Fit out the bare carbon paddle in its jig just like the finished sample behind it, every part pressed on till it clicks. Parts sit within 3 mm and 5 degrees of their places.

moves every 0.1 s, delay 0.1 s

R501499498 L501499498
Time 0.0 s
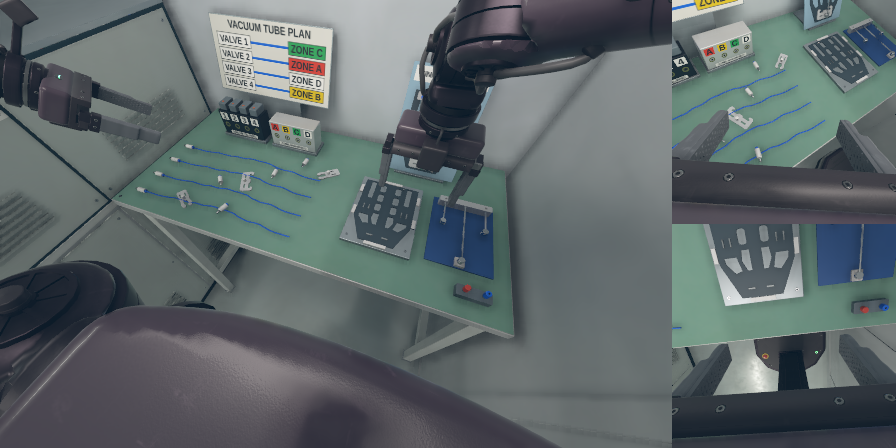C556 R534581320500600500593500464110e569488250 L415566349566565537554493416110e375537247

R501498498 L501497498
R501494499e498495502 L501493498e500494502
R501488499e499488503 L500488499e500487502
R500482498e499483503 L500482499e500482502
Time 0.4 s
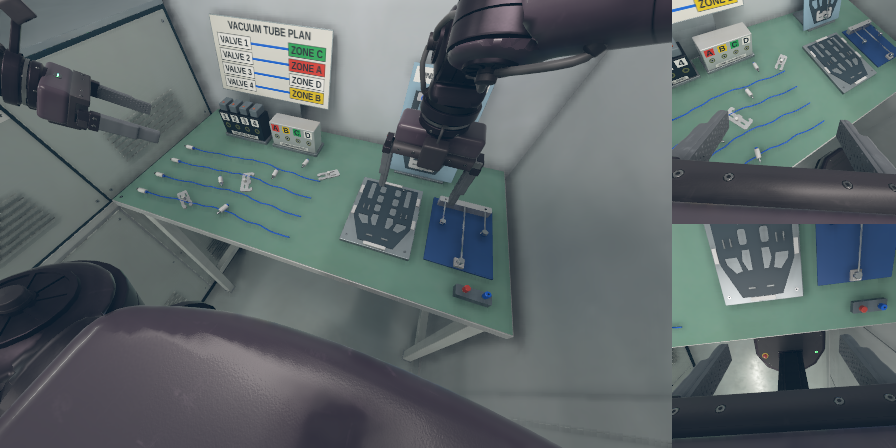C556 R534580320500600500593500464110e569488250 L415566349566565537554493416110e376538247

R500478498e498480501 L501477498e500479502
R501474498e497478499 L501473498e500478503
R501474498e498479500 L501474498e500478503
R501478498e498481502 L501478498e500479503
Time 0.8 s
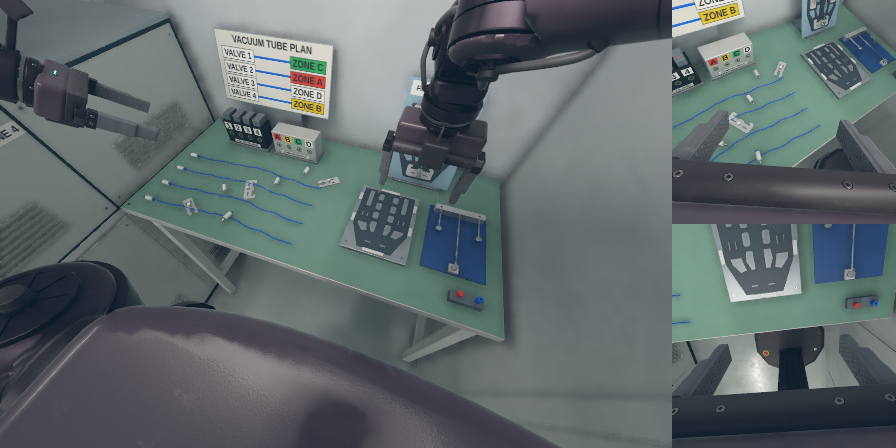C556 R534579320500600500593500464110e569488249 L415565349566565537554493416110e376538247

R501480499e498481502 L501479499e500480502
R501481499e498481502 L501481499e500481502
R500480499e498481502 L501480498e500480502
R500479498e498481502 L501478498e500480502
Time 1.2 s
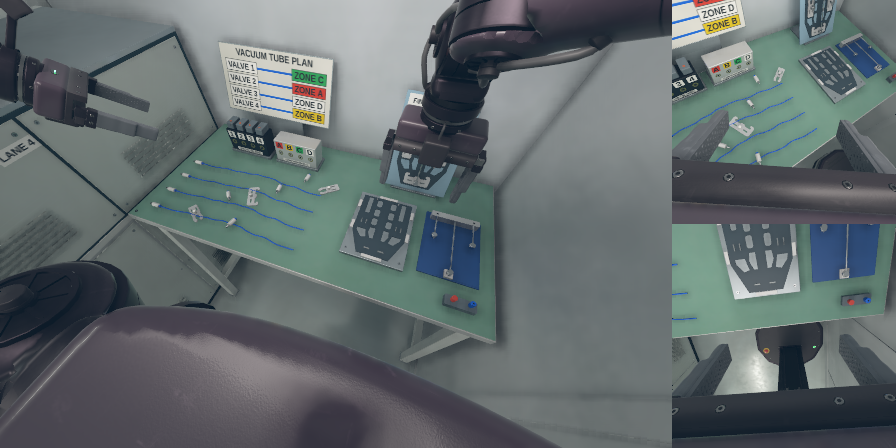C556 R534579320500600500593500464110e569488249 L415565349566565537554493416110e376538247

R501480498e499481502 L501480498e500480502
R501481498e499481502 L501480498e500480502
R501480498e499481502 L501479498e500480502
R501479498e498481502 L500478499e500480503
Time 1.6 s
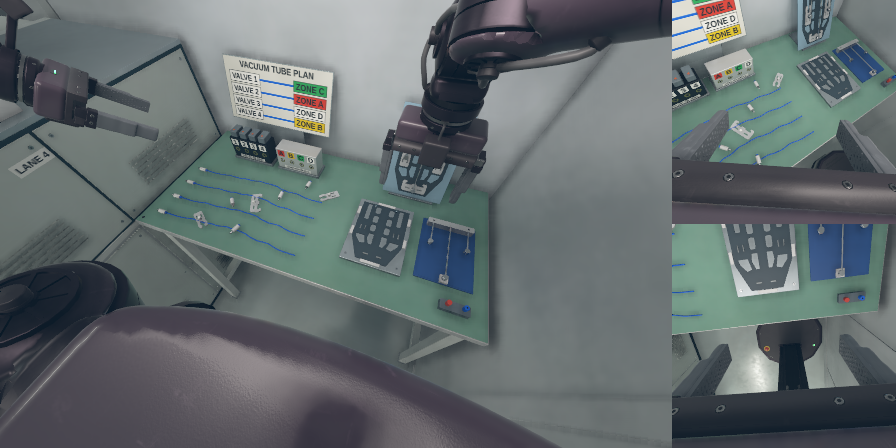C556 R534579320500600500593500464110e569488249 L415565349566565537554493416110e376538247

R501480498e498481502 L501480499e500480502
R500481498e498481502 L501481498e500480502
R500479498e498481502 L501479498e500480502
R501480498e498481502 L501479498e500481502
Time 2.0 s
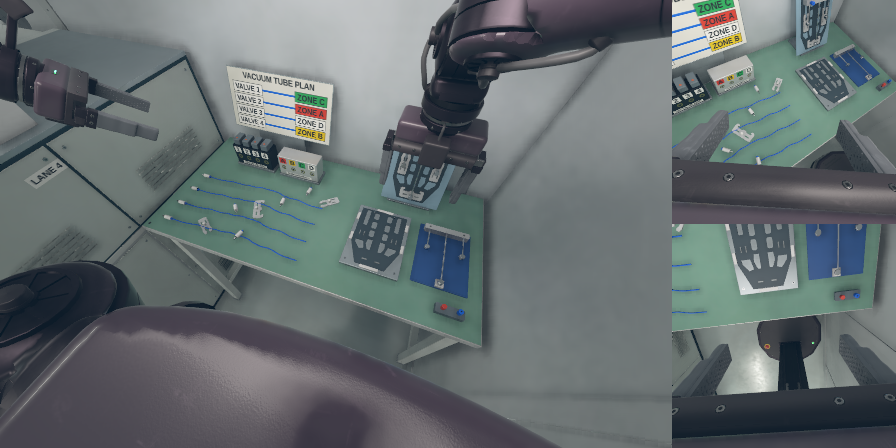C556 R534579320500600500593500464110e569488249 L415565349566565537554493416110e376538247

R501483499e499482503 L501482498e500481502
R501487499e500484505 L501487498e500483501
R501493498e499491504 L501493498e500490501
Re499498503
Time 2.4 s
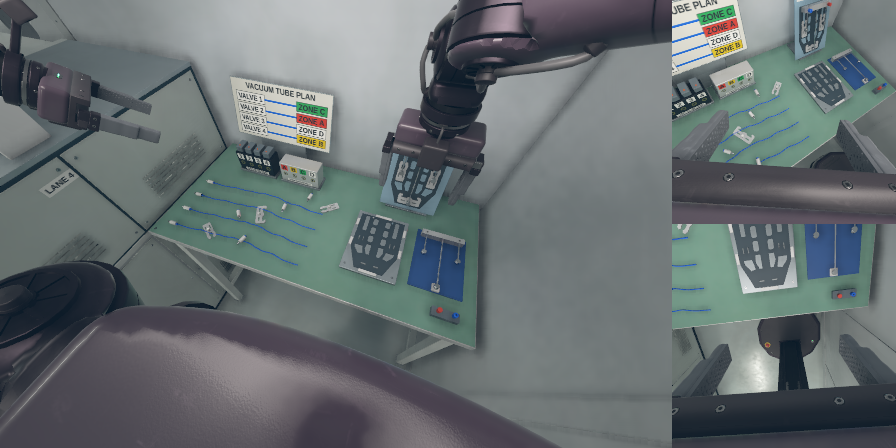C556 R534581320500600500593500464110e569488250 L415566349566565537554493416110e376538247

hold
L500498498
hold
hold
B499503496
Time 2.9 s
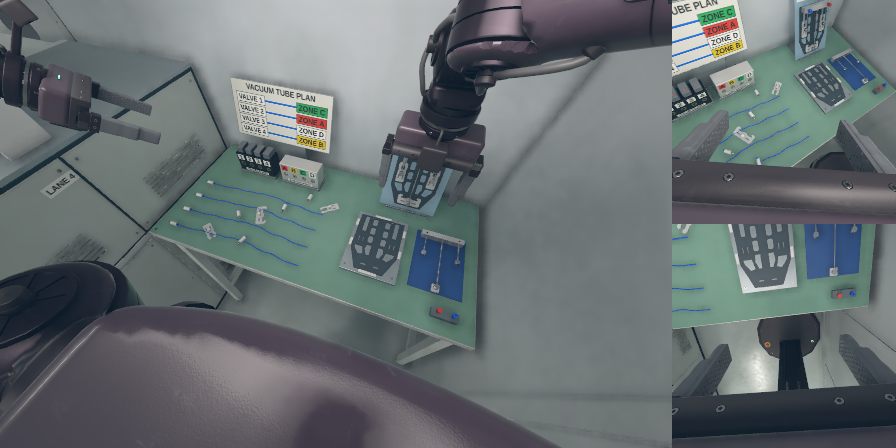C556 R534581320500600500593500464110e569488250 L415566349566565537554493416110e376537247

B494513485
B489525470
B486534459
B485537456
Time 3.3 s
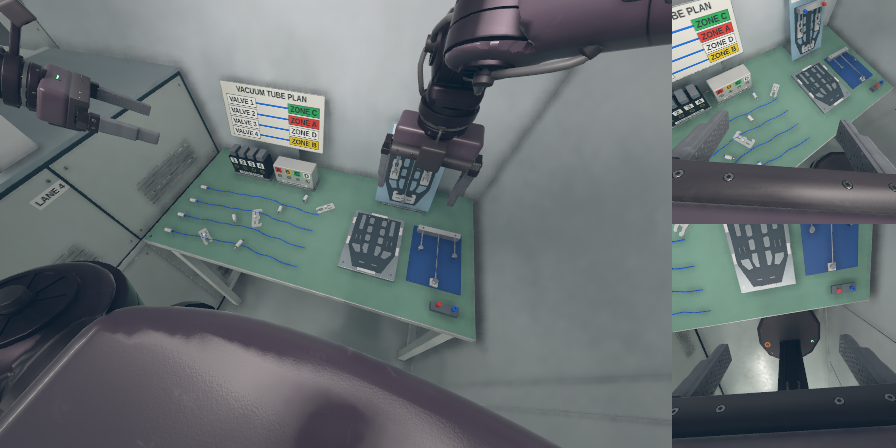C556 R533581320500600500593500464110e568488251 L414566349566566537554493416110e374537245

B486534460
B490525470
B495511486
hold
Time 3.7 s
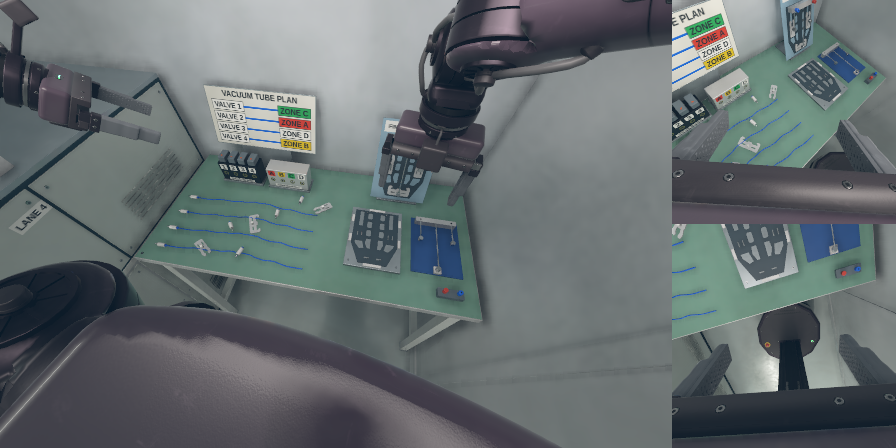C556 R535581320501600500593499464110e573488251 L416567349567565537554492416110e380537247

R510500498
hold
hold
hold
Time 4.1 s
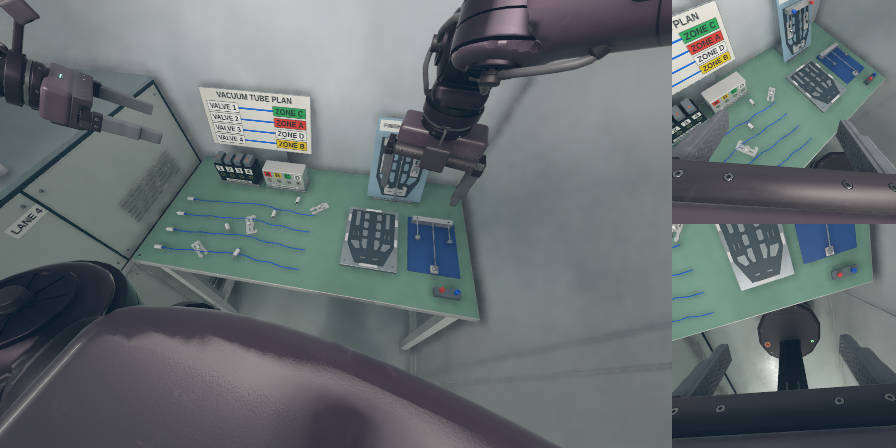C556 R534581320499600500593501463110e567488250 L415566349566566537554493416110e373537247

hold
hold
hold
hold
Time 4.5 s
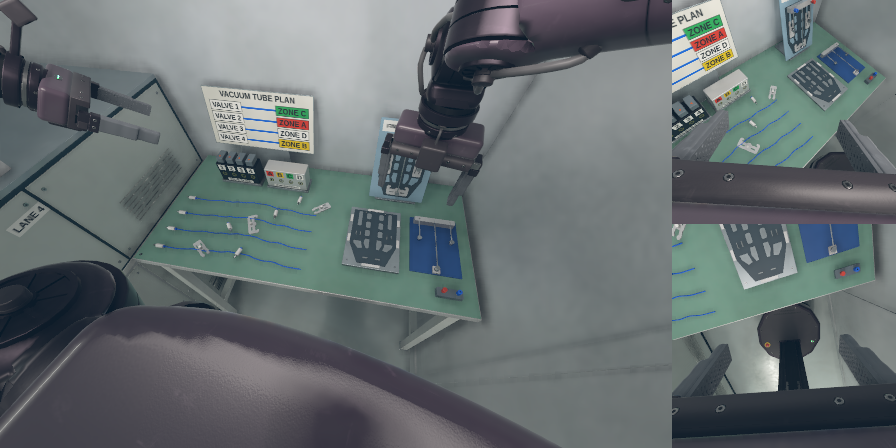C556 R534581320501600500593499464110e570488250 L415567349566565537554493416110e377537247

L501506498500501501465
R500499498 L493516498500502502500
L485528498499503503500
L481539499499504504500
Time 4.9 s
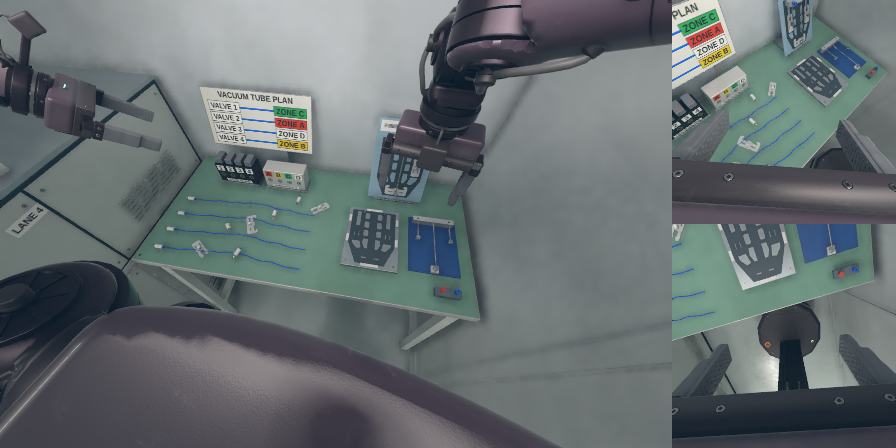C556 R534581320500600500593500464110e568488250 L412571349565567535552494415102e375537247

L481546499499505505500
L482548499499505506500
L483549499499505506500e499501517
L483549498499505506500e499504519
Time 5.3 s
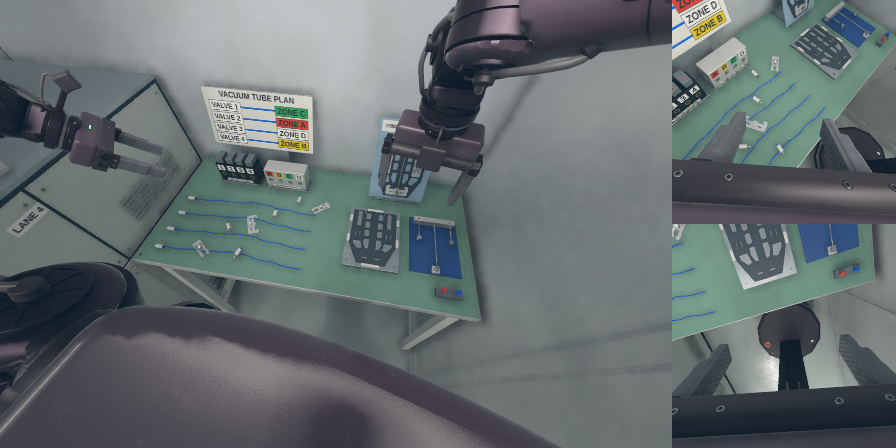C556 R534581320500600500593500464110e569488250 L404592349563572529546495411075e376534250

L482549498499505506500e500504521
L481549498500505506500e501506523
L481549499500505506500
L482550499499505506500
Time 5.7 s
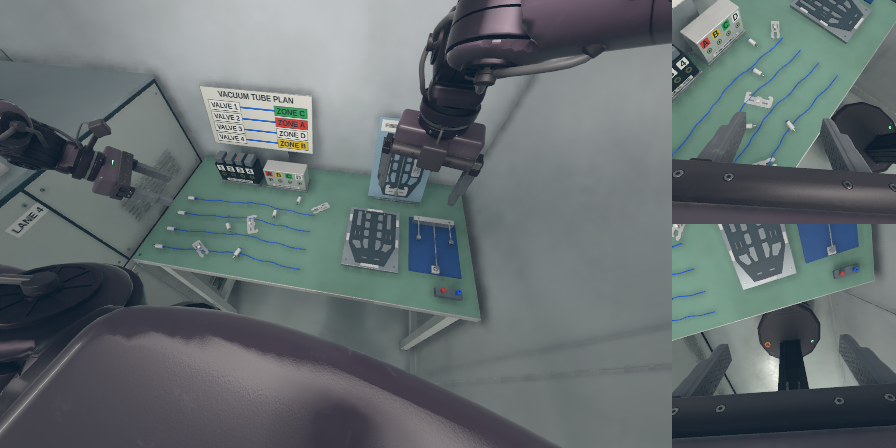C556 R534581320500600500593500464110e569488250 L396615349559578523539498408075e376536259

L483550498499504505500
L483549499499504505500
L483549499499505506500
L484550498499505506500
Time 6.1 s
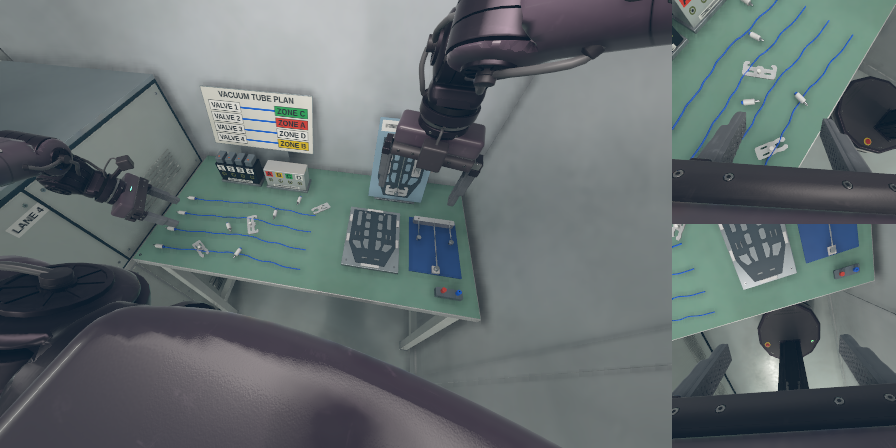C556 R534581320500600500593500464110e569488250 L388638349554582517532499405075e377541270

L484550499500504505500
L484549499500504505500
L485546499499504505500
L487542499499503505500
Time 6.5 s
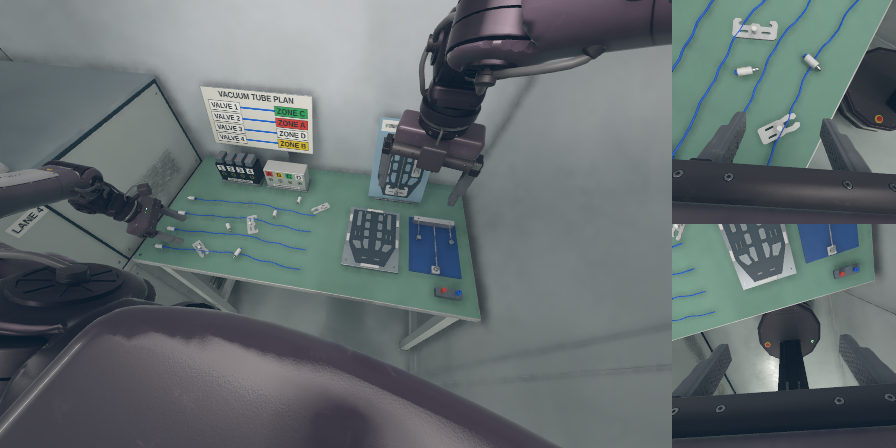C556 R534581320500600500593500464110e569488250 L380660349549586512525500403075e380552282

L490532499500502504500
L494520498
L498508498500501501500
hold
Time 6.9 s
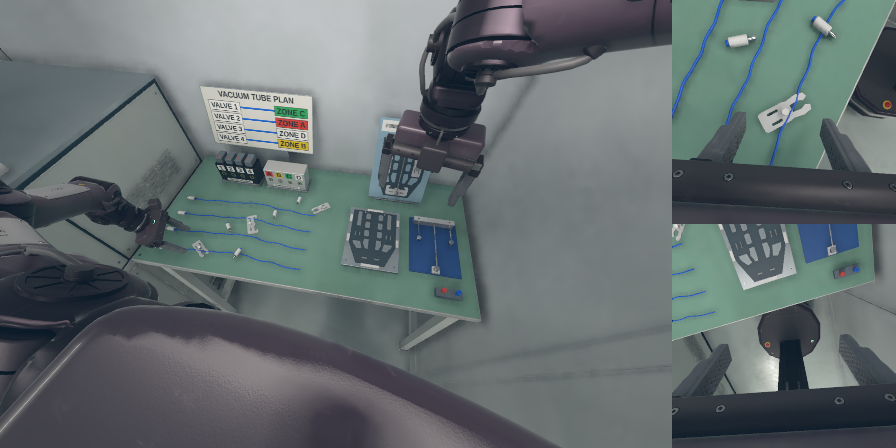C556 R534581320500600500593500464110e569488249 L376673349546588510522500402075e385563289

L501498498501500501500
hold
L501499498
hold
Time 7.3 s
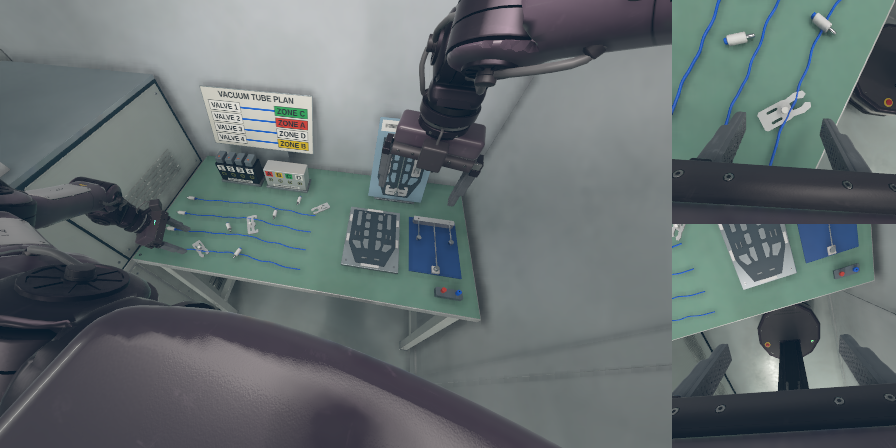C556 R534581320500600500593500464110e569488250 L376673349545588510521500402075e385564289

hold
L501498498
L502497497
hold
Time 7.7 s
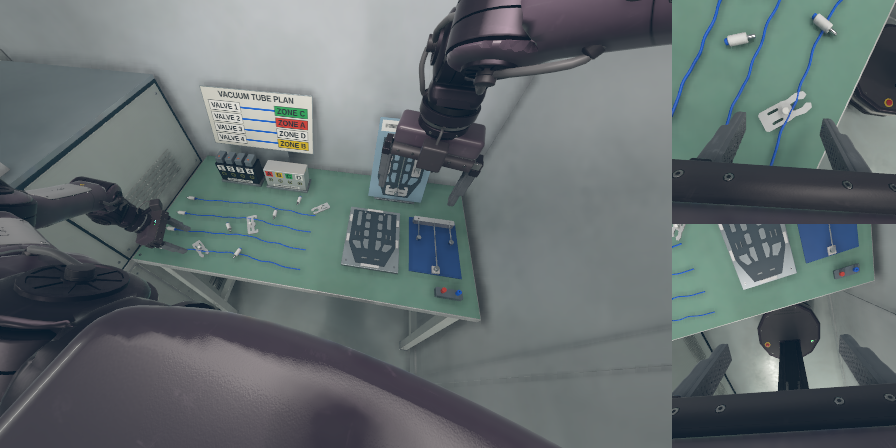C556 R534581320500600500593500464110e569488249 L376673349545588510521500402075e385564289

hold
hold
hold
L503505498500500500461
L505511498
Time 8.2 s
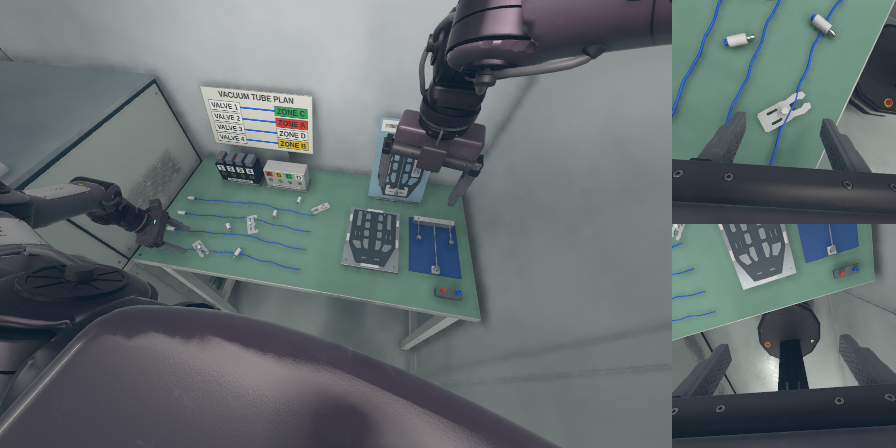C556 R534581320500600500593500464110e569488250 L376673349545588510521500402075e385563289

L508517498
L509520498
L510519499
L508515500
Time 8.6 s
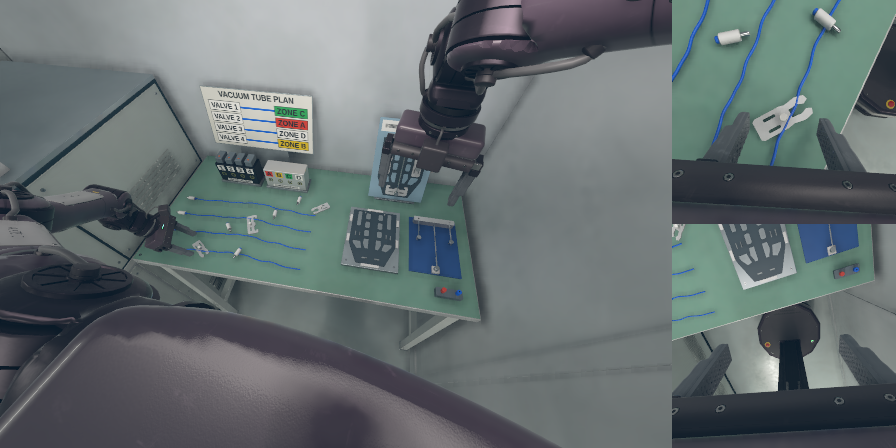C556 R534581320500600500593500464110e569488250 L379680349546588510521500402061e387568291

L506510500
L505506499
hold
hold
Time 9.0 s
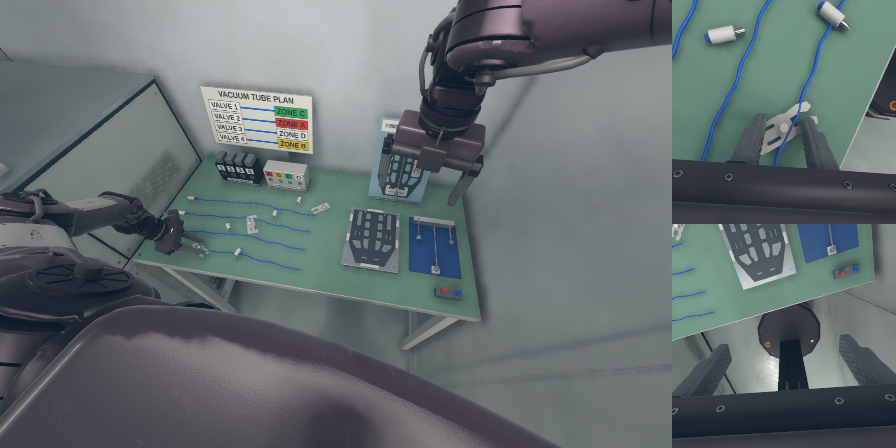C556 R534581320500600500593500464110e569488249 L382686350546588510521500402036e389572292

hold
L501499498
L501499498500500500464
hold
hold
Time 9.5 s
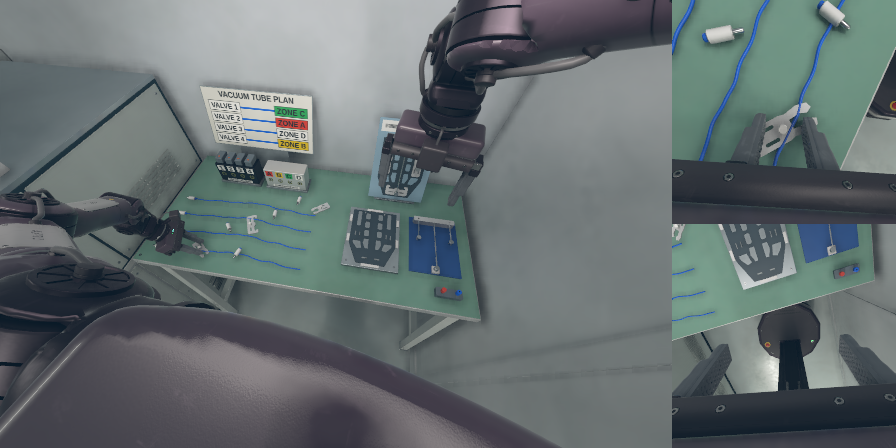C556 R534581320500600500593500464110e569488249 L382686350546588510521500402036e389572292

hold
hold
hold
hold
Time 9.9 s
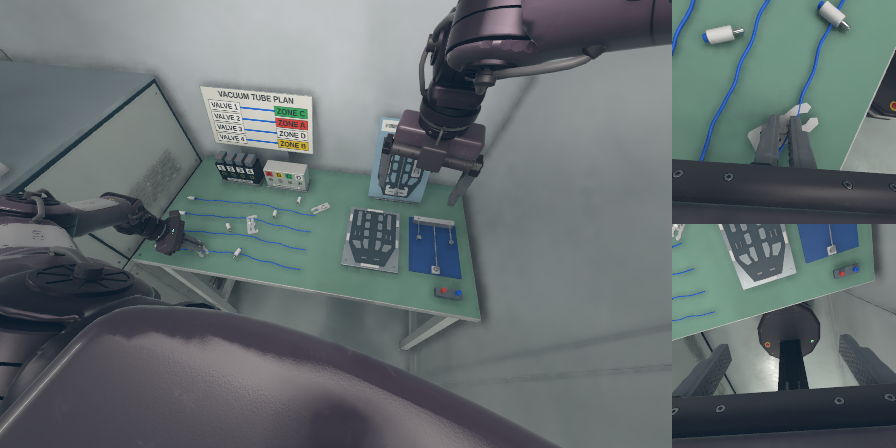C556 R534581320500600500593500464110e569488249 L382686350546588510521500402009e389572292

hold
hold
hold
L500498498
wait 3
L502493498500499500500
L502487498500497500500
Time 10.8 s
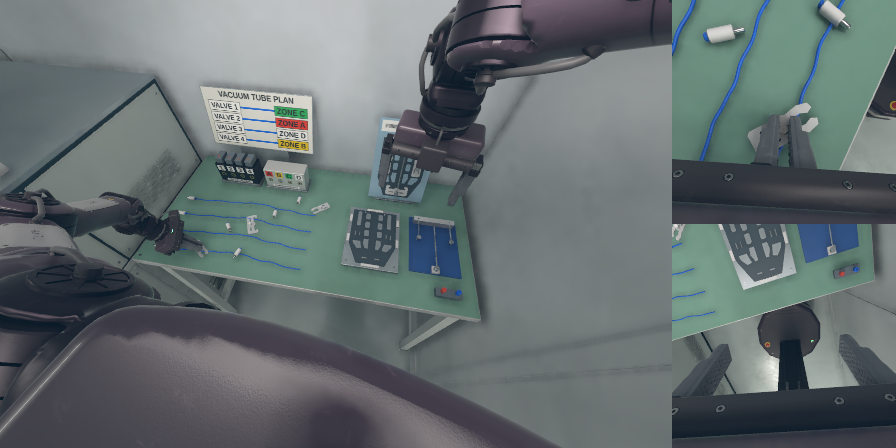C556 R534581320500600500593500464110e569488249 L381686350546588510521500402009e389572292

L504479498500494500500
L511473499500490500500
L522476501500485500500
L534483504501482500500
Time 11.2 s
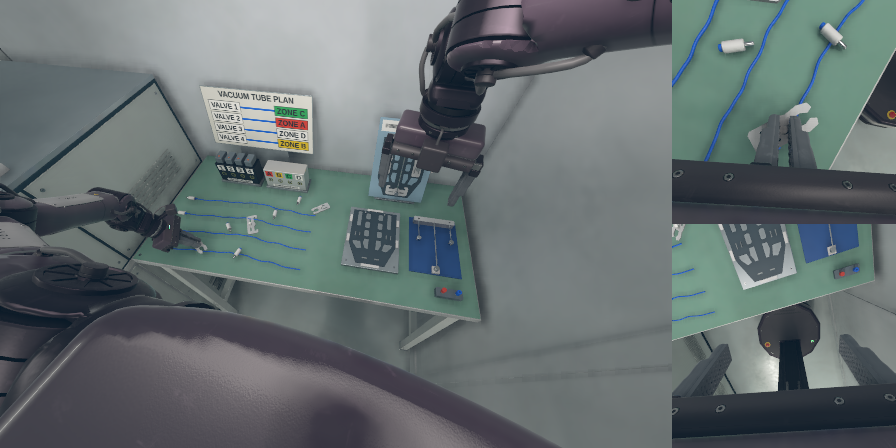C556 R534581320500600500593500464110e569487249 L384678350544589514530500405009e384563287

L542489506501482499500
L546493507500481499500
L547496506500481500500
L546497506501481500500
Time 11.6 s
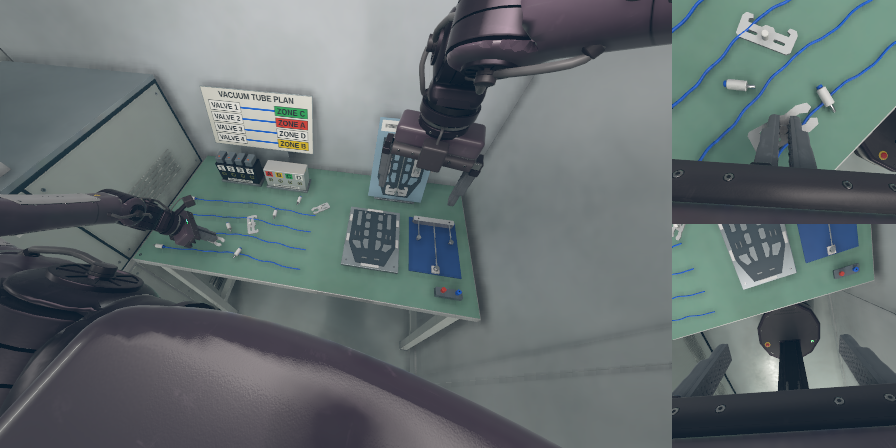C556 R534581320500600500593500464110e569488250 L401673353539588526556500417009e380553283

L545496506501481500500
L546496505500482500500
L546496504500482500500
L546496505500481500500
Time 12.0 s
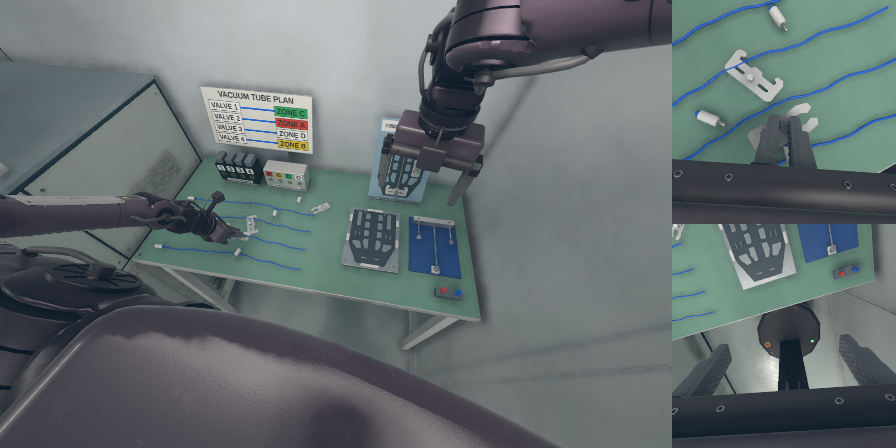C556 R534581320500600500593500464110e569488250 L421672356530588536577500436009e381554283

L545497505500481500500
L545497505500482500500e512522517
L545497505500481500500
L545497506501481500500
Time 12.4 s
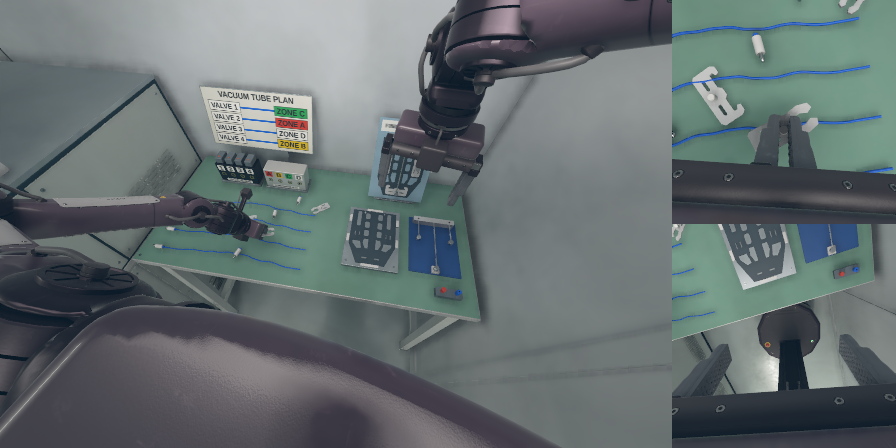C556 R534581320500600500593500464110e569488250 L441671359518588543592500461009e384562288

L543501503500482501500
L543500504500481501500
L543501505500481500500
L543502505500481500500
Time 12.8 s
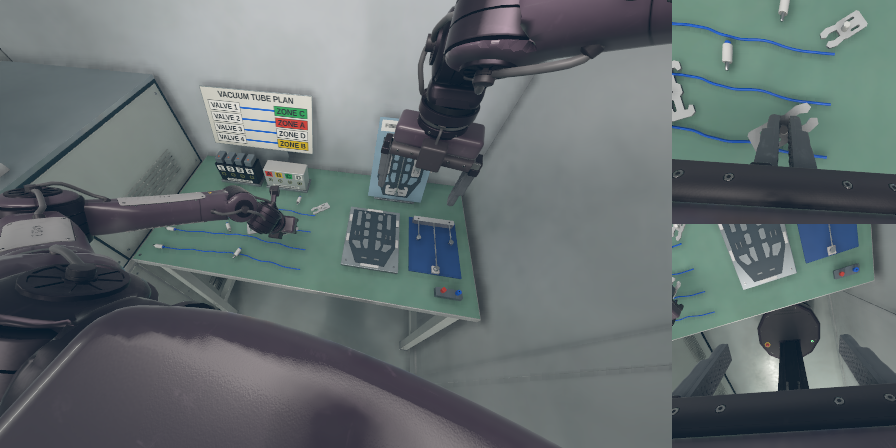C556 R534581320500600500593500464110e569488250 L460671362505588547599500489009e394575298

L543501504500481500500
L543501504500481500500
L542502504501481501500
L543502504501481501500
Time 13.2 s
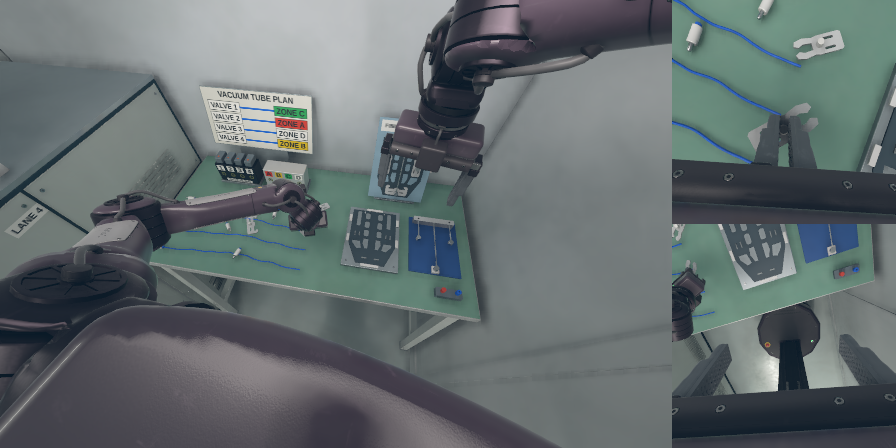C556 R534581320500600500593500464110e568487249 L479672364492588546598500518009e413590306

L543501503500481500500
L543501503500481500500
L544502502500481500500
L543501502501482500500
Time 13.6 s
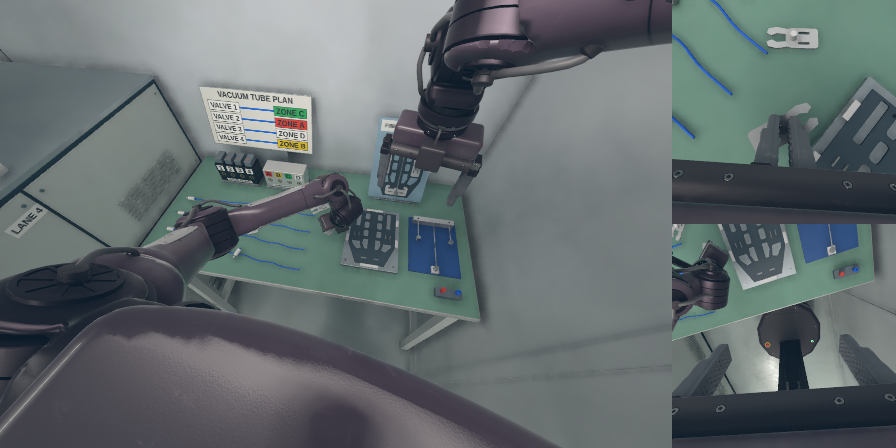C556 R533581320500600500593500464110e568487249 L497673367478588542589500546009e440600309

L539503501501483500500
L533505501500484499500
L521505500500488499500
L510504499501492500500
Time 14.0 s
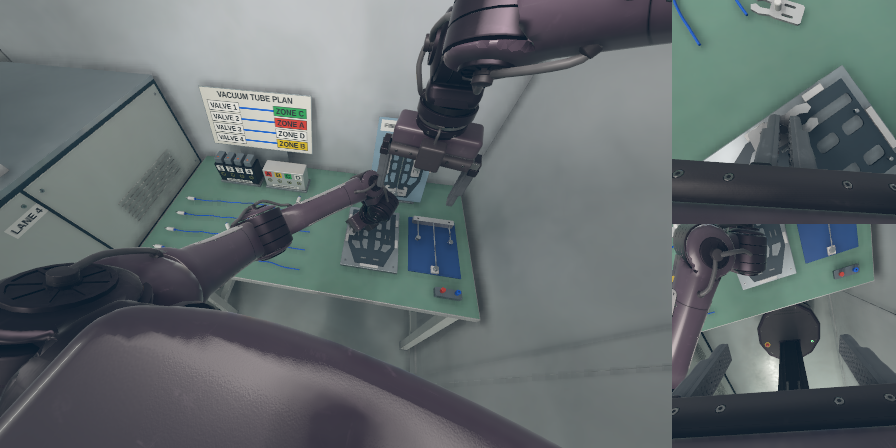C556 R533581320500600500593500464110e567487249 L514675368468588534573501568009e466598308

L503502499501496500500
hold
hold
hold
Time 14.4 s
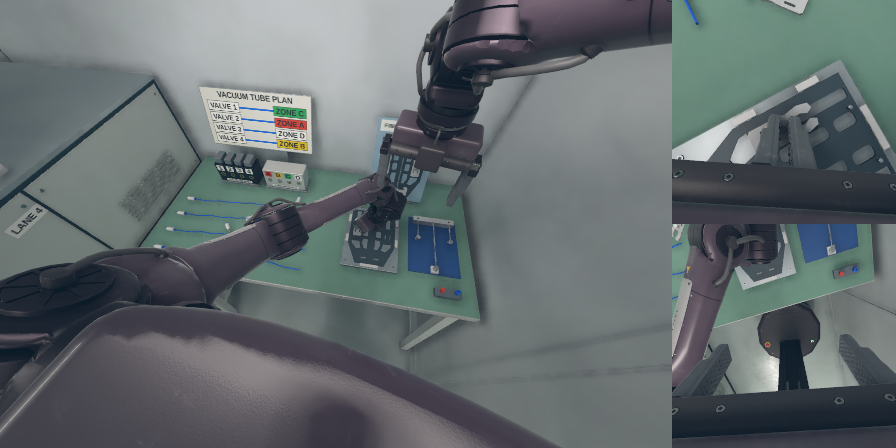C556 R533581319500600500593500464110e567487249 L517677368465588532568500573009e472596308

hold
hold
L498499499
hold
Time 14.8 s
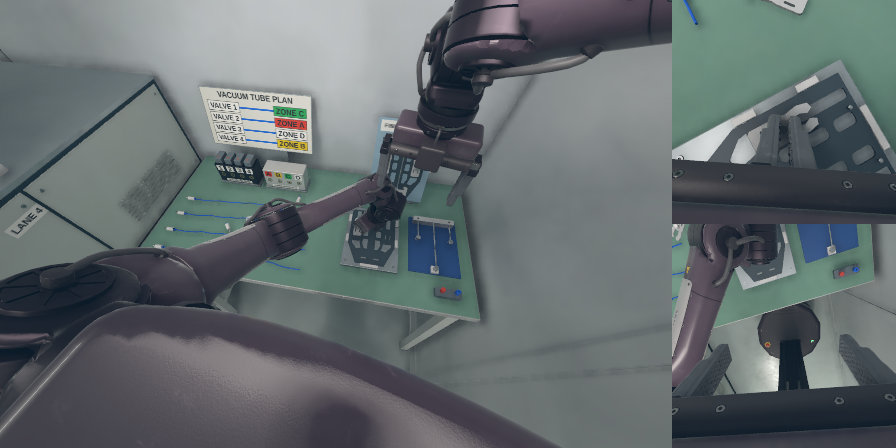C556 R533581320500600500593500464110e567487249 L517677368465588532568500573009e471596308

hold
L499499498
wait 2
L499504499
L499508499
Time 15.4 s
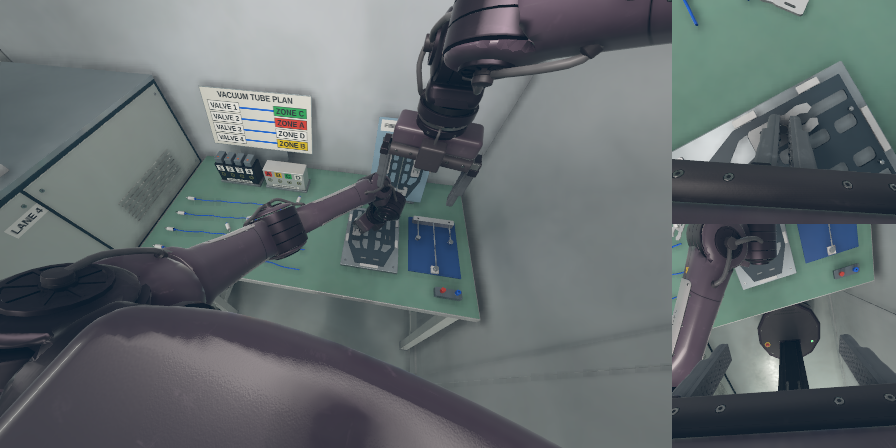C556 R533581320500600500593500464110e568487249 L517677368465588532568500573009e471596308

L499509499
L500509499
L499510499499499499500
L499510499
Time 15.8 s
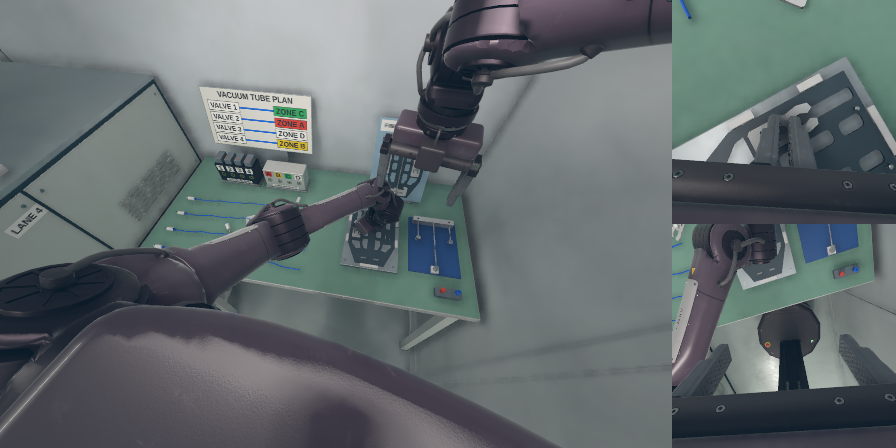C556 R533581320500600500593500464110e568487249 L517682369465588532568501573009e473596307

L498513498
L497516499
L497516499498501498500
hold
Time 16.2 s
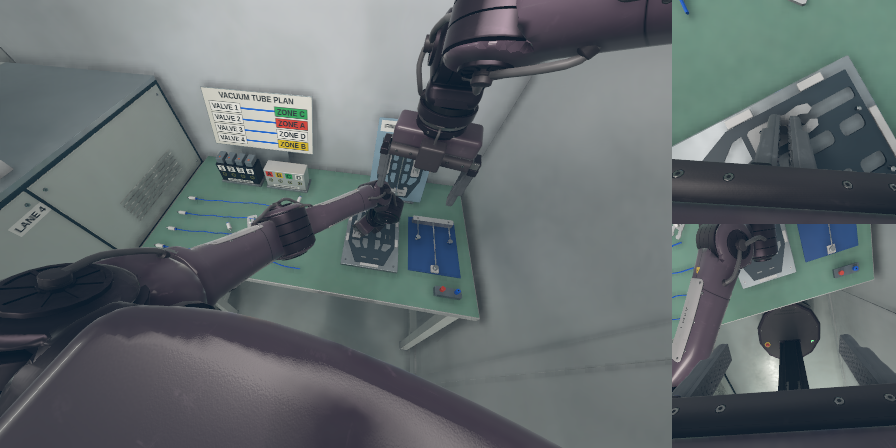C555 R534581321500600500593500464110e568488252 L517683371465588532568500574009e476595309

hold
hold
L497511498499500499500
L498506498499500500500
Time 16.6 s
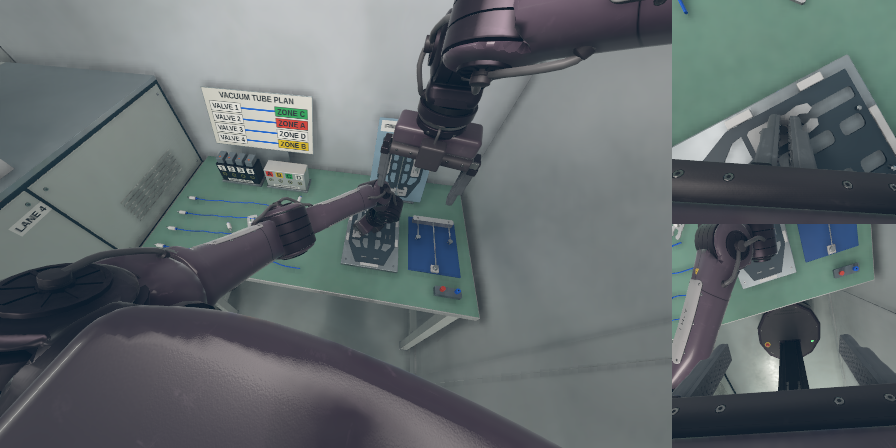C555 R534581321500600500593500464110e568488253 L518683371466588532568500573009e476595310

L498502498
L498498498500500500500
hold
hold
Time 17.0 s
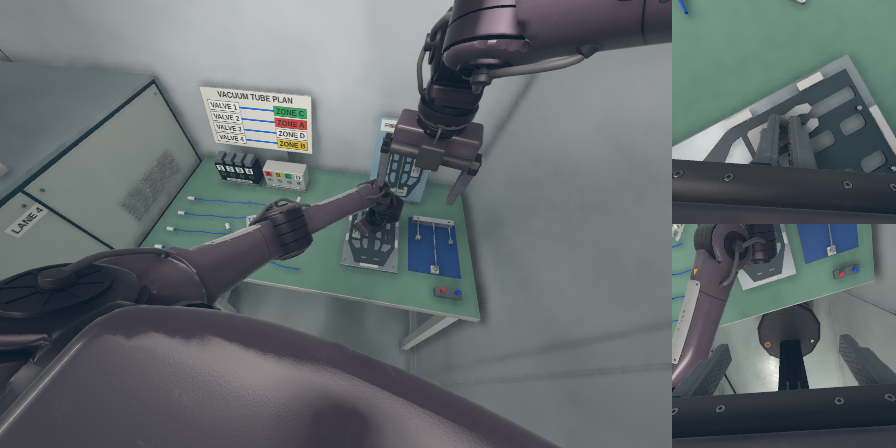C556 R533581320500600500593500464110e567488250 L517682369465588531568501574009e474595307

hold
hold
L499498498
hold
hold
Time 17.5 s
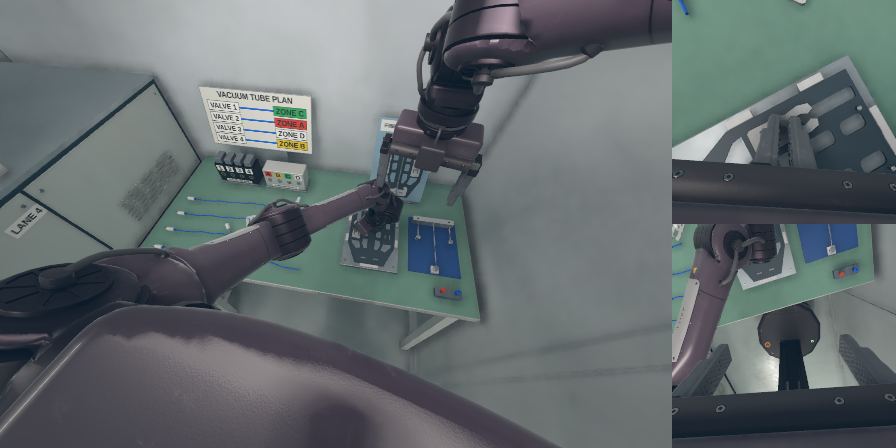C556 R533581320500600500593500464110e567487249 L516682369465588531568500574009e473596307

hold
hold
L498498497
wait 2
L498498498
hold
L498497498
hold
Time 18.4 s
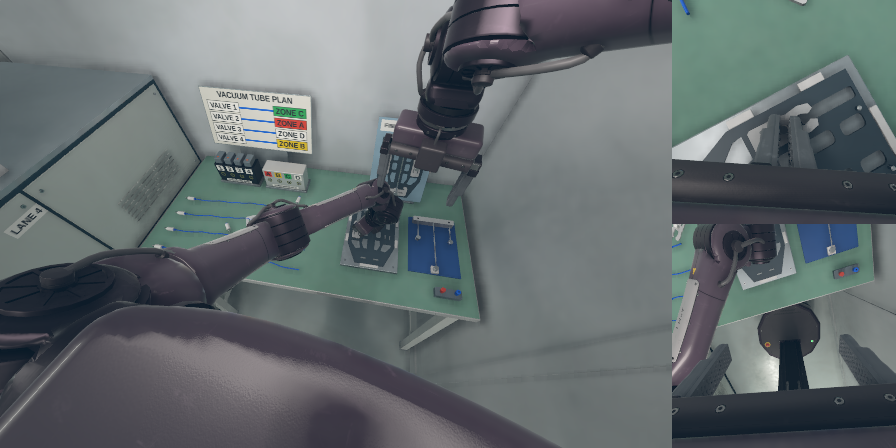C556 R533581319500600500593500464110e567487249 L516682369465588532568500574009e472596307

hold
hold
L498499498500500501528
L498500498
L498501498
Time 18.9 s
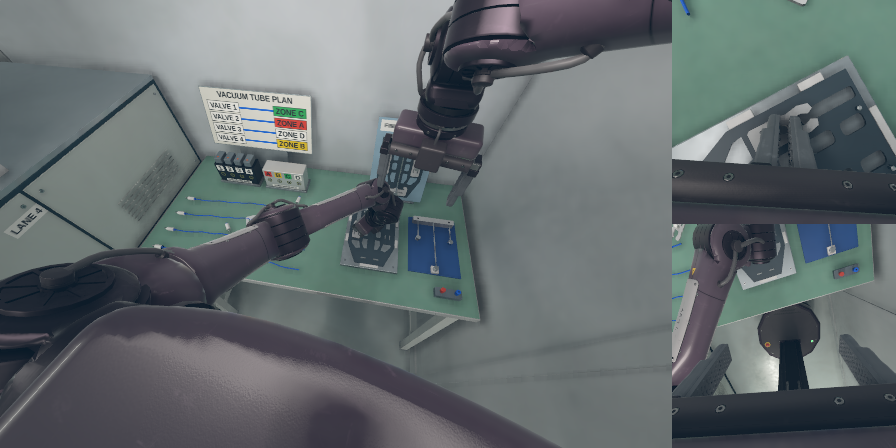C556 R533581319500600500593500464110e567487249 L516682369465588532568500574009e472596307

hold
hold
hold
hold
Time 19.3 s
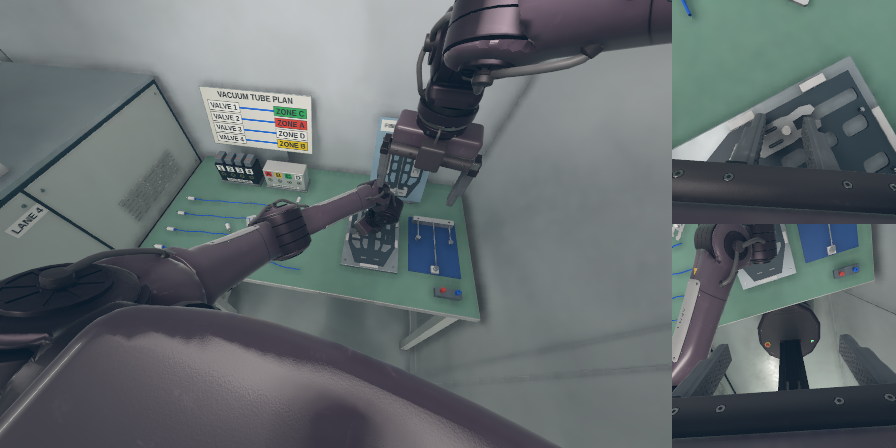C556 R533581320500600500593500464110e568487250 L516682369465588532568501574037e473596307

L500498498
L502493497
L503486495
L502478494500501500500
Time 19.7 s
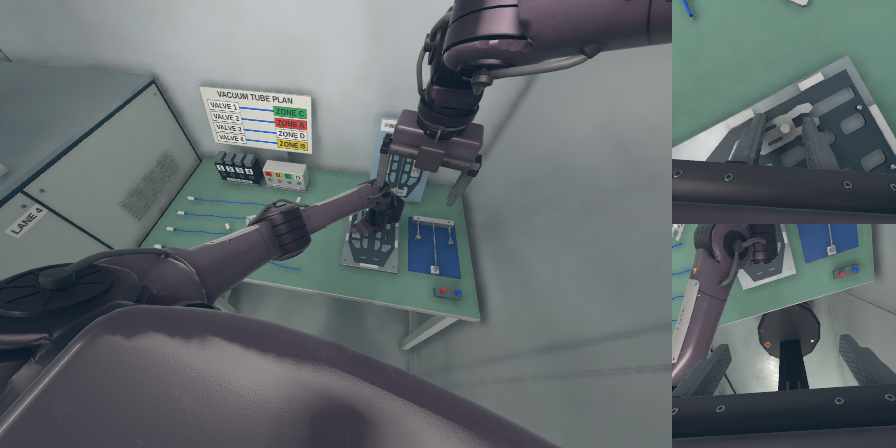C556 R533581320500600500593500464110e567487249 L517680368465588531568501574037e473596307

L499473496501502500500
L489475504502504501500
L478480512502507502500
L468489519503509503500
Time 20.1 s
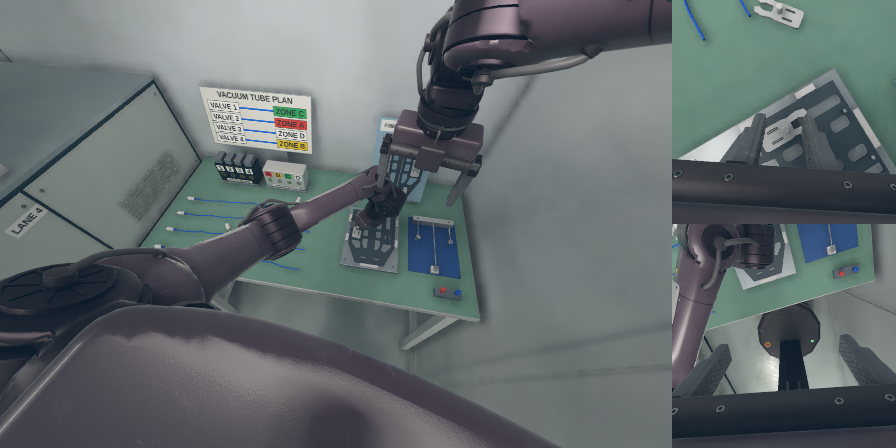C556 R533581320500600500593500464110e567487250 L514670369466587535571500570037e468597308

L462496524504509503500
L459502526504510503500
L461506526504510503500
L465510523504509503500
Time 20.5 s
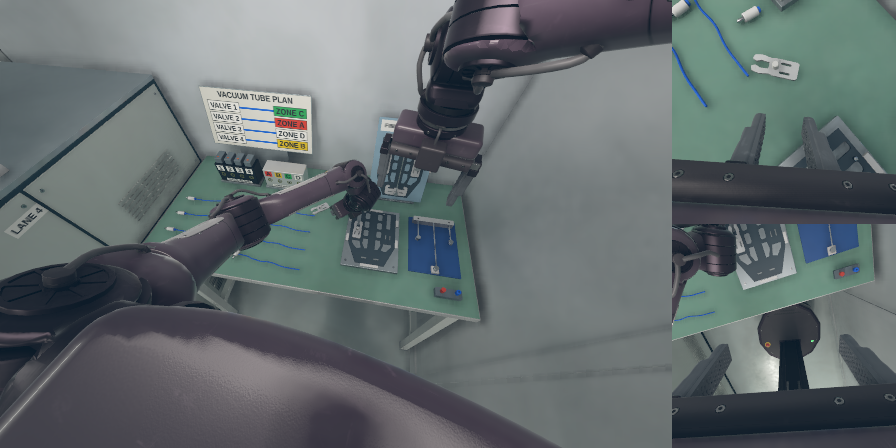C556 R533581320500600500593500464110e568487249 L498670380468583545581500559037e453596312

L470510520504508503500
L478508514503506502500
L487505508502504501500
L494503502
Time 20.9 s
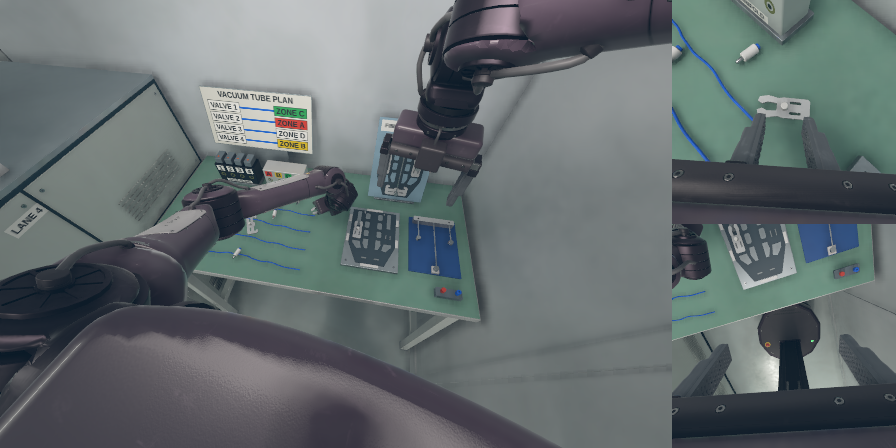C556 R533581320500600500593500464110e568487249 L486674389470580552587500550037e442591315

L499500499
hold
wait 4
L501499499
hold
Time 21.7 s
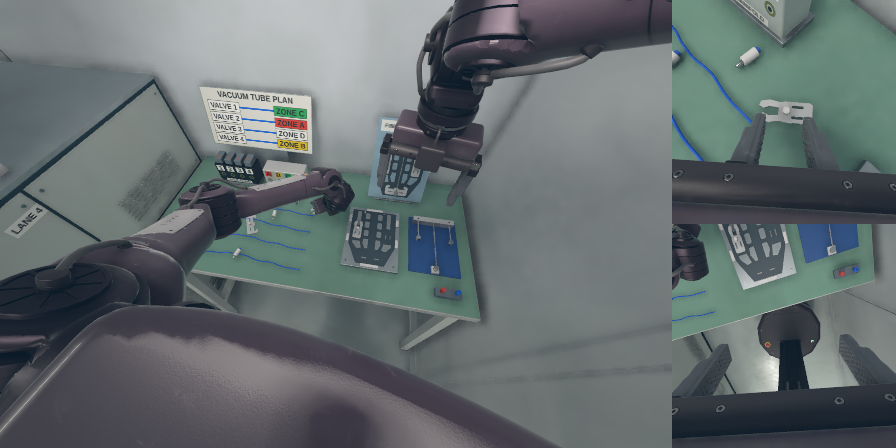C556 R533581320500600500593500464110e568487249 L485675389470580553587500549037e440591315

hold
hold
L499503501
L498508505
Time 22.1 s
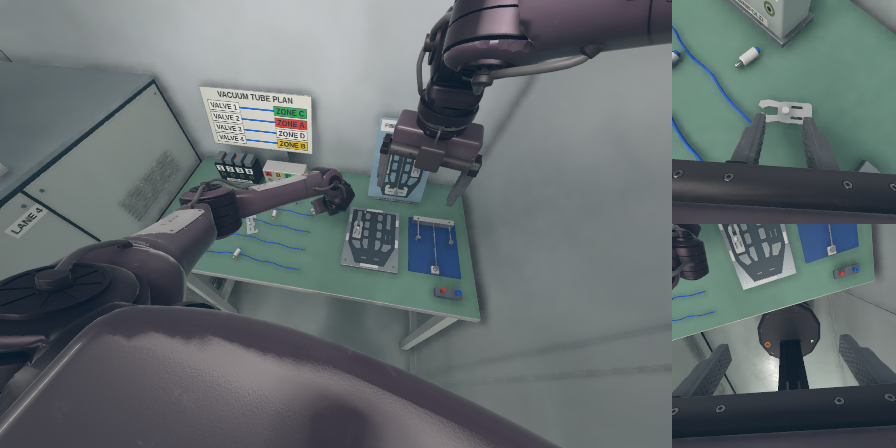C556 R533581320500600500593500464110e568487249 L485675389470580553587500549037e440591315

L496512509
L496514511
L495513510
L496511507
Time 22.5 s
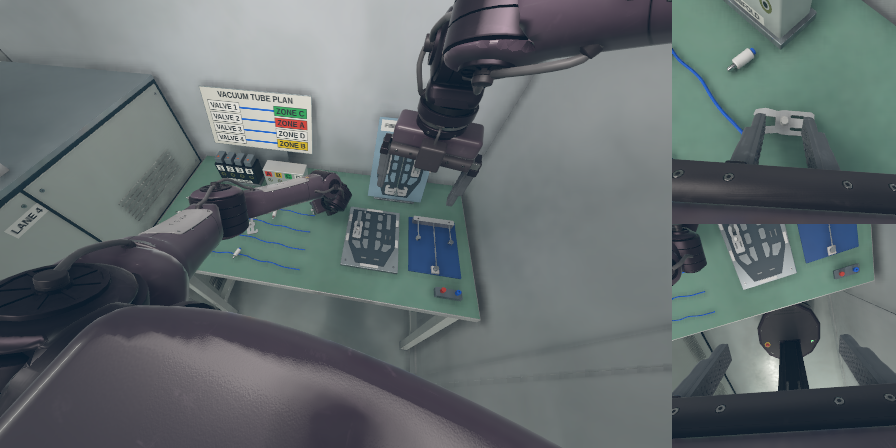C556 R533581320500600500593500464110e568487249 L483681394470580553587500549037e444591316

L496508505
L498505502
L499501500
hold
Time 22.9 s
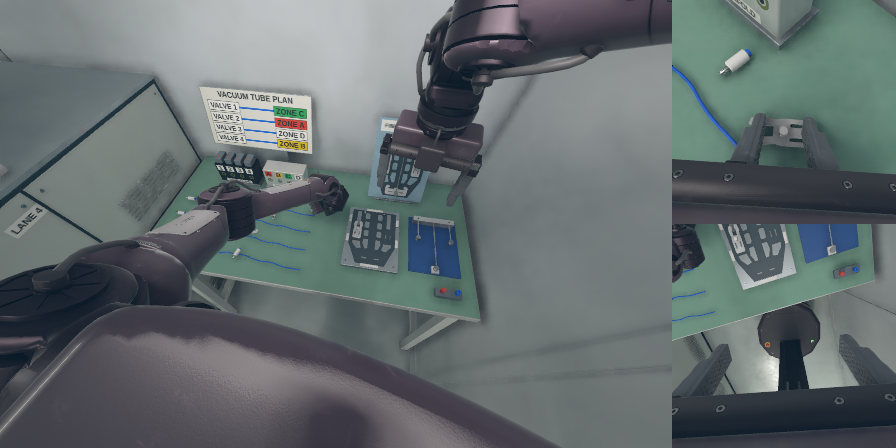C556 R533581319500600500593500464110e568487249 L482685397470580553587500549037e447592315

hold
L500499498500500500464
hold
hold
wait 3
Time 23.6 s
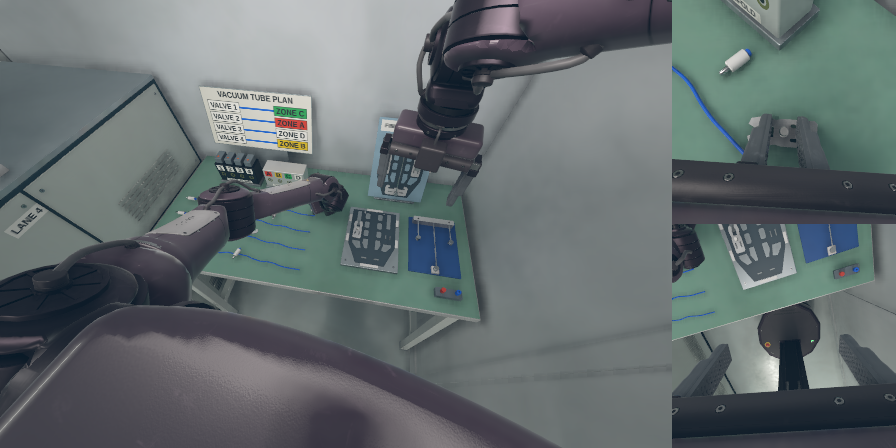C556 R533581320500600500593500464110e568487249 L482685397470580553587500549017e447592315

hold
hold
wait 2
L500493499500501500500
L501487498500503500500
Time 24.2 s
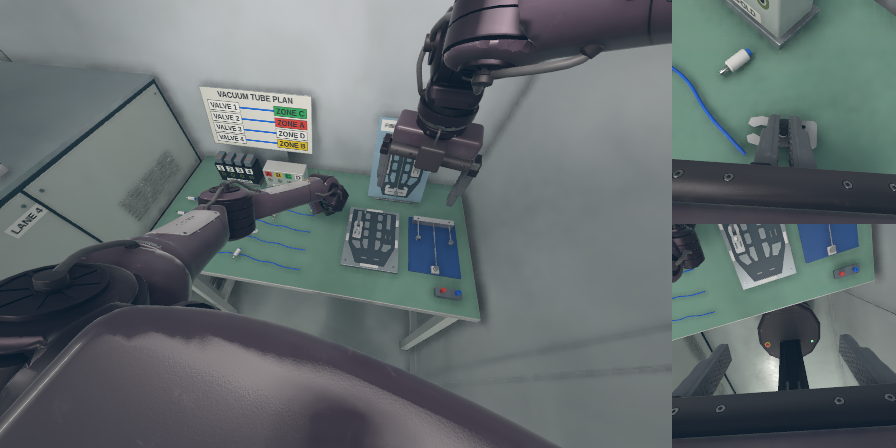C556 R533581320500600500593500464110e568487249 L482685397470580553587500549009e447592315

L502477498500506500500
L505471496500510500500
L510470495500514500500
L515474492500517500500
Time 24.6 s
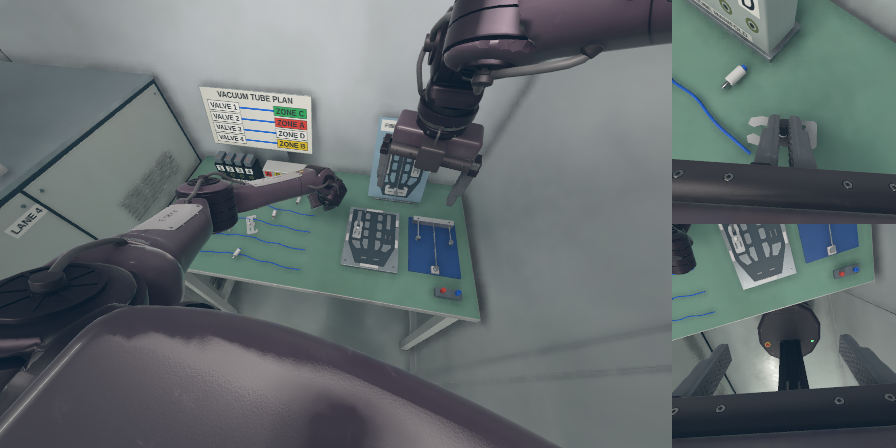C556 R533581319500600500593500464110e568487249 L484675396477580556593500538009e439588317

L519480490500519500500
L521483490500519500500
L522484489500519500500
L521484489500518500500
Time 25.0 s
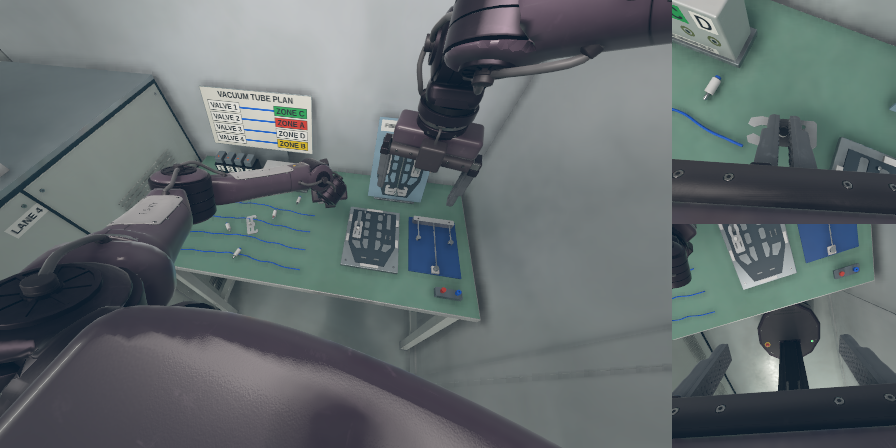C556 R533581320500600500593500464110e568487249 L492666392494580560600500510009e431583318

L520484489500518500500
L521484489500519500500
L522484488500519500500
L521484488500518500500
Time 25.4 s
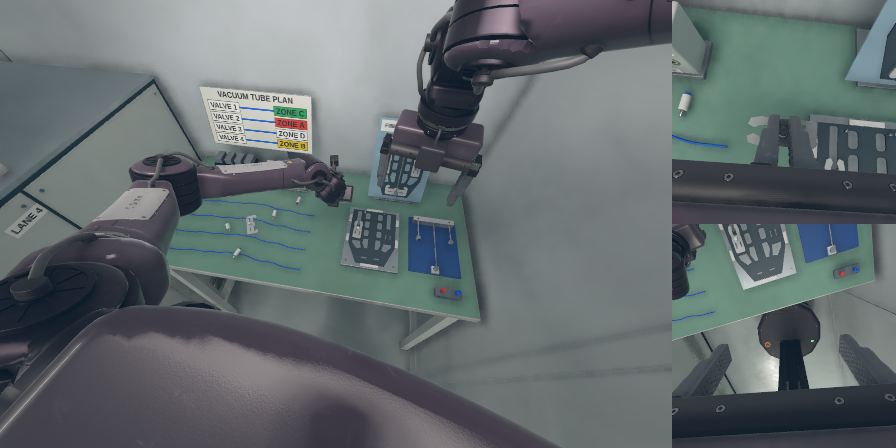C556 R533581320500600500593500464110e568487249 L501660388511580559598500481009e426578319

L521484488500519500500
L521484488500519500500
L521487487499518500500
L521490488500518500500
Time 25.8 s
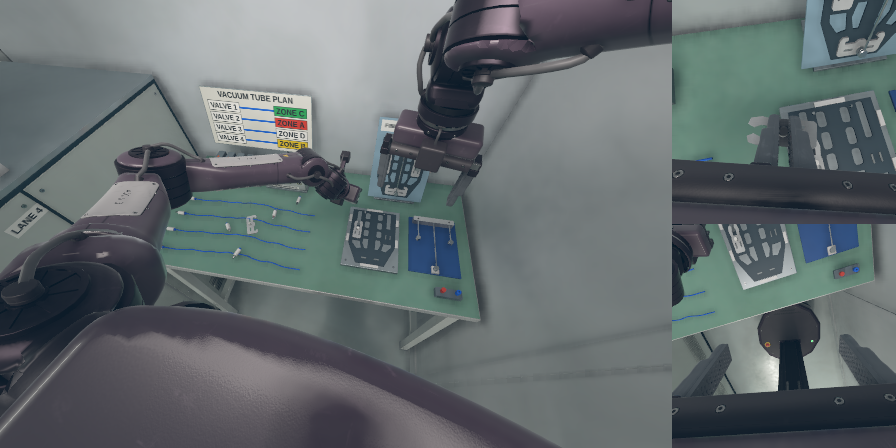C556 R533581320500600500593500464110e568487249 L510653383527580554589501454009e423574319

L521496488500519500500
L520503488500519500500
L520509488500519500500
L521512488500519500500
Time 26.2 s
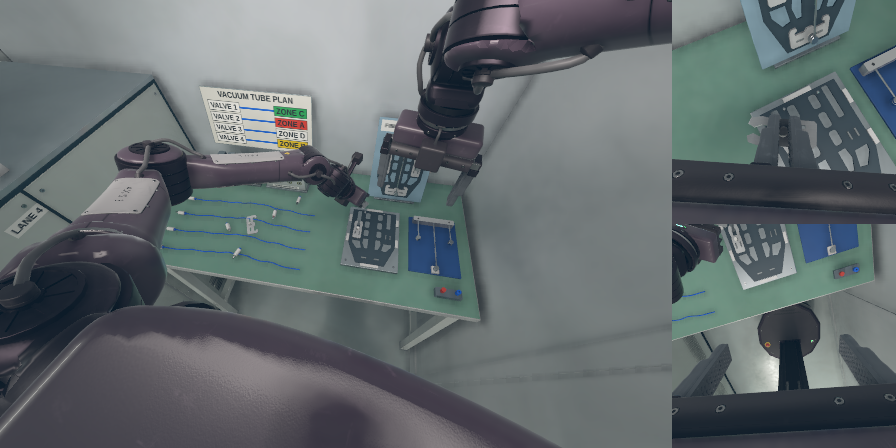C556 R533581320500600500593500464110e568487249 L519653379541580544572501431009e424572320

L520514488500518500500
L520514488500518500500
L519513488500519500500e519501505
L519513488500519500500
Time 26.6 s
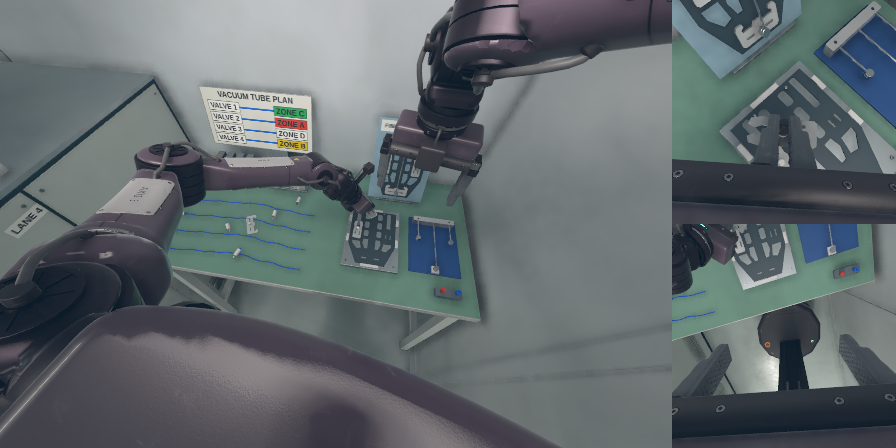C556 R533581320500600500593500464110e568487249 L528660374552580530549501413009e429574321

L519512488500518500500
L519513487500518500500
L519513488500518500500
L518513487500518500500
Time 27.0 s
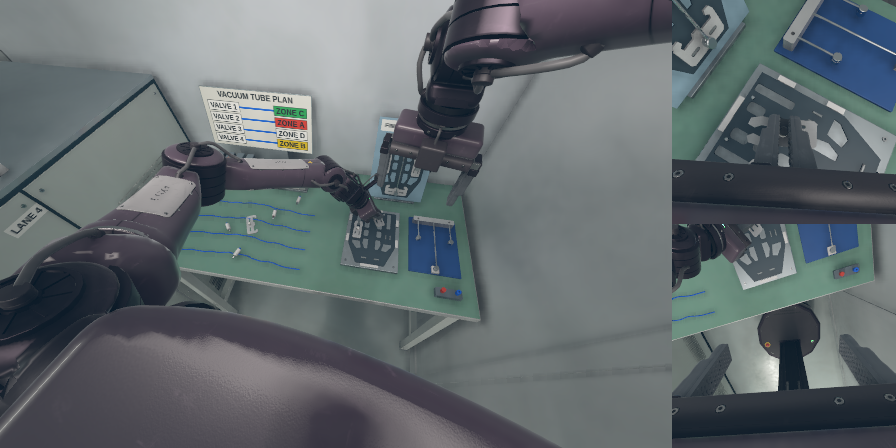C556 R533580320500600500593500464110e568487249 L537666369558580514523500403009e438575323

L518513487500519500500
L517515488500518500500
L513516490500515500500
L509517492500513500500
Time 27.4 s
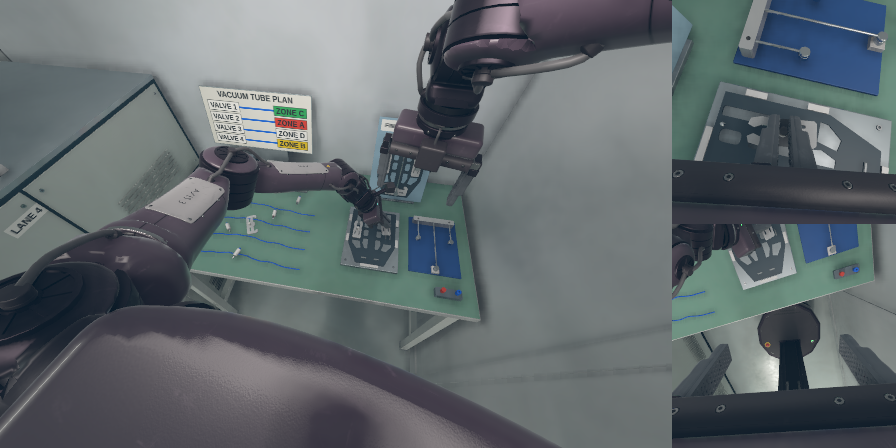C556 R533581320500600500593500464110e568487249 L544673364560580497495500400009e451577323

L505514495500509500500
L502510497501505500500
L499505498
hold
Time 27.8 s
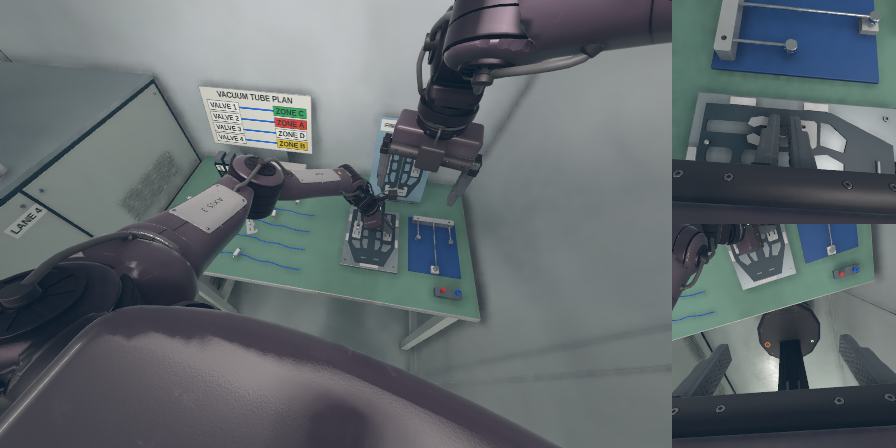C556 R533581319500600500593500464110e567487249 L546679363559580490483500401009e461580320

hold
hold
L502501497
L504503497
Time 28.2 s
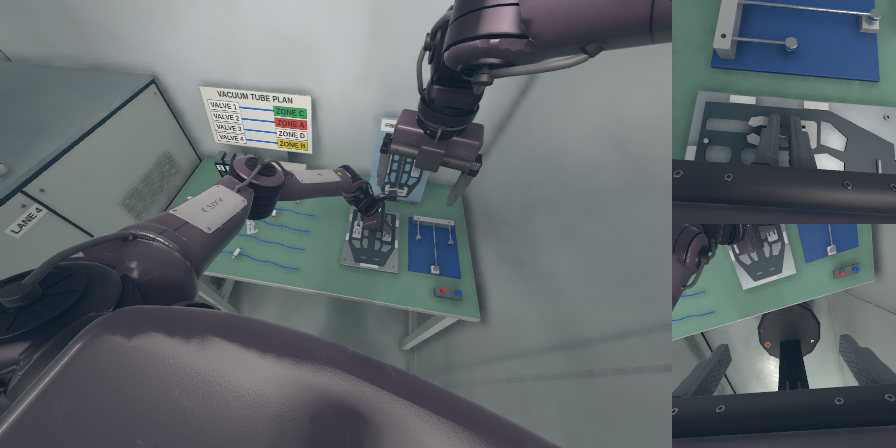C556 R533580319500600500593500464110e568487249 L546679363559580490483501401009e462580320

L503505497
L501506497
L500507497
L500510497500500501500
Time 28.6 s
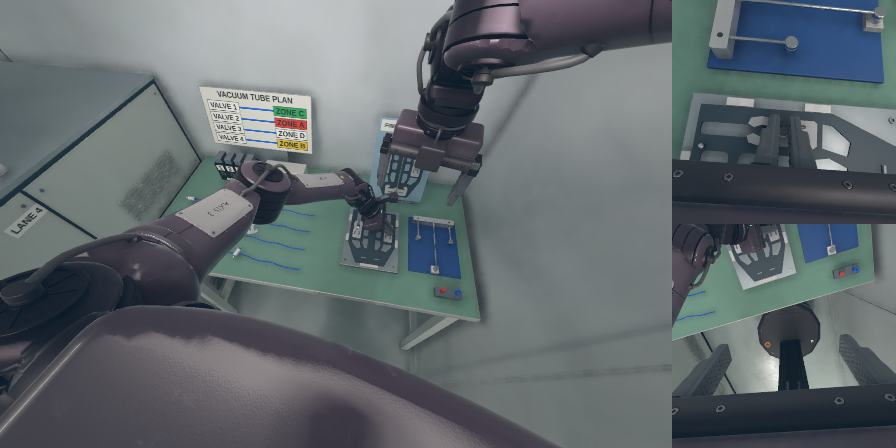C556 R533580320500600500593500464110e568487249 L547681363559580490483500401009e464582319

L500513497500500502500
L501516497500500503500
hold
L500514498
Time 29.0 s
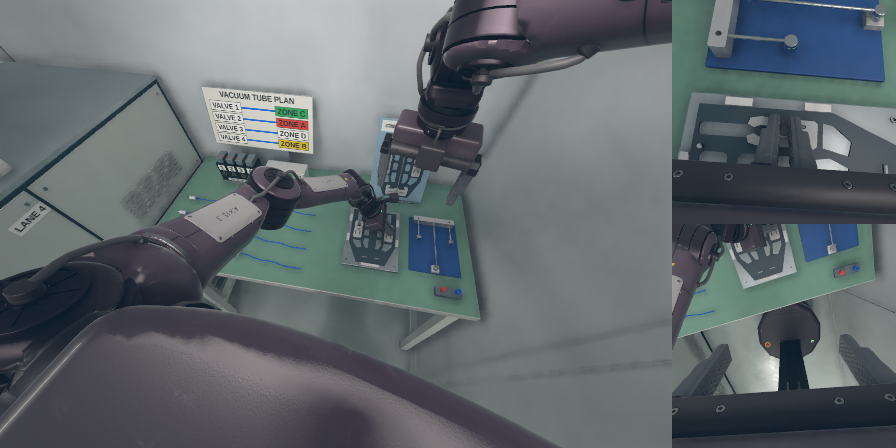C555 R534580321500600500593500464110e569488252 L548682365559580490483500402009e470583319

hold
L500514498501499502500
hold
hold
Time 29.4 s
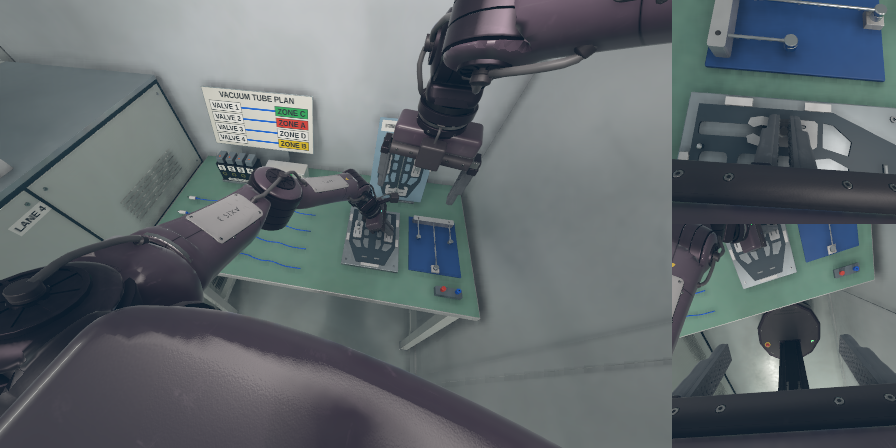C555 R534581321500600500593500464110e569488252 L548682365559580490483500401009e470583319

L500509498500499501500
L499504498500499500500
L499500498
L499497498500500500500
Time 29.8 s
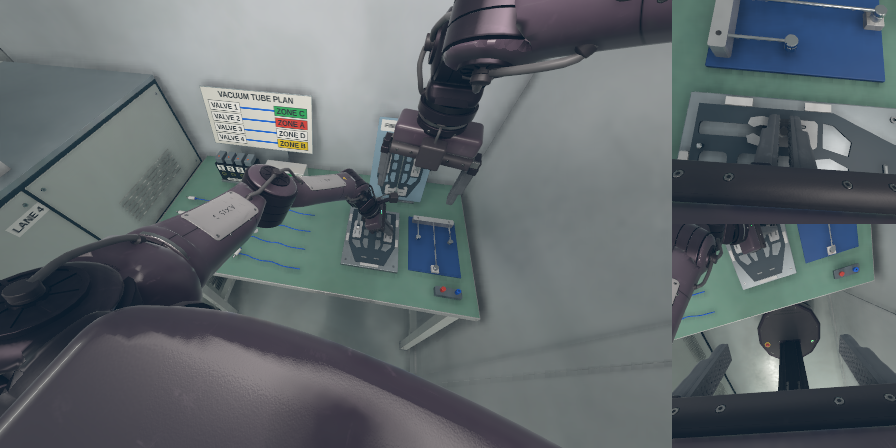C556 R534581321500600500593500464110e568488251 L547682364559580490483500401009e467583319

L500496498
hold
L500496498501500499500
hold
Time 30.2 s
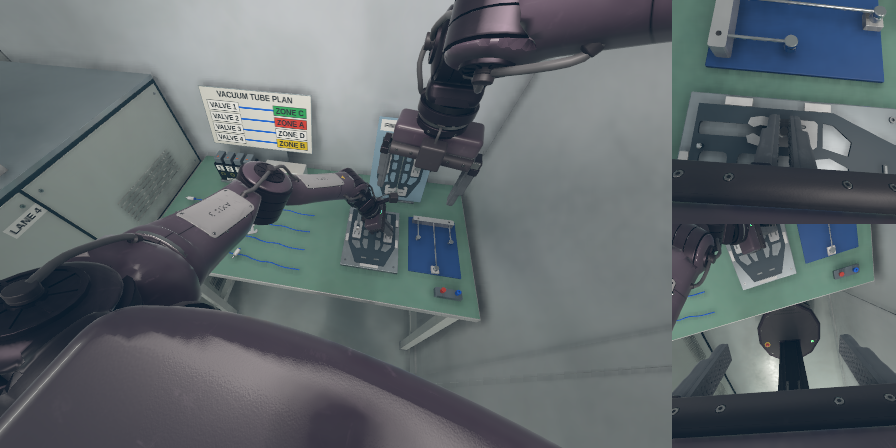C556 R533580319500600500593500464110e568487249 L547681363559580490483500401009e465582319

hold
hold
L499500498500500500527
L499501498
hold
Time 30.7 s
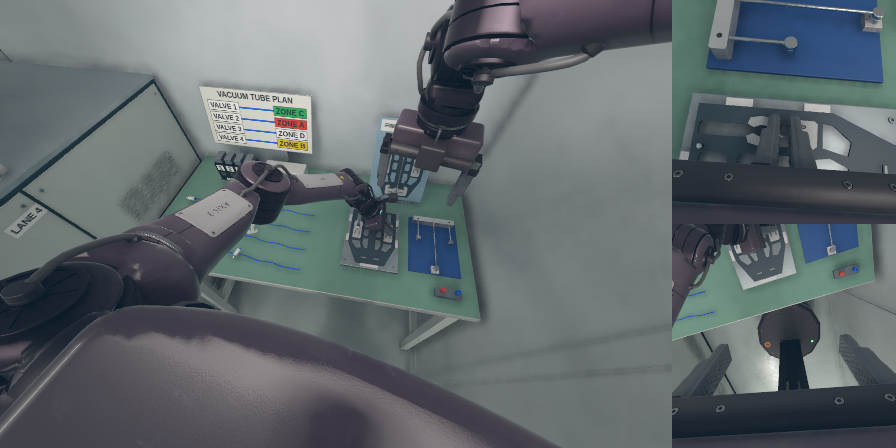C556 R533580319500600500593500464110e568487249 L547681363560579490483500401009e464582319

hold
hold
hold
hold
L499498498
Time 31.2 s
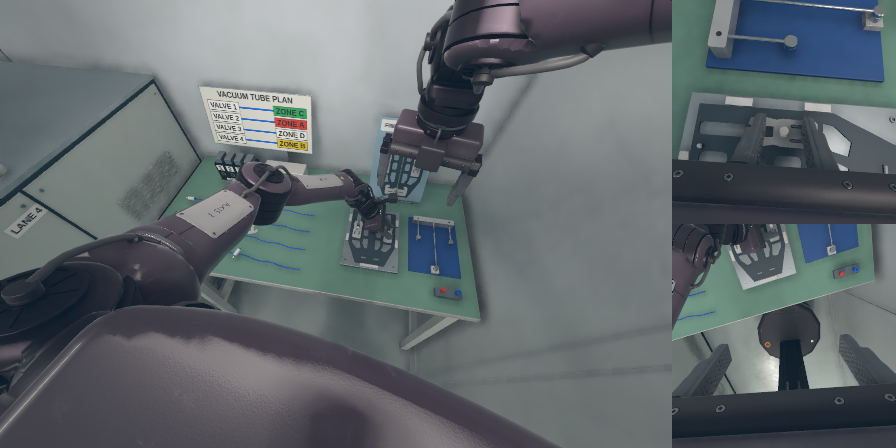C556 R533580319500600500593500464110e568487249 L547682363560580490483500401036e464582319

L496493499
L491486500
L481479500500499500500
L472474501
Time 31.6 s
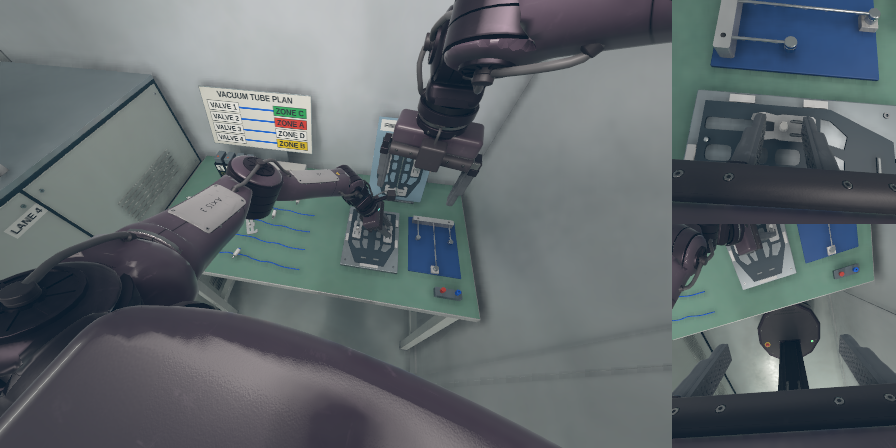C556 R533581319500600500593500464110e567487249 L544678363560580490483501401036e460580320

L462477503500498501500
L455484503500498501500
L452490502500498500500
L450494503499497500500
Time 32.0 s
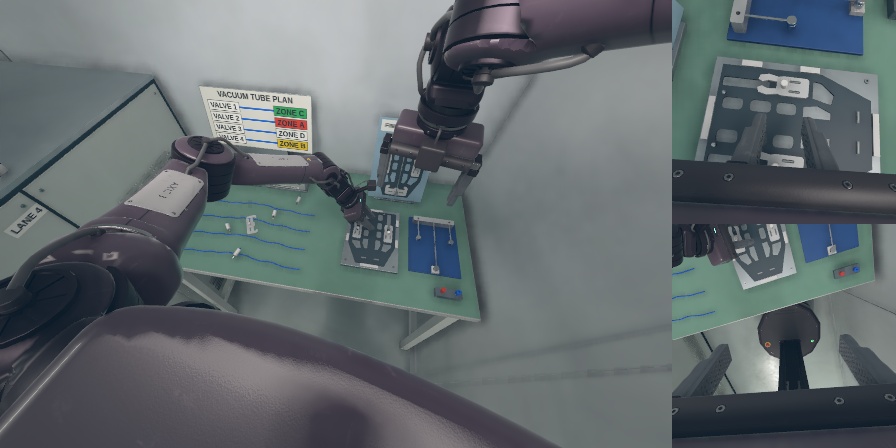C556 R533580319500600500593500464110e568487249 L527669365559580493486501401036e442572324

L450496503499497501500
L450496503500497501500
L450497503500497501500
L449498503500497501500
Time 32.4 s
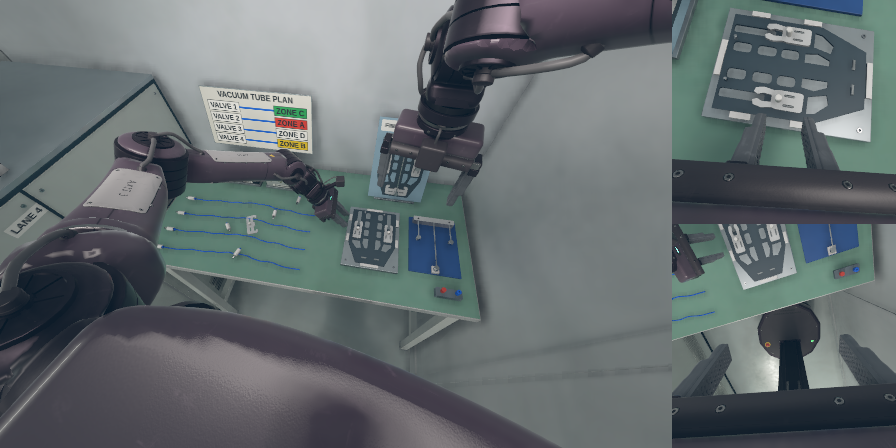C556 R533580320500600500593500464110e568487249 L504668367559581495492500400036e424568321

L449498503500497500500
L450498503500496500500
L449500503500496501500
L449500503500497501500
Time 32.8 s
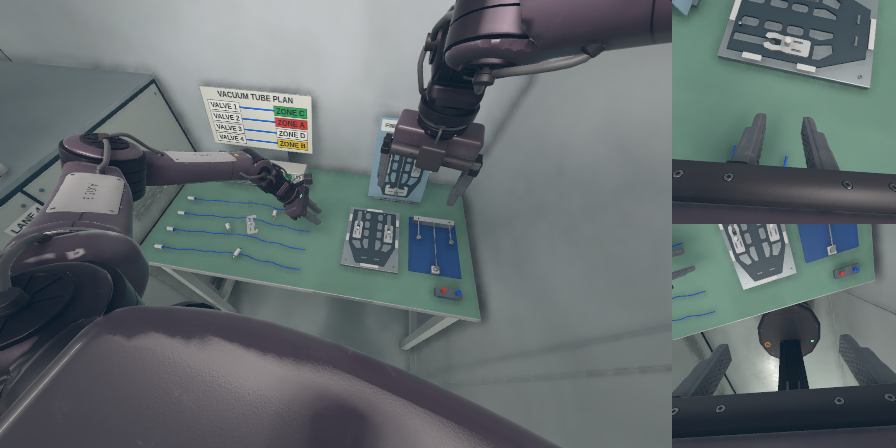C556 R534580320500600500593500464110e568487249 L482667369559581499497501400036e411565315

L450501503499497501500
L450502503500497501500
L450502503500497501500
L449502504500496501500
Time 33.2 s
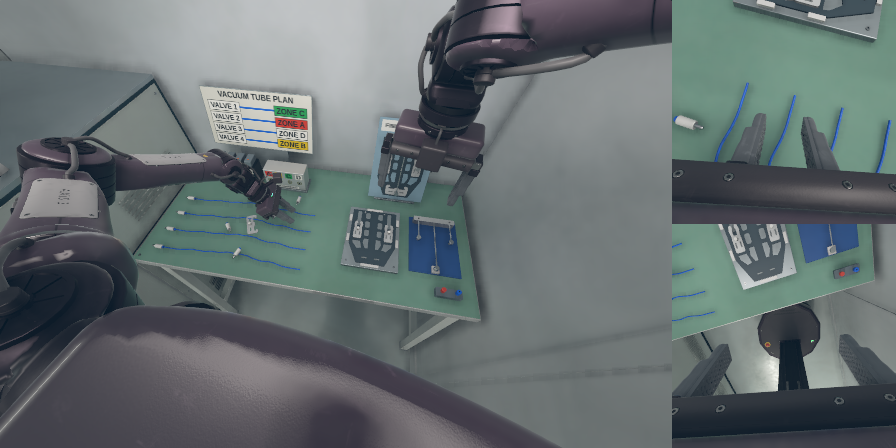C556 R534581320500600500593500464110e568487249 L459668371557582501502500400036e402563310

L449503503500496500500
L449504503500497500500
L450505503500497501500
L451505504500497501500
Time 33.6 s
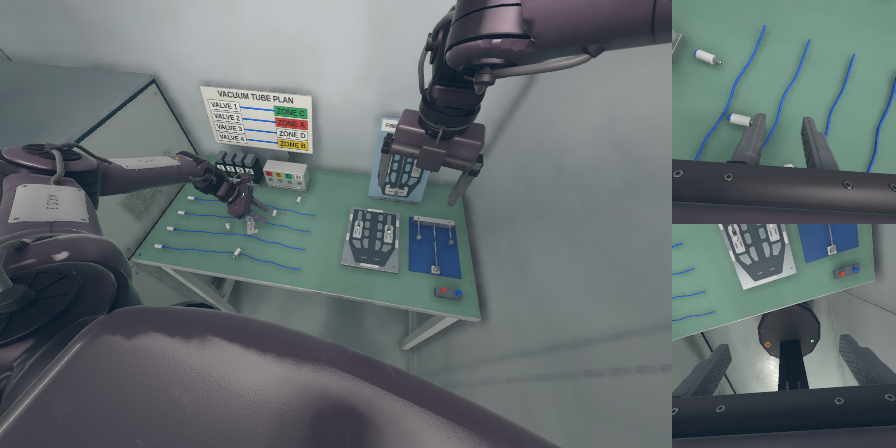C556 R534580320500600500593500464110e569487249 L436670373557582504507500400036e398563306

L453505503500497501500
L458505502500497501500
L469504501
L481502500501499500500
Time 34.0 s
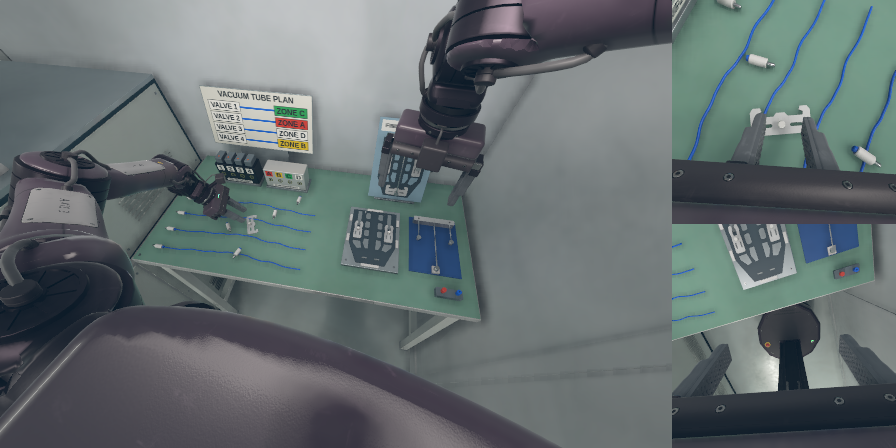C556 R534581320500600500593500464110e569487249 L416673375556583506512500401036e399566306

L492500499
L498499499500499501500
hold
L501498498
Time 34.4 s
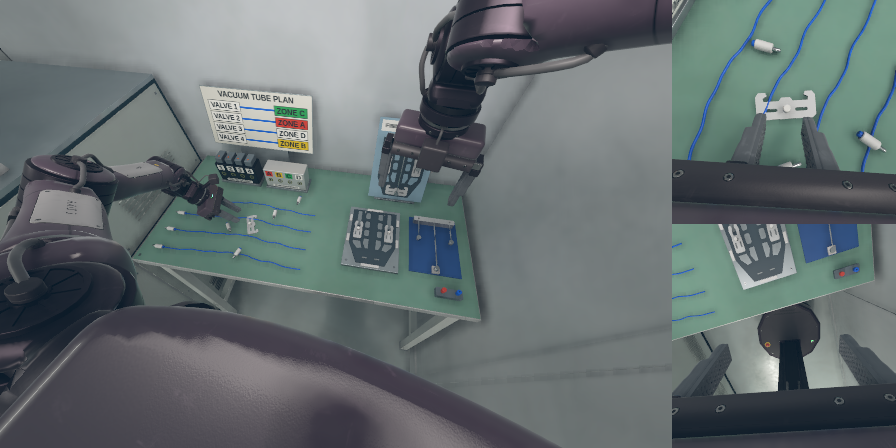C556 R534581320500600500593500464110e569487249 L412674375556583507513500401036e400568307

hold
L501499498
L504503497
L508508497
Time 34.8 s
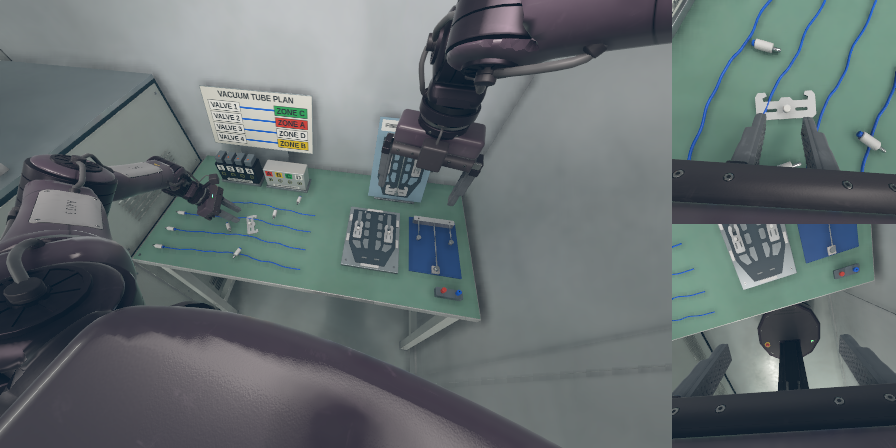C556 R534581320500600500593500464110e569487249 L413674375555583507513500401036e400568307

L511514497
L513517498
L513516498
L511513499
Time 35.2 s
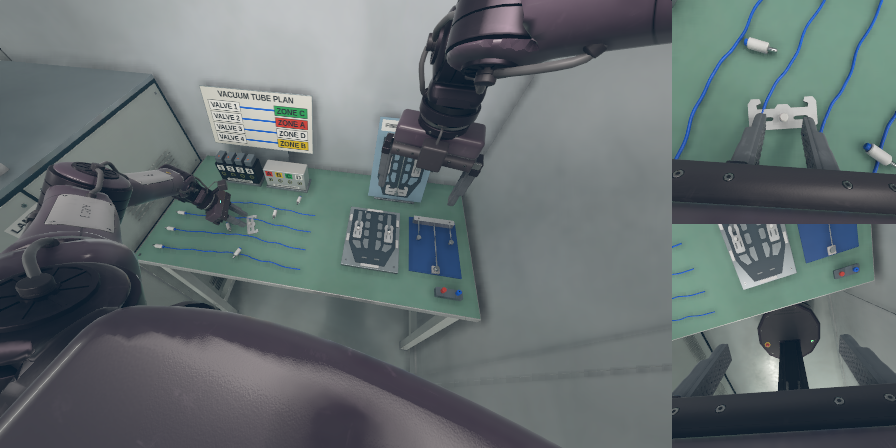C556 R534581320500600500593500464110e569487249 L417681375555583507513500401036e403572307

L508509499
L506506498
hold
L502499498
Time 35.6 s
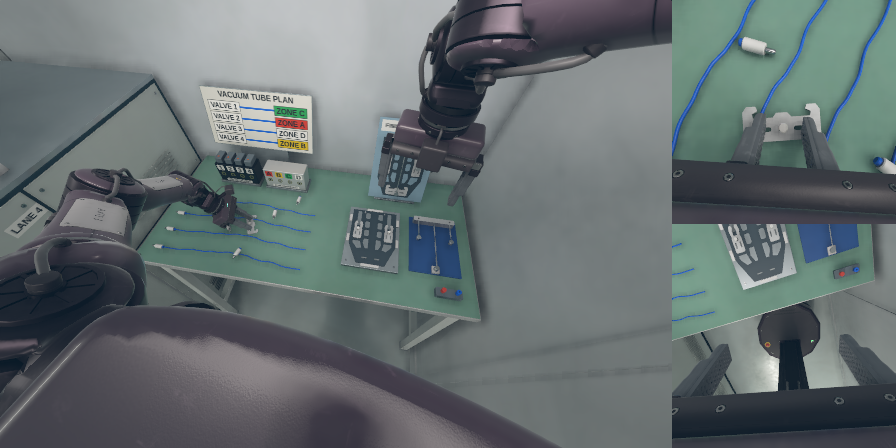C556 R534581320500600500593500464110e569487249 L420685375555583507513500401036e406576308

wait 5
L501498498
hold
hold
L501498498500500500464
hold
hold
hold
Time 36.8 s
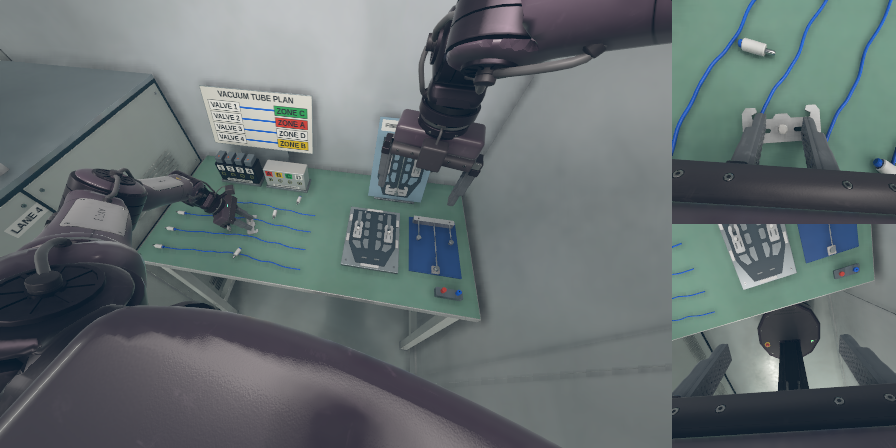C556 R534581320500600500593500464110e569487249 L420685375555583507513500401036e406576308

hold
hold
hold
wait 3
L501493498500499500500
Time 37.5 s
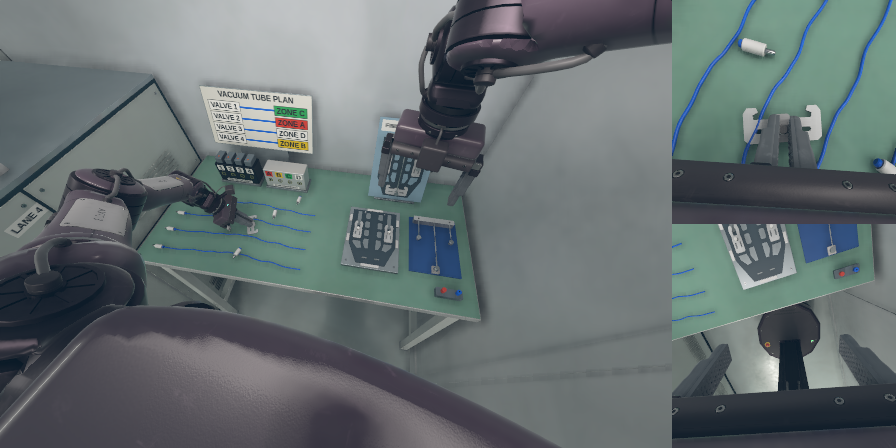C556 R534581320500600500593500464110e569487249 L420685375555583507513500401009e406576308

L502486498500498500500
L505478497501494500500
L512473495500491500500
L524475490500489500500
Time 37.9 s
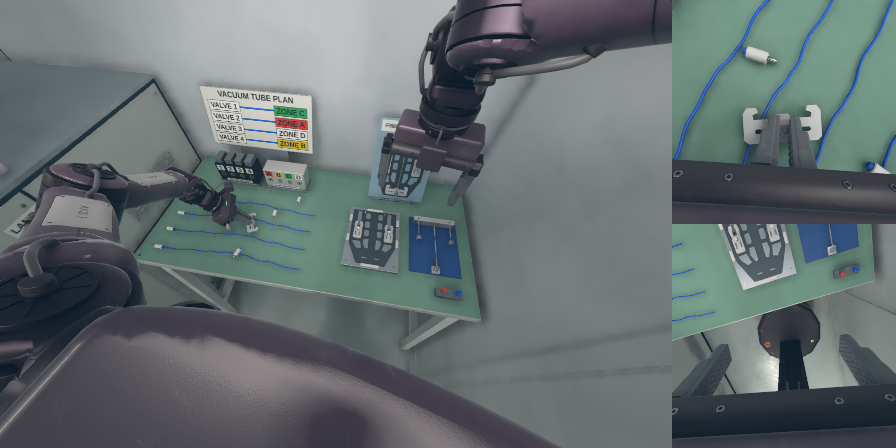C556 R534581319500600500593500464110e569487249 L421680375555583510517500402009e400571306

L537482486500487500500
L546488484500487499500
L551493483500487499500
L552496483500487500500
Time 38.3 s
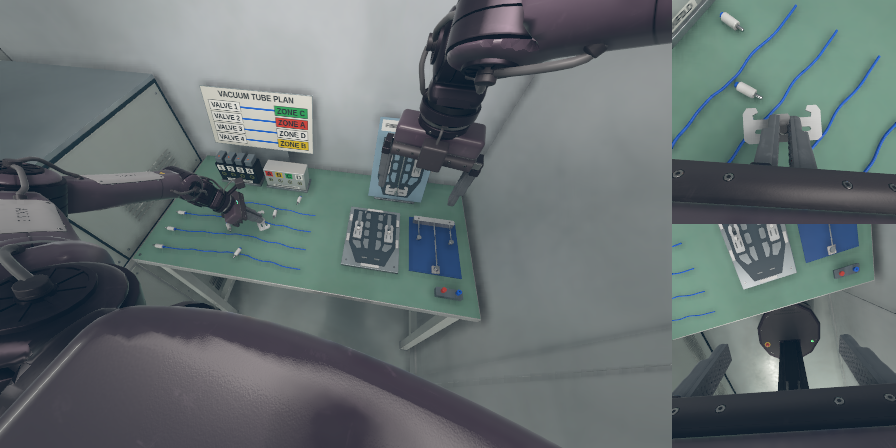C556 R534580320500600500593500464110e569487249 L436672370552583520535500406009e390563298

L552495483501488500500
L551495482501488500500
L551495481500488499500
L551497481500488499500e512507513
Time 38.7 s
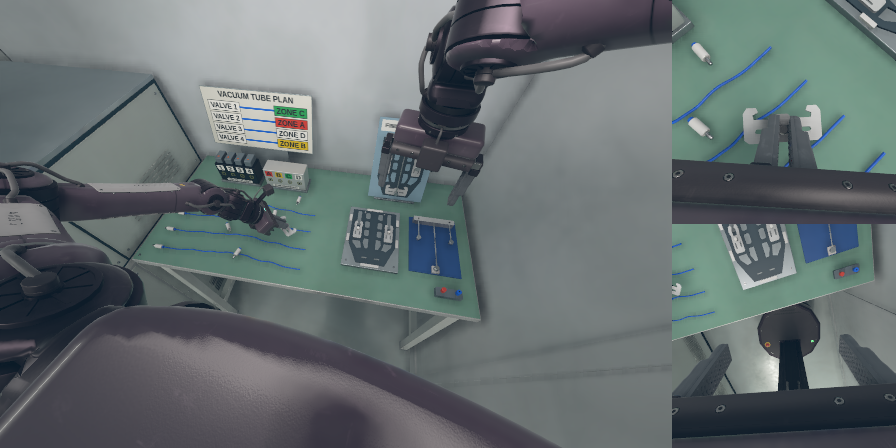C556 R534581320500600500593500464110e569487249 L458671363547583530553501415009e389563296

L551498482500487500500e517510517
L551500483500486501500e521517518
L550503482500487501500e525521518
L550502482501487500500e530524518
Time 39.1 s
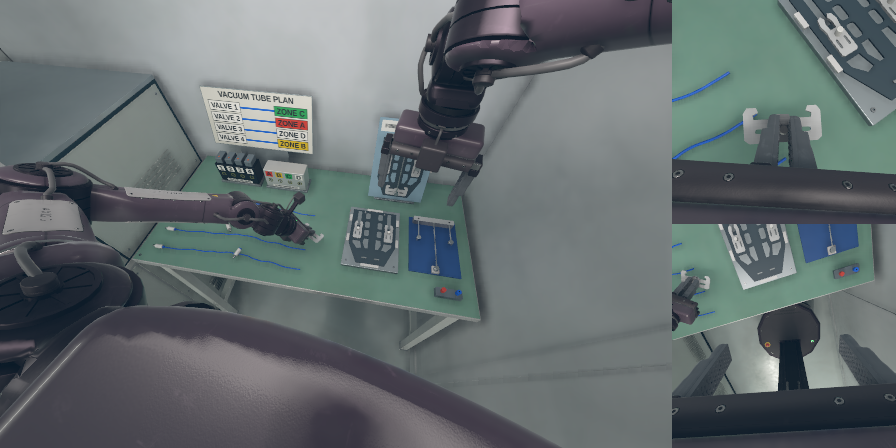C556 R534581320500600500593500464110e568488250 L481670356541583539569500428009e396569303

L550502482501486500500e535524519
L551503482500486500500
L550503482500486500500
L549503482500486500500
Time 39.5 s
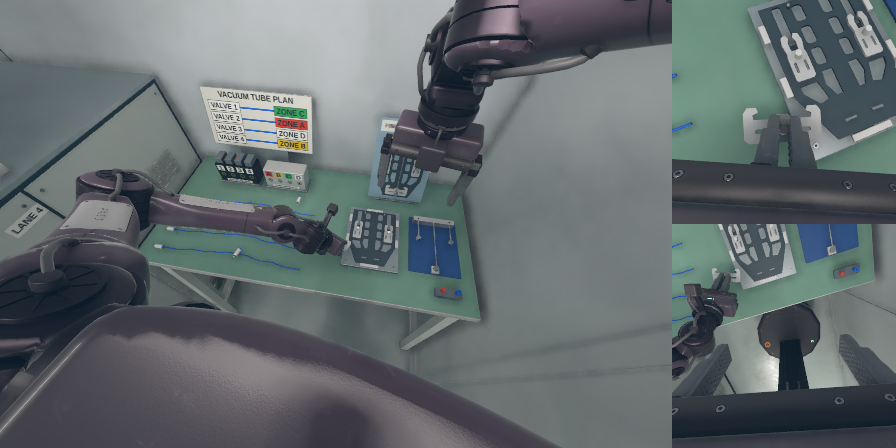C556 R534581320500600500593500464110e568487250 L503672348532583546582500443009e411579311

L547504483500487500500
L539508485500488500500
L529512487500489500500
L516512492500492500500
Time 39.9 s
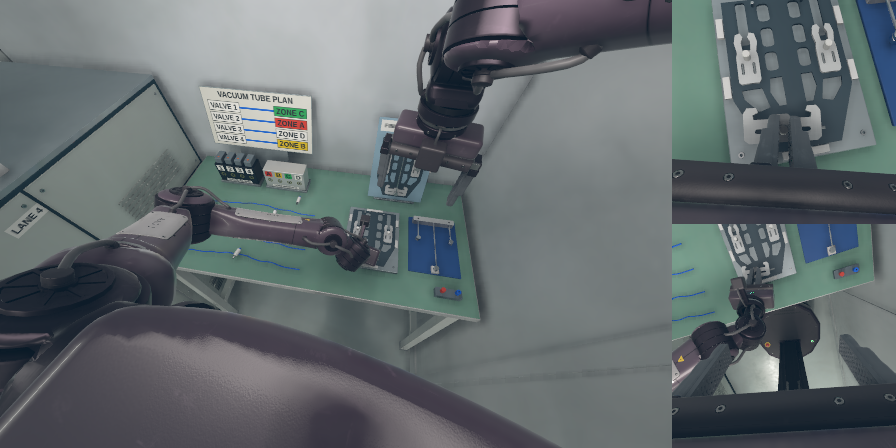C556 R533581320500600500593500464110e568487250 L523675342522583552592500461009e430592313

L506509496500496500500
L501504498500498500500
L500501498
L500500499
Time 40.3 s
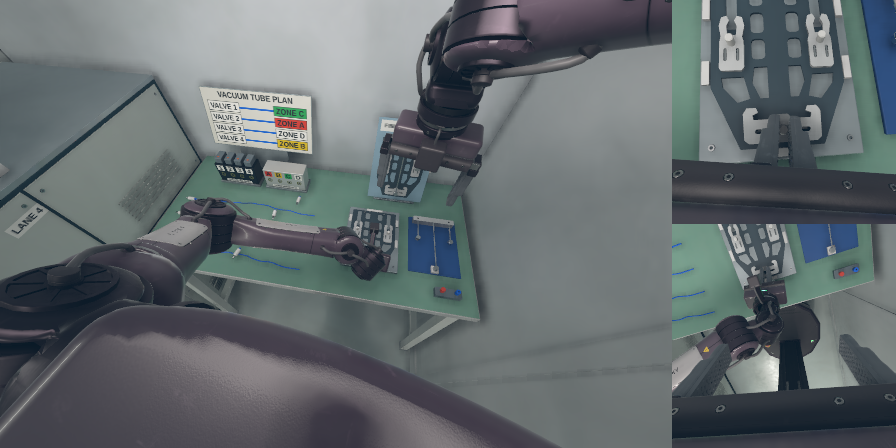C556 R533581320500600500593500464110e568487250 L527679340517583553595500469009e437597311

hold
hold
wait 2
L500500500
hold
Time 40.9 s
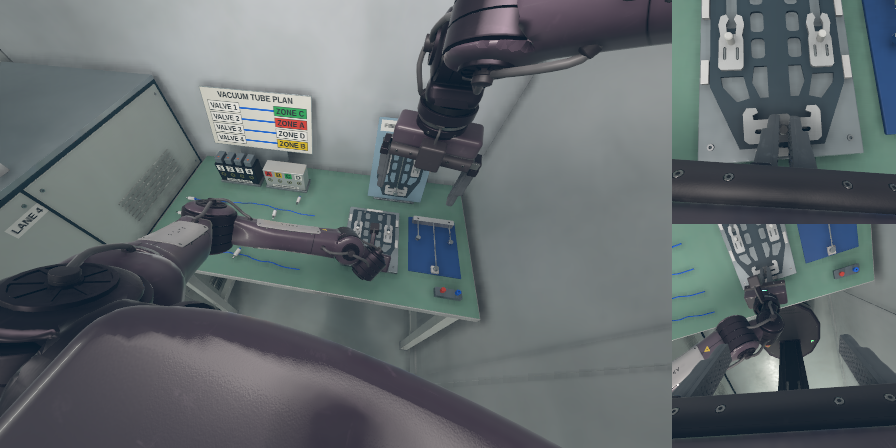C556 R533581320500600500593500464110e568488250 L527679340517583553595500469009e437597311

hold
L500499499
hold
L500501499
L500503500
L500506500
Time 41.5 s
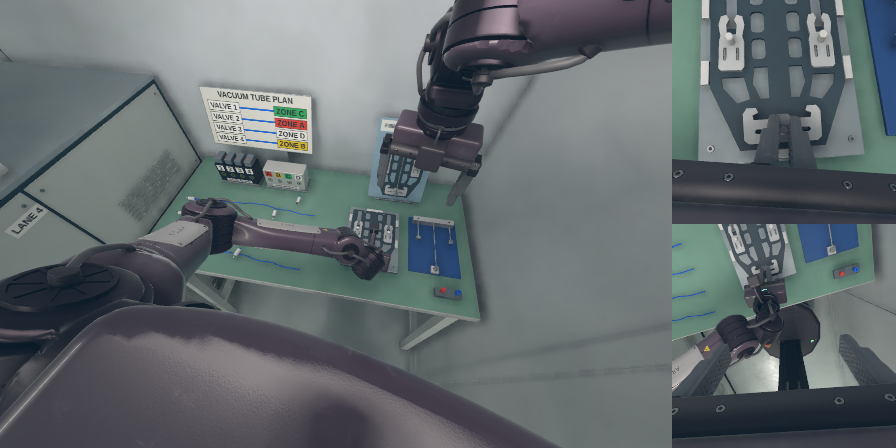C556 R533581320500600500593500464110e568488250 L527680340517583553595500469009e438597311

L500509500
L500510500499500501500
L500514500498500501500
L500516500
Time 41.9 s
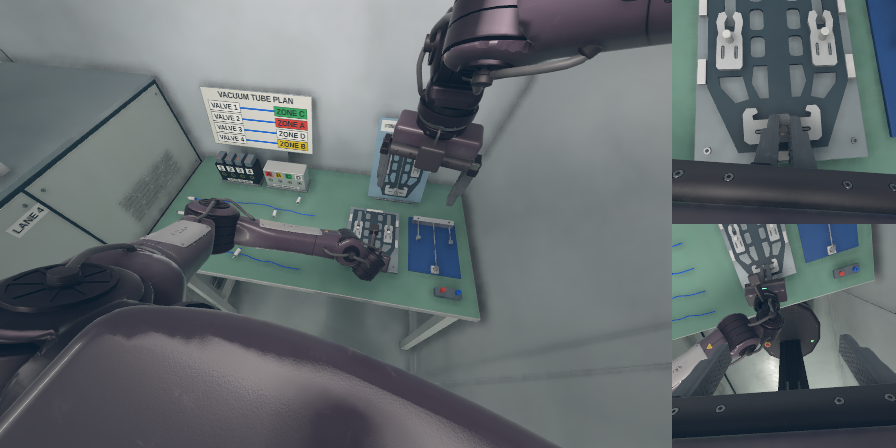C556 R533581320500600500593500464110e568488251 L528682341517583553595500470009e439597312

hold
hold
hold
hold
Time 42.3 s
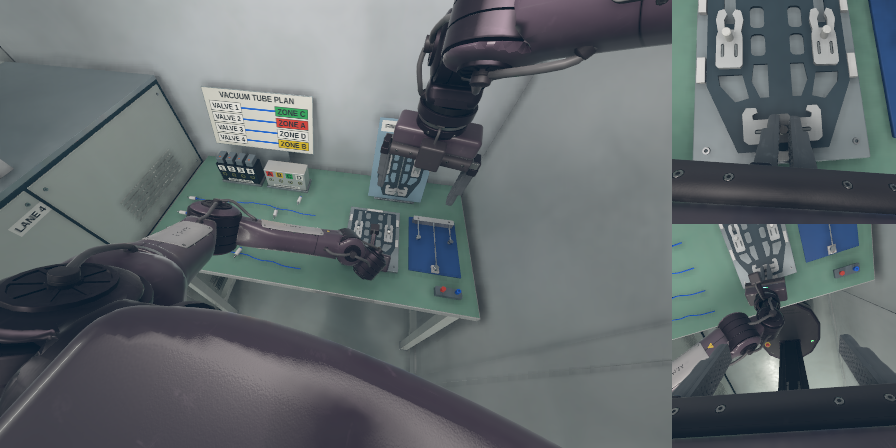C555 R534581321500600500593500464110e568488252 L528682342517583553595500470009e440597313

L499508499
L499504498499500500500
L499500498500500500500
L500497498
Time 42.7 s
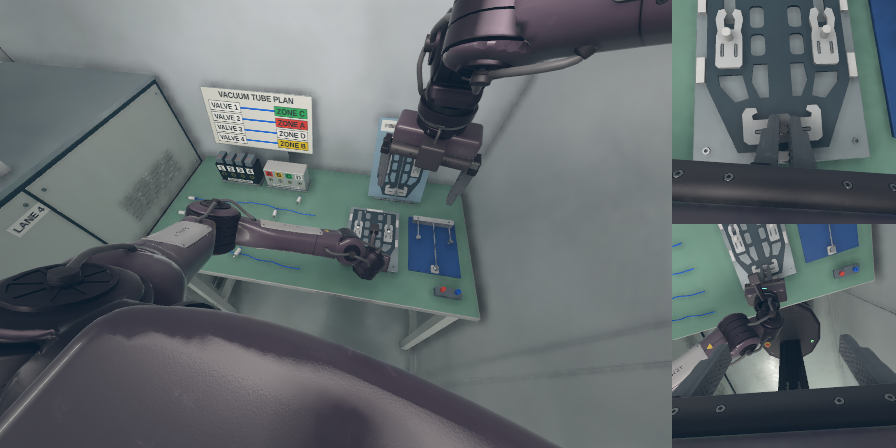C556 R534581321500600500593500464110e568488251 L528682341517583553595500470009e439597312

hold
L500497498
hold
hold
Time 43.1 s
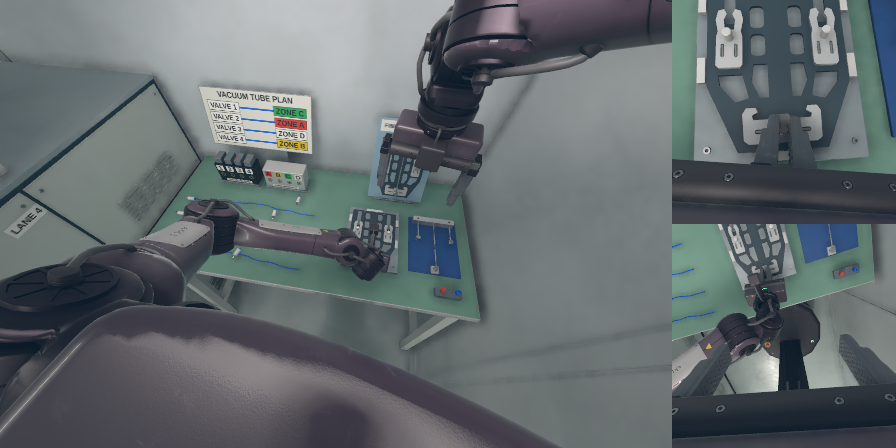C556 R533581320500600500593500464110e568487249 L527682340517583553595500470009e438597311

hold
L500500499501500500531
L500501499
hold
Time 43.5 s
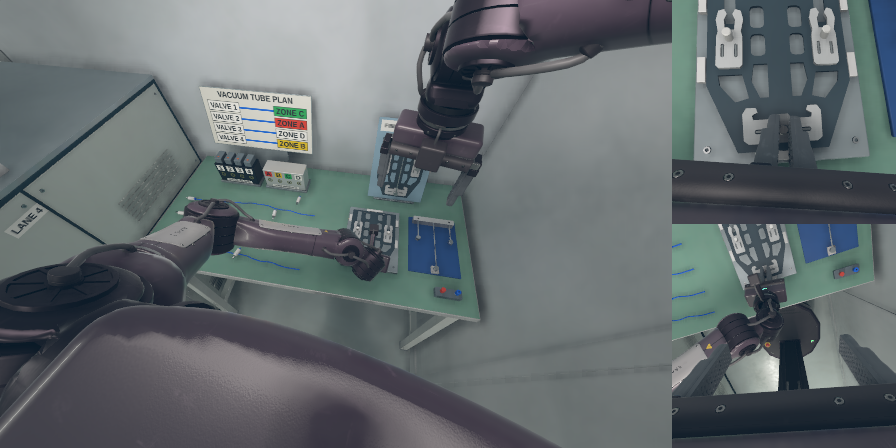C556 R533581320500600500593500464110e568487249 L527682340517583553595500470009e438597311

hold
hold
hold
hold
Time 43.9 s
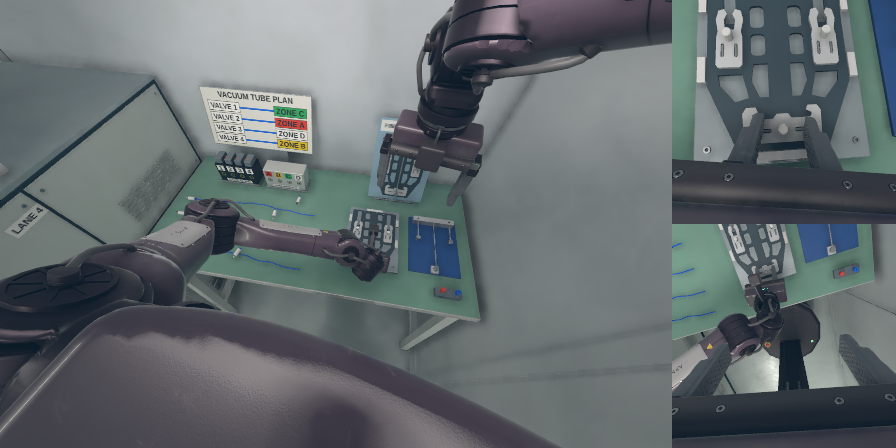C556 R533581320500600500593500464110e568487250 L527682340517583553595500470040e438597311

L500498498
L499492495
L497485491
L495475483
L494467475
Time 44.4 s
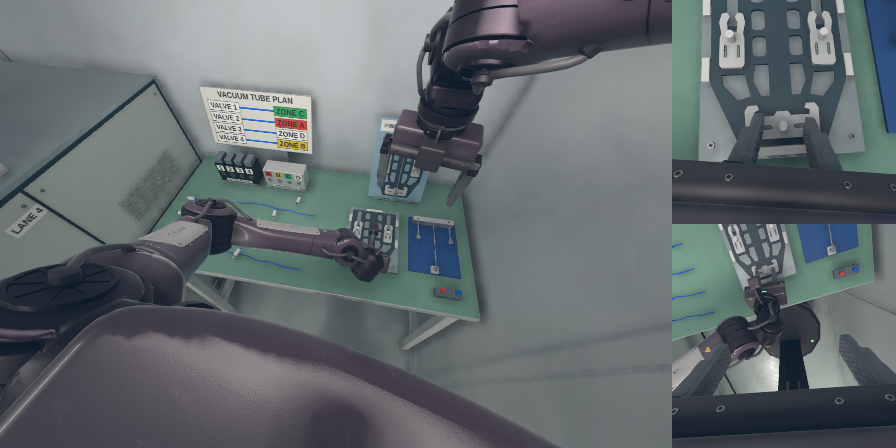C556 R533581320500600500593500464110e568487250 L527679339517583553595500470040e436597311

L494466469
L494469467
L495476474
L497485483
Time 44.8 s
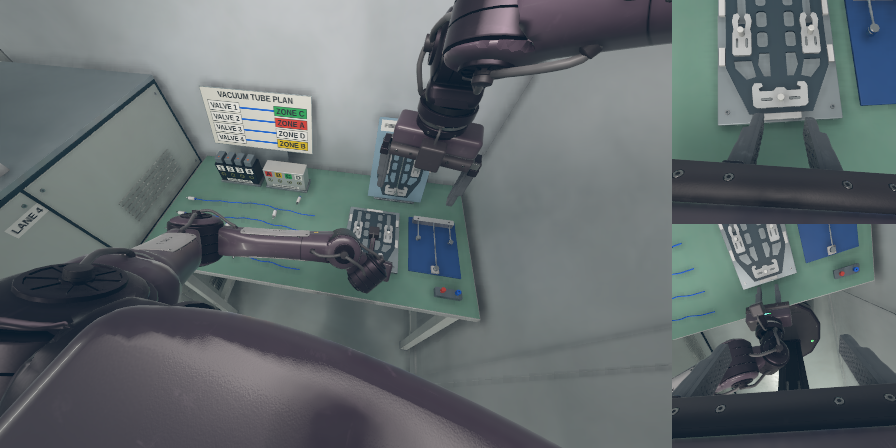C556 R533581320500600500593500464110e568487250 L524665326518583553595500469040e431602305

L500494491
hold
L500500499
L500499499
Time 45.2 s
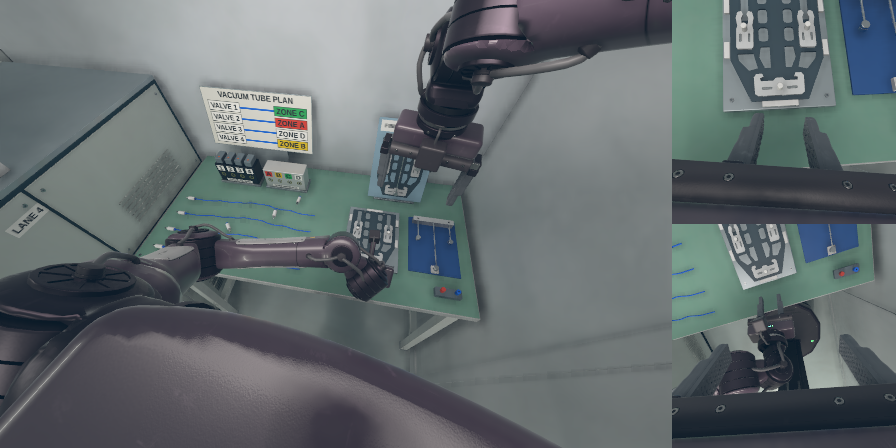C556 R533581320500600500593500464110e568488250 L524661322517583553595500470040e430606301

hold
hold
B505505491
B513512476
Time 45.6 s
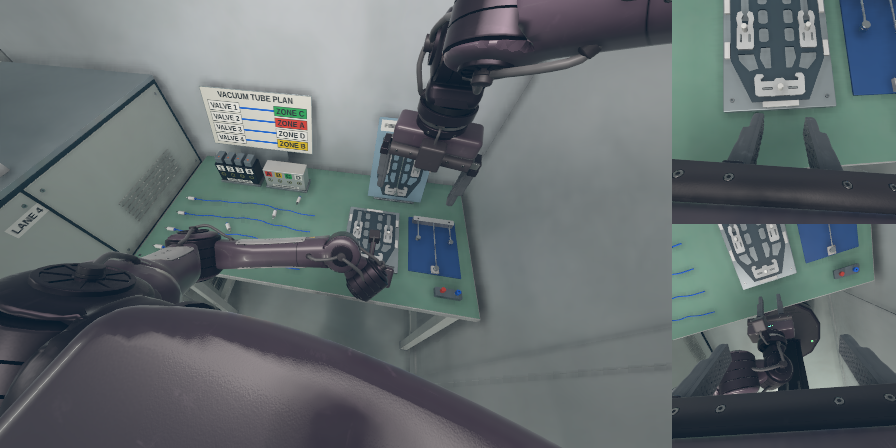C556 R533581320500600500593500464110e568488250 L523661322517583553595500470040e430606301

B522519459
B529525447
B534529438
B536530435
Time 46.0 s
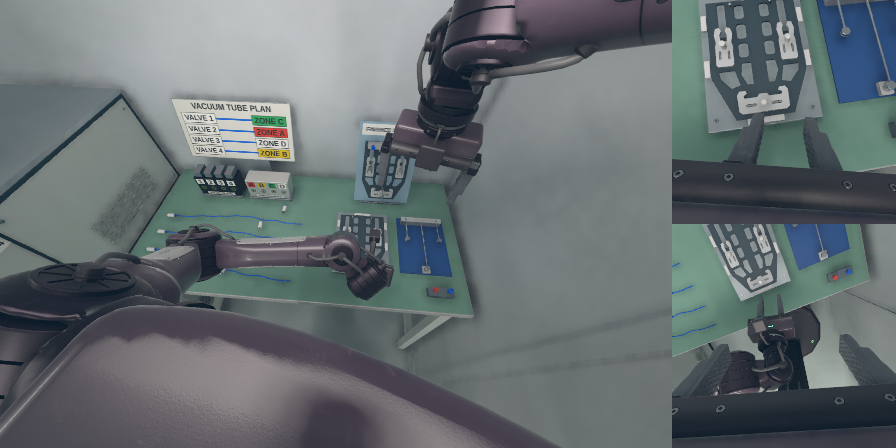C555 R534581321500600500593500464110e567488252 L524661324517583553595500470040e430606303

B535529436
B531526443
B524521454
B516514469
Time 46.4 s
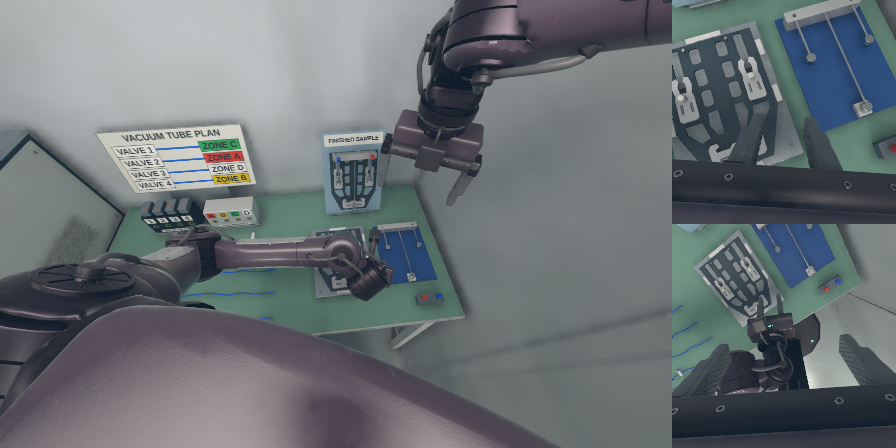C556 R534581319500600499593500464110e569487248 L524661322517583553595500470040e431606299

B508507485
hold
hold
hold
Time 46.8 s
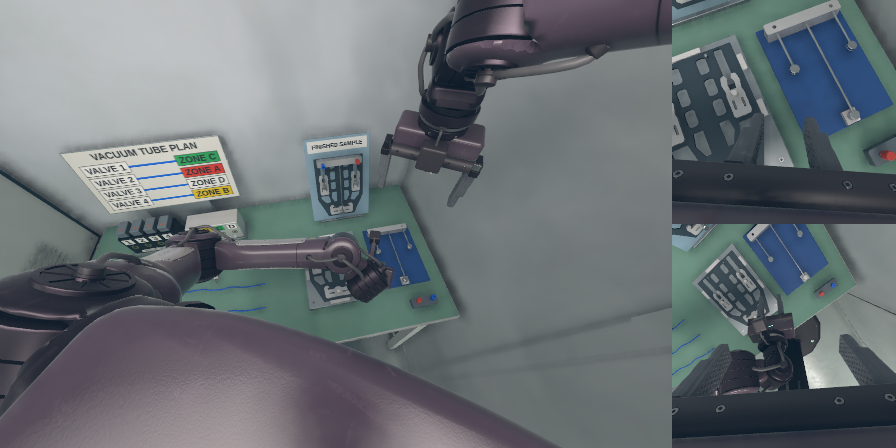C556 R533581319500600500593500464110e568487248 L523661321517583553595500470040e430606299

hold
hold
hold
hold
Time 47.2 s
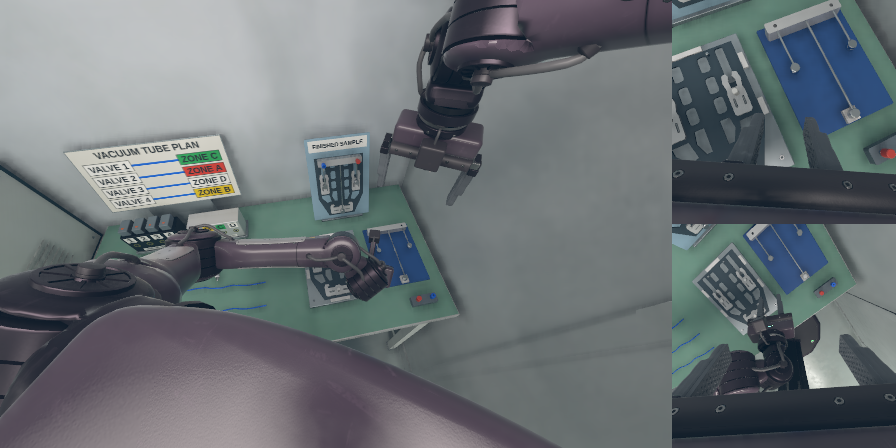C556 R533581320500600500593500464110e568488250 L523661322517583553595500470040e430606301

hold
hold
L501499502500503500500
L502500508500506500500
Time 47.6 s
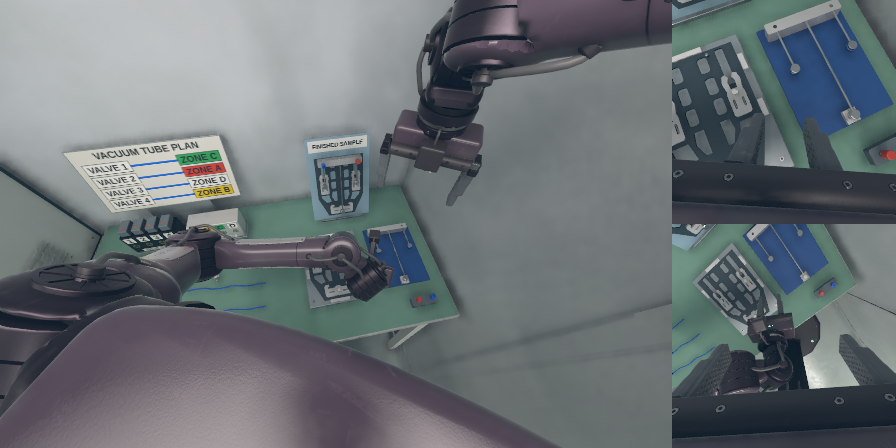C556 R533581320500600500593500464110e568487250 L523661322517583553595500470040e430606301

L503500516500511500500
L504501521500515500500
L505501524500517500500
L505501524500518500500
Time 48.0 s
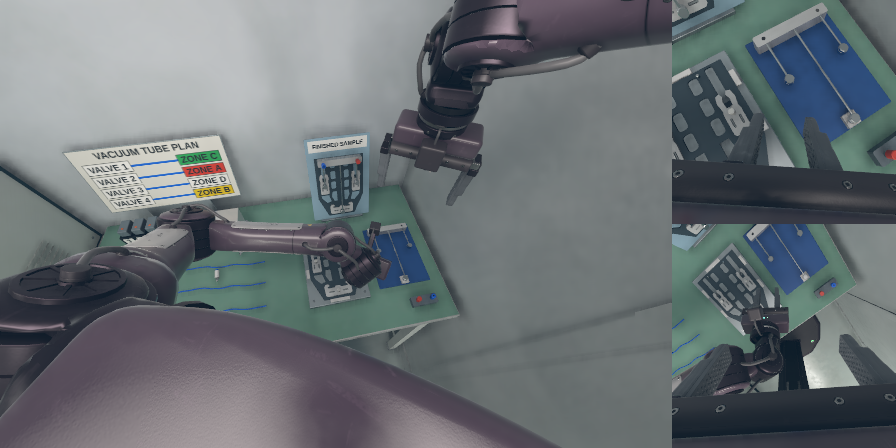C556 R533581320500600500593500464110e568488250 L525661329525583550589500455040e428596309

L505501524501519499500
L505502524501519499500
L505503524500518500500
L504504525500518500500
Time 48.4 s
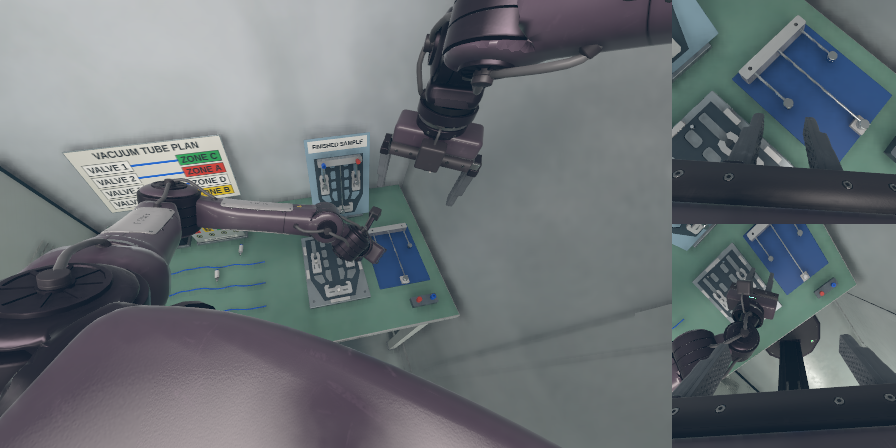C556 R533581320500600500593500464110e568487250 L527662340538582542573500432040e424586314

L505505525500519499500
L505506524500519499500
L505506523500518500500
L504506523500518500500
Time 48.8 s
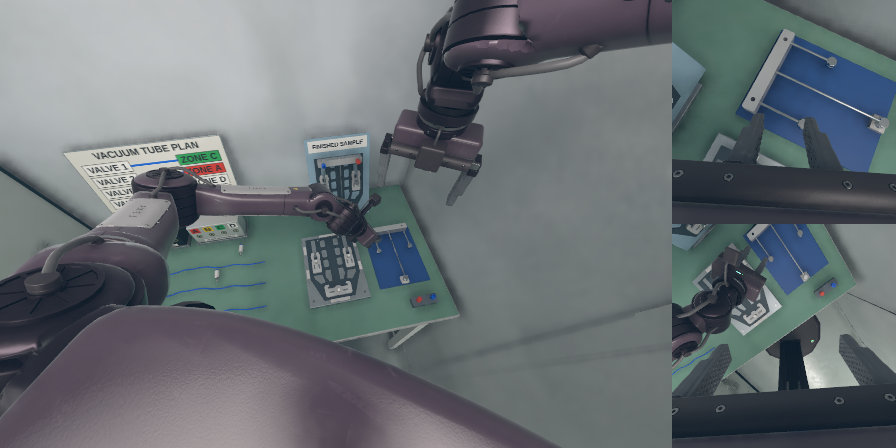C556 R533581320500600500593500464110e568487249 L529665352549582529551500414040e424582316

L504507521500518500500
L504506519500516500500
L503504515501512500500
L501502509501507500500
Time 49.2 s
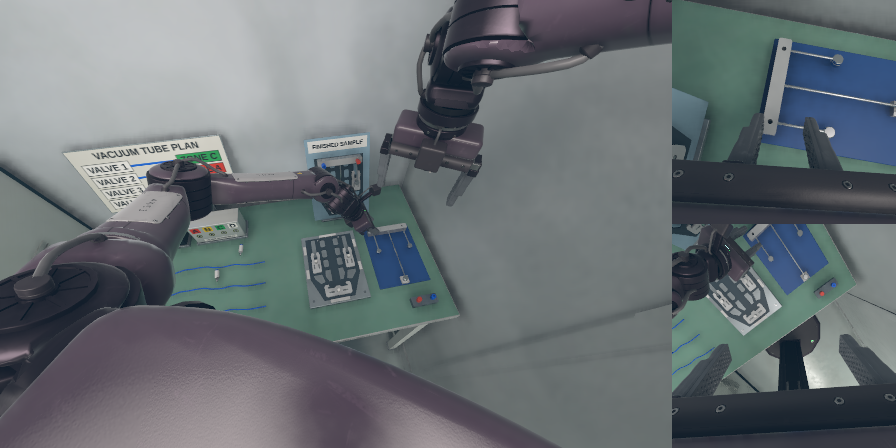C556 R533581320500600500593500464110e568487249 L531668362555582515526500404040e431581319

L500501503500503500500
L500499500500501500500
hold
hold
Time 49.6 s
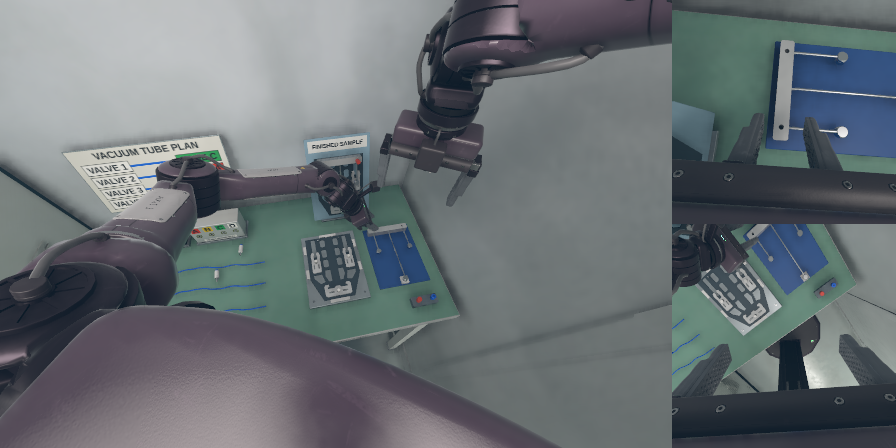C556 R533581319500600500593500464110e568487249 L531669365556582511519500402040e434580320

hold
hold
hold
L501499498
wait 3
L505505499
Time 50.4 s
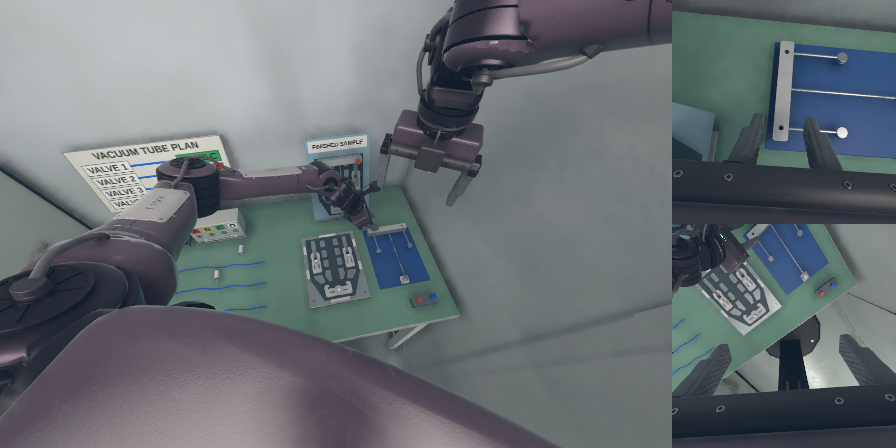C556 R533581320500600500593500464110e568487249 L531669365556582511519500402040e434580320

L510512500
L514518501
L517521502
L516521502
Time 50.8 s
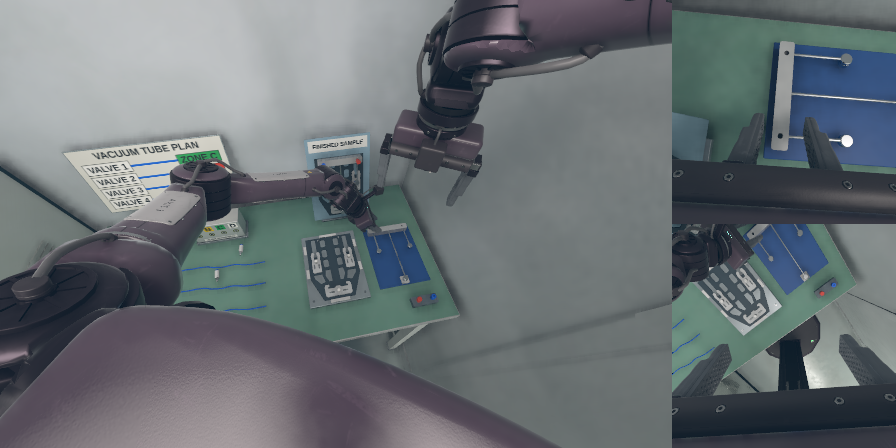C556 R533581320500600500593500464110e568487249 L535674365556582511519500402040e440583320

L512518501
L508511500
L506507499
hold
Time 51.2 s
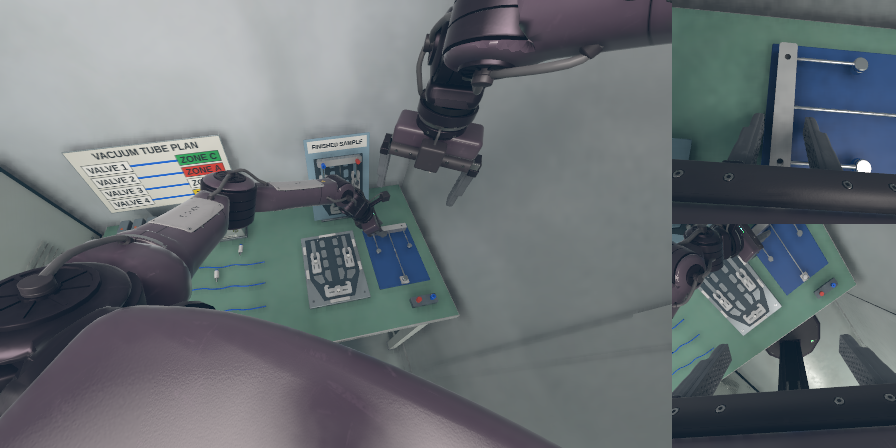C556 R533581319500600500593500464110e567487249 L540682366556582511519500402040e449587318

hold
hold
hold
hold
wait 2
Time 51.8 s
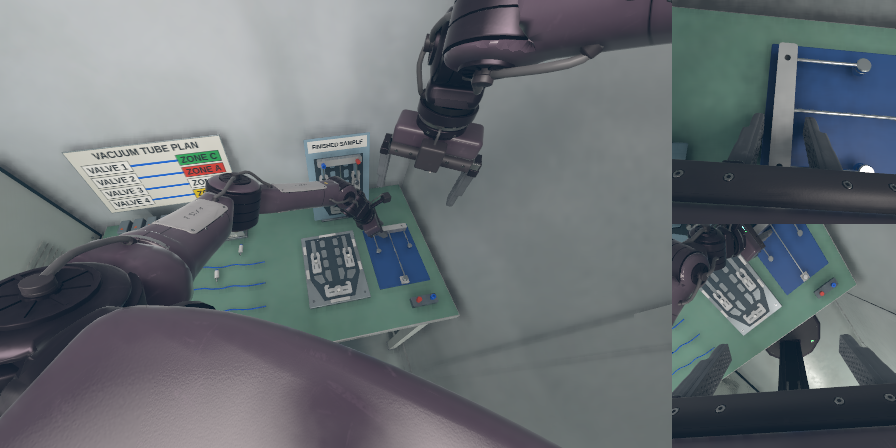C556 R533581320500600500593500464110e568487249 L541683367556582511519500402040e451587318

L499499499
hold
hold
L500499498
L500499498500500500460
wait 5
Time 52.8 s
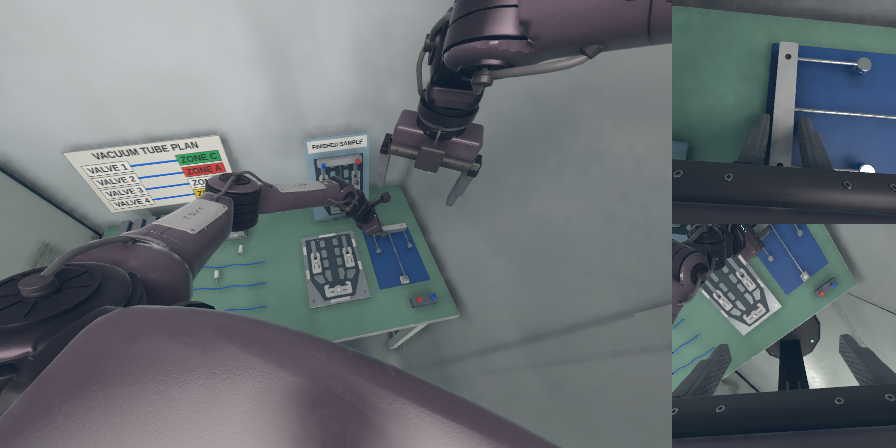C556 R533581320500600500593500464110e568487249 L541684367556582511520500402022e451587318

hold
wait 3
L500495498
L500490498
L497481499
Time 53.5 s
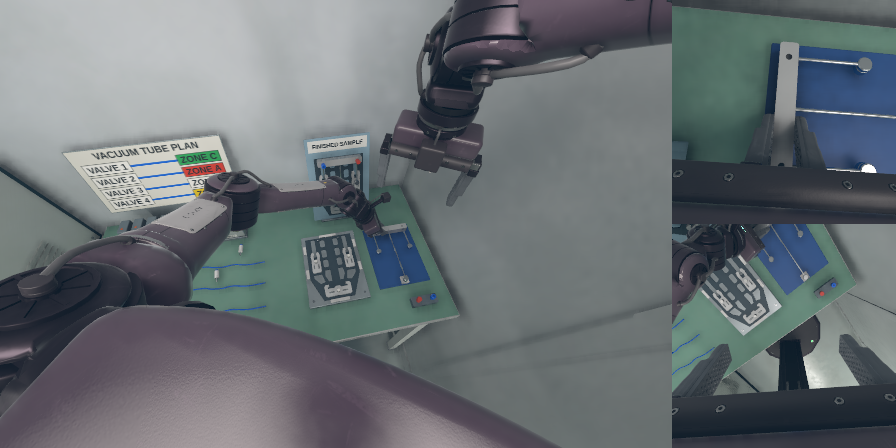C556 R533581319500600500593500464110e568487249 L541683366556582511519500402020e450587318

L491476497
L480475495
L468479492
L458485491
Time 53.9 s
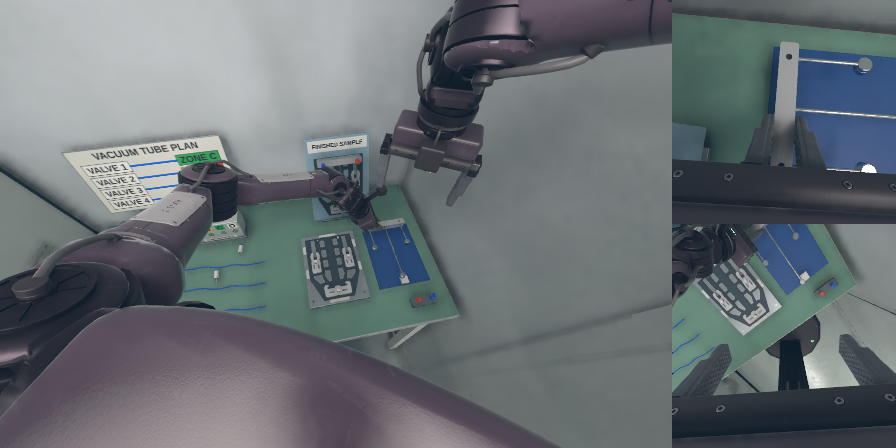C556 R533581319500600500593500464110e567487249 L534673365555582512520501402020e441583320

L452490490
L450495490
L450499490
L450503489
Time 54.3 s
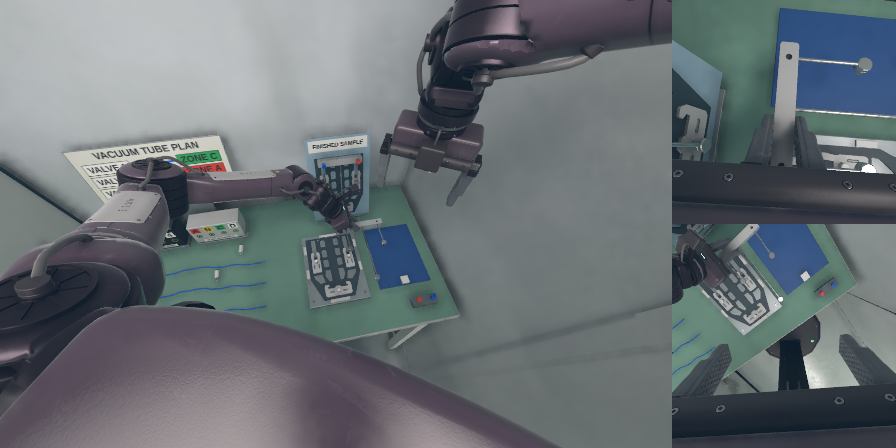C556 R533581320500600500593500464110e568487249 L513670362556582512520501402020e421578317

L452505489
L457507490
L465508492
L477508494
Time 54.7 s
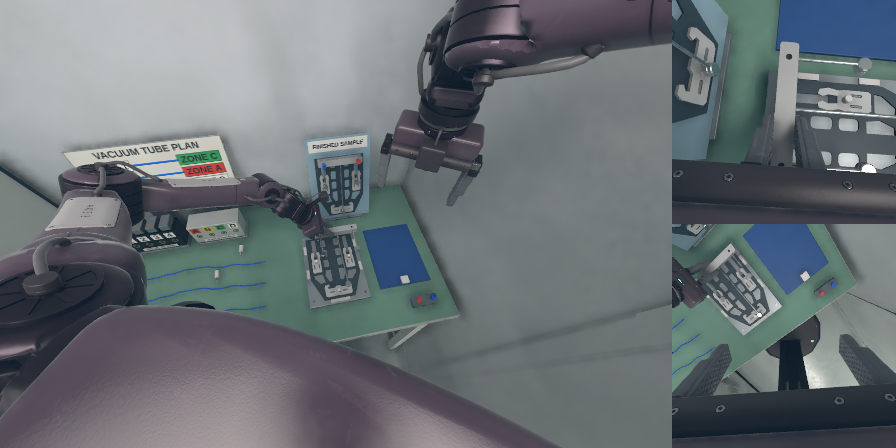C556 R534581320500600500593500464110e568487249 L493673358556582511520500402020e406575310

L488506497
hold
hold
hold
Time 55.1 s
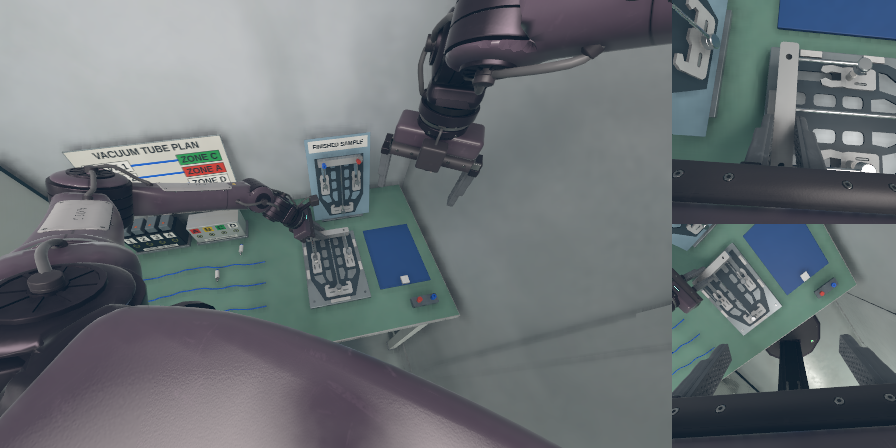C556 R534581320500600500593500464110e568487249 L488676357556582511519500402020e403574307

hold
L500503498
L500507498
L501508498
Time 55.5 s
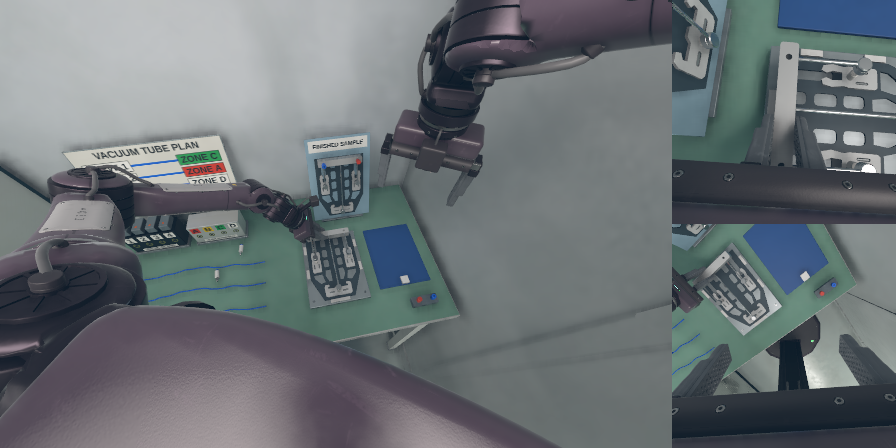C556 R534581320500600500593500464110e568487249 L488677357556582511520500402020e403575307

L501506499
L501506499
L501506498
L501507498500500501500
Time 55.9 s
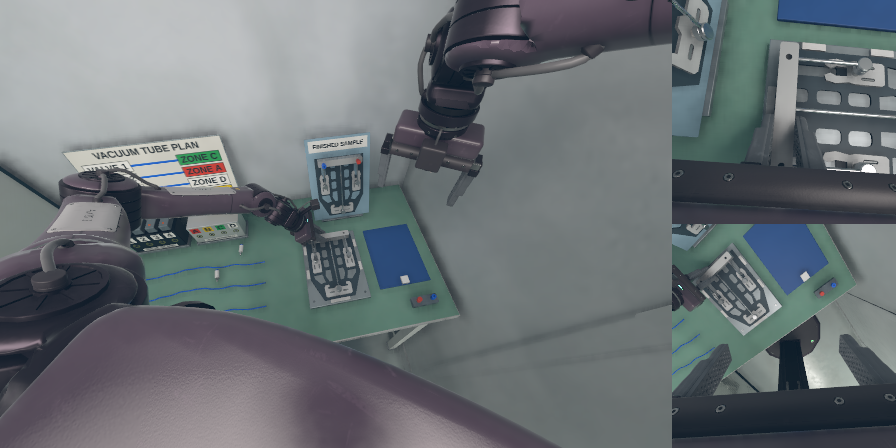C556 R534581320500600500593500464110e568487249 L488680357556582511519500402020e405576308

L501508499
L500512498500500502500
L501514498
L501514498
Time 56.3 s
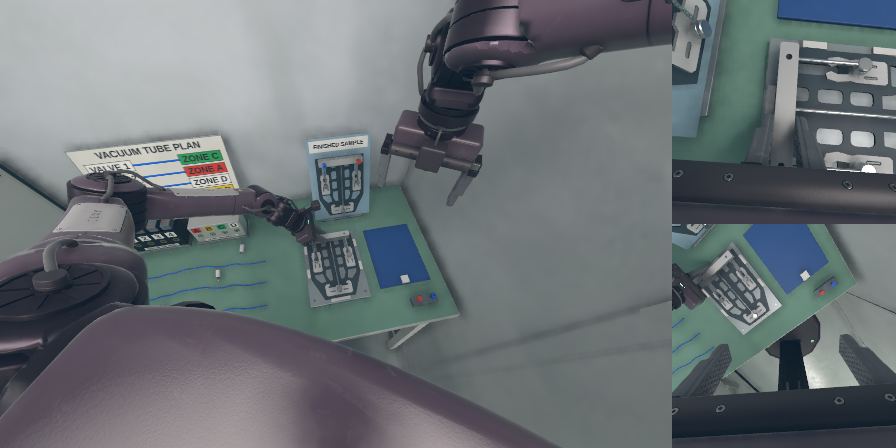C555 R534581320500600500593500464110e569488251 L489682359556582512519501402020e407578310

hold
hold
hold
hold
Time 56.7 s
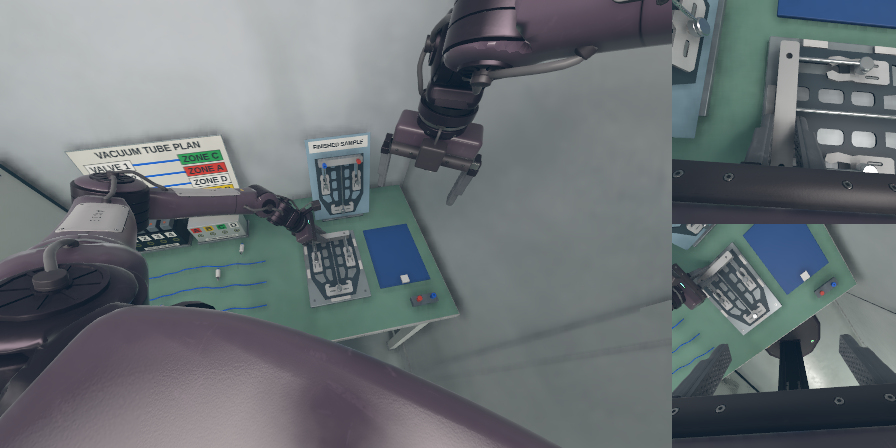C555 R534581321500600500593500464110e568488252 L489682358556582511519500402020e407578310

L500507498
L499502498500500501500
L499499498
L499496498500500500500
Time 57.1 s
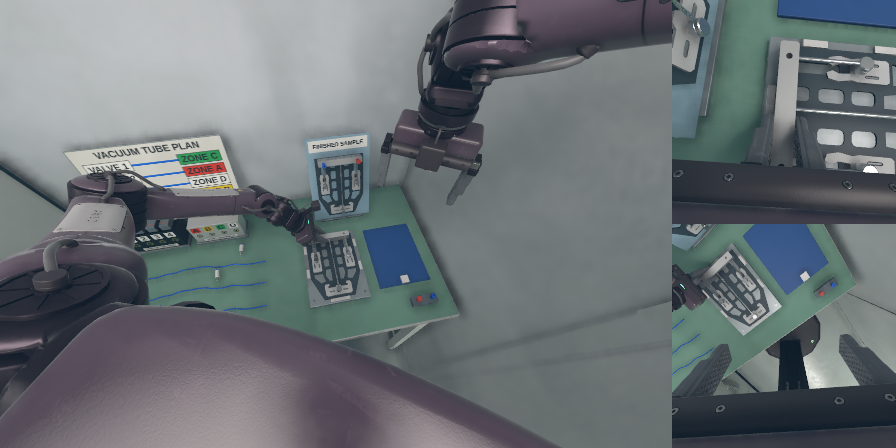C556 R534581320500600500593500464110e568488250 L489682358556582511519500402020e406578309

hold
hold
hold
hold
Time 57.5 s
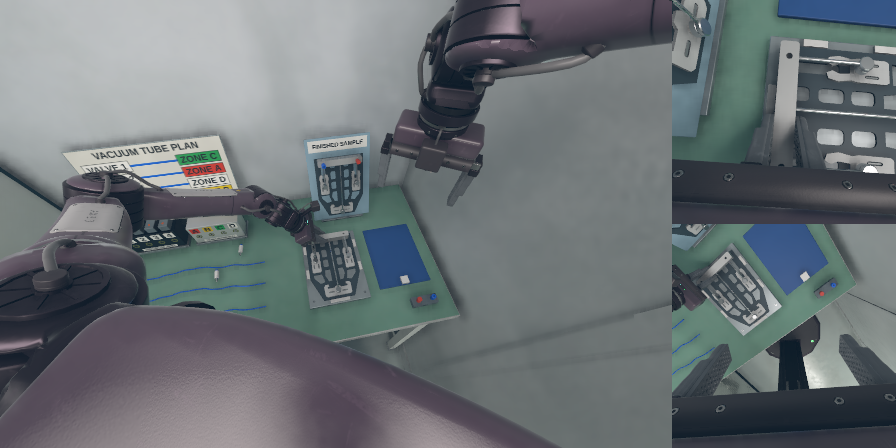C556 R534581319500600500593500464110e568487249 L488681357556582512519501402020e405577308

hold
L500500498500500500512
L500501498
hold
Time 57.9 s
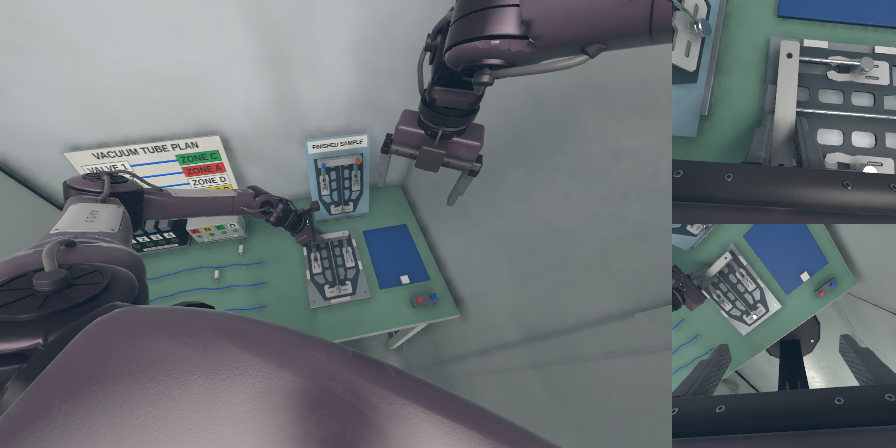C556 R534581320500600500593500464110e568487249 L488682357556582512520501402020e405577308

L500500498500500500500
hold
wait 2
L500498499
L497492498
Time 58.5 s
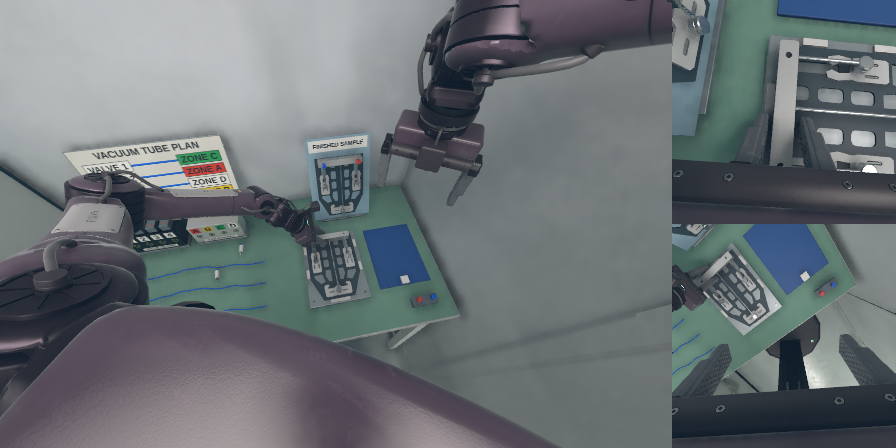C556 R534581320500600500593500464110e568487249 L488682357556582511520500402032e406578308

L494485497
L494479493500499500500
L497475488500498500500
L509478481500497500500
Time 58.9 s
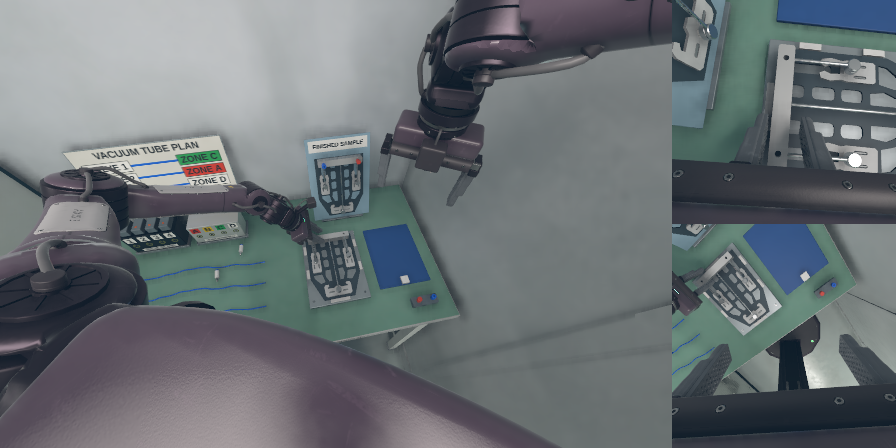C556 R534581320500600500593500464110e568487249 L486675355556582512521500402032e402574306

L522484475500496500500
L533490471500494500500
L539494469500493500500e511507507
L540496468500494500500
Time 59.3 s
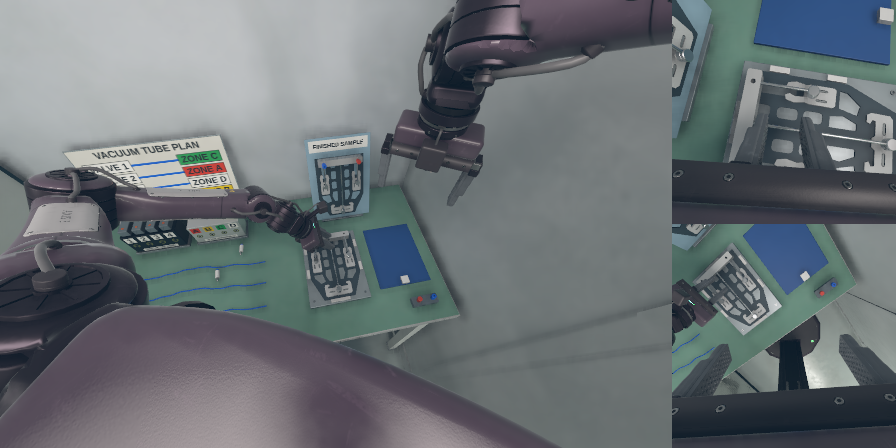C556 R534581320500600500593500464110e569488250 L497669344555582516528500404032e399573305

L540496468500494500500
L540497468500493500500
L540497468500493500500
L540498467500494500500
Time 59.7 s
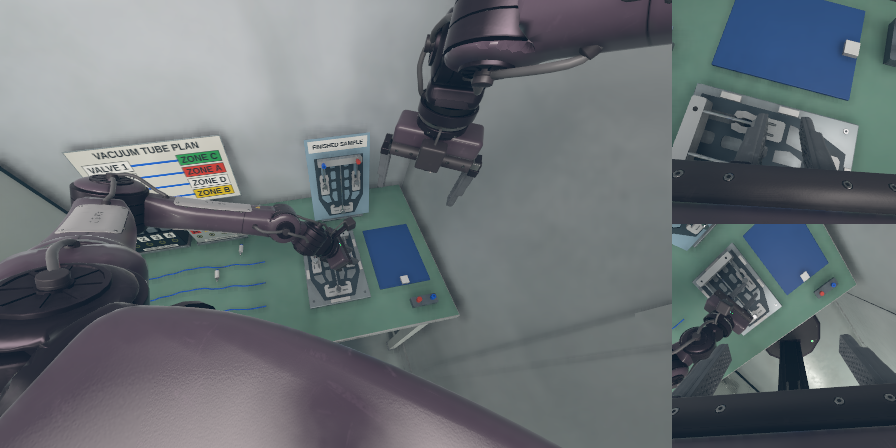C556 R534581320500600500593500464110e568488250 L514668331552582522538500407032e407579308

L540499467500494500500
L540499468501493500500
L540500468501493500500
L540501468500493500500
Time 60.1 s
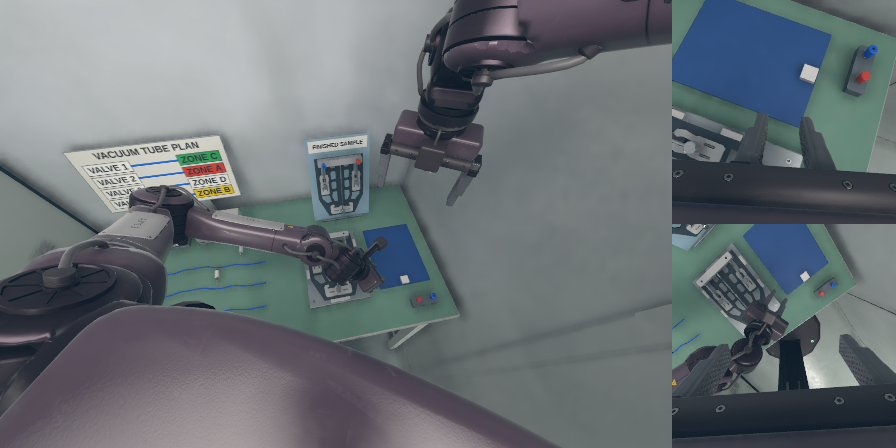C556 R533581320500600500593500464110e568488250 L532668317550582527547501412032e420588311

L538501468500494500500
L537501469500494500500
L533501472500494500500
L525501479500496499500
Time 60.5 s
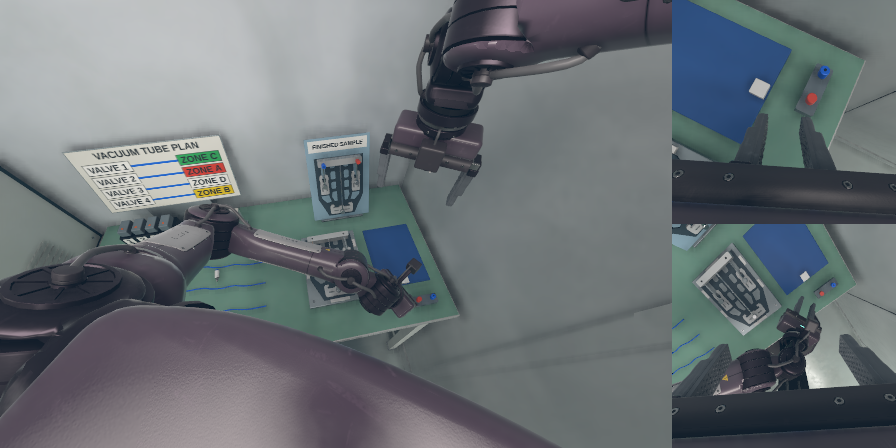C556 R533581320500600500593500464110e568488250 L549668304547582532556500417032e438599310

L516501487500497499500
L507500494
hold
hold
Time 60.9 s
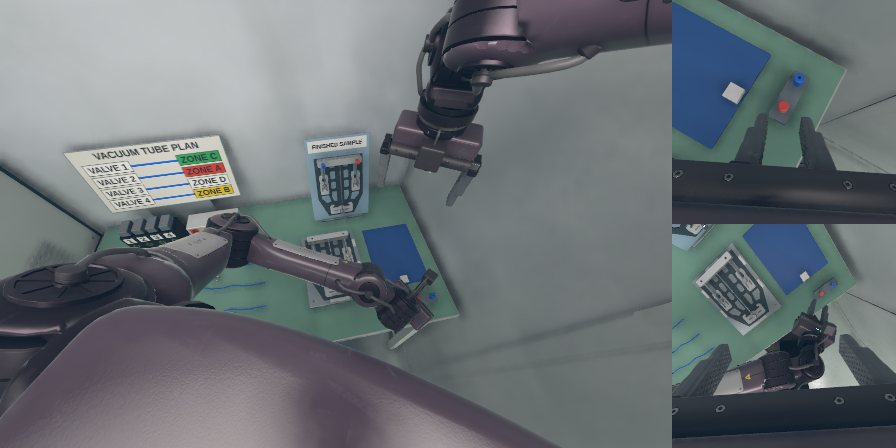C556 R533581320500600500593500464110e567488250 L555669300546582533559500419032e446603307

hold
L502504500
L506510503
L510516505
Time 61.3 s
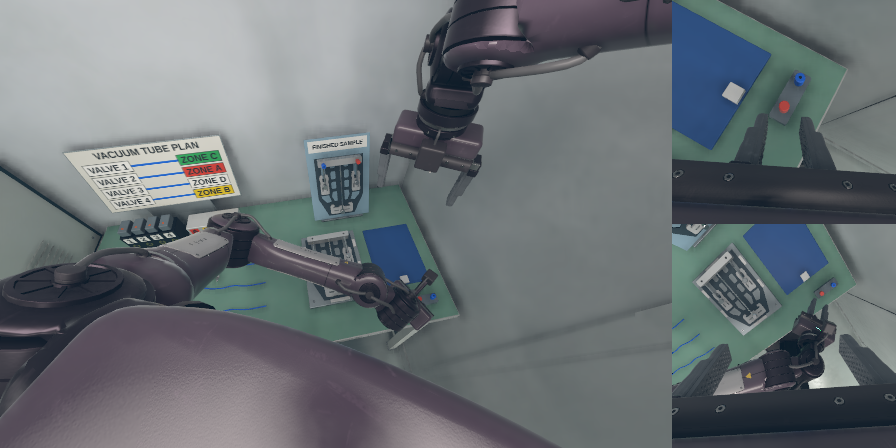C556 R533581320500600500593500464110e568488250 L555670300546582533559500419032e447603307

L511519507
L510518506
L508514505
L506511503
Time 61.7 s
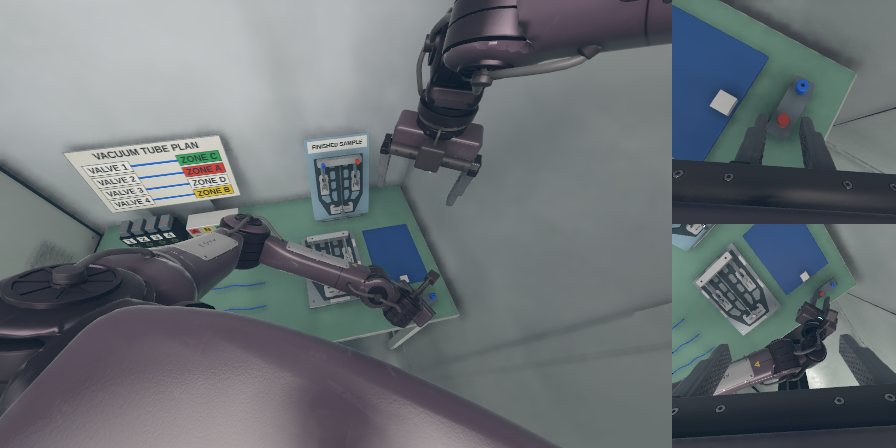C556 R533581320500600500593500464110e567488250 L560678303546582533559500419032e452603307

L504507502
hold
hold
L499500500
hold
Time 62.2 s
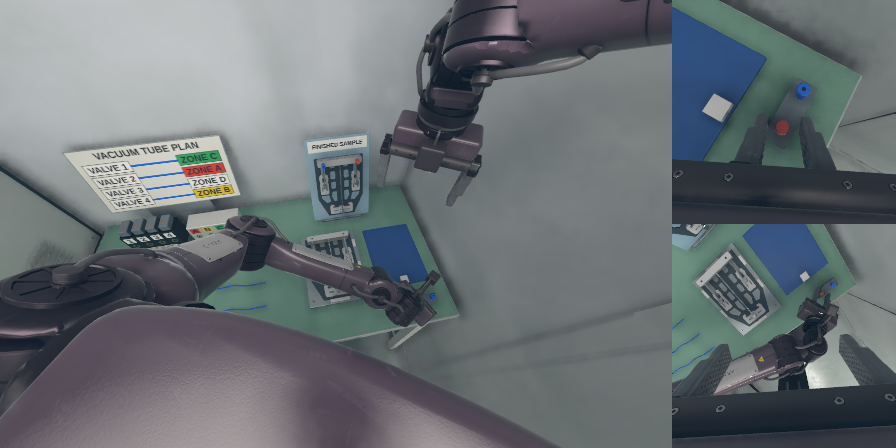C556 R533581320500600500593500464110e568488250 L561681304547582533558500419032e455603306

L499499499501500500468
hold
L500499499
hold
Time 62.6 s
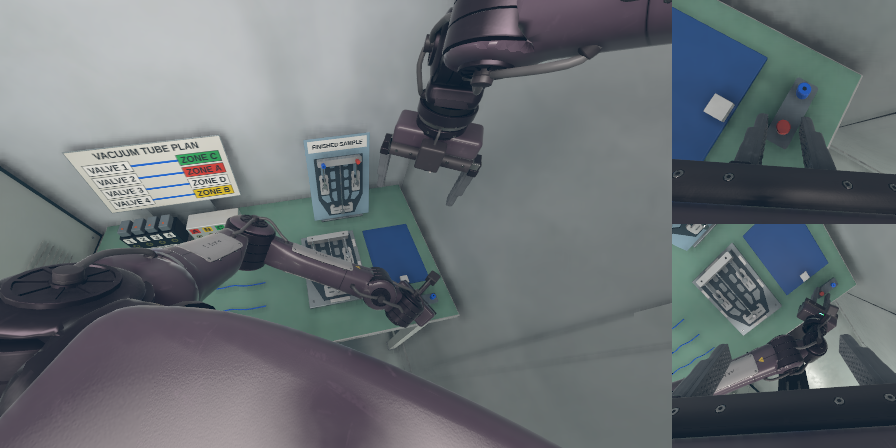C556 R533581320500600500593500464110e568488250 L561681304547582534558500419032e455603306

hold
hold
hold
hold
L500496499
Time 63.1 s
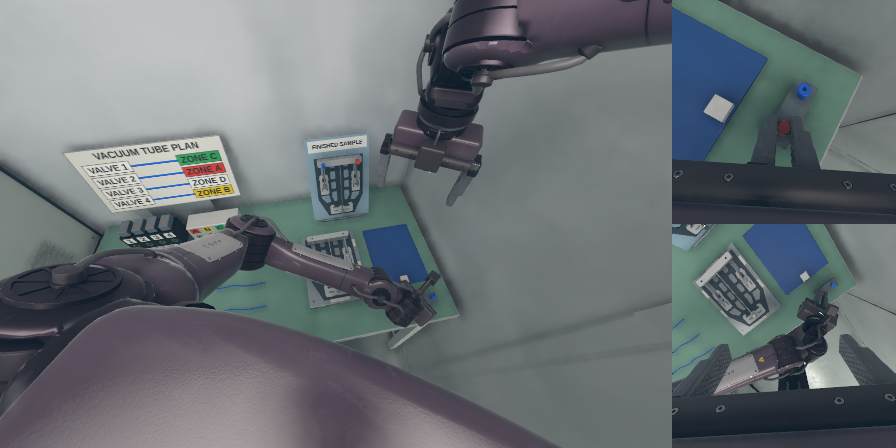C556 R533581320500600500593500464110e568488250 L561681304547582534558500419013e455603306

L499491499
L499482500
L498473502
L491471508
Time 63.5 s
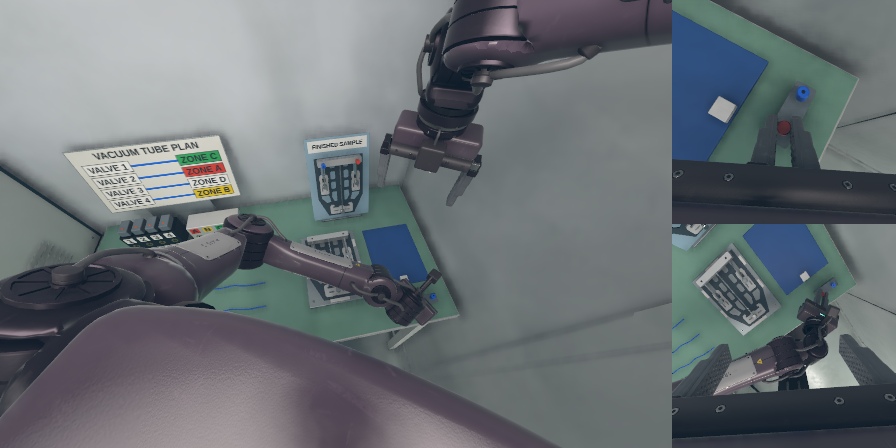C556 R533581320500600500593500464110e567488250 L561677304547582534559500419013e454603307

L484475516
L476482524
L469489531
L465493535
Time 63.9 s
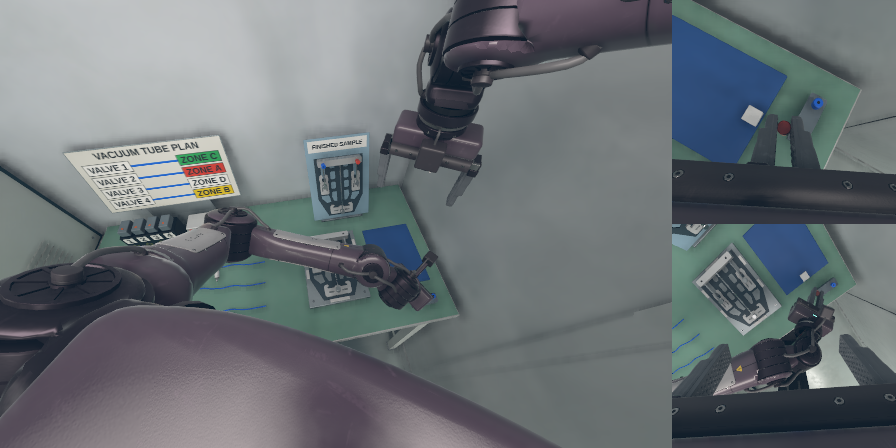C556 R533581320500600500593500464110e567488250 L554666311547582534558500419013e445600310

L464494536
L465495536
L465497536
L465499535
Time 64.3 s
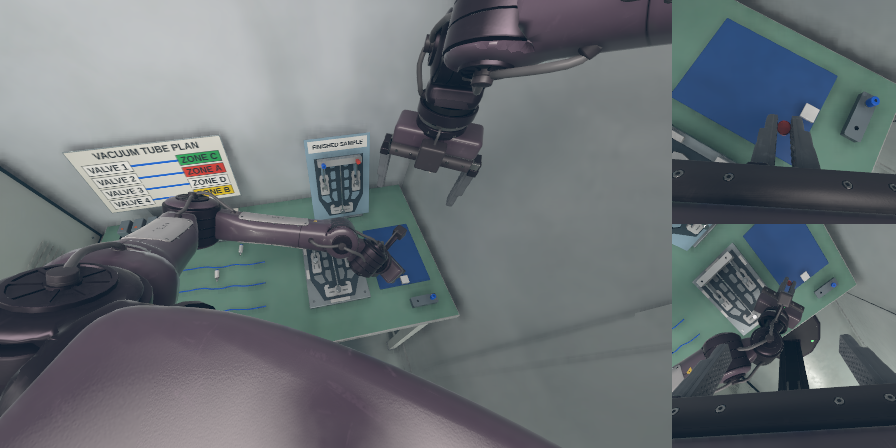C556 R533581320500600500593500464110e568488250 L539664327547582534559500419013e429593312

L465501535
L465503536
L465504536
L466505535
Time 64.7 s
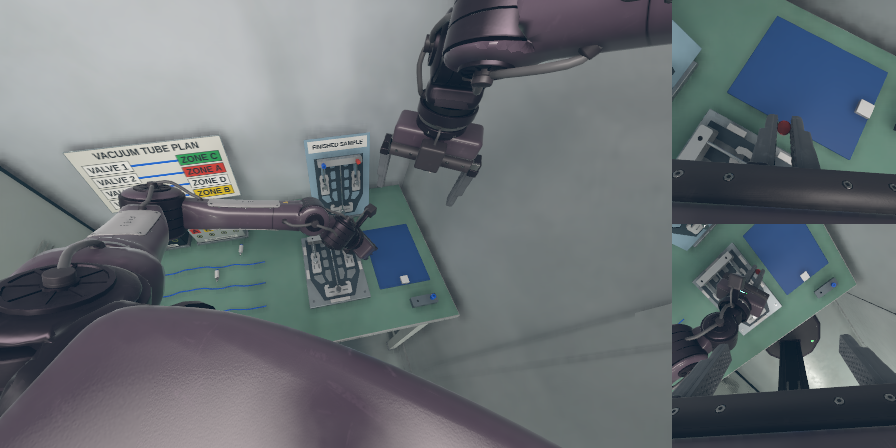C556 R533581320500600500593500464110e568488250 L523664344547582534558500419013e417586311

L467506533
L474509526
L482511518
L490511509
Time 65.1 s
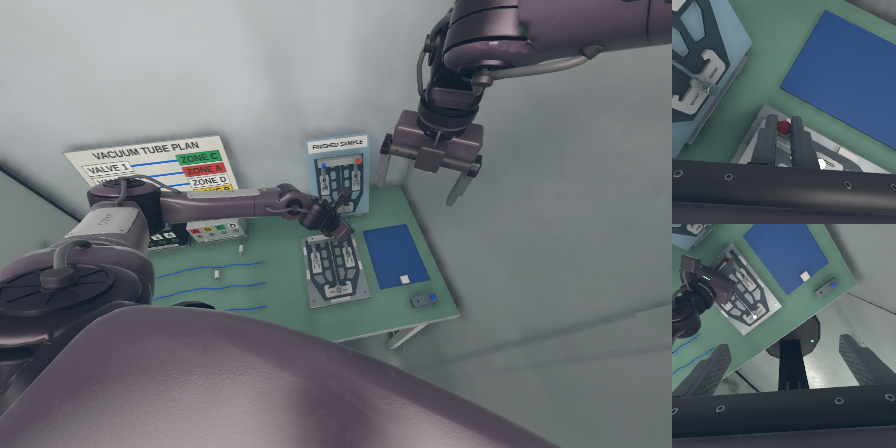C556 R533581320500600500593500464110e568488249 L509668358547582534558500419013e411582309

L496509502
hold
hold
L500499498
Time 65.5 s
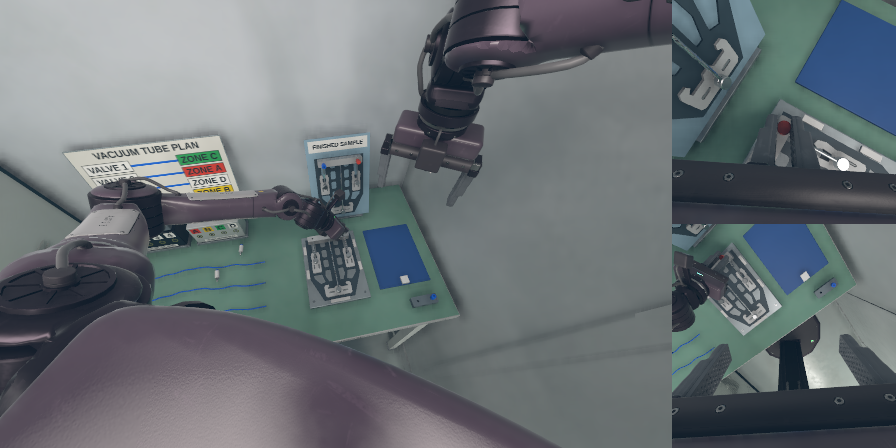C556 R534581320500600500593500464110e568487249 L506672361547582534558500419013e411583309

hold
L500500499
L501503499
L501506499
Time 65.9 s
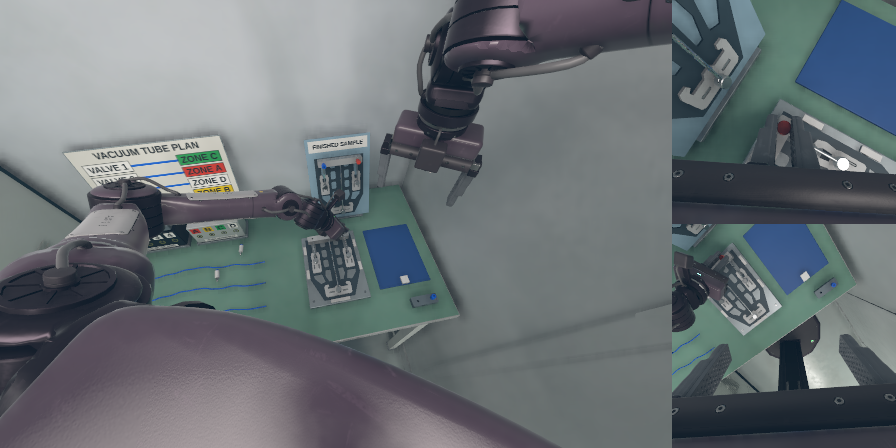C556 R533581320500600500593500464110e568488250 L506672361547582534559500419013e410583309

L500506499
L500506499
L500506498
L501506498
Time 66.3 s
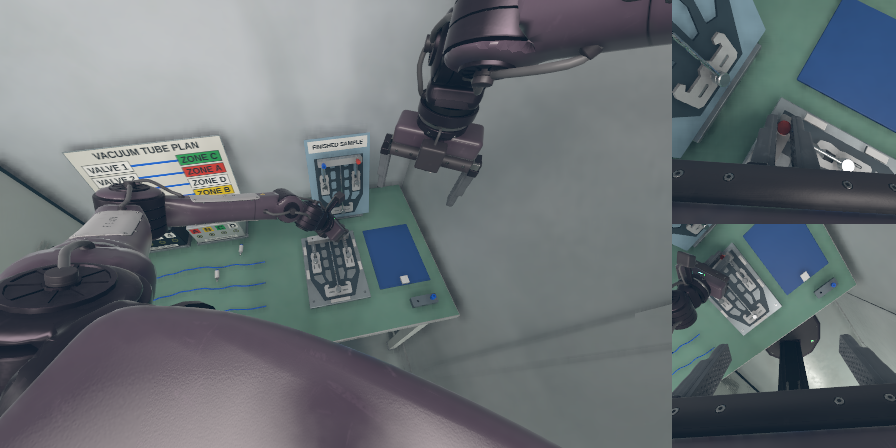C556 R534581320500600500593500464110e568488249 L506675361547582534559500419013e411584309

L501508499500500501500
L500511499
L501514499499500502500
L501517500
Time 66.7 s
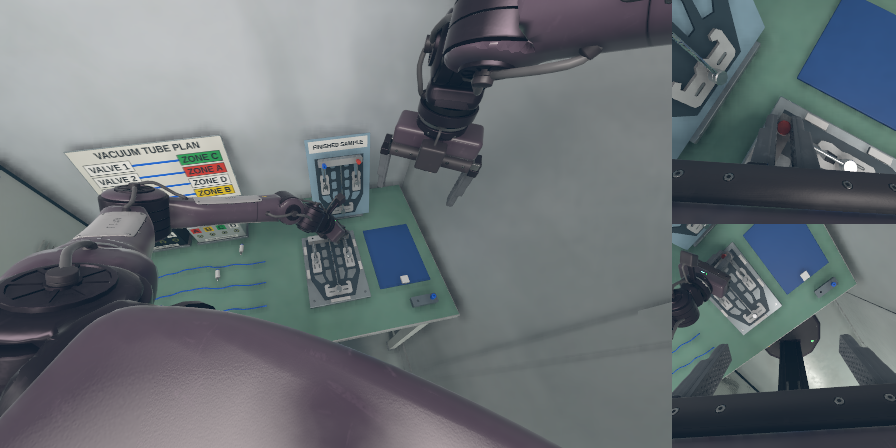C555 R534581320500600500593500464110e569488251 L507676362547581534559501419013e413585310

L501517500498500502500
hold
hold
hold
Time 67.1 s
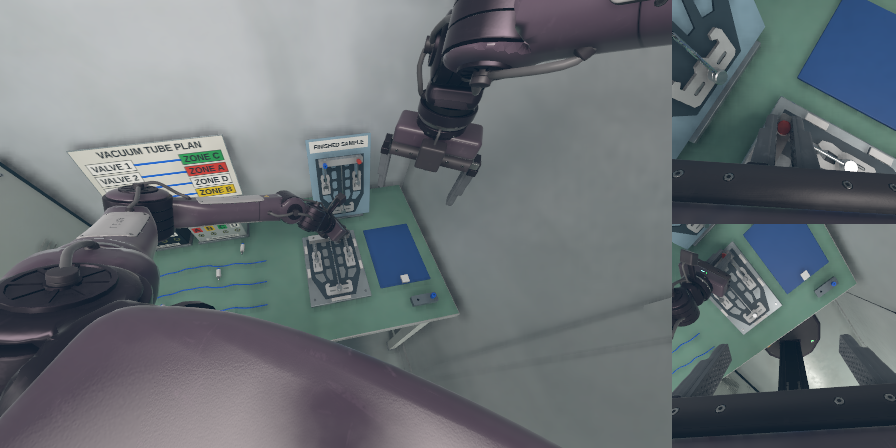C555 R534581321500600500593500464110e569488253 L507677364547582534559500419013e414586312

L500511499499500502500
L500505498499500501500
L500501498
L500497498500500501500
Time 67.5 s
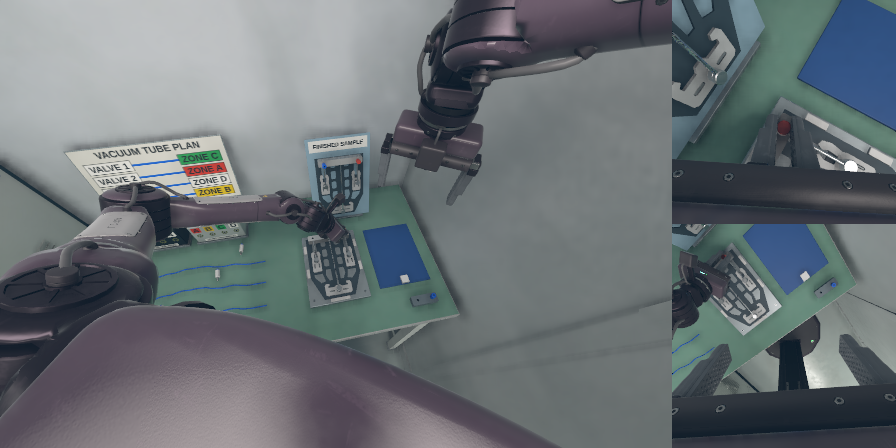C556 R534581321500600500593500464110e568488251 L507676362547582534559500419013e413585310

hold
L500497498
hold
L500497498500500500500
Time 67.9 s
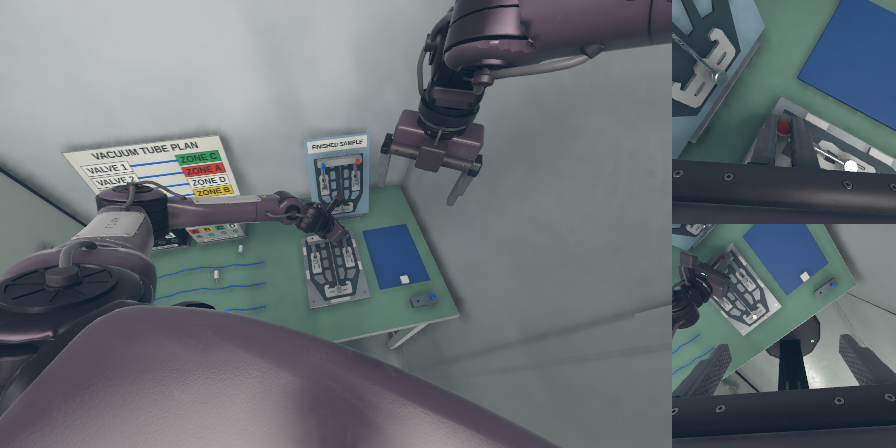C556 R534581320500600500593500464110e568487249 L506676361546582534559501419013e412585309

hold
hold
L500500499500500500520
L500501499
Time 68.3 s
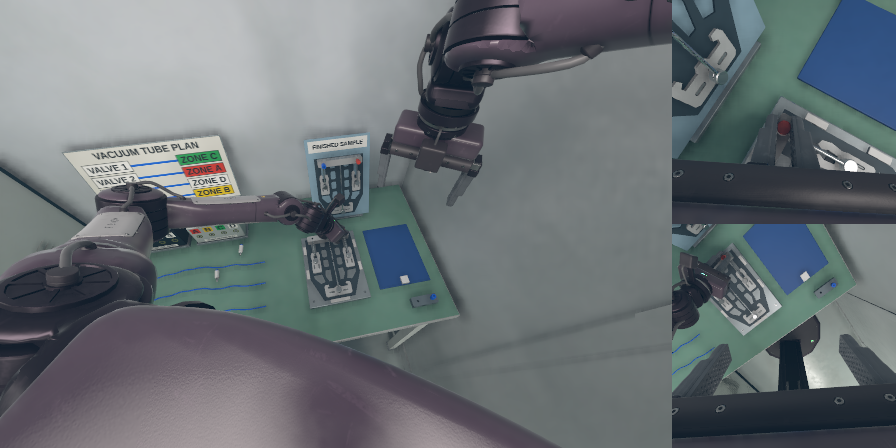C556 R533581320500600500593500464110e568487249 L506676361547581534559501419013e412585308

hold
hold
hold
hold
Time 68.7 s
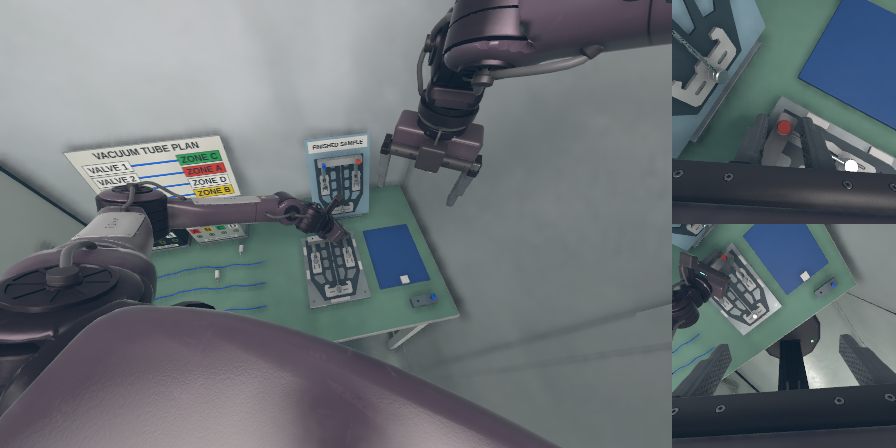C556 R534581320500600500593500464110e568487250 L506676361547581534559501419033e412585309

hold
L500498498
L498493496
L495486493
L495479487
L499476481
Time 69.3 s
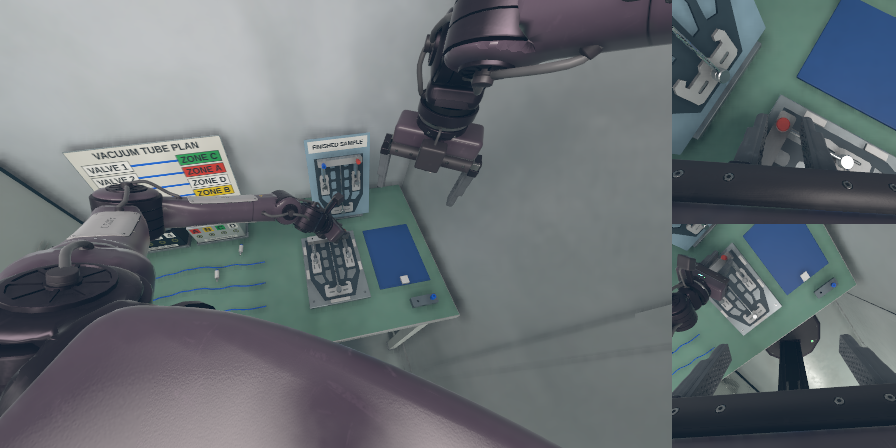C556 R533581320500600500593500464110e568487249 L505673360547581534559500419033e410583308

L512482475
L526491470
L536497466499500501500
R502500499 L539500465
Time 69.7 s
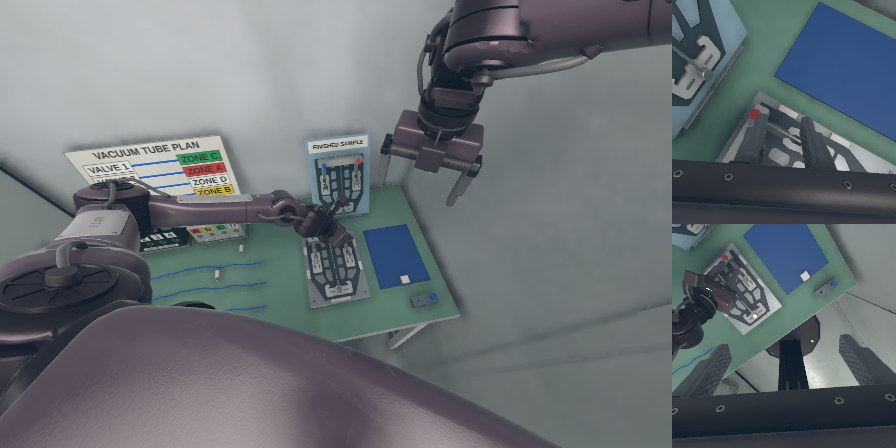C556 R534581320500600500593500464110e569488250 L510666350547581534559500419033e408582308

L541501465500499500500
L540502464
L539502463
L539502464
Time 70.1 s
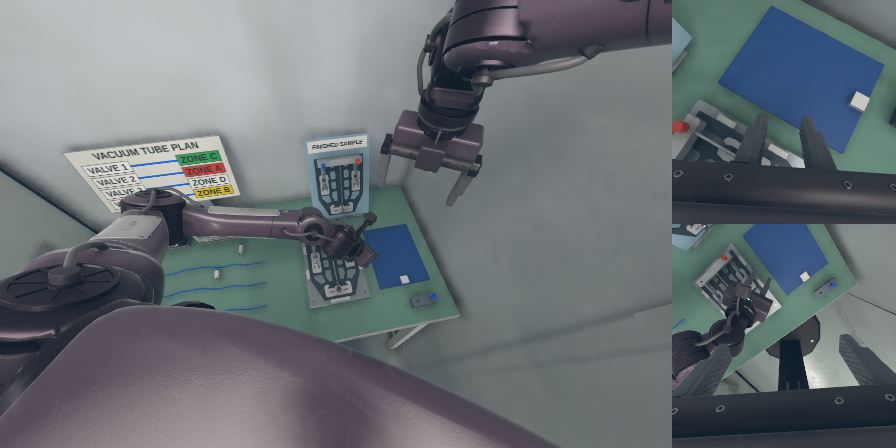C556 R533581320500600500593500464110e568488250 L527667335546582534560500420033e419590310

L540501465500499500500
L541501465
L541502464
L539502464500499501500
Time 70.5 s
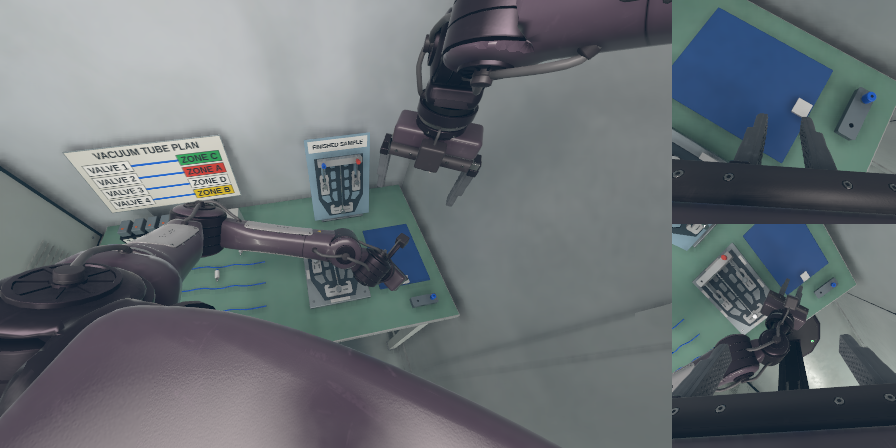C556 R533581320500600500593500464110e568488250 L545668320546582535560500420033e435598309

L537501466
L534501469
L525501477
L516500485
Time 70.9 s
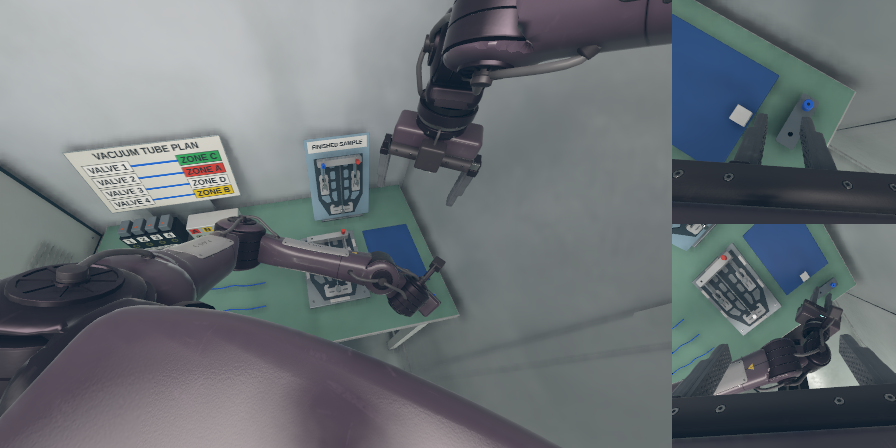C556 R533581320500600500593500464110e567488250 L561669306544582535561501421033e452604305

L507499493
hold
hold
hold
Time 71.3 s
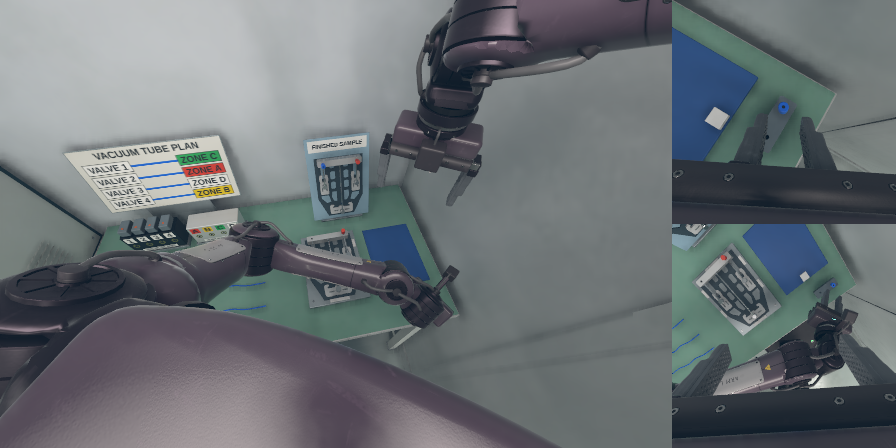C556 R533581320500600500593500464110e567488250 L566669302544583535561501421033e457605304

hold
hold
hold
L502505501
L505511504
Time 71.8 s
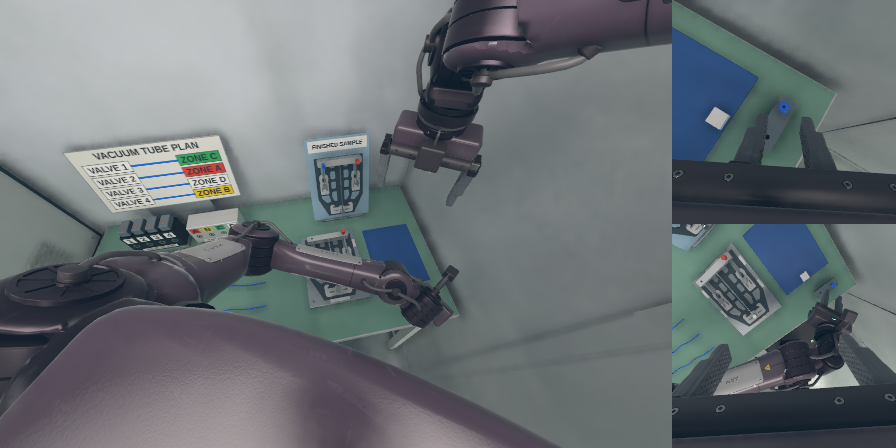C556 R533581320500600500593500464110e567488250 L566669302545582535561500421033e457605304

L507516506
L510519506
L509518506
L508514505
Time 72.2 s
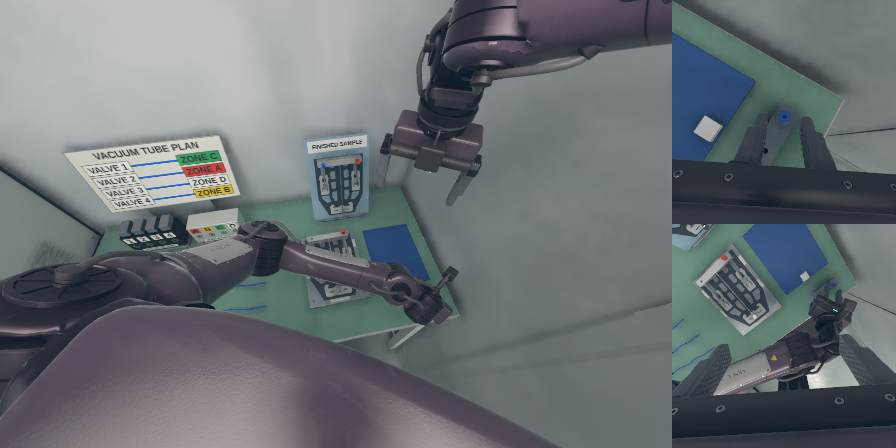C556 R533581320500600500593500464110e567488250 L570677305544583535561501421033e461604304

L505510503
L503507501
L501503501
hold
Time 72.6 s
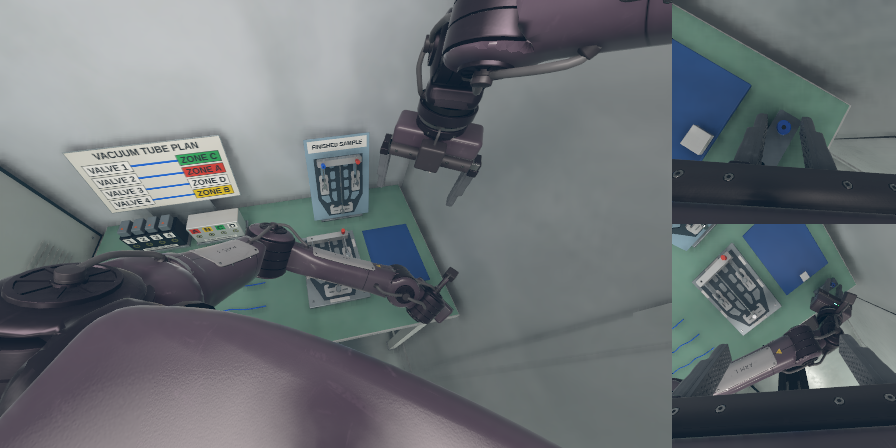C556 R533581320500600500593500464110e567488250 L572681307544583535561501421033e465604303

hold
hold
L499500499500500500468
hold
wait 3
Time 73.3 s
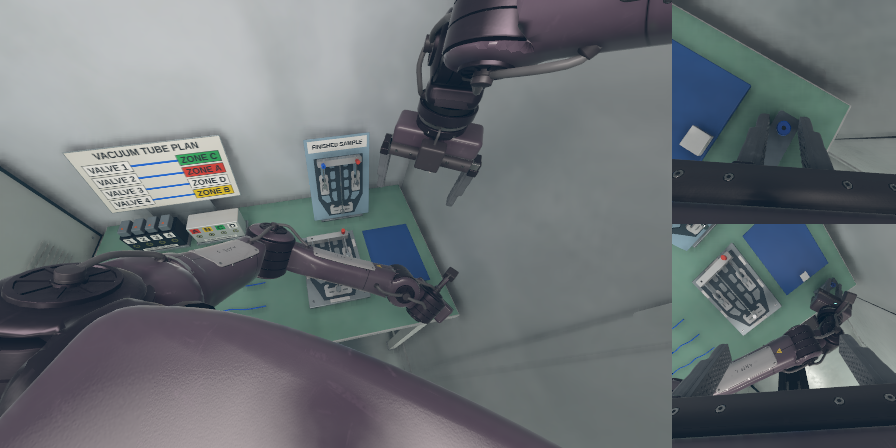C556 R533581320500600500593500464110e567488250 L572681307545583535561501421022e465604303

hold
hold
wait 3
L500495499
L500489500
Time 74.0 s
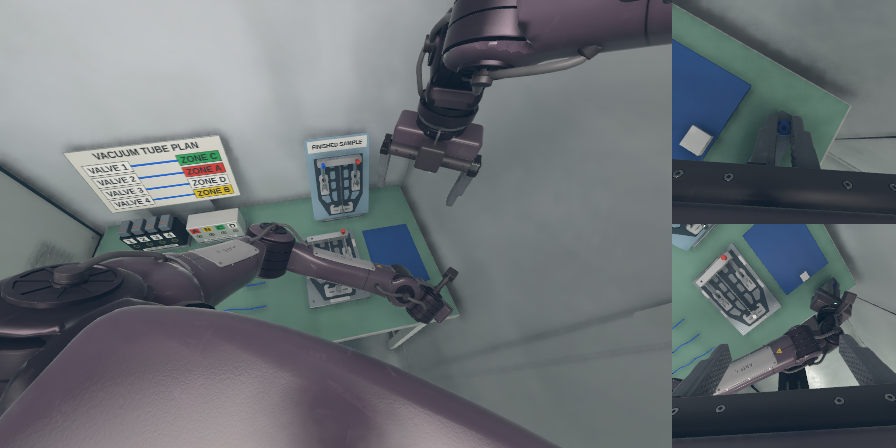C556 R533581320500600500593500464110e567488250 L572681307544583535561501421013e465604303

L498480500
L496473501
L487472506
L477475511e474500506
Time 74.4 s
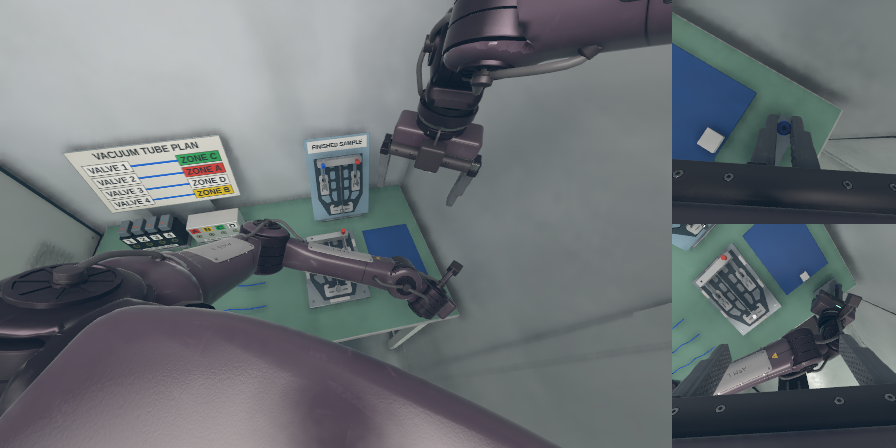C556 R533581320500600500593500464110e567488250 L571672307545582535561500421013e462604304

L466483518e465499507
L458491522
L454495523
L454496524
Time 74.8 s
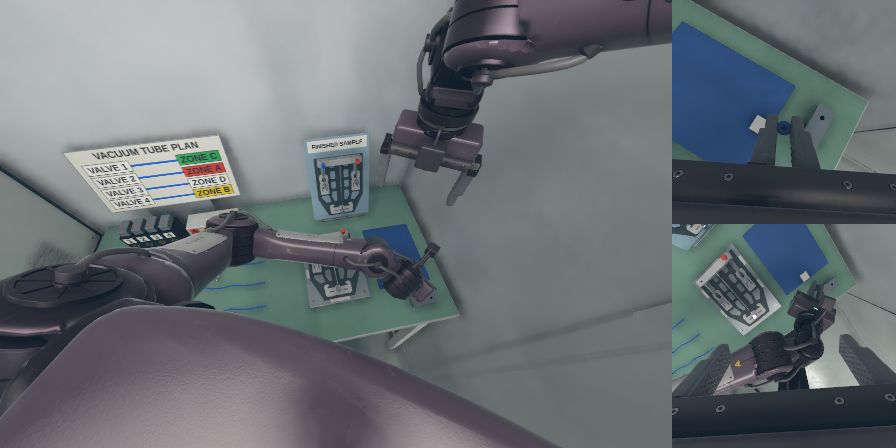C556 R533581320500600500593500464110e568488250 L555665316545582535561500421013e448602307

L454496524
L454495524
L455496523
L455498523
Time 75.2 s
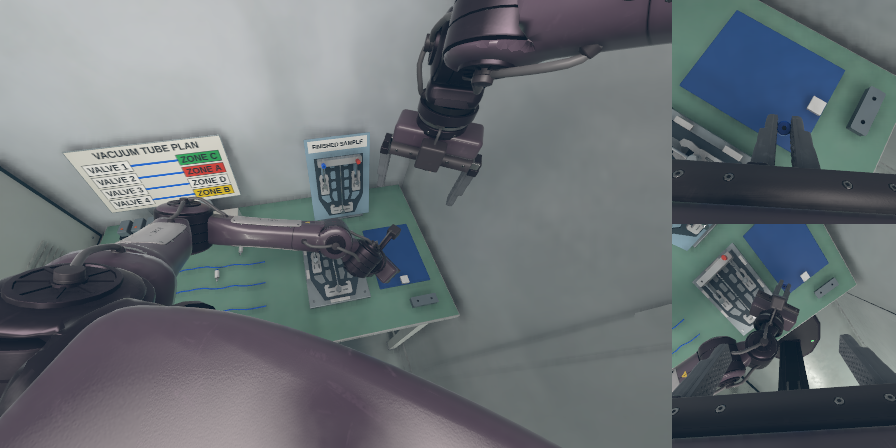C556 R533581320500600500593500464110e568488250 L535663327545582535561500421013e427595309

L454500524
L454501524
L454503523
L455503523
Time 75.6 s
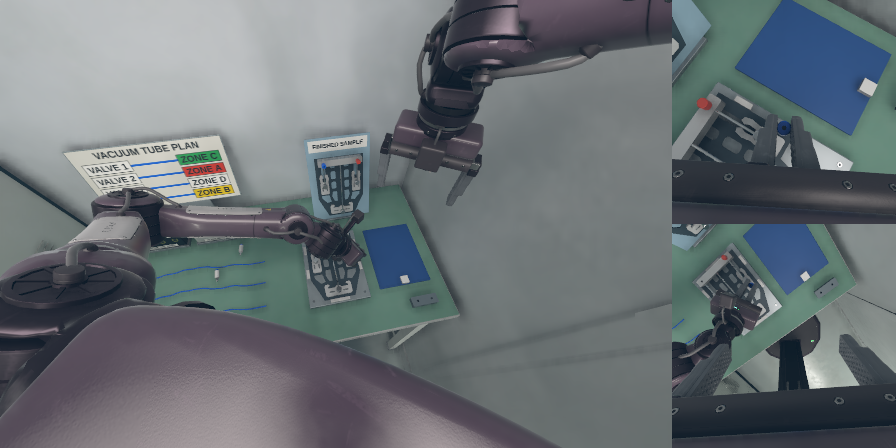C556 R533581320500600500593500464110e568488250 L514664338545582535561500421013e410586307

L455503524
L455504523
L455504523
L457505522
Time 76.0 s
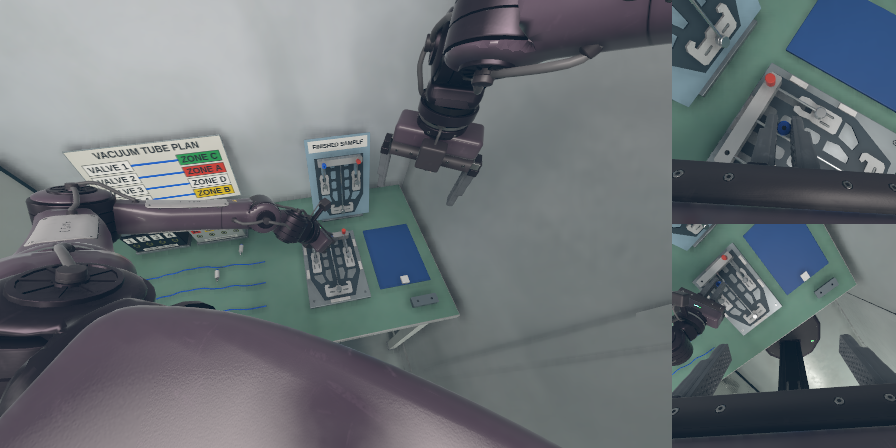C556 R534581320500600500593500464110e568488250 L494666348545582535561500421013e398577301

L466509517
L476512511
L487511506
L495509502
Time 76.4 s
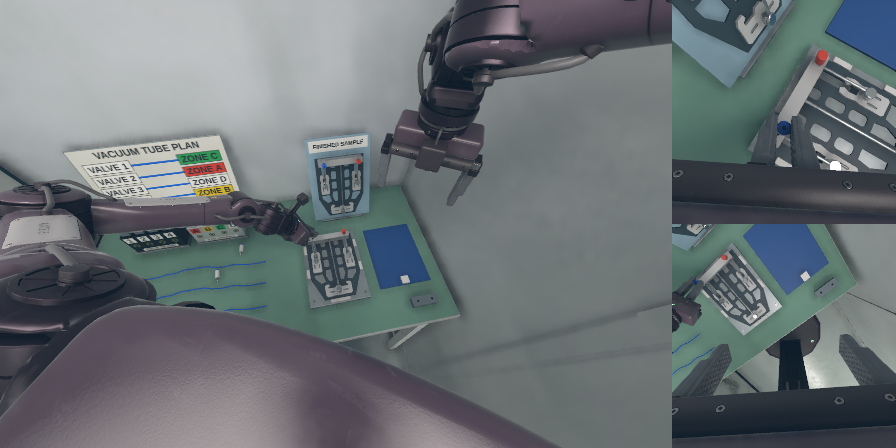C556 R534581320500600500593500464110e569488250 L480670356545582535561500421013e393573298

L499506499
hold
hold
L501498498
L501499498
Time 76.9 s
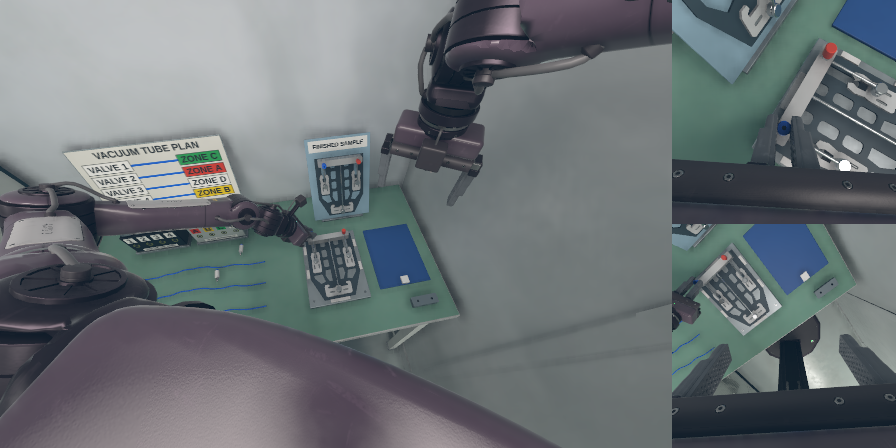C556 R534581320500600500593500464110e568488250 L479672356545582535561500421013e393574298

L501502499
L501505498
L501505498
L501505499
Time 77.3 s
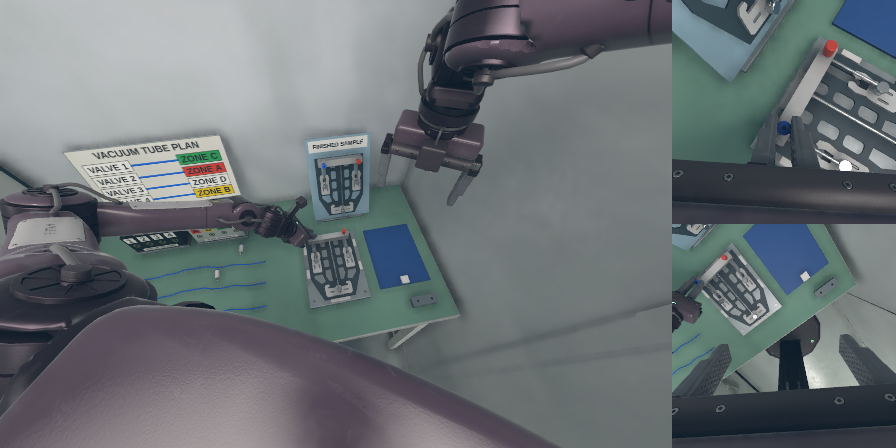C556 R534581320500600500593500464110e568488250 L479674356545582535561500421013e394575298

L501506499
L500506499
L501508499500499501500
L501510499
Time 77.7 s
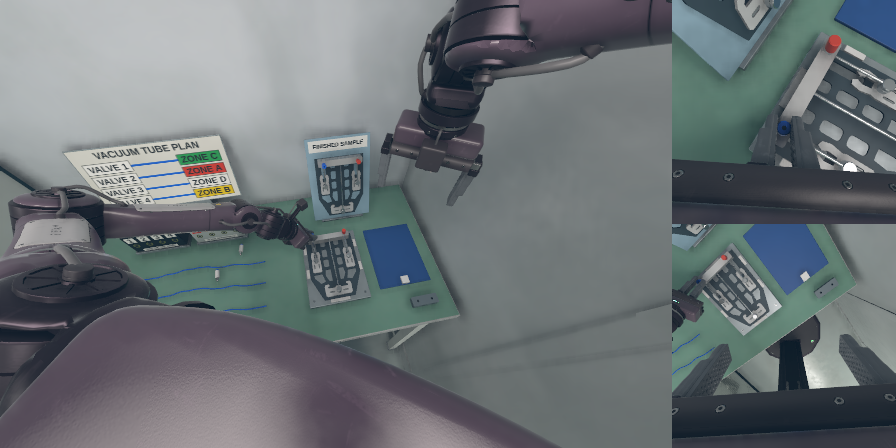C556 R534581320500600500593500464110e568488250 L480676356545582535561500421013e395576298

L501514499499500502500
L501517499
hold
hold
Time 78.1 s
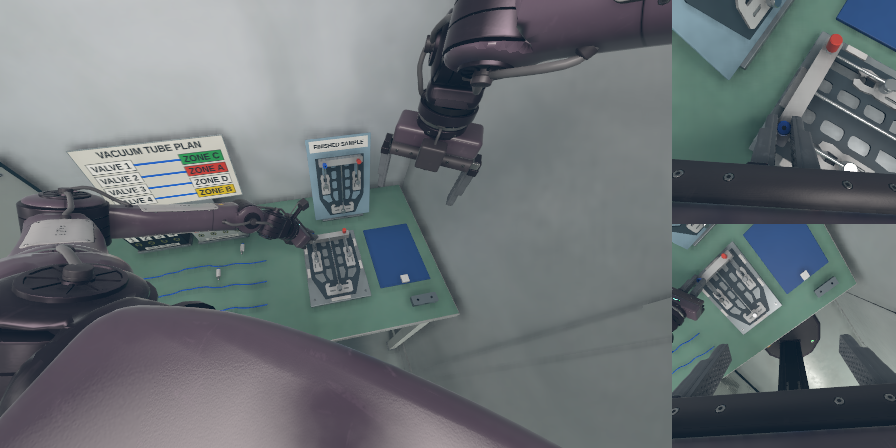C555 R534581321500600500593500464110e569488252 L480677358544582536561501421013e396578301

hold
hold
L500510499
L500504498499500501500
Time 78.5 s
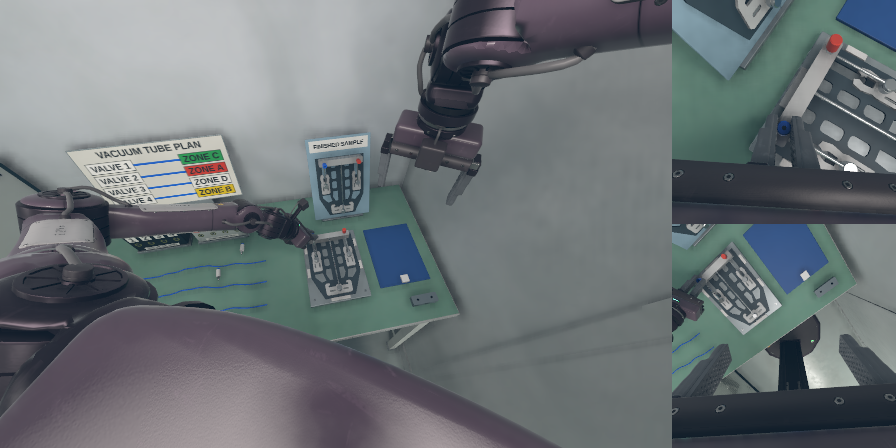C555 R534581321500600500593500464110e568488252 L480677358544582536561501421013e396577301

L500500498
L500496498500500500500
hold
L501496498
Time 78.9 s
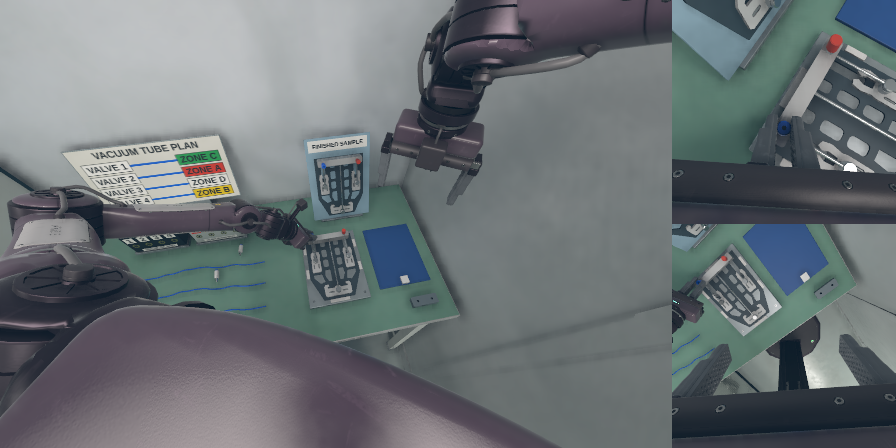C556 R534581320500600500593500464110e568488249 L479676356544582535561500421013e395576298

hold
hold
hold
L500500499500500499528
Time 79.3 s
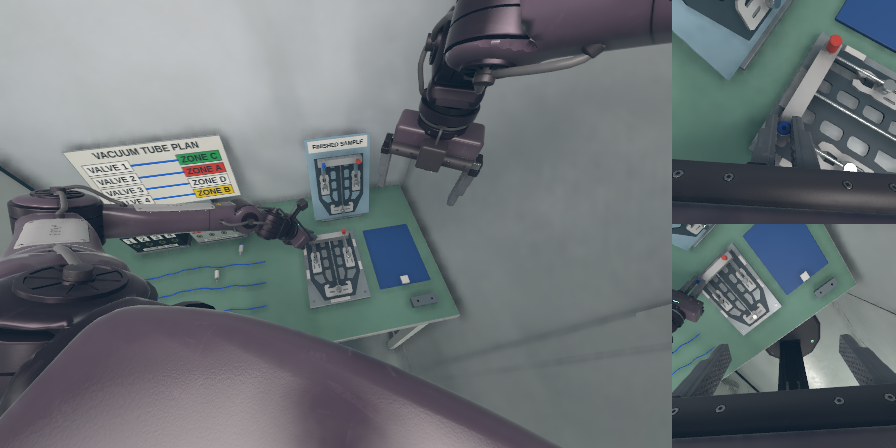C556 R534581320500600500593500464110e568487249 L480676356544583535561501421013e395576298

L500501499
L500500498500500500500
hold
hold
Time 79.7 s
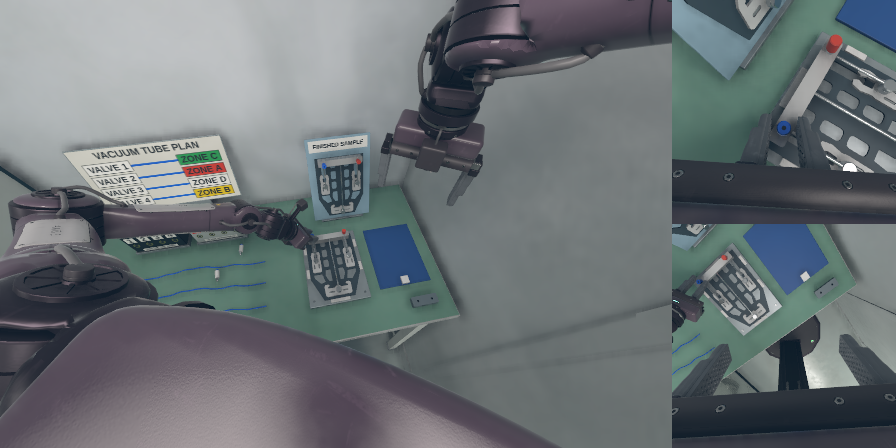C556 R534581320500600500593500464110e568487249 L480676356544582535561501421032e395576298

hold
hold
L500499498
L498495497
L496489494
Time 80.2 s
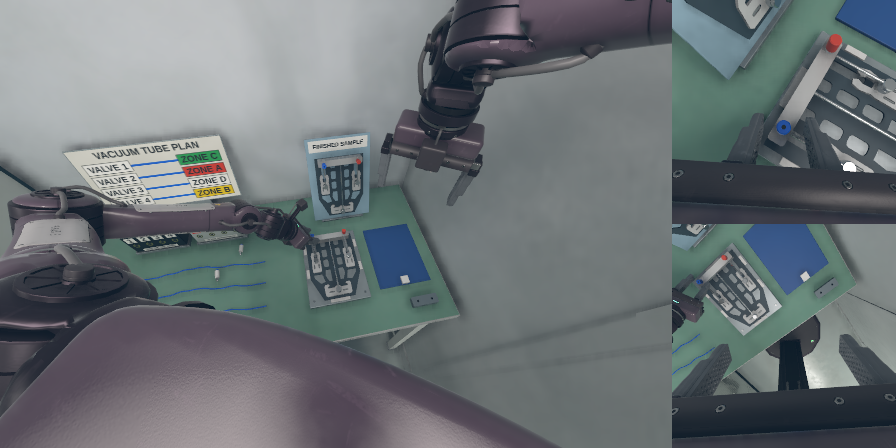C556 R534581320500600500593500464110e568488249 L479676356544583535561501421041e395576298

L493480491
L490472487
L489468481501500499500
L491467476502499498500
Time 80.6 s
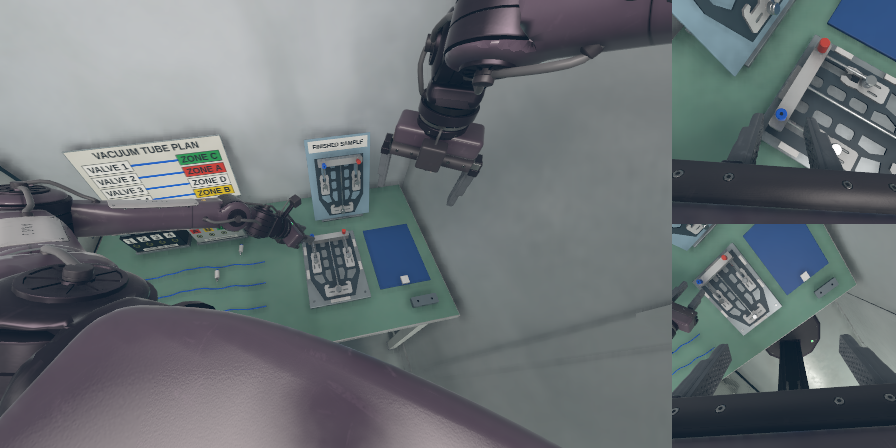C556 R534581320500600500593500464110e568487249 L476666351544582535561501421041e390570295

L493470475
L496474477501499498500
L498481482
L499489488501500499500
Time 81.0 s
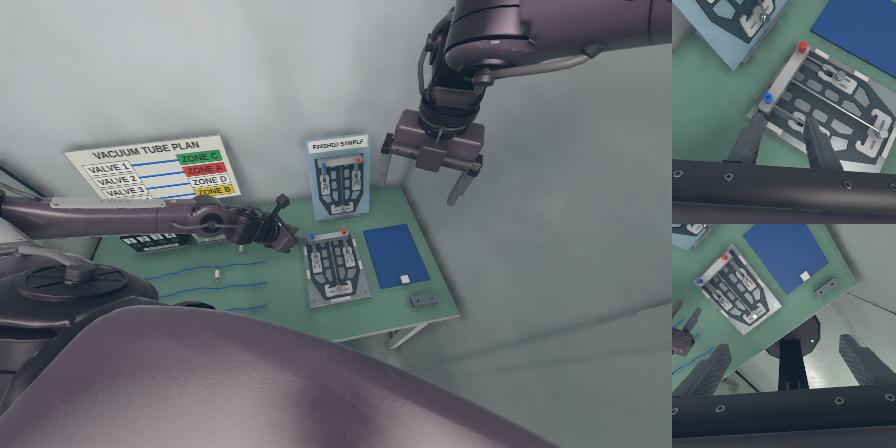C556 R534581320500600500593500464110e569488250 L473654342546580538563501422041e383559288

L500494494
L500498497
hold
hold
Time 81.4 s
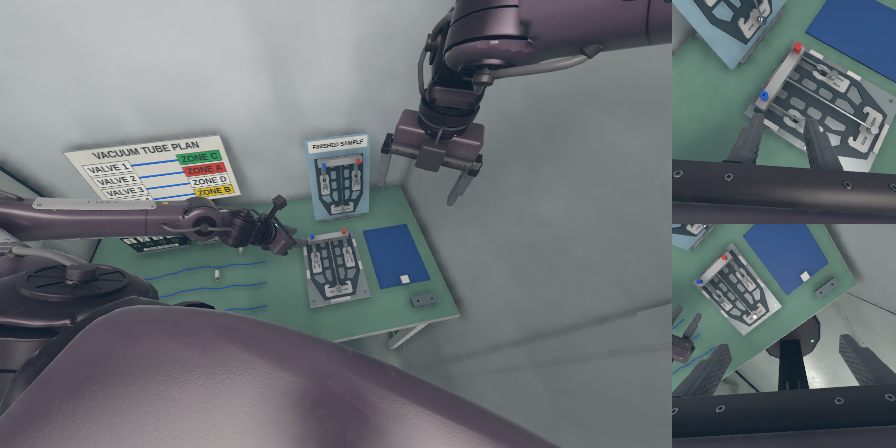C556 R534581320500600500593500464110e568488250 L472652340547580539563501422041e381556285

hold
hold
L501500498
L502500497
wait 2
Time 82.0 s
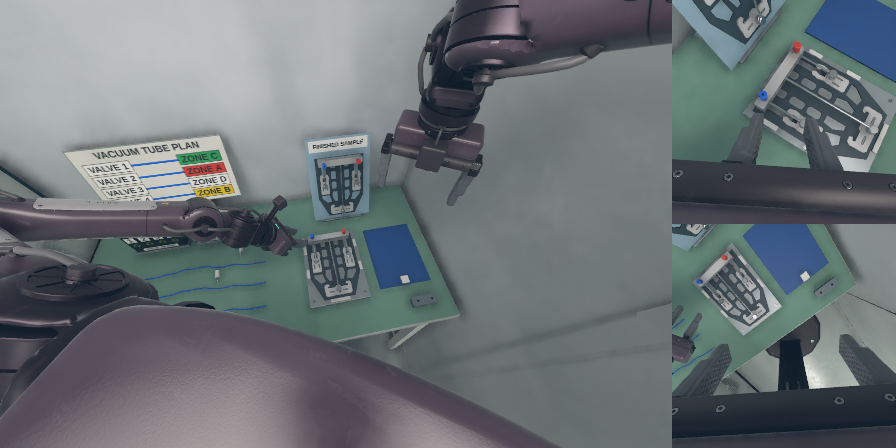C556 R534581320500600500593500464110e568488250 L473652339547580538563501422041e381556285

hold
hold
hold
hold
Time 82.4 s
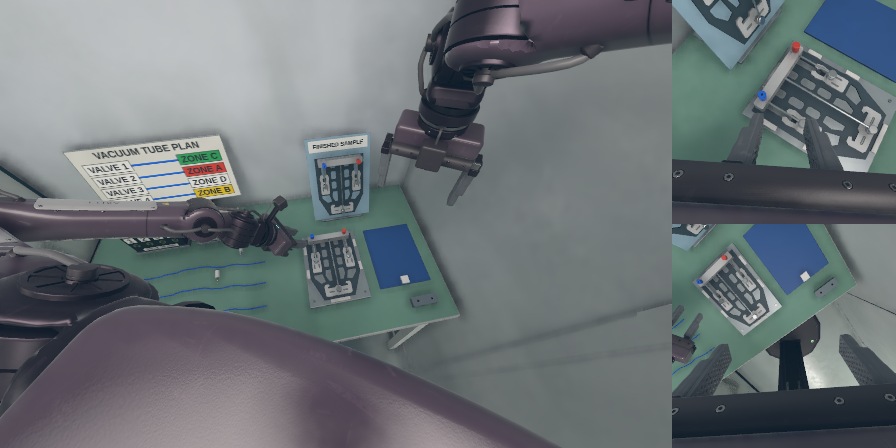C556 R534581320500600500593500464110e568488250 L473652339547580538563501422041e381556285

hold
hold
hold
hold
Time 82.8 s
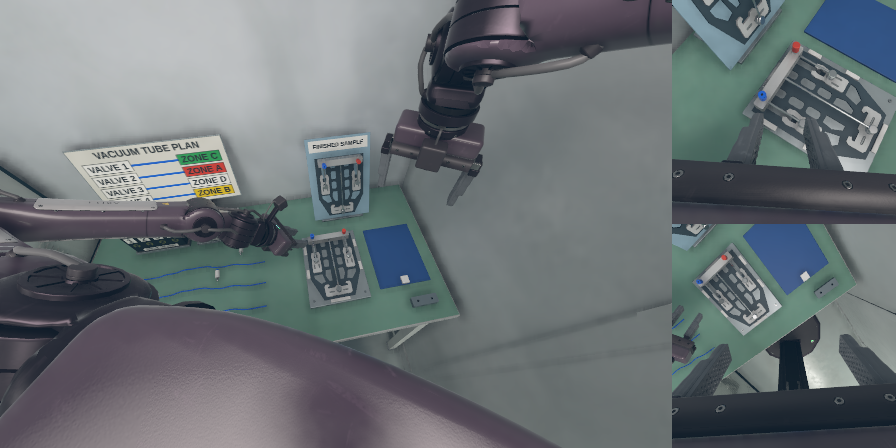C556 R534581320500600500593500464110e568488250 L473652339547580538563501422041e381556285

done
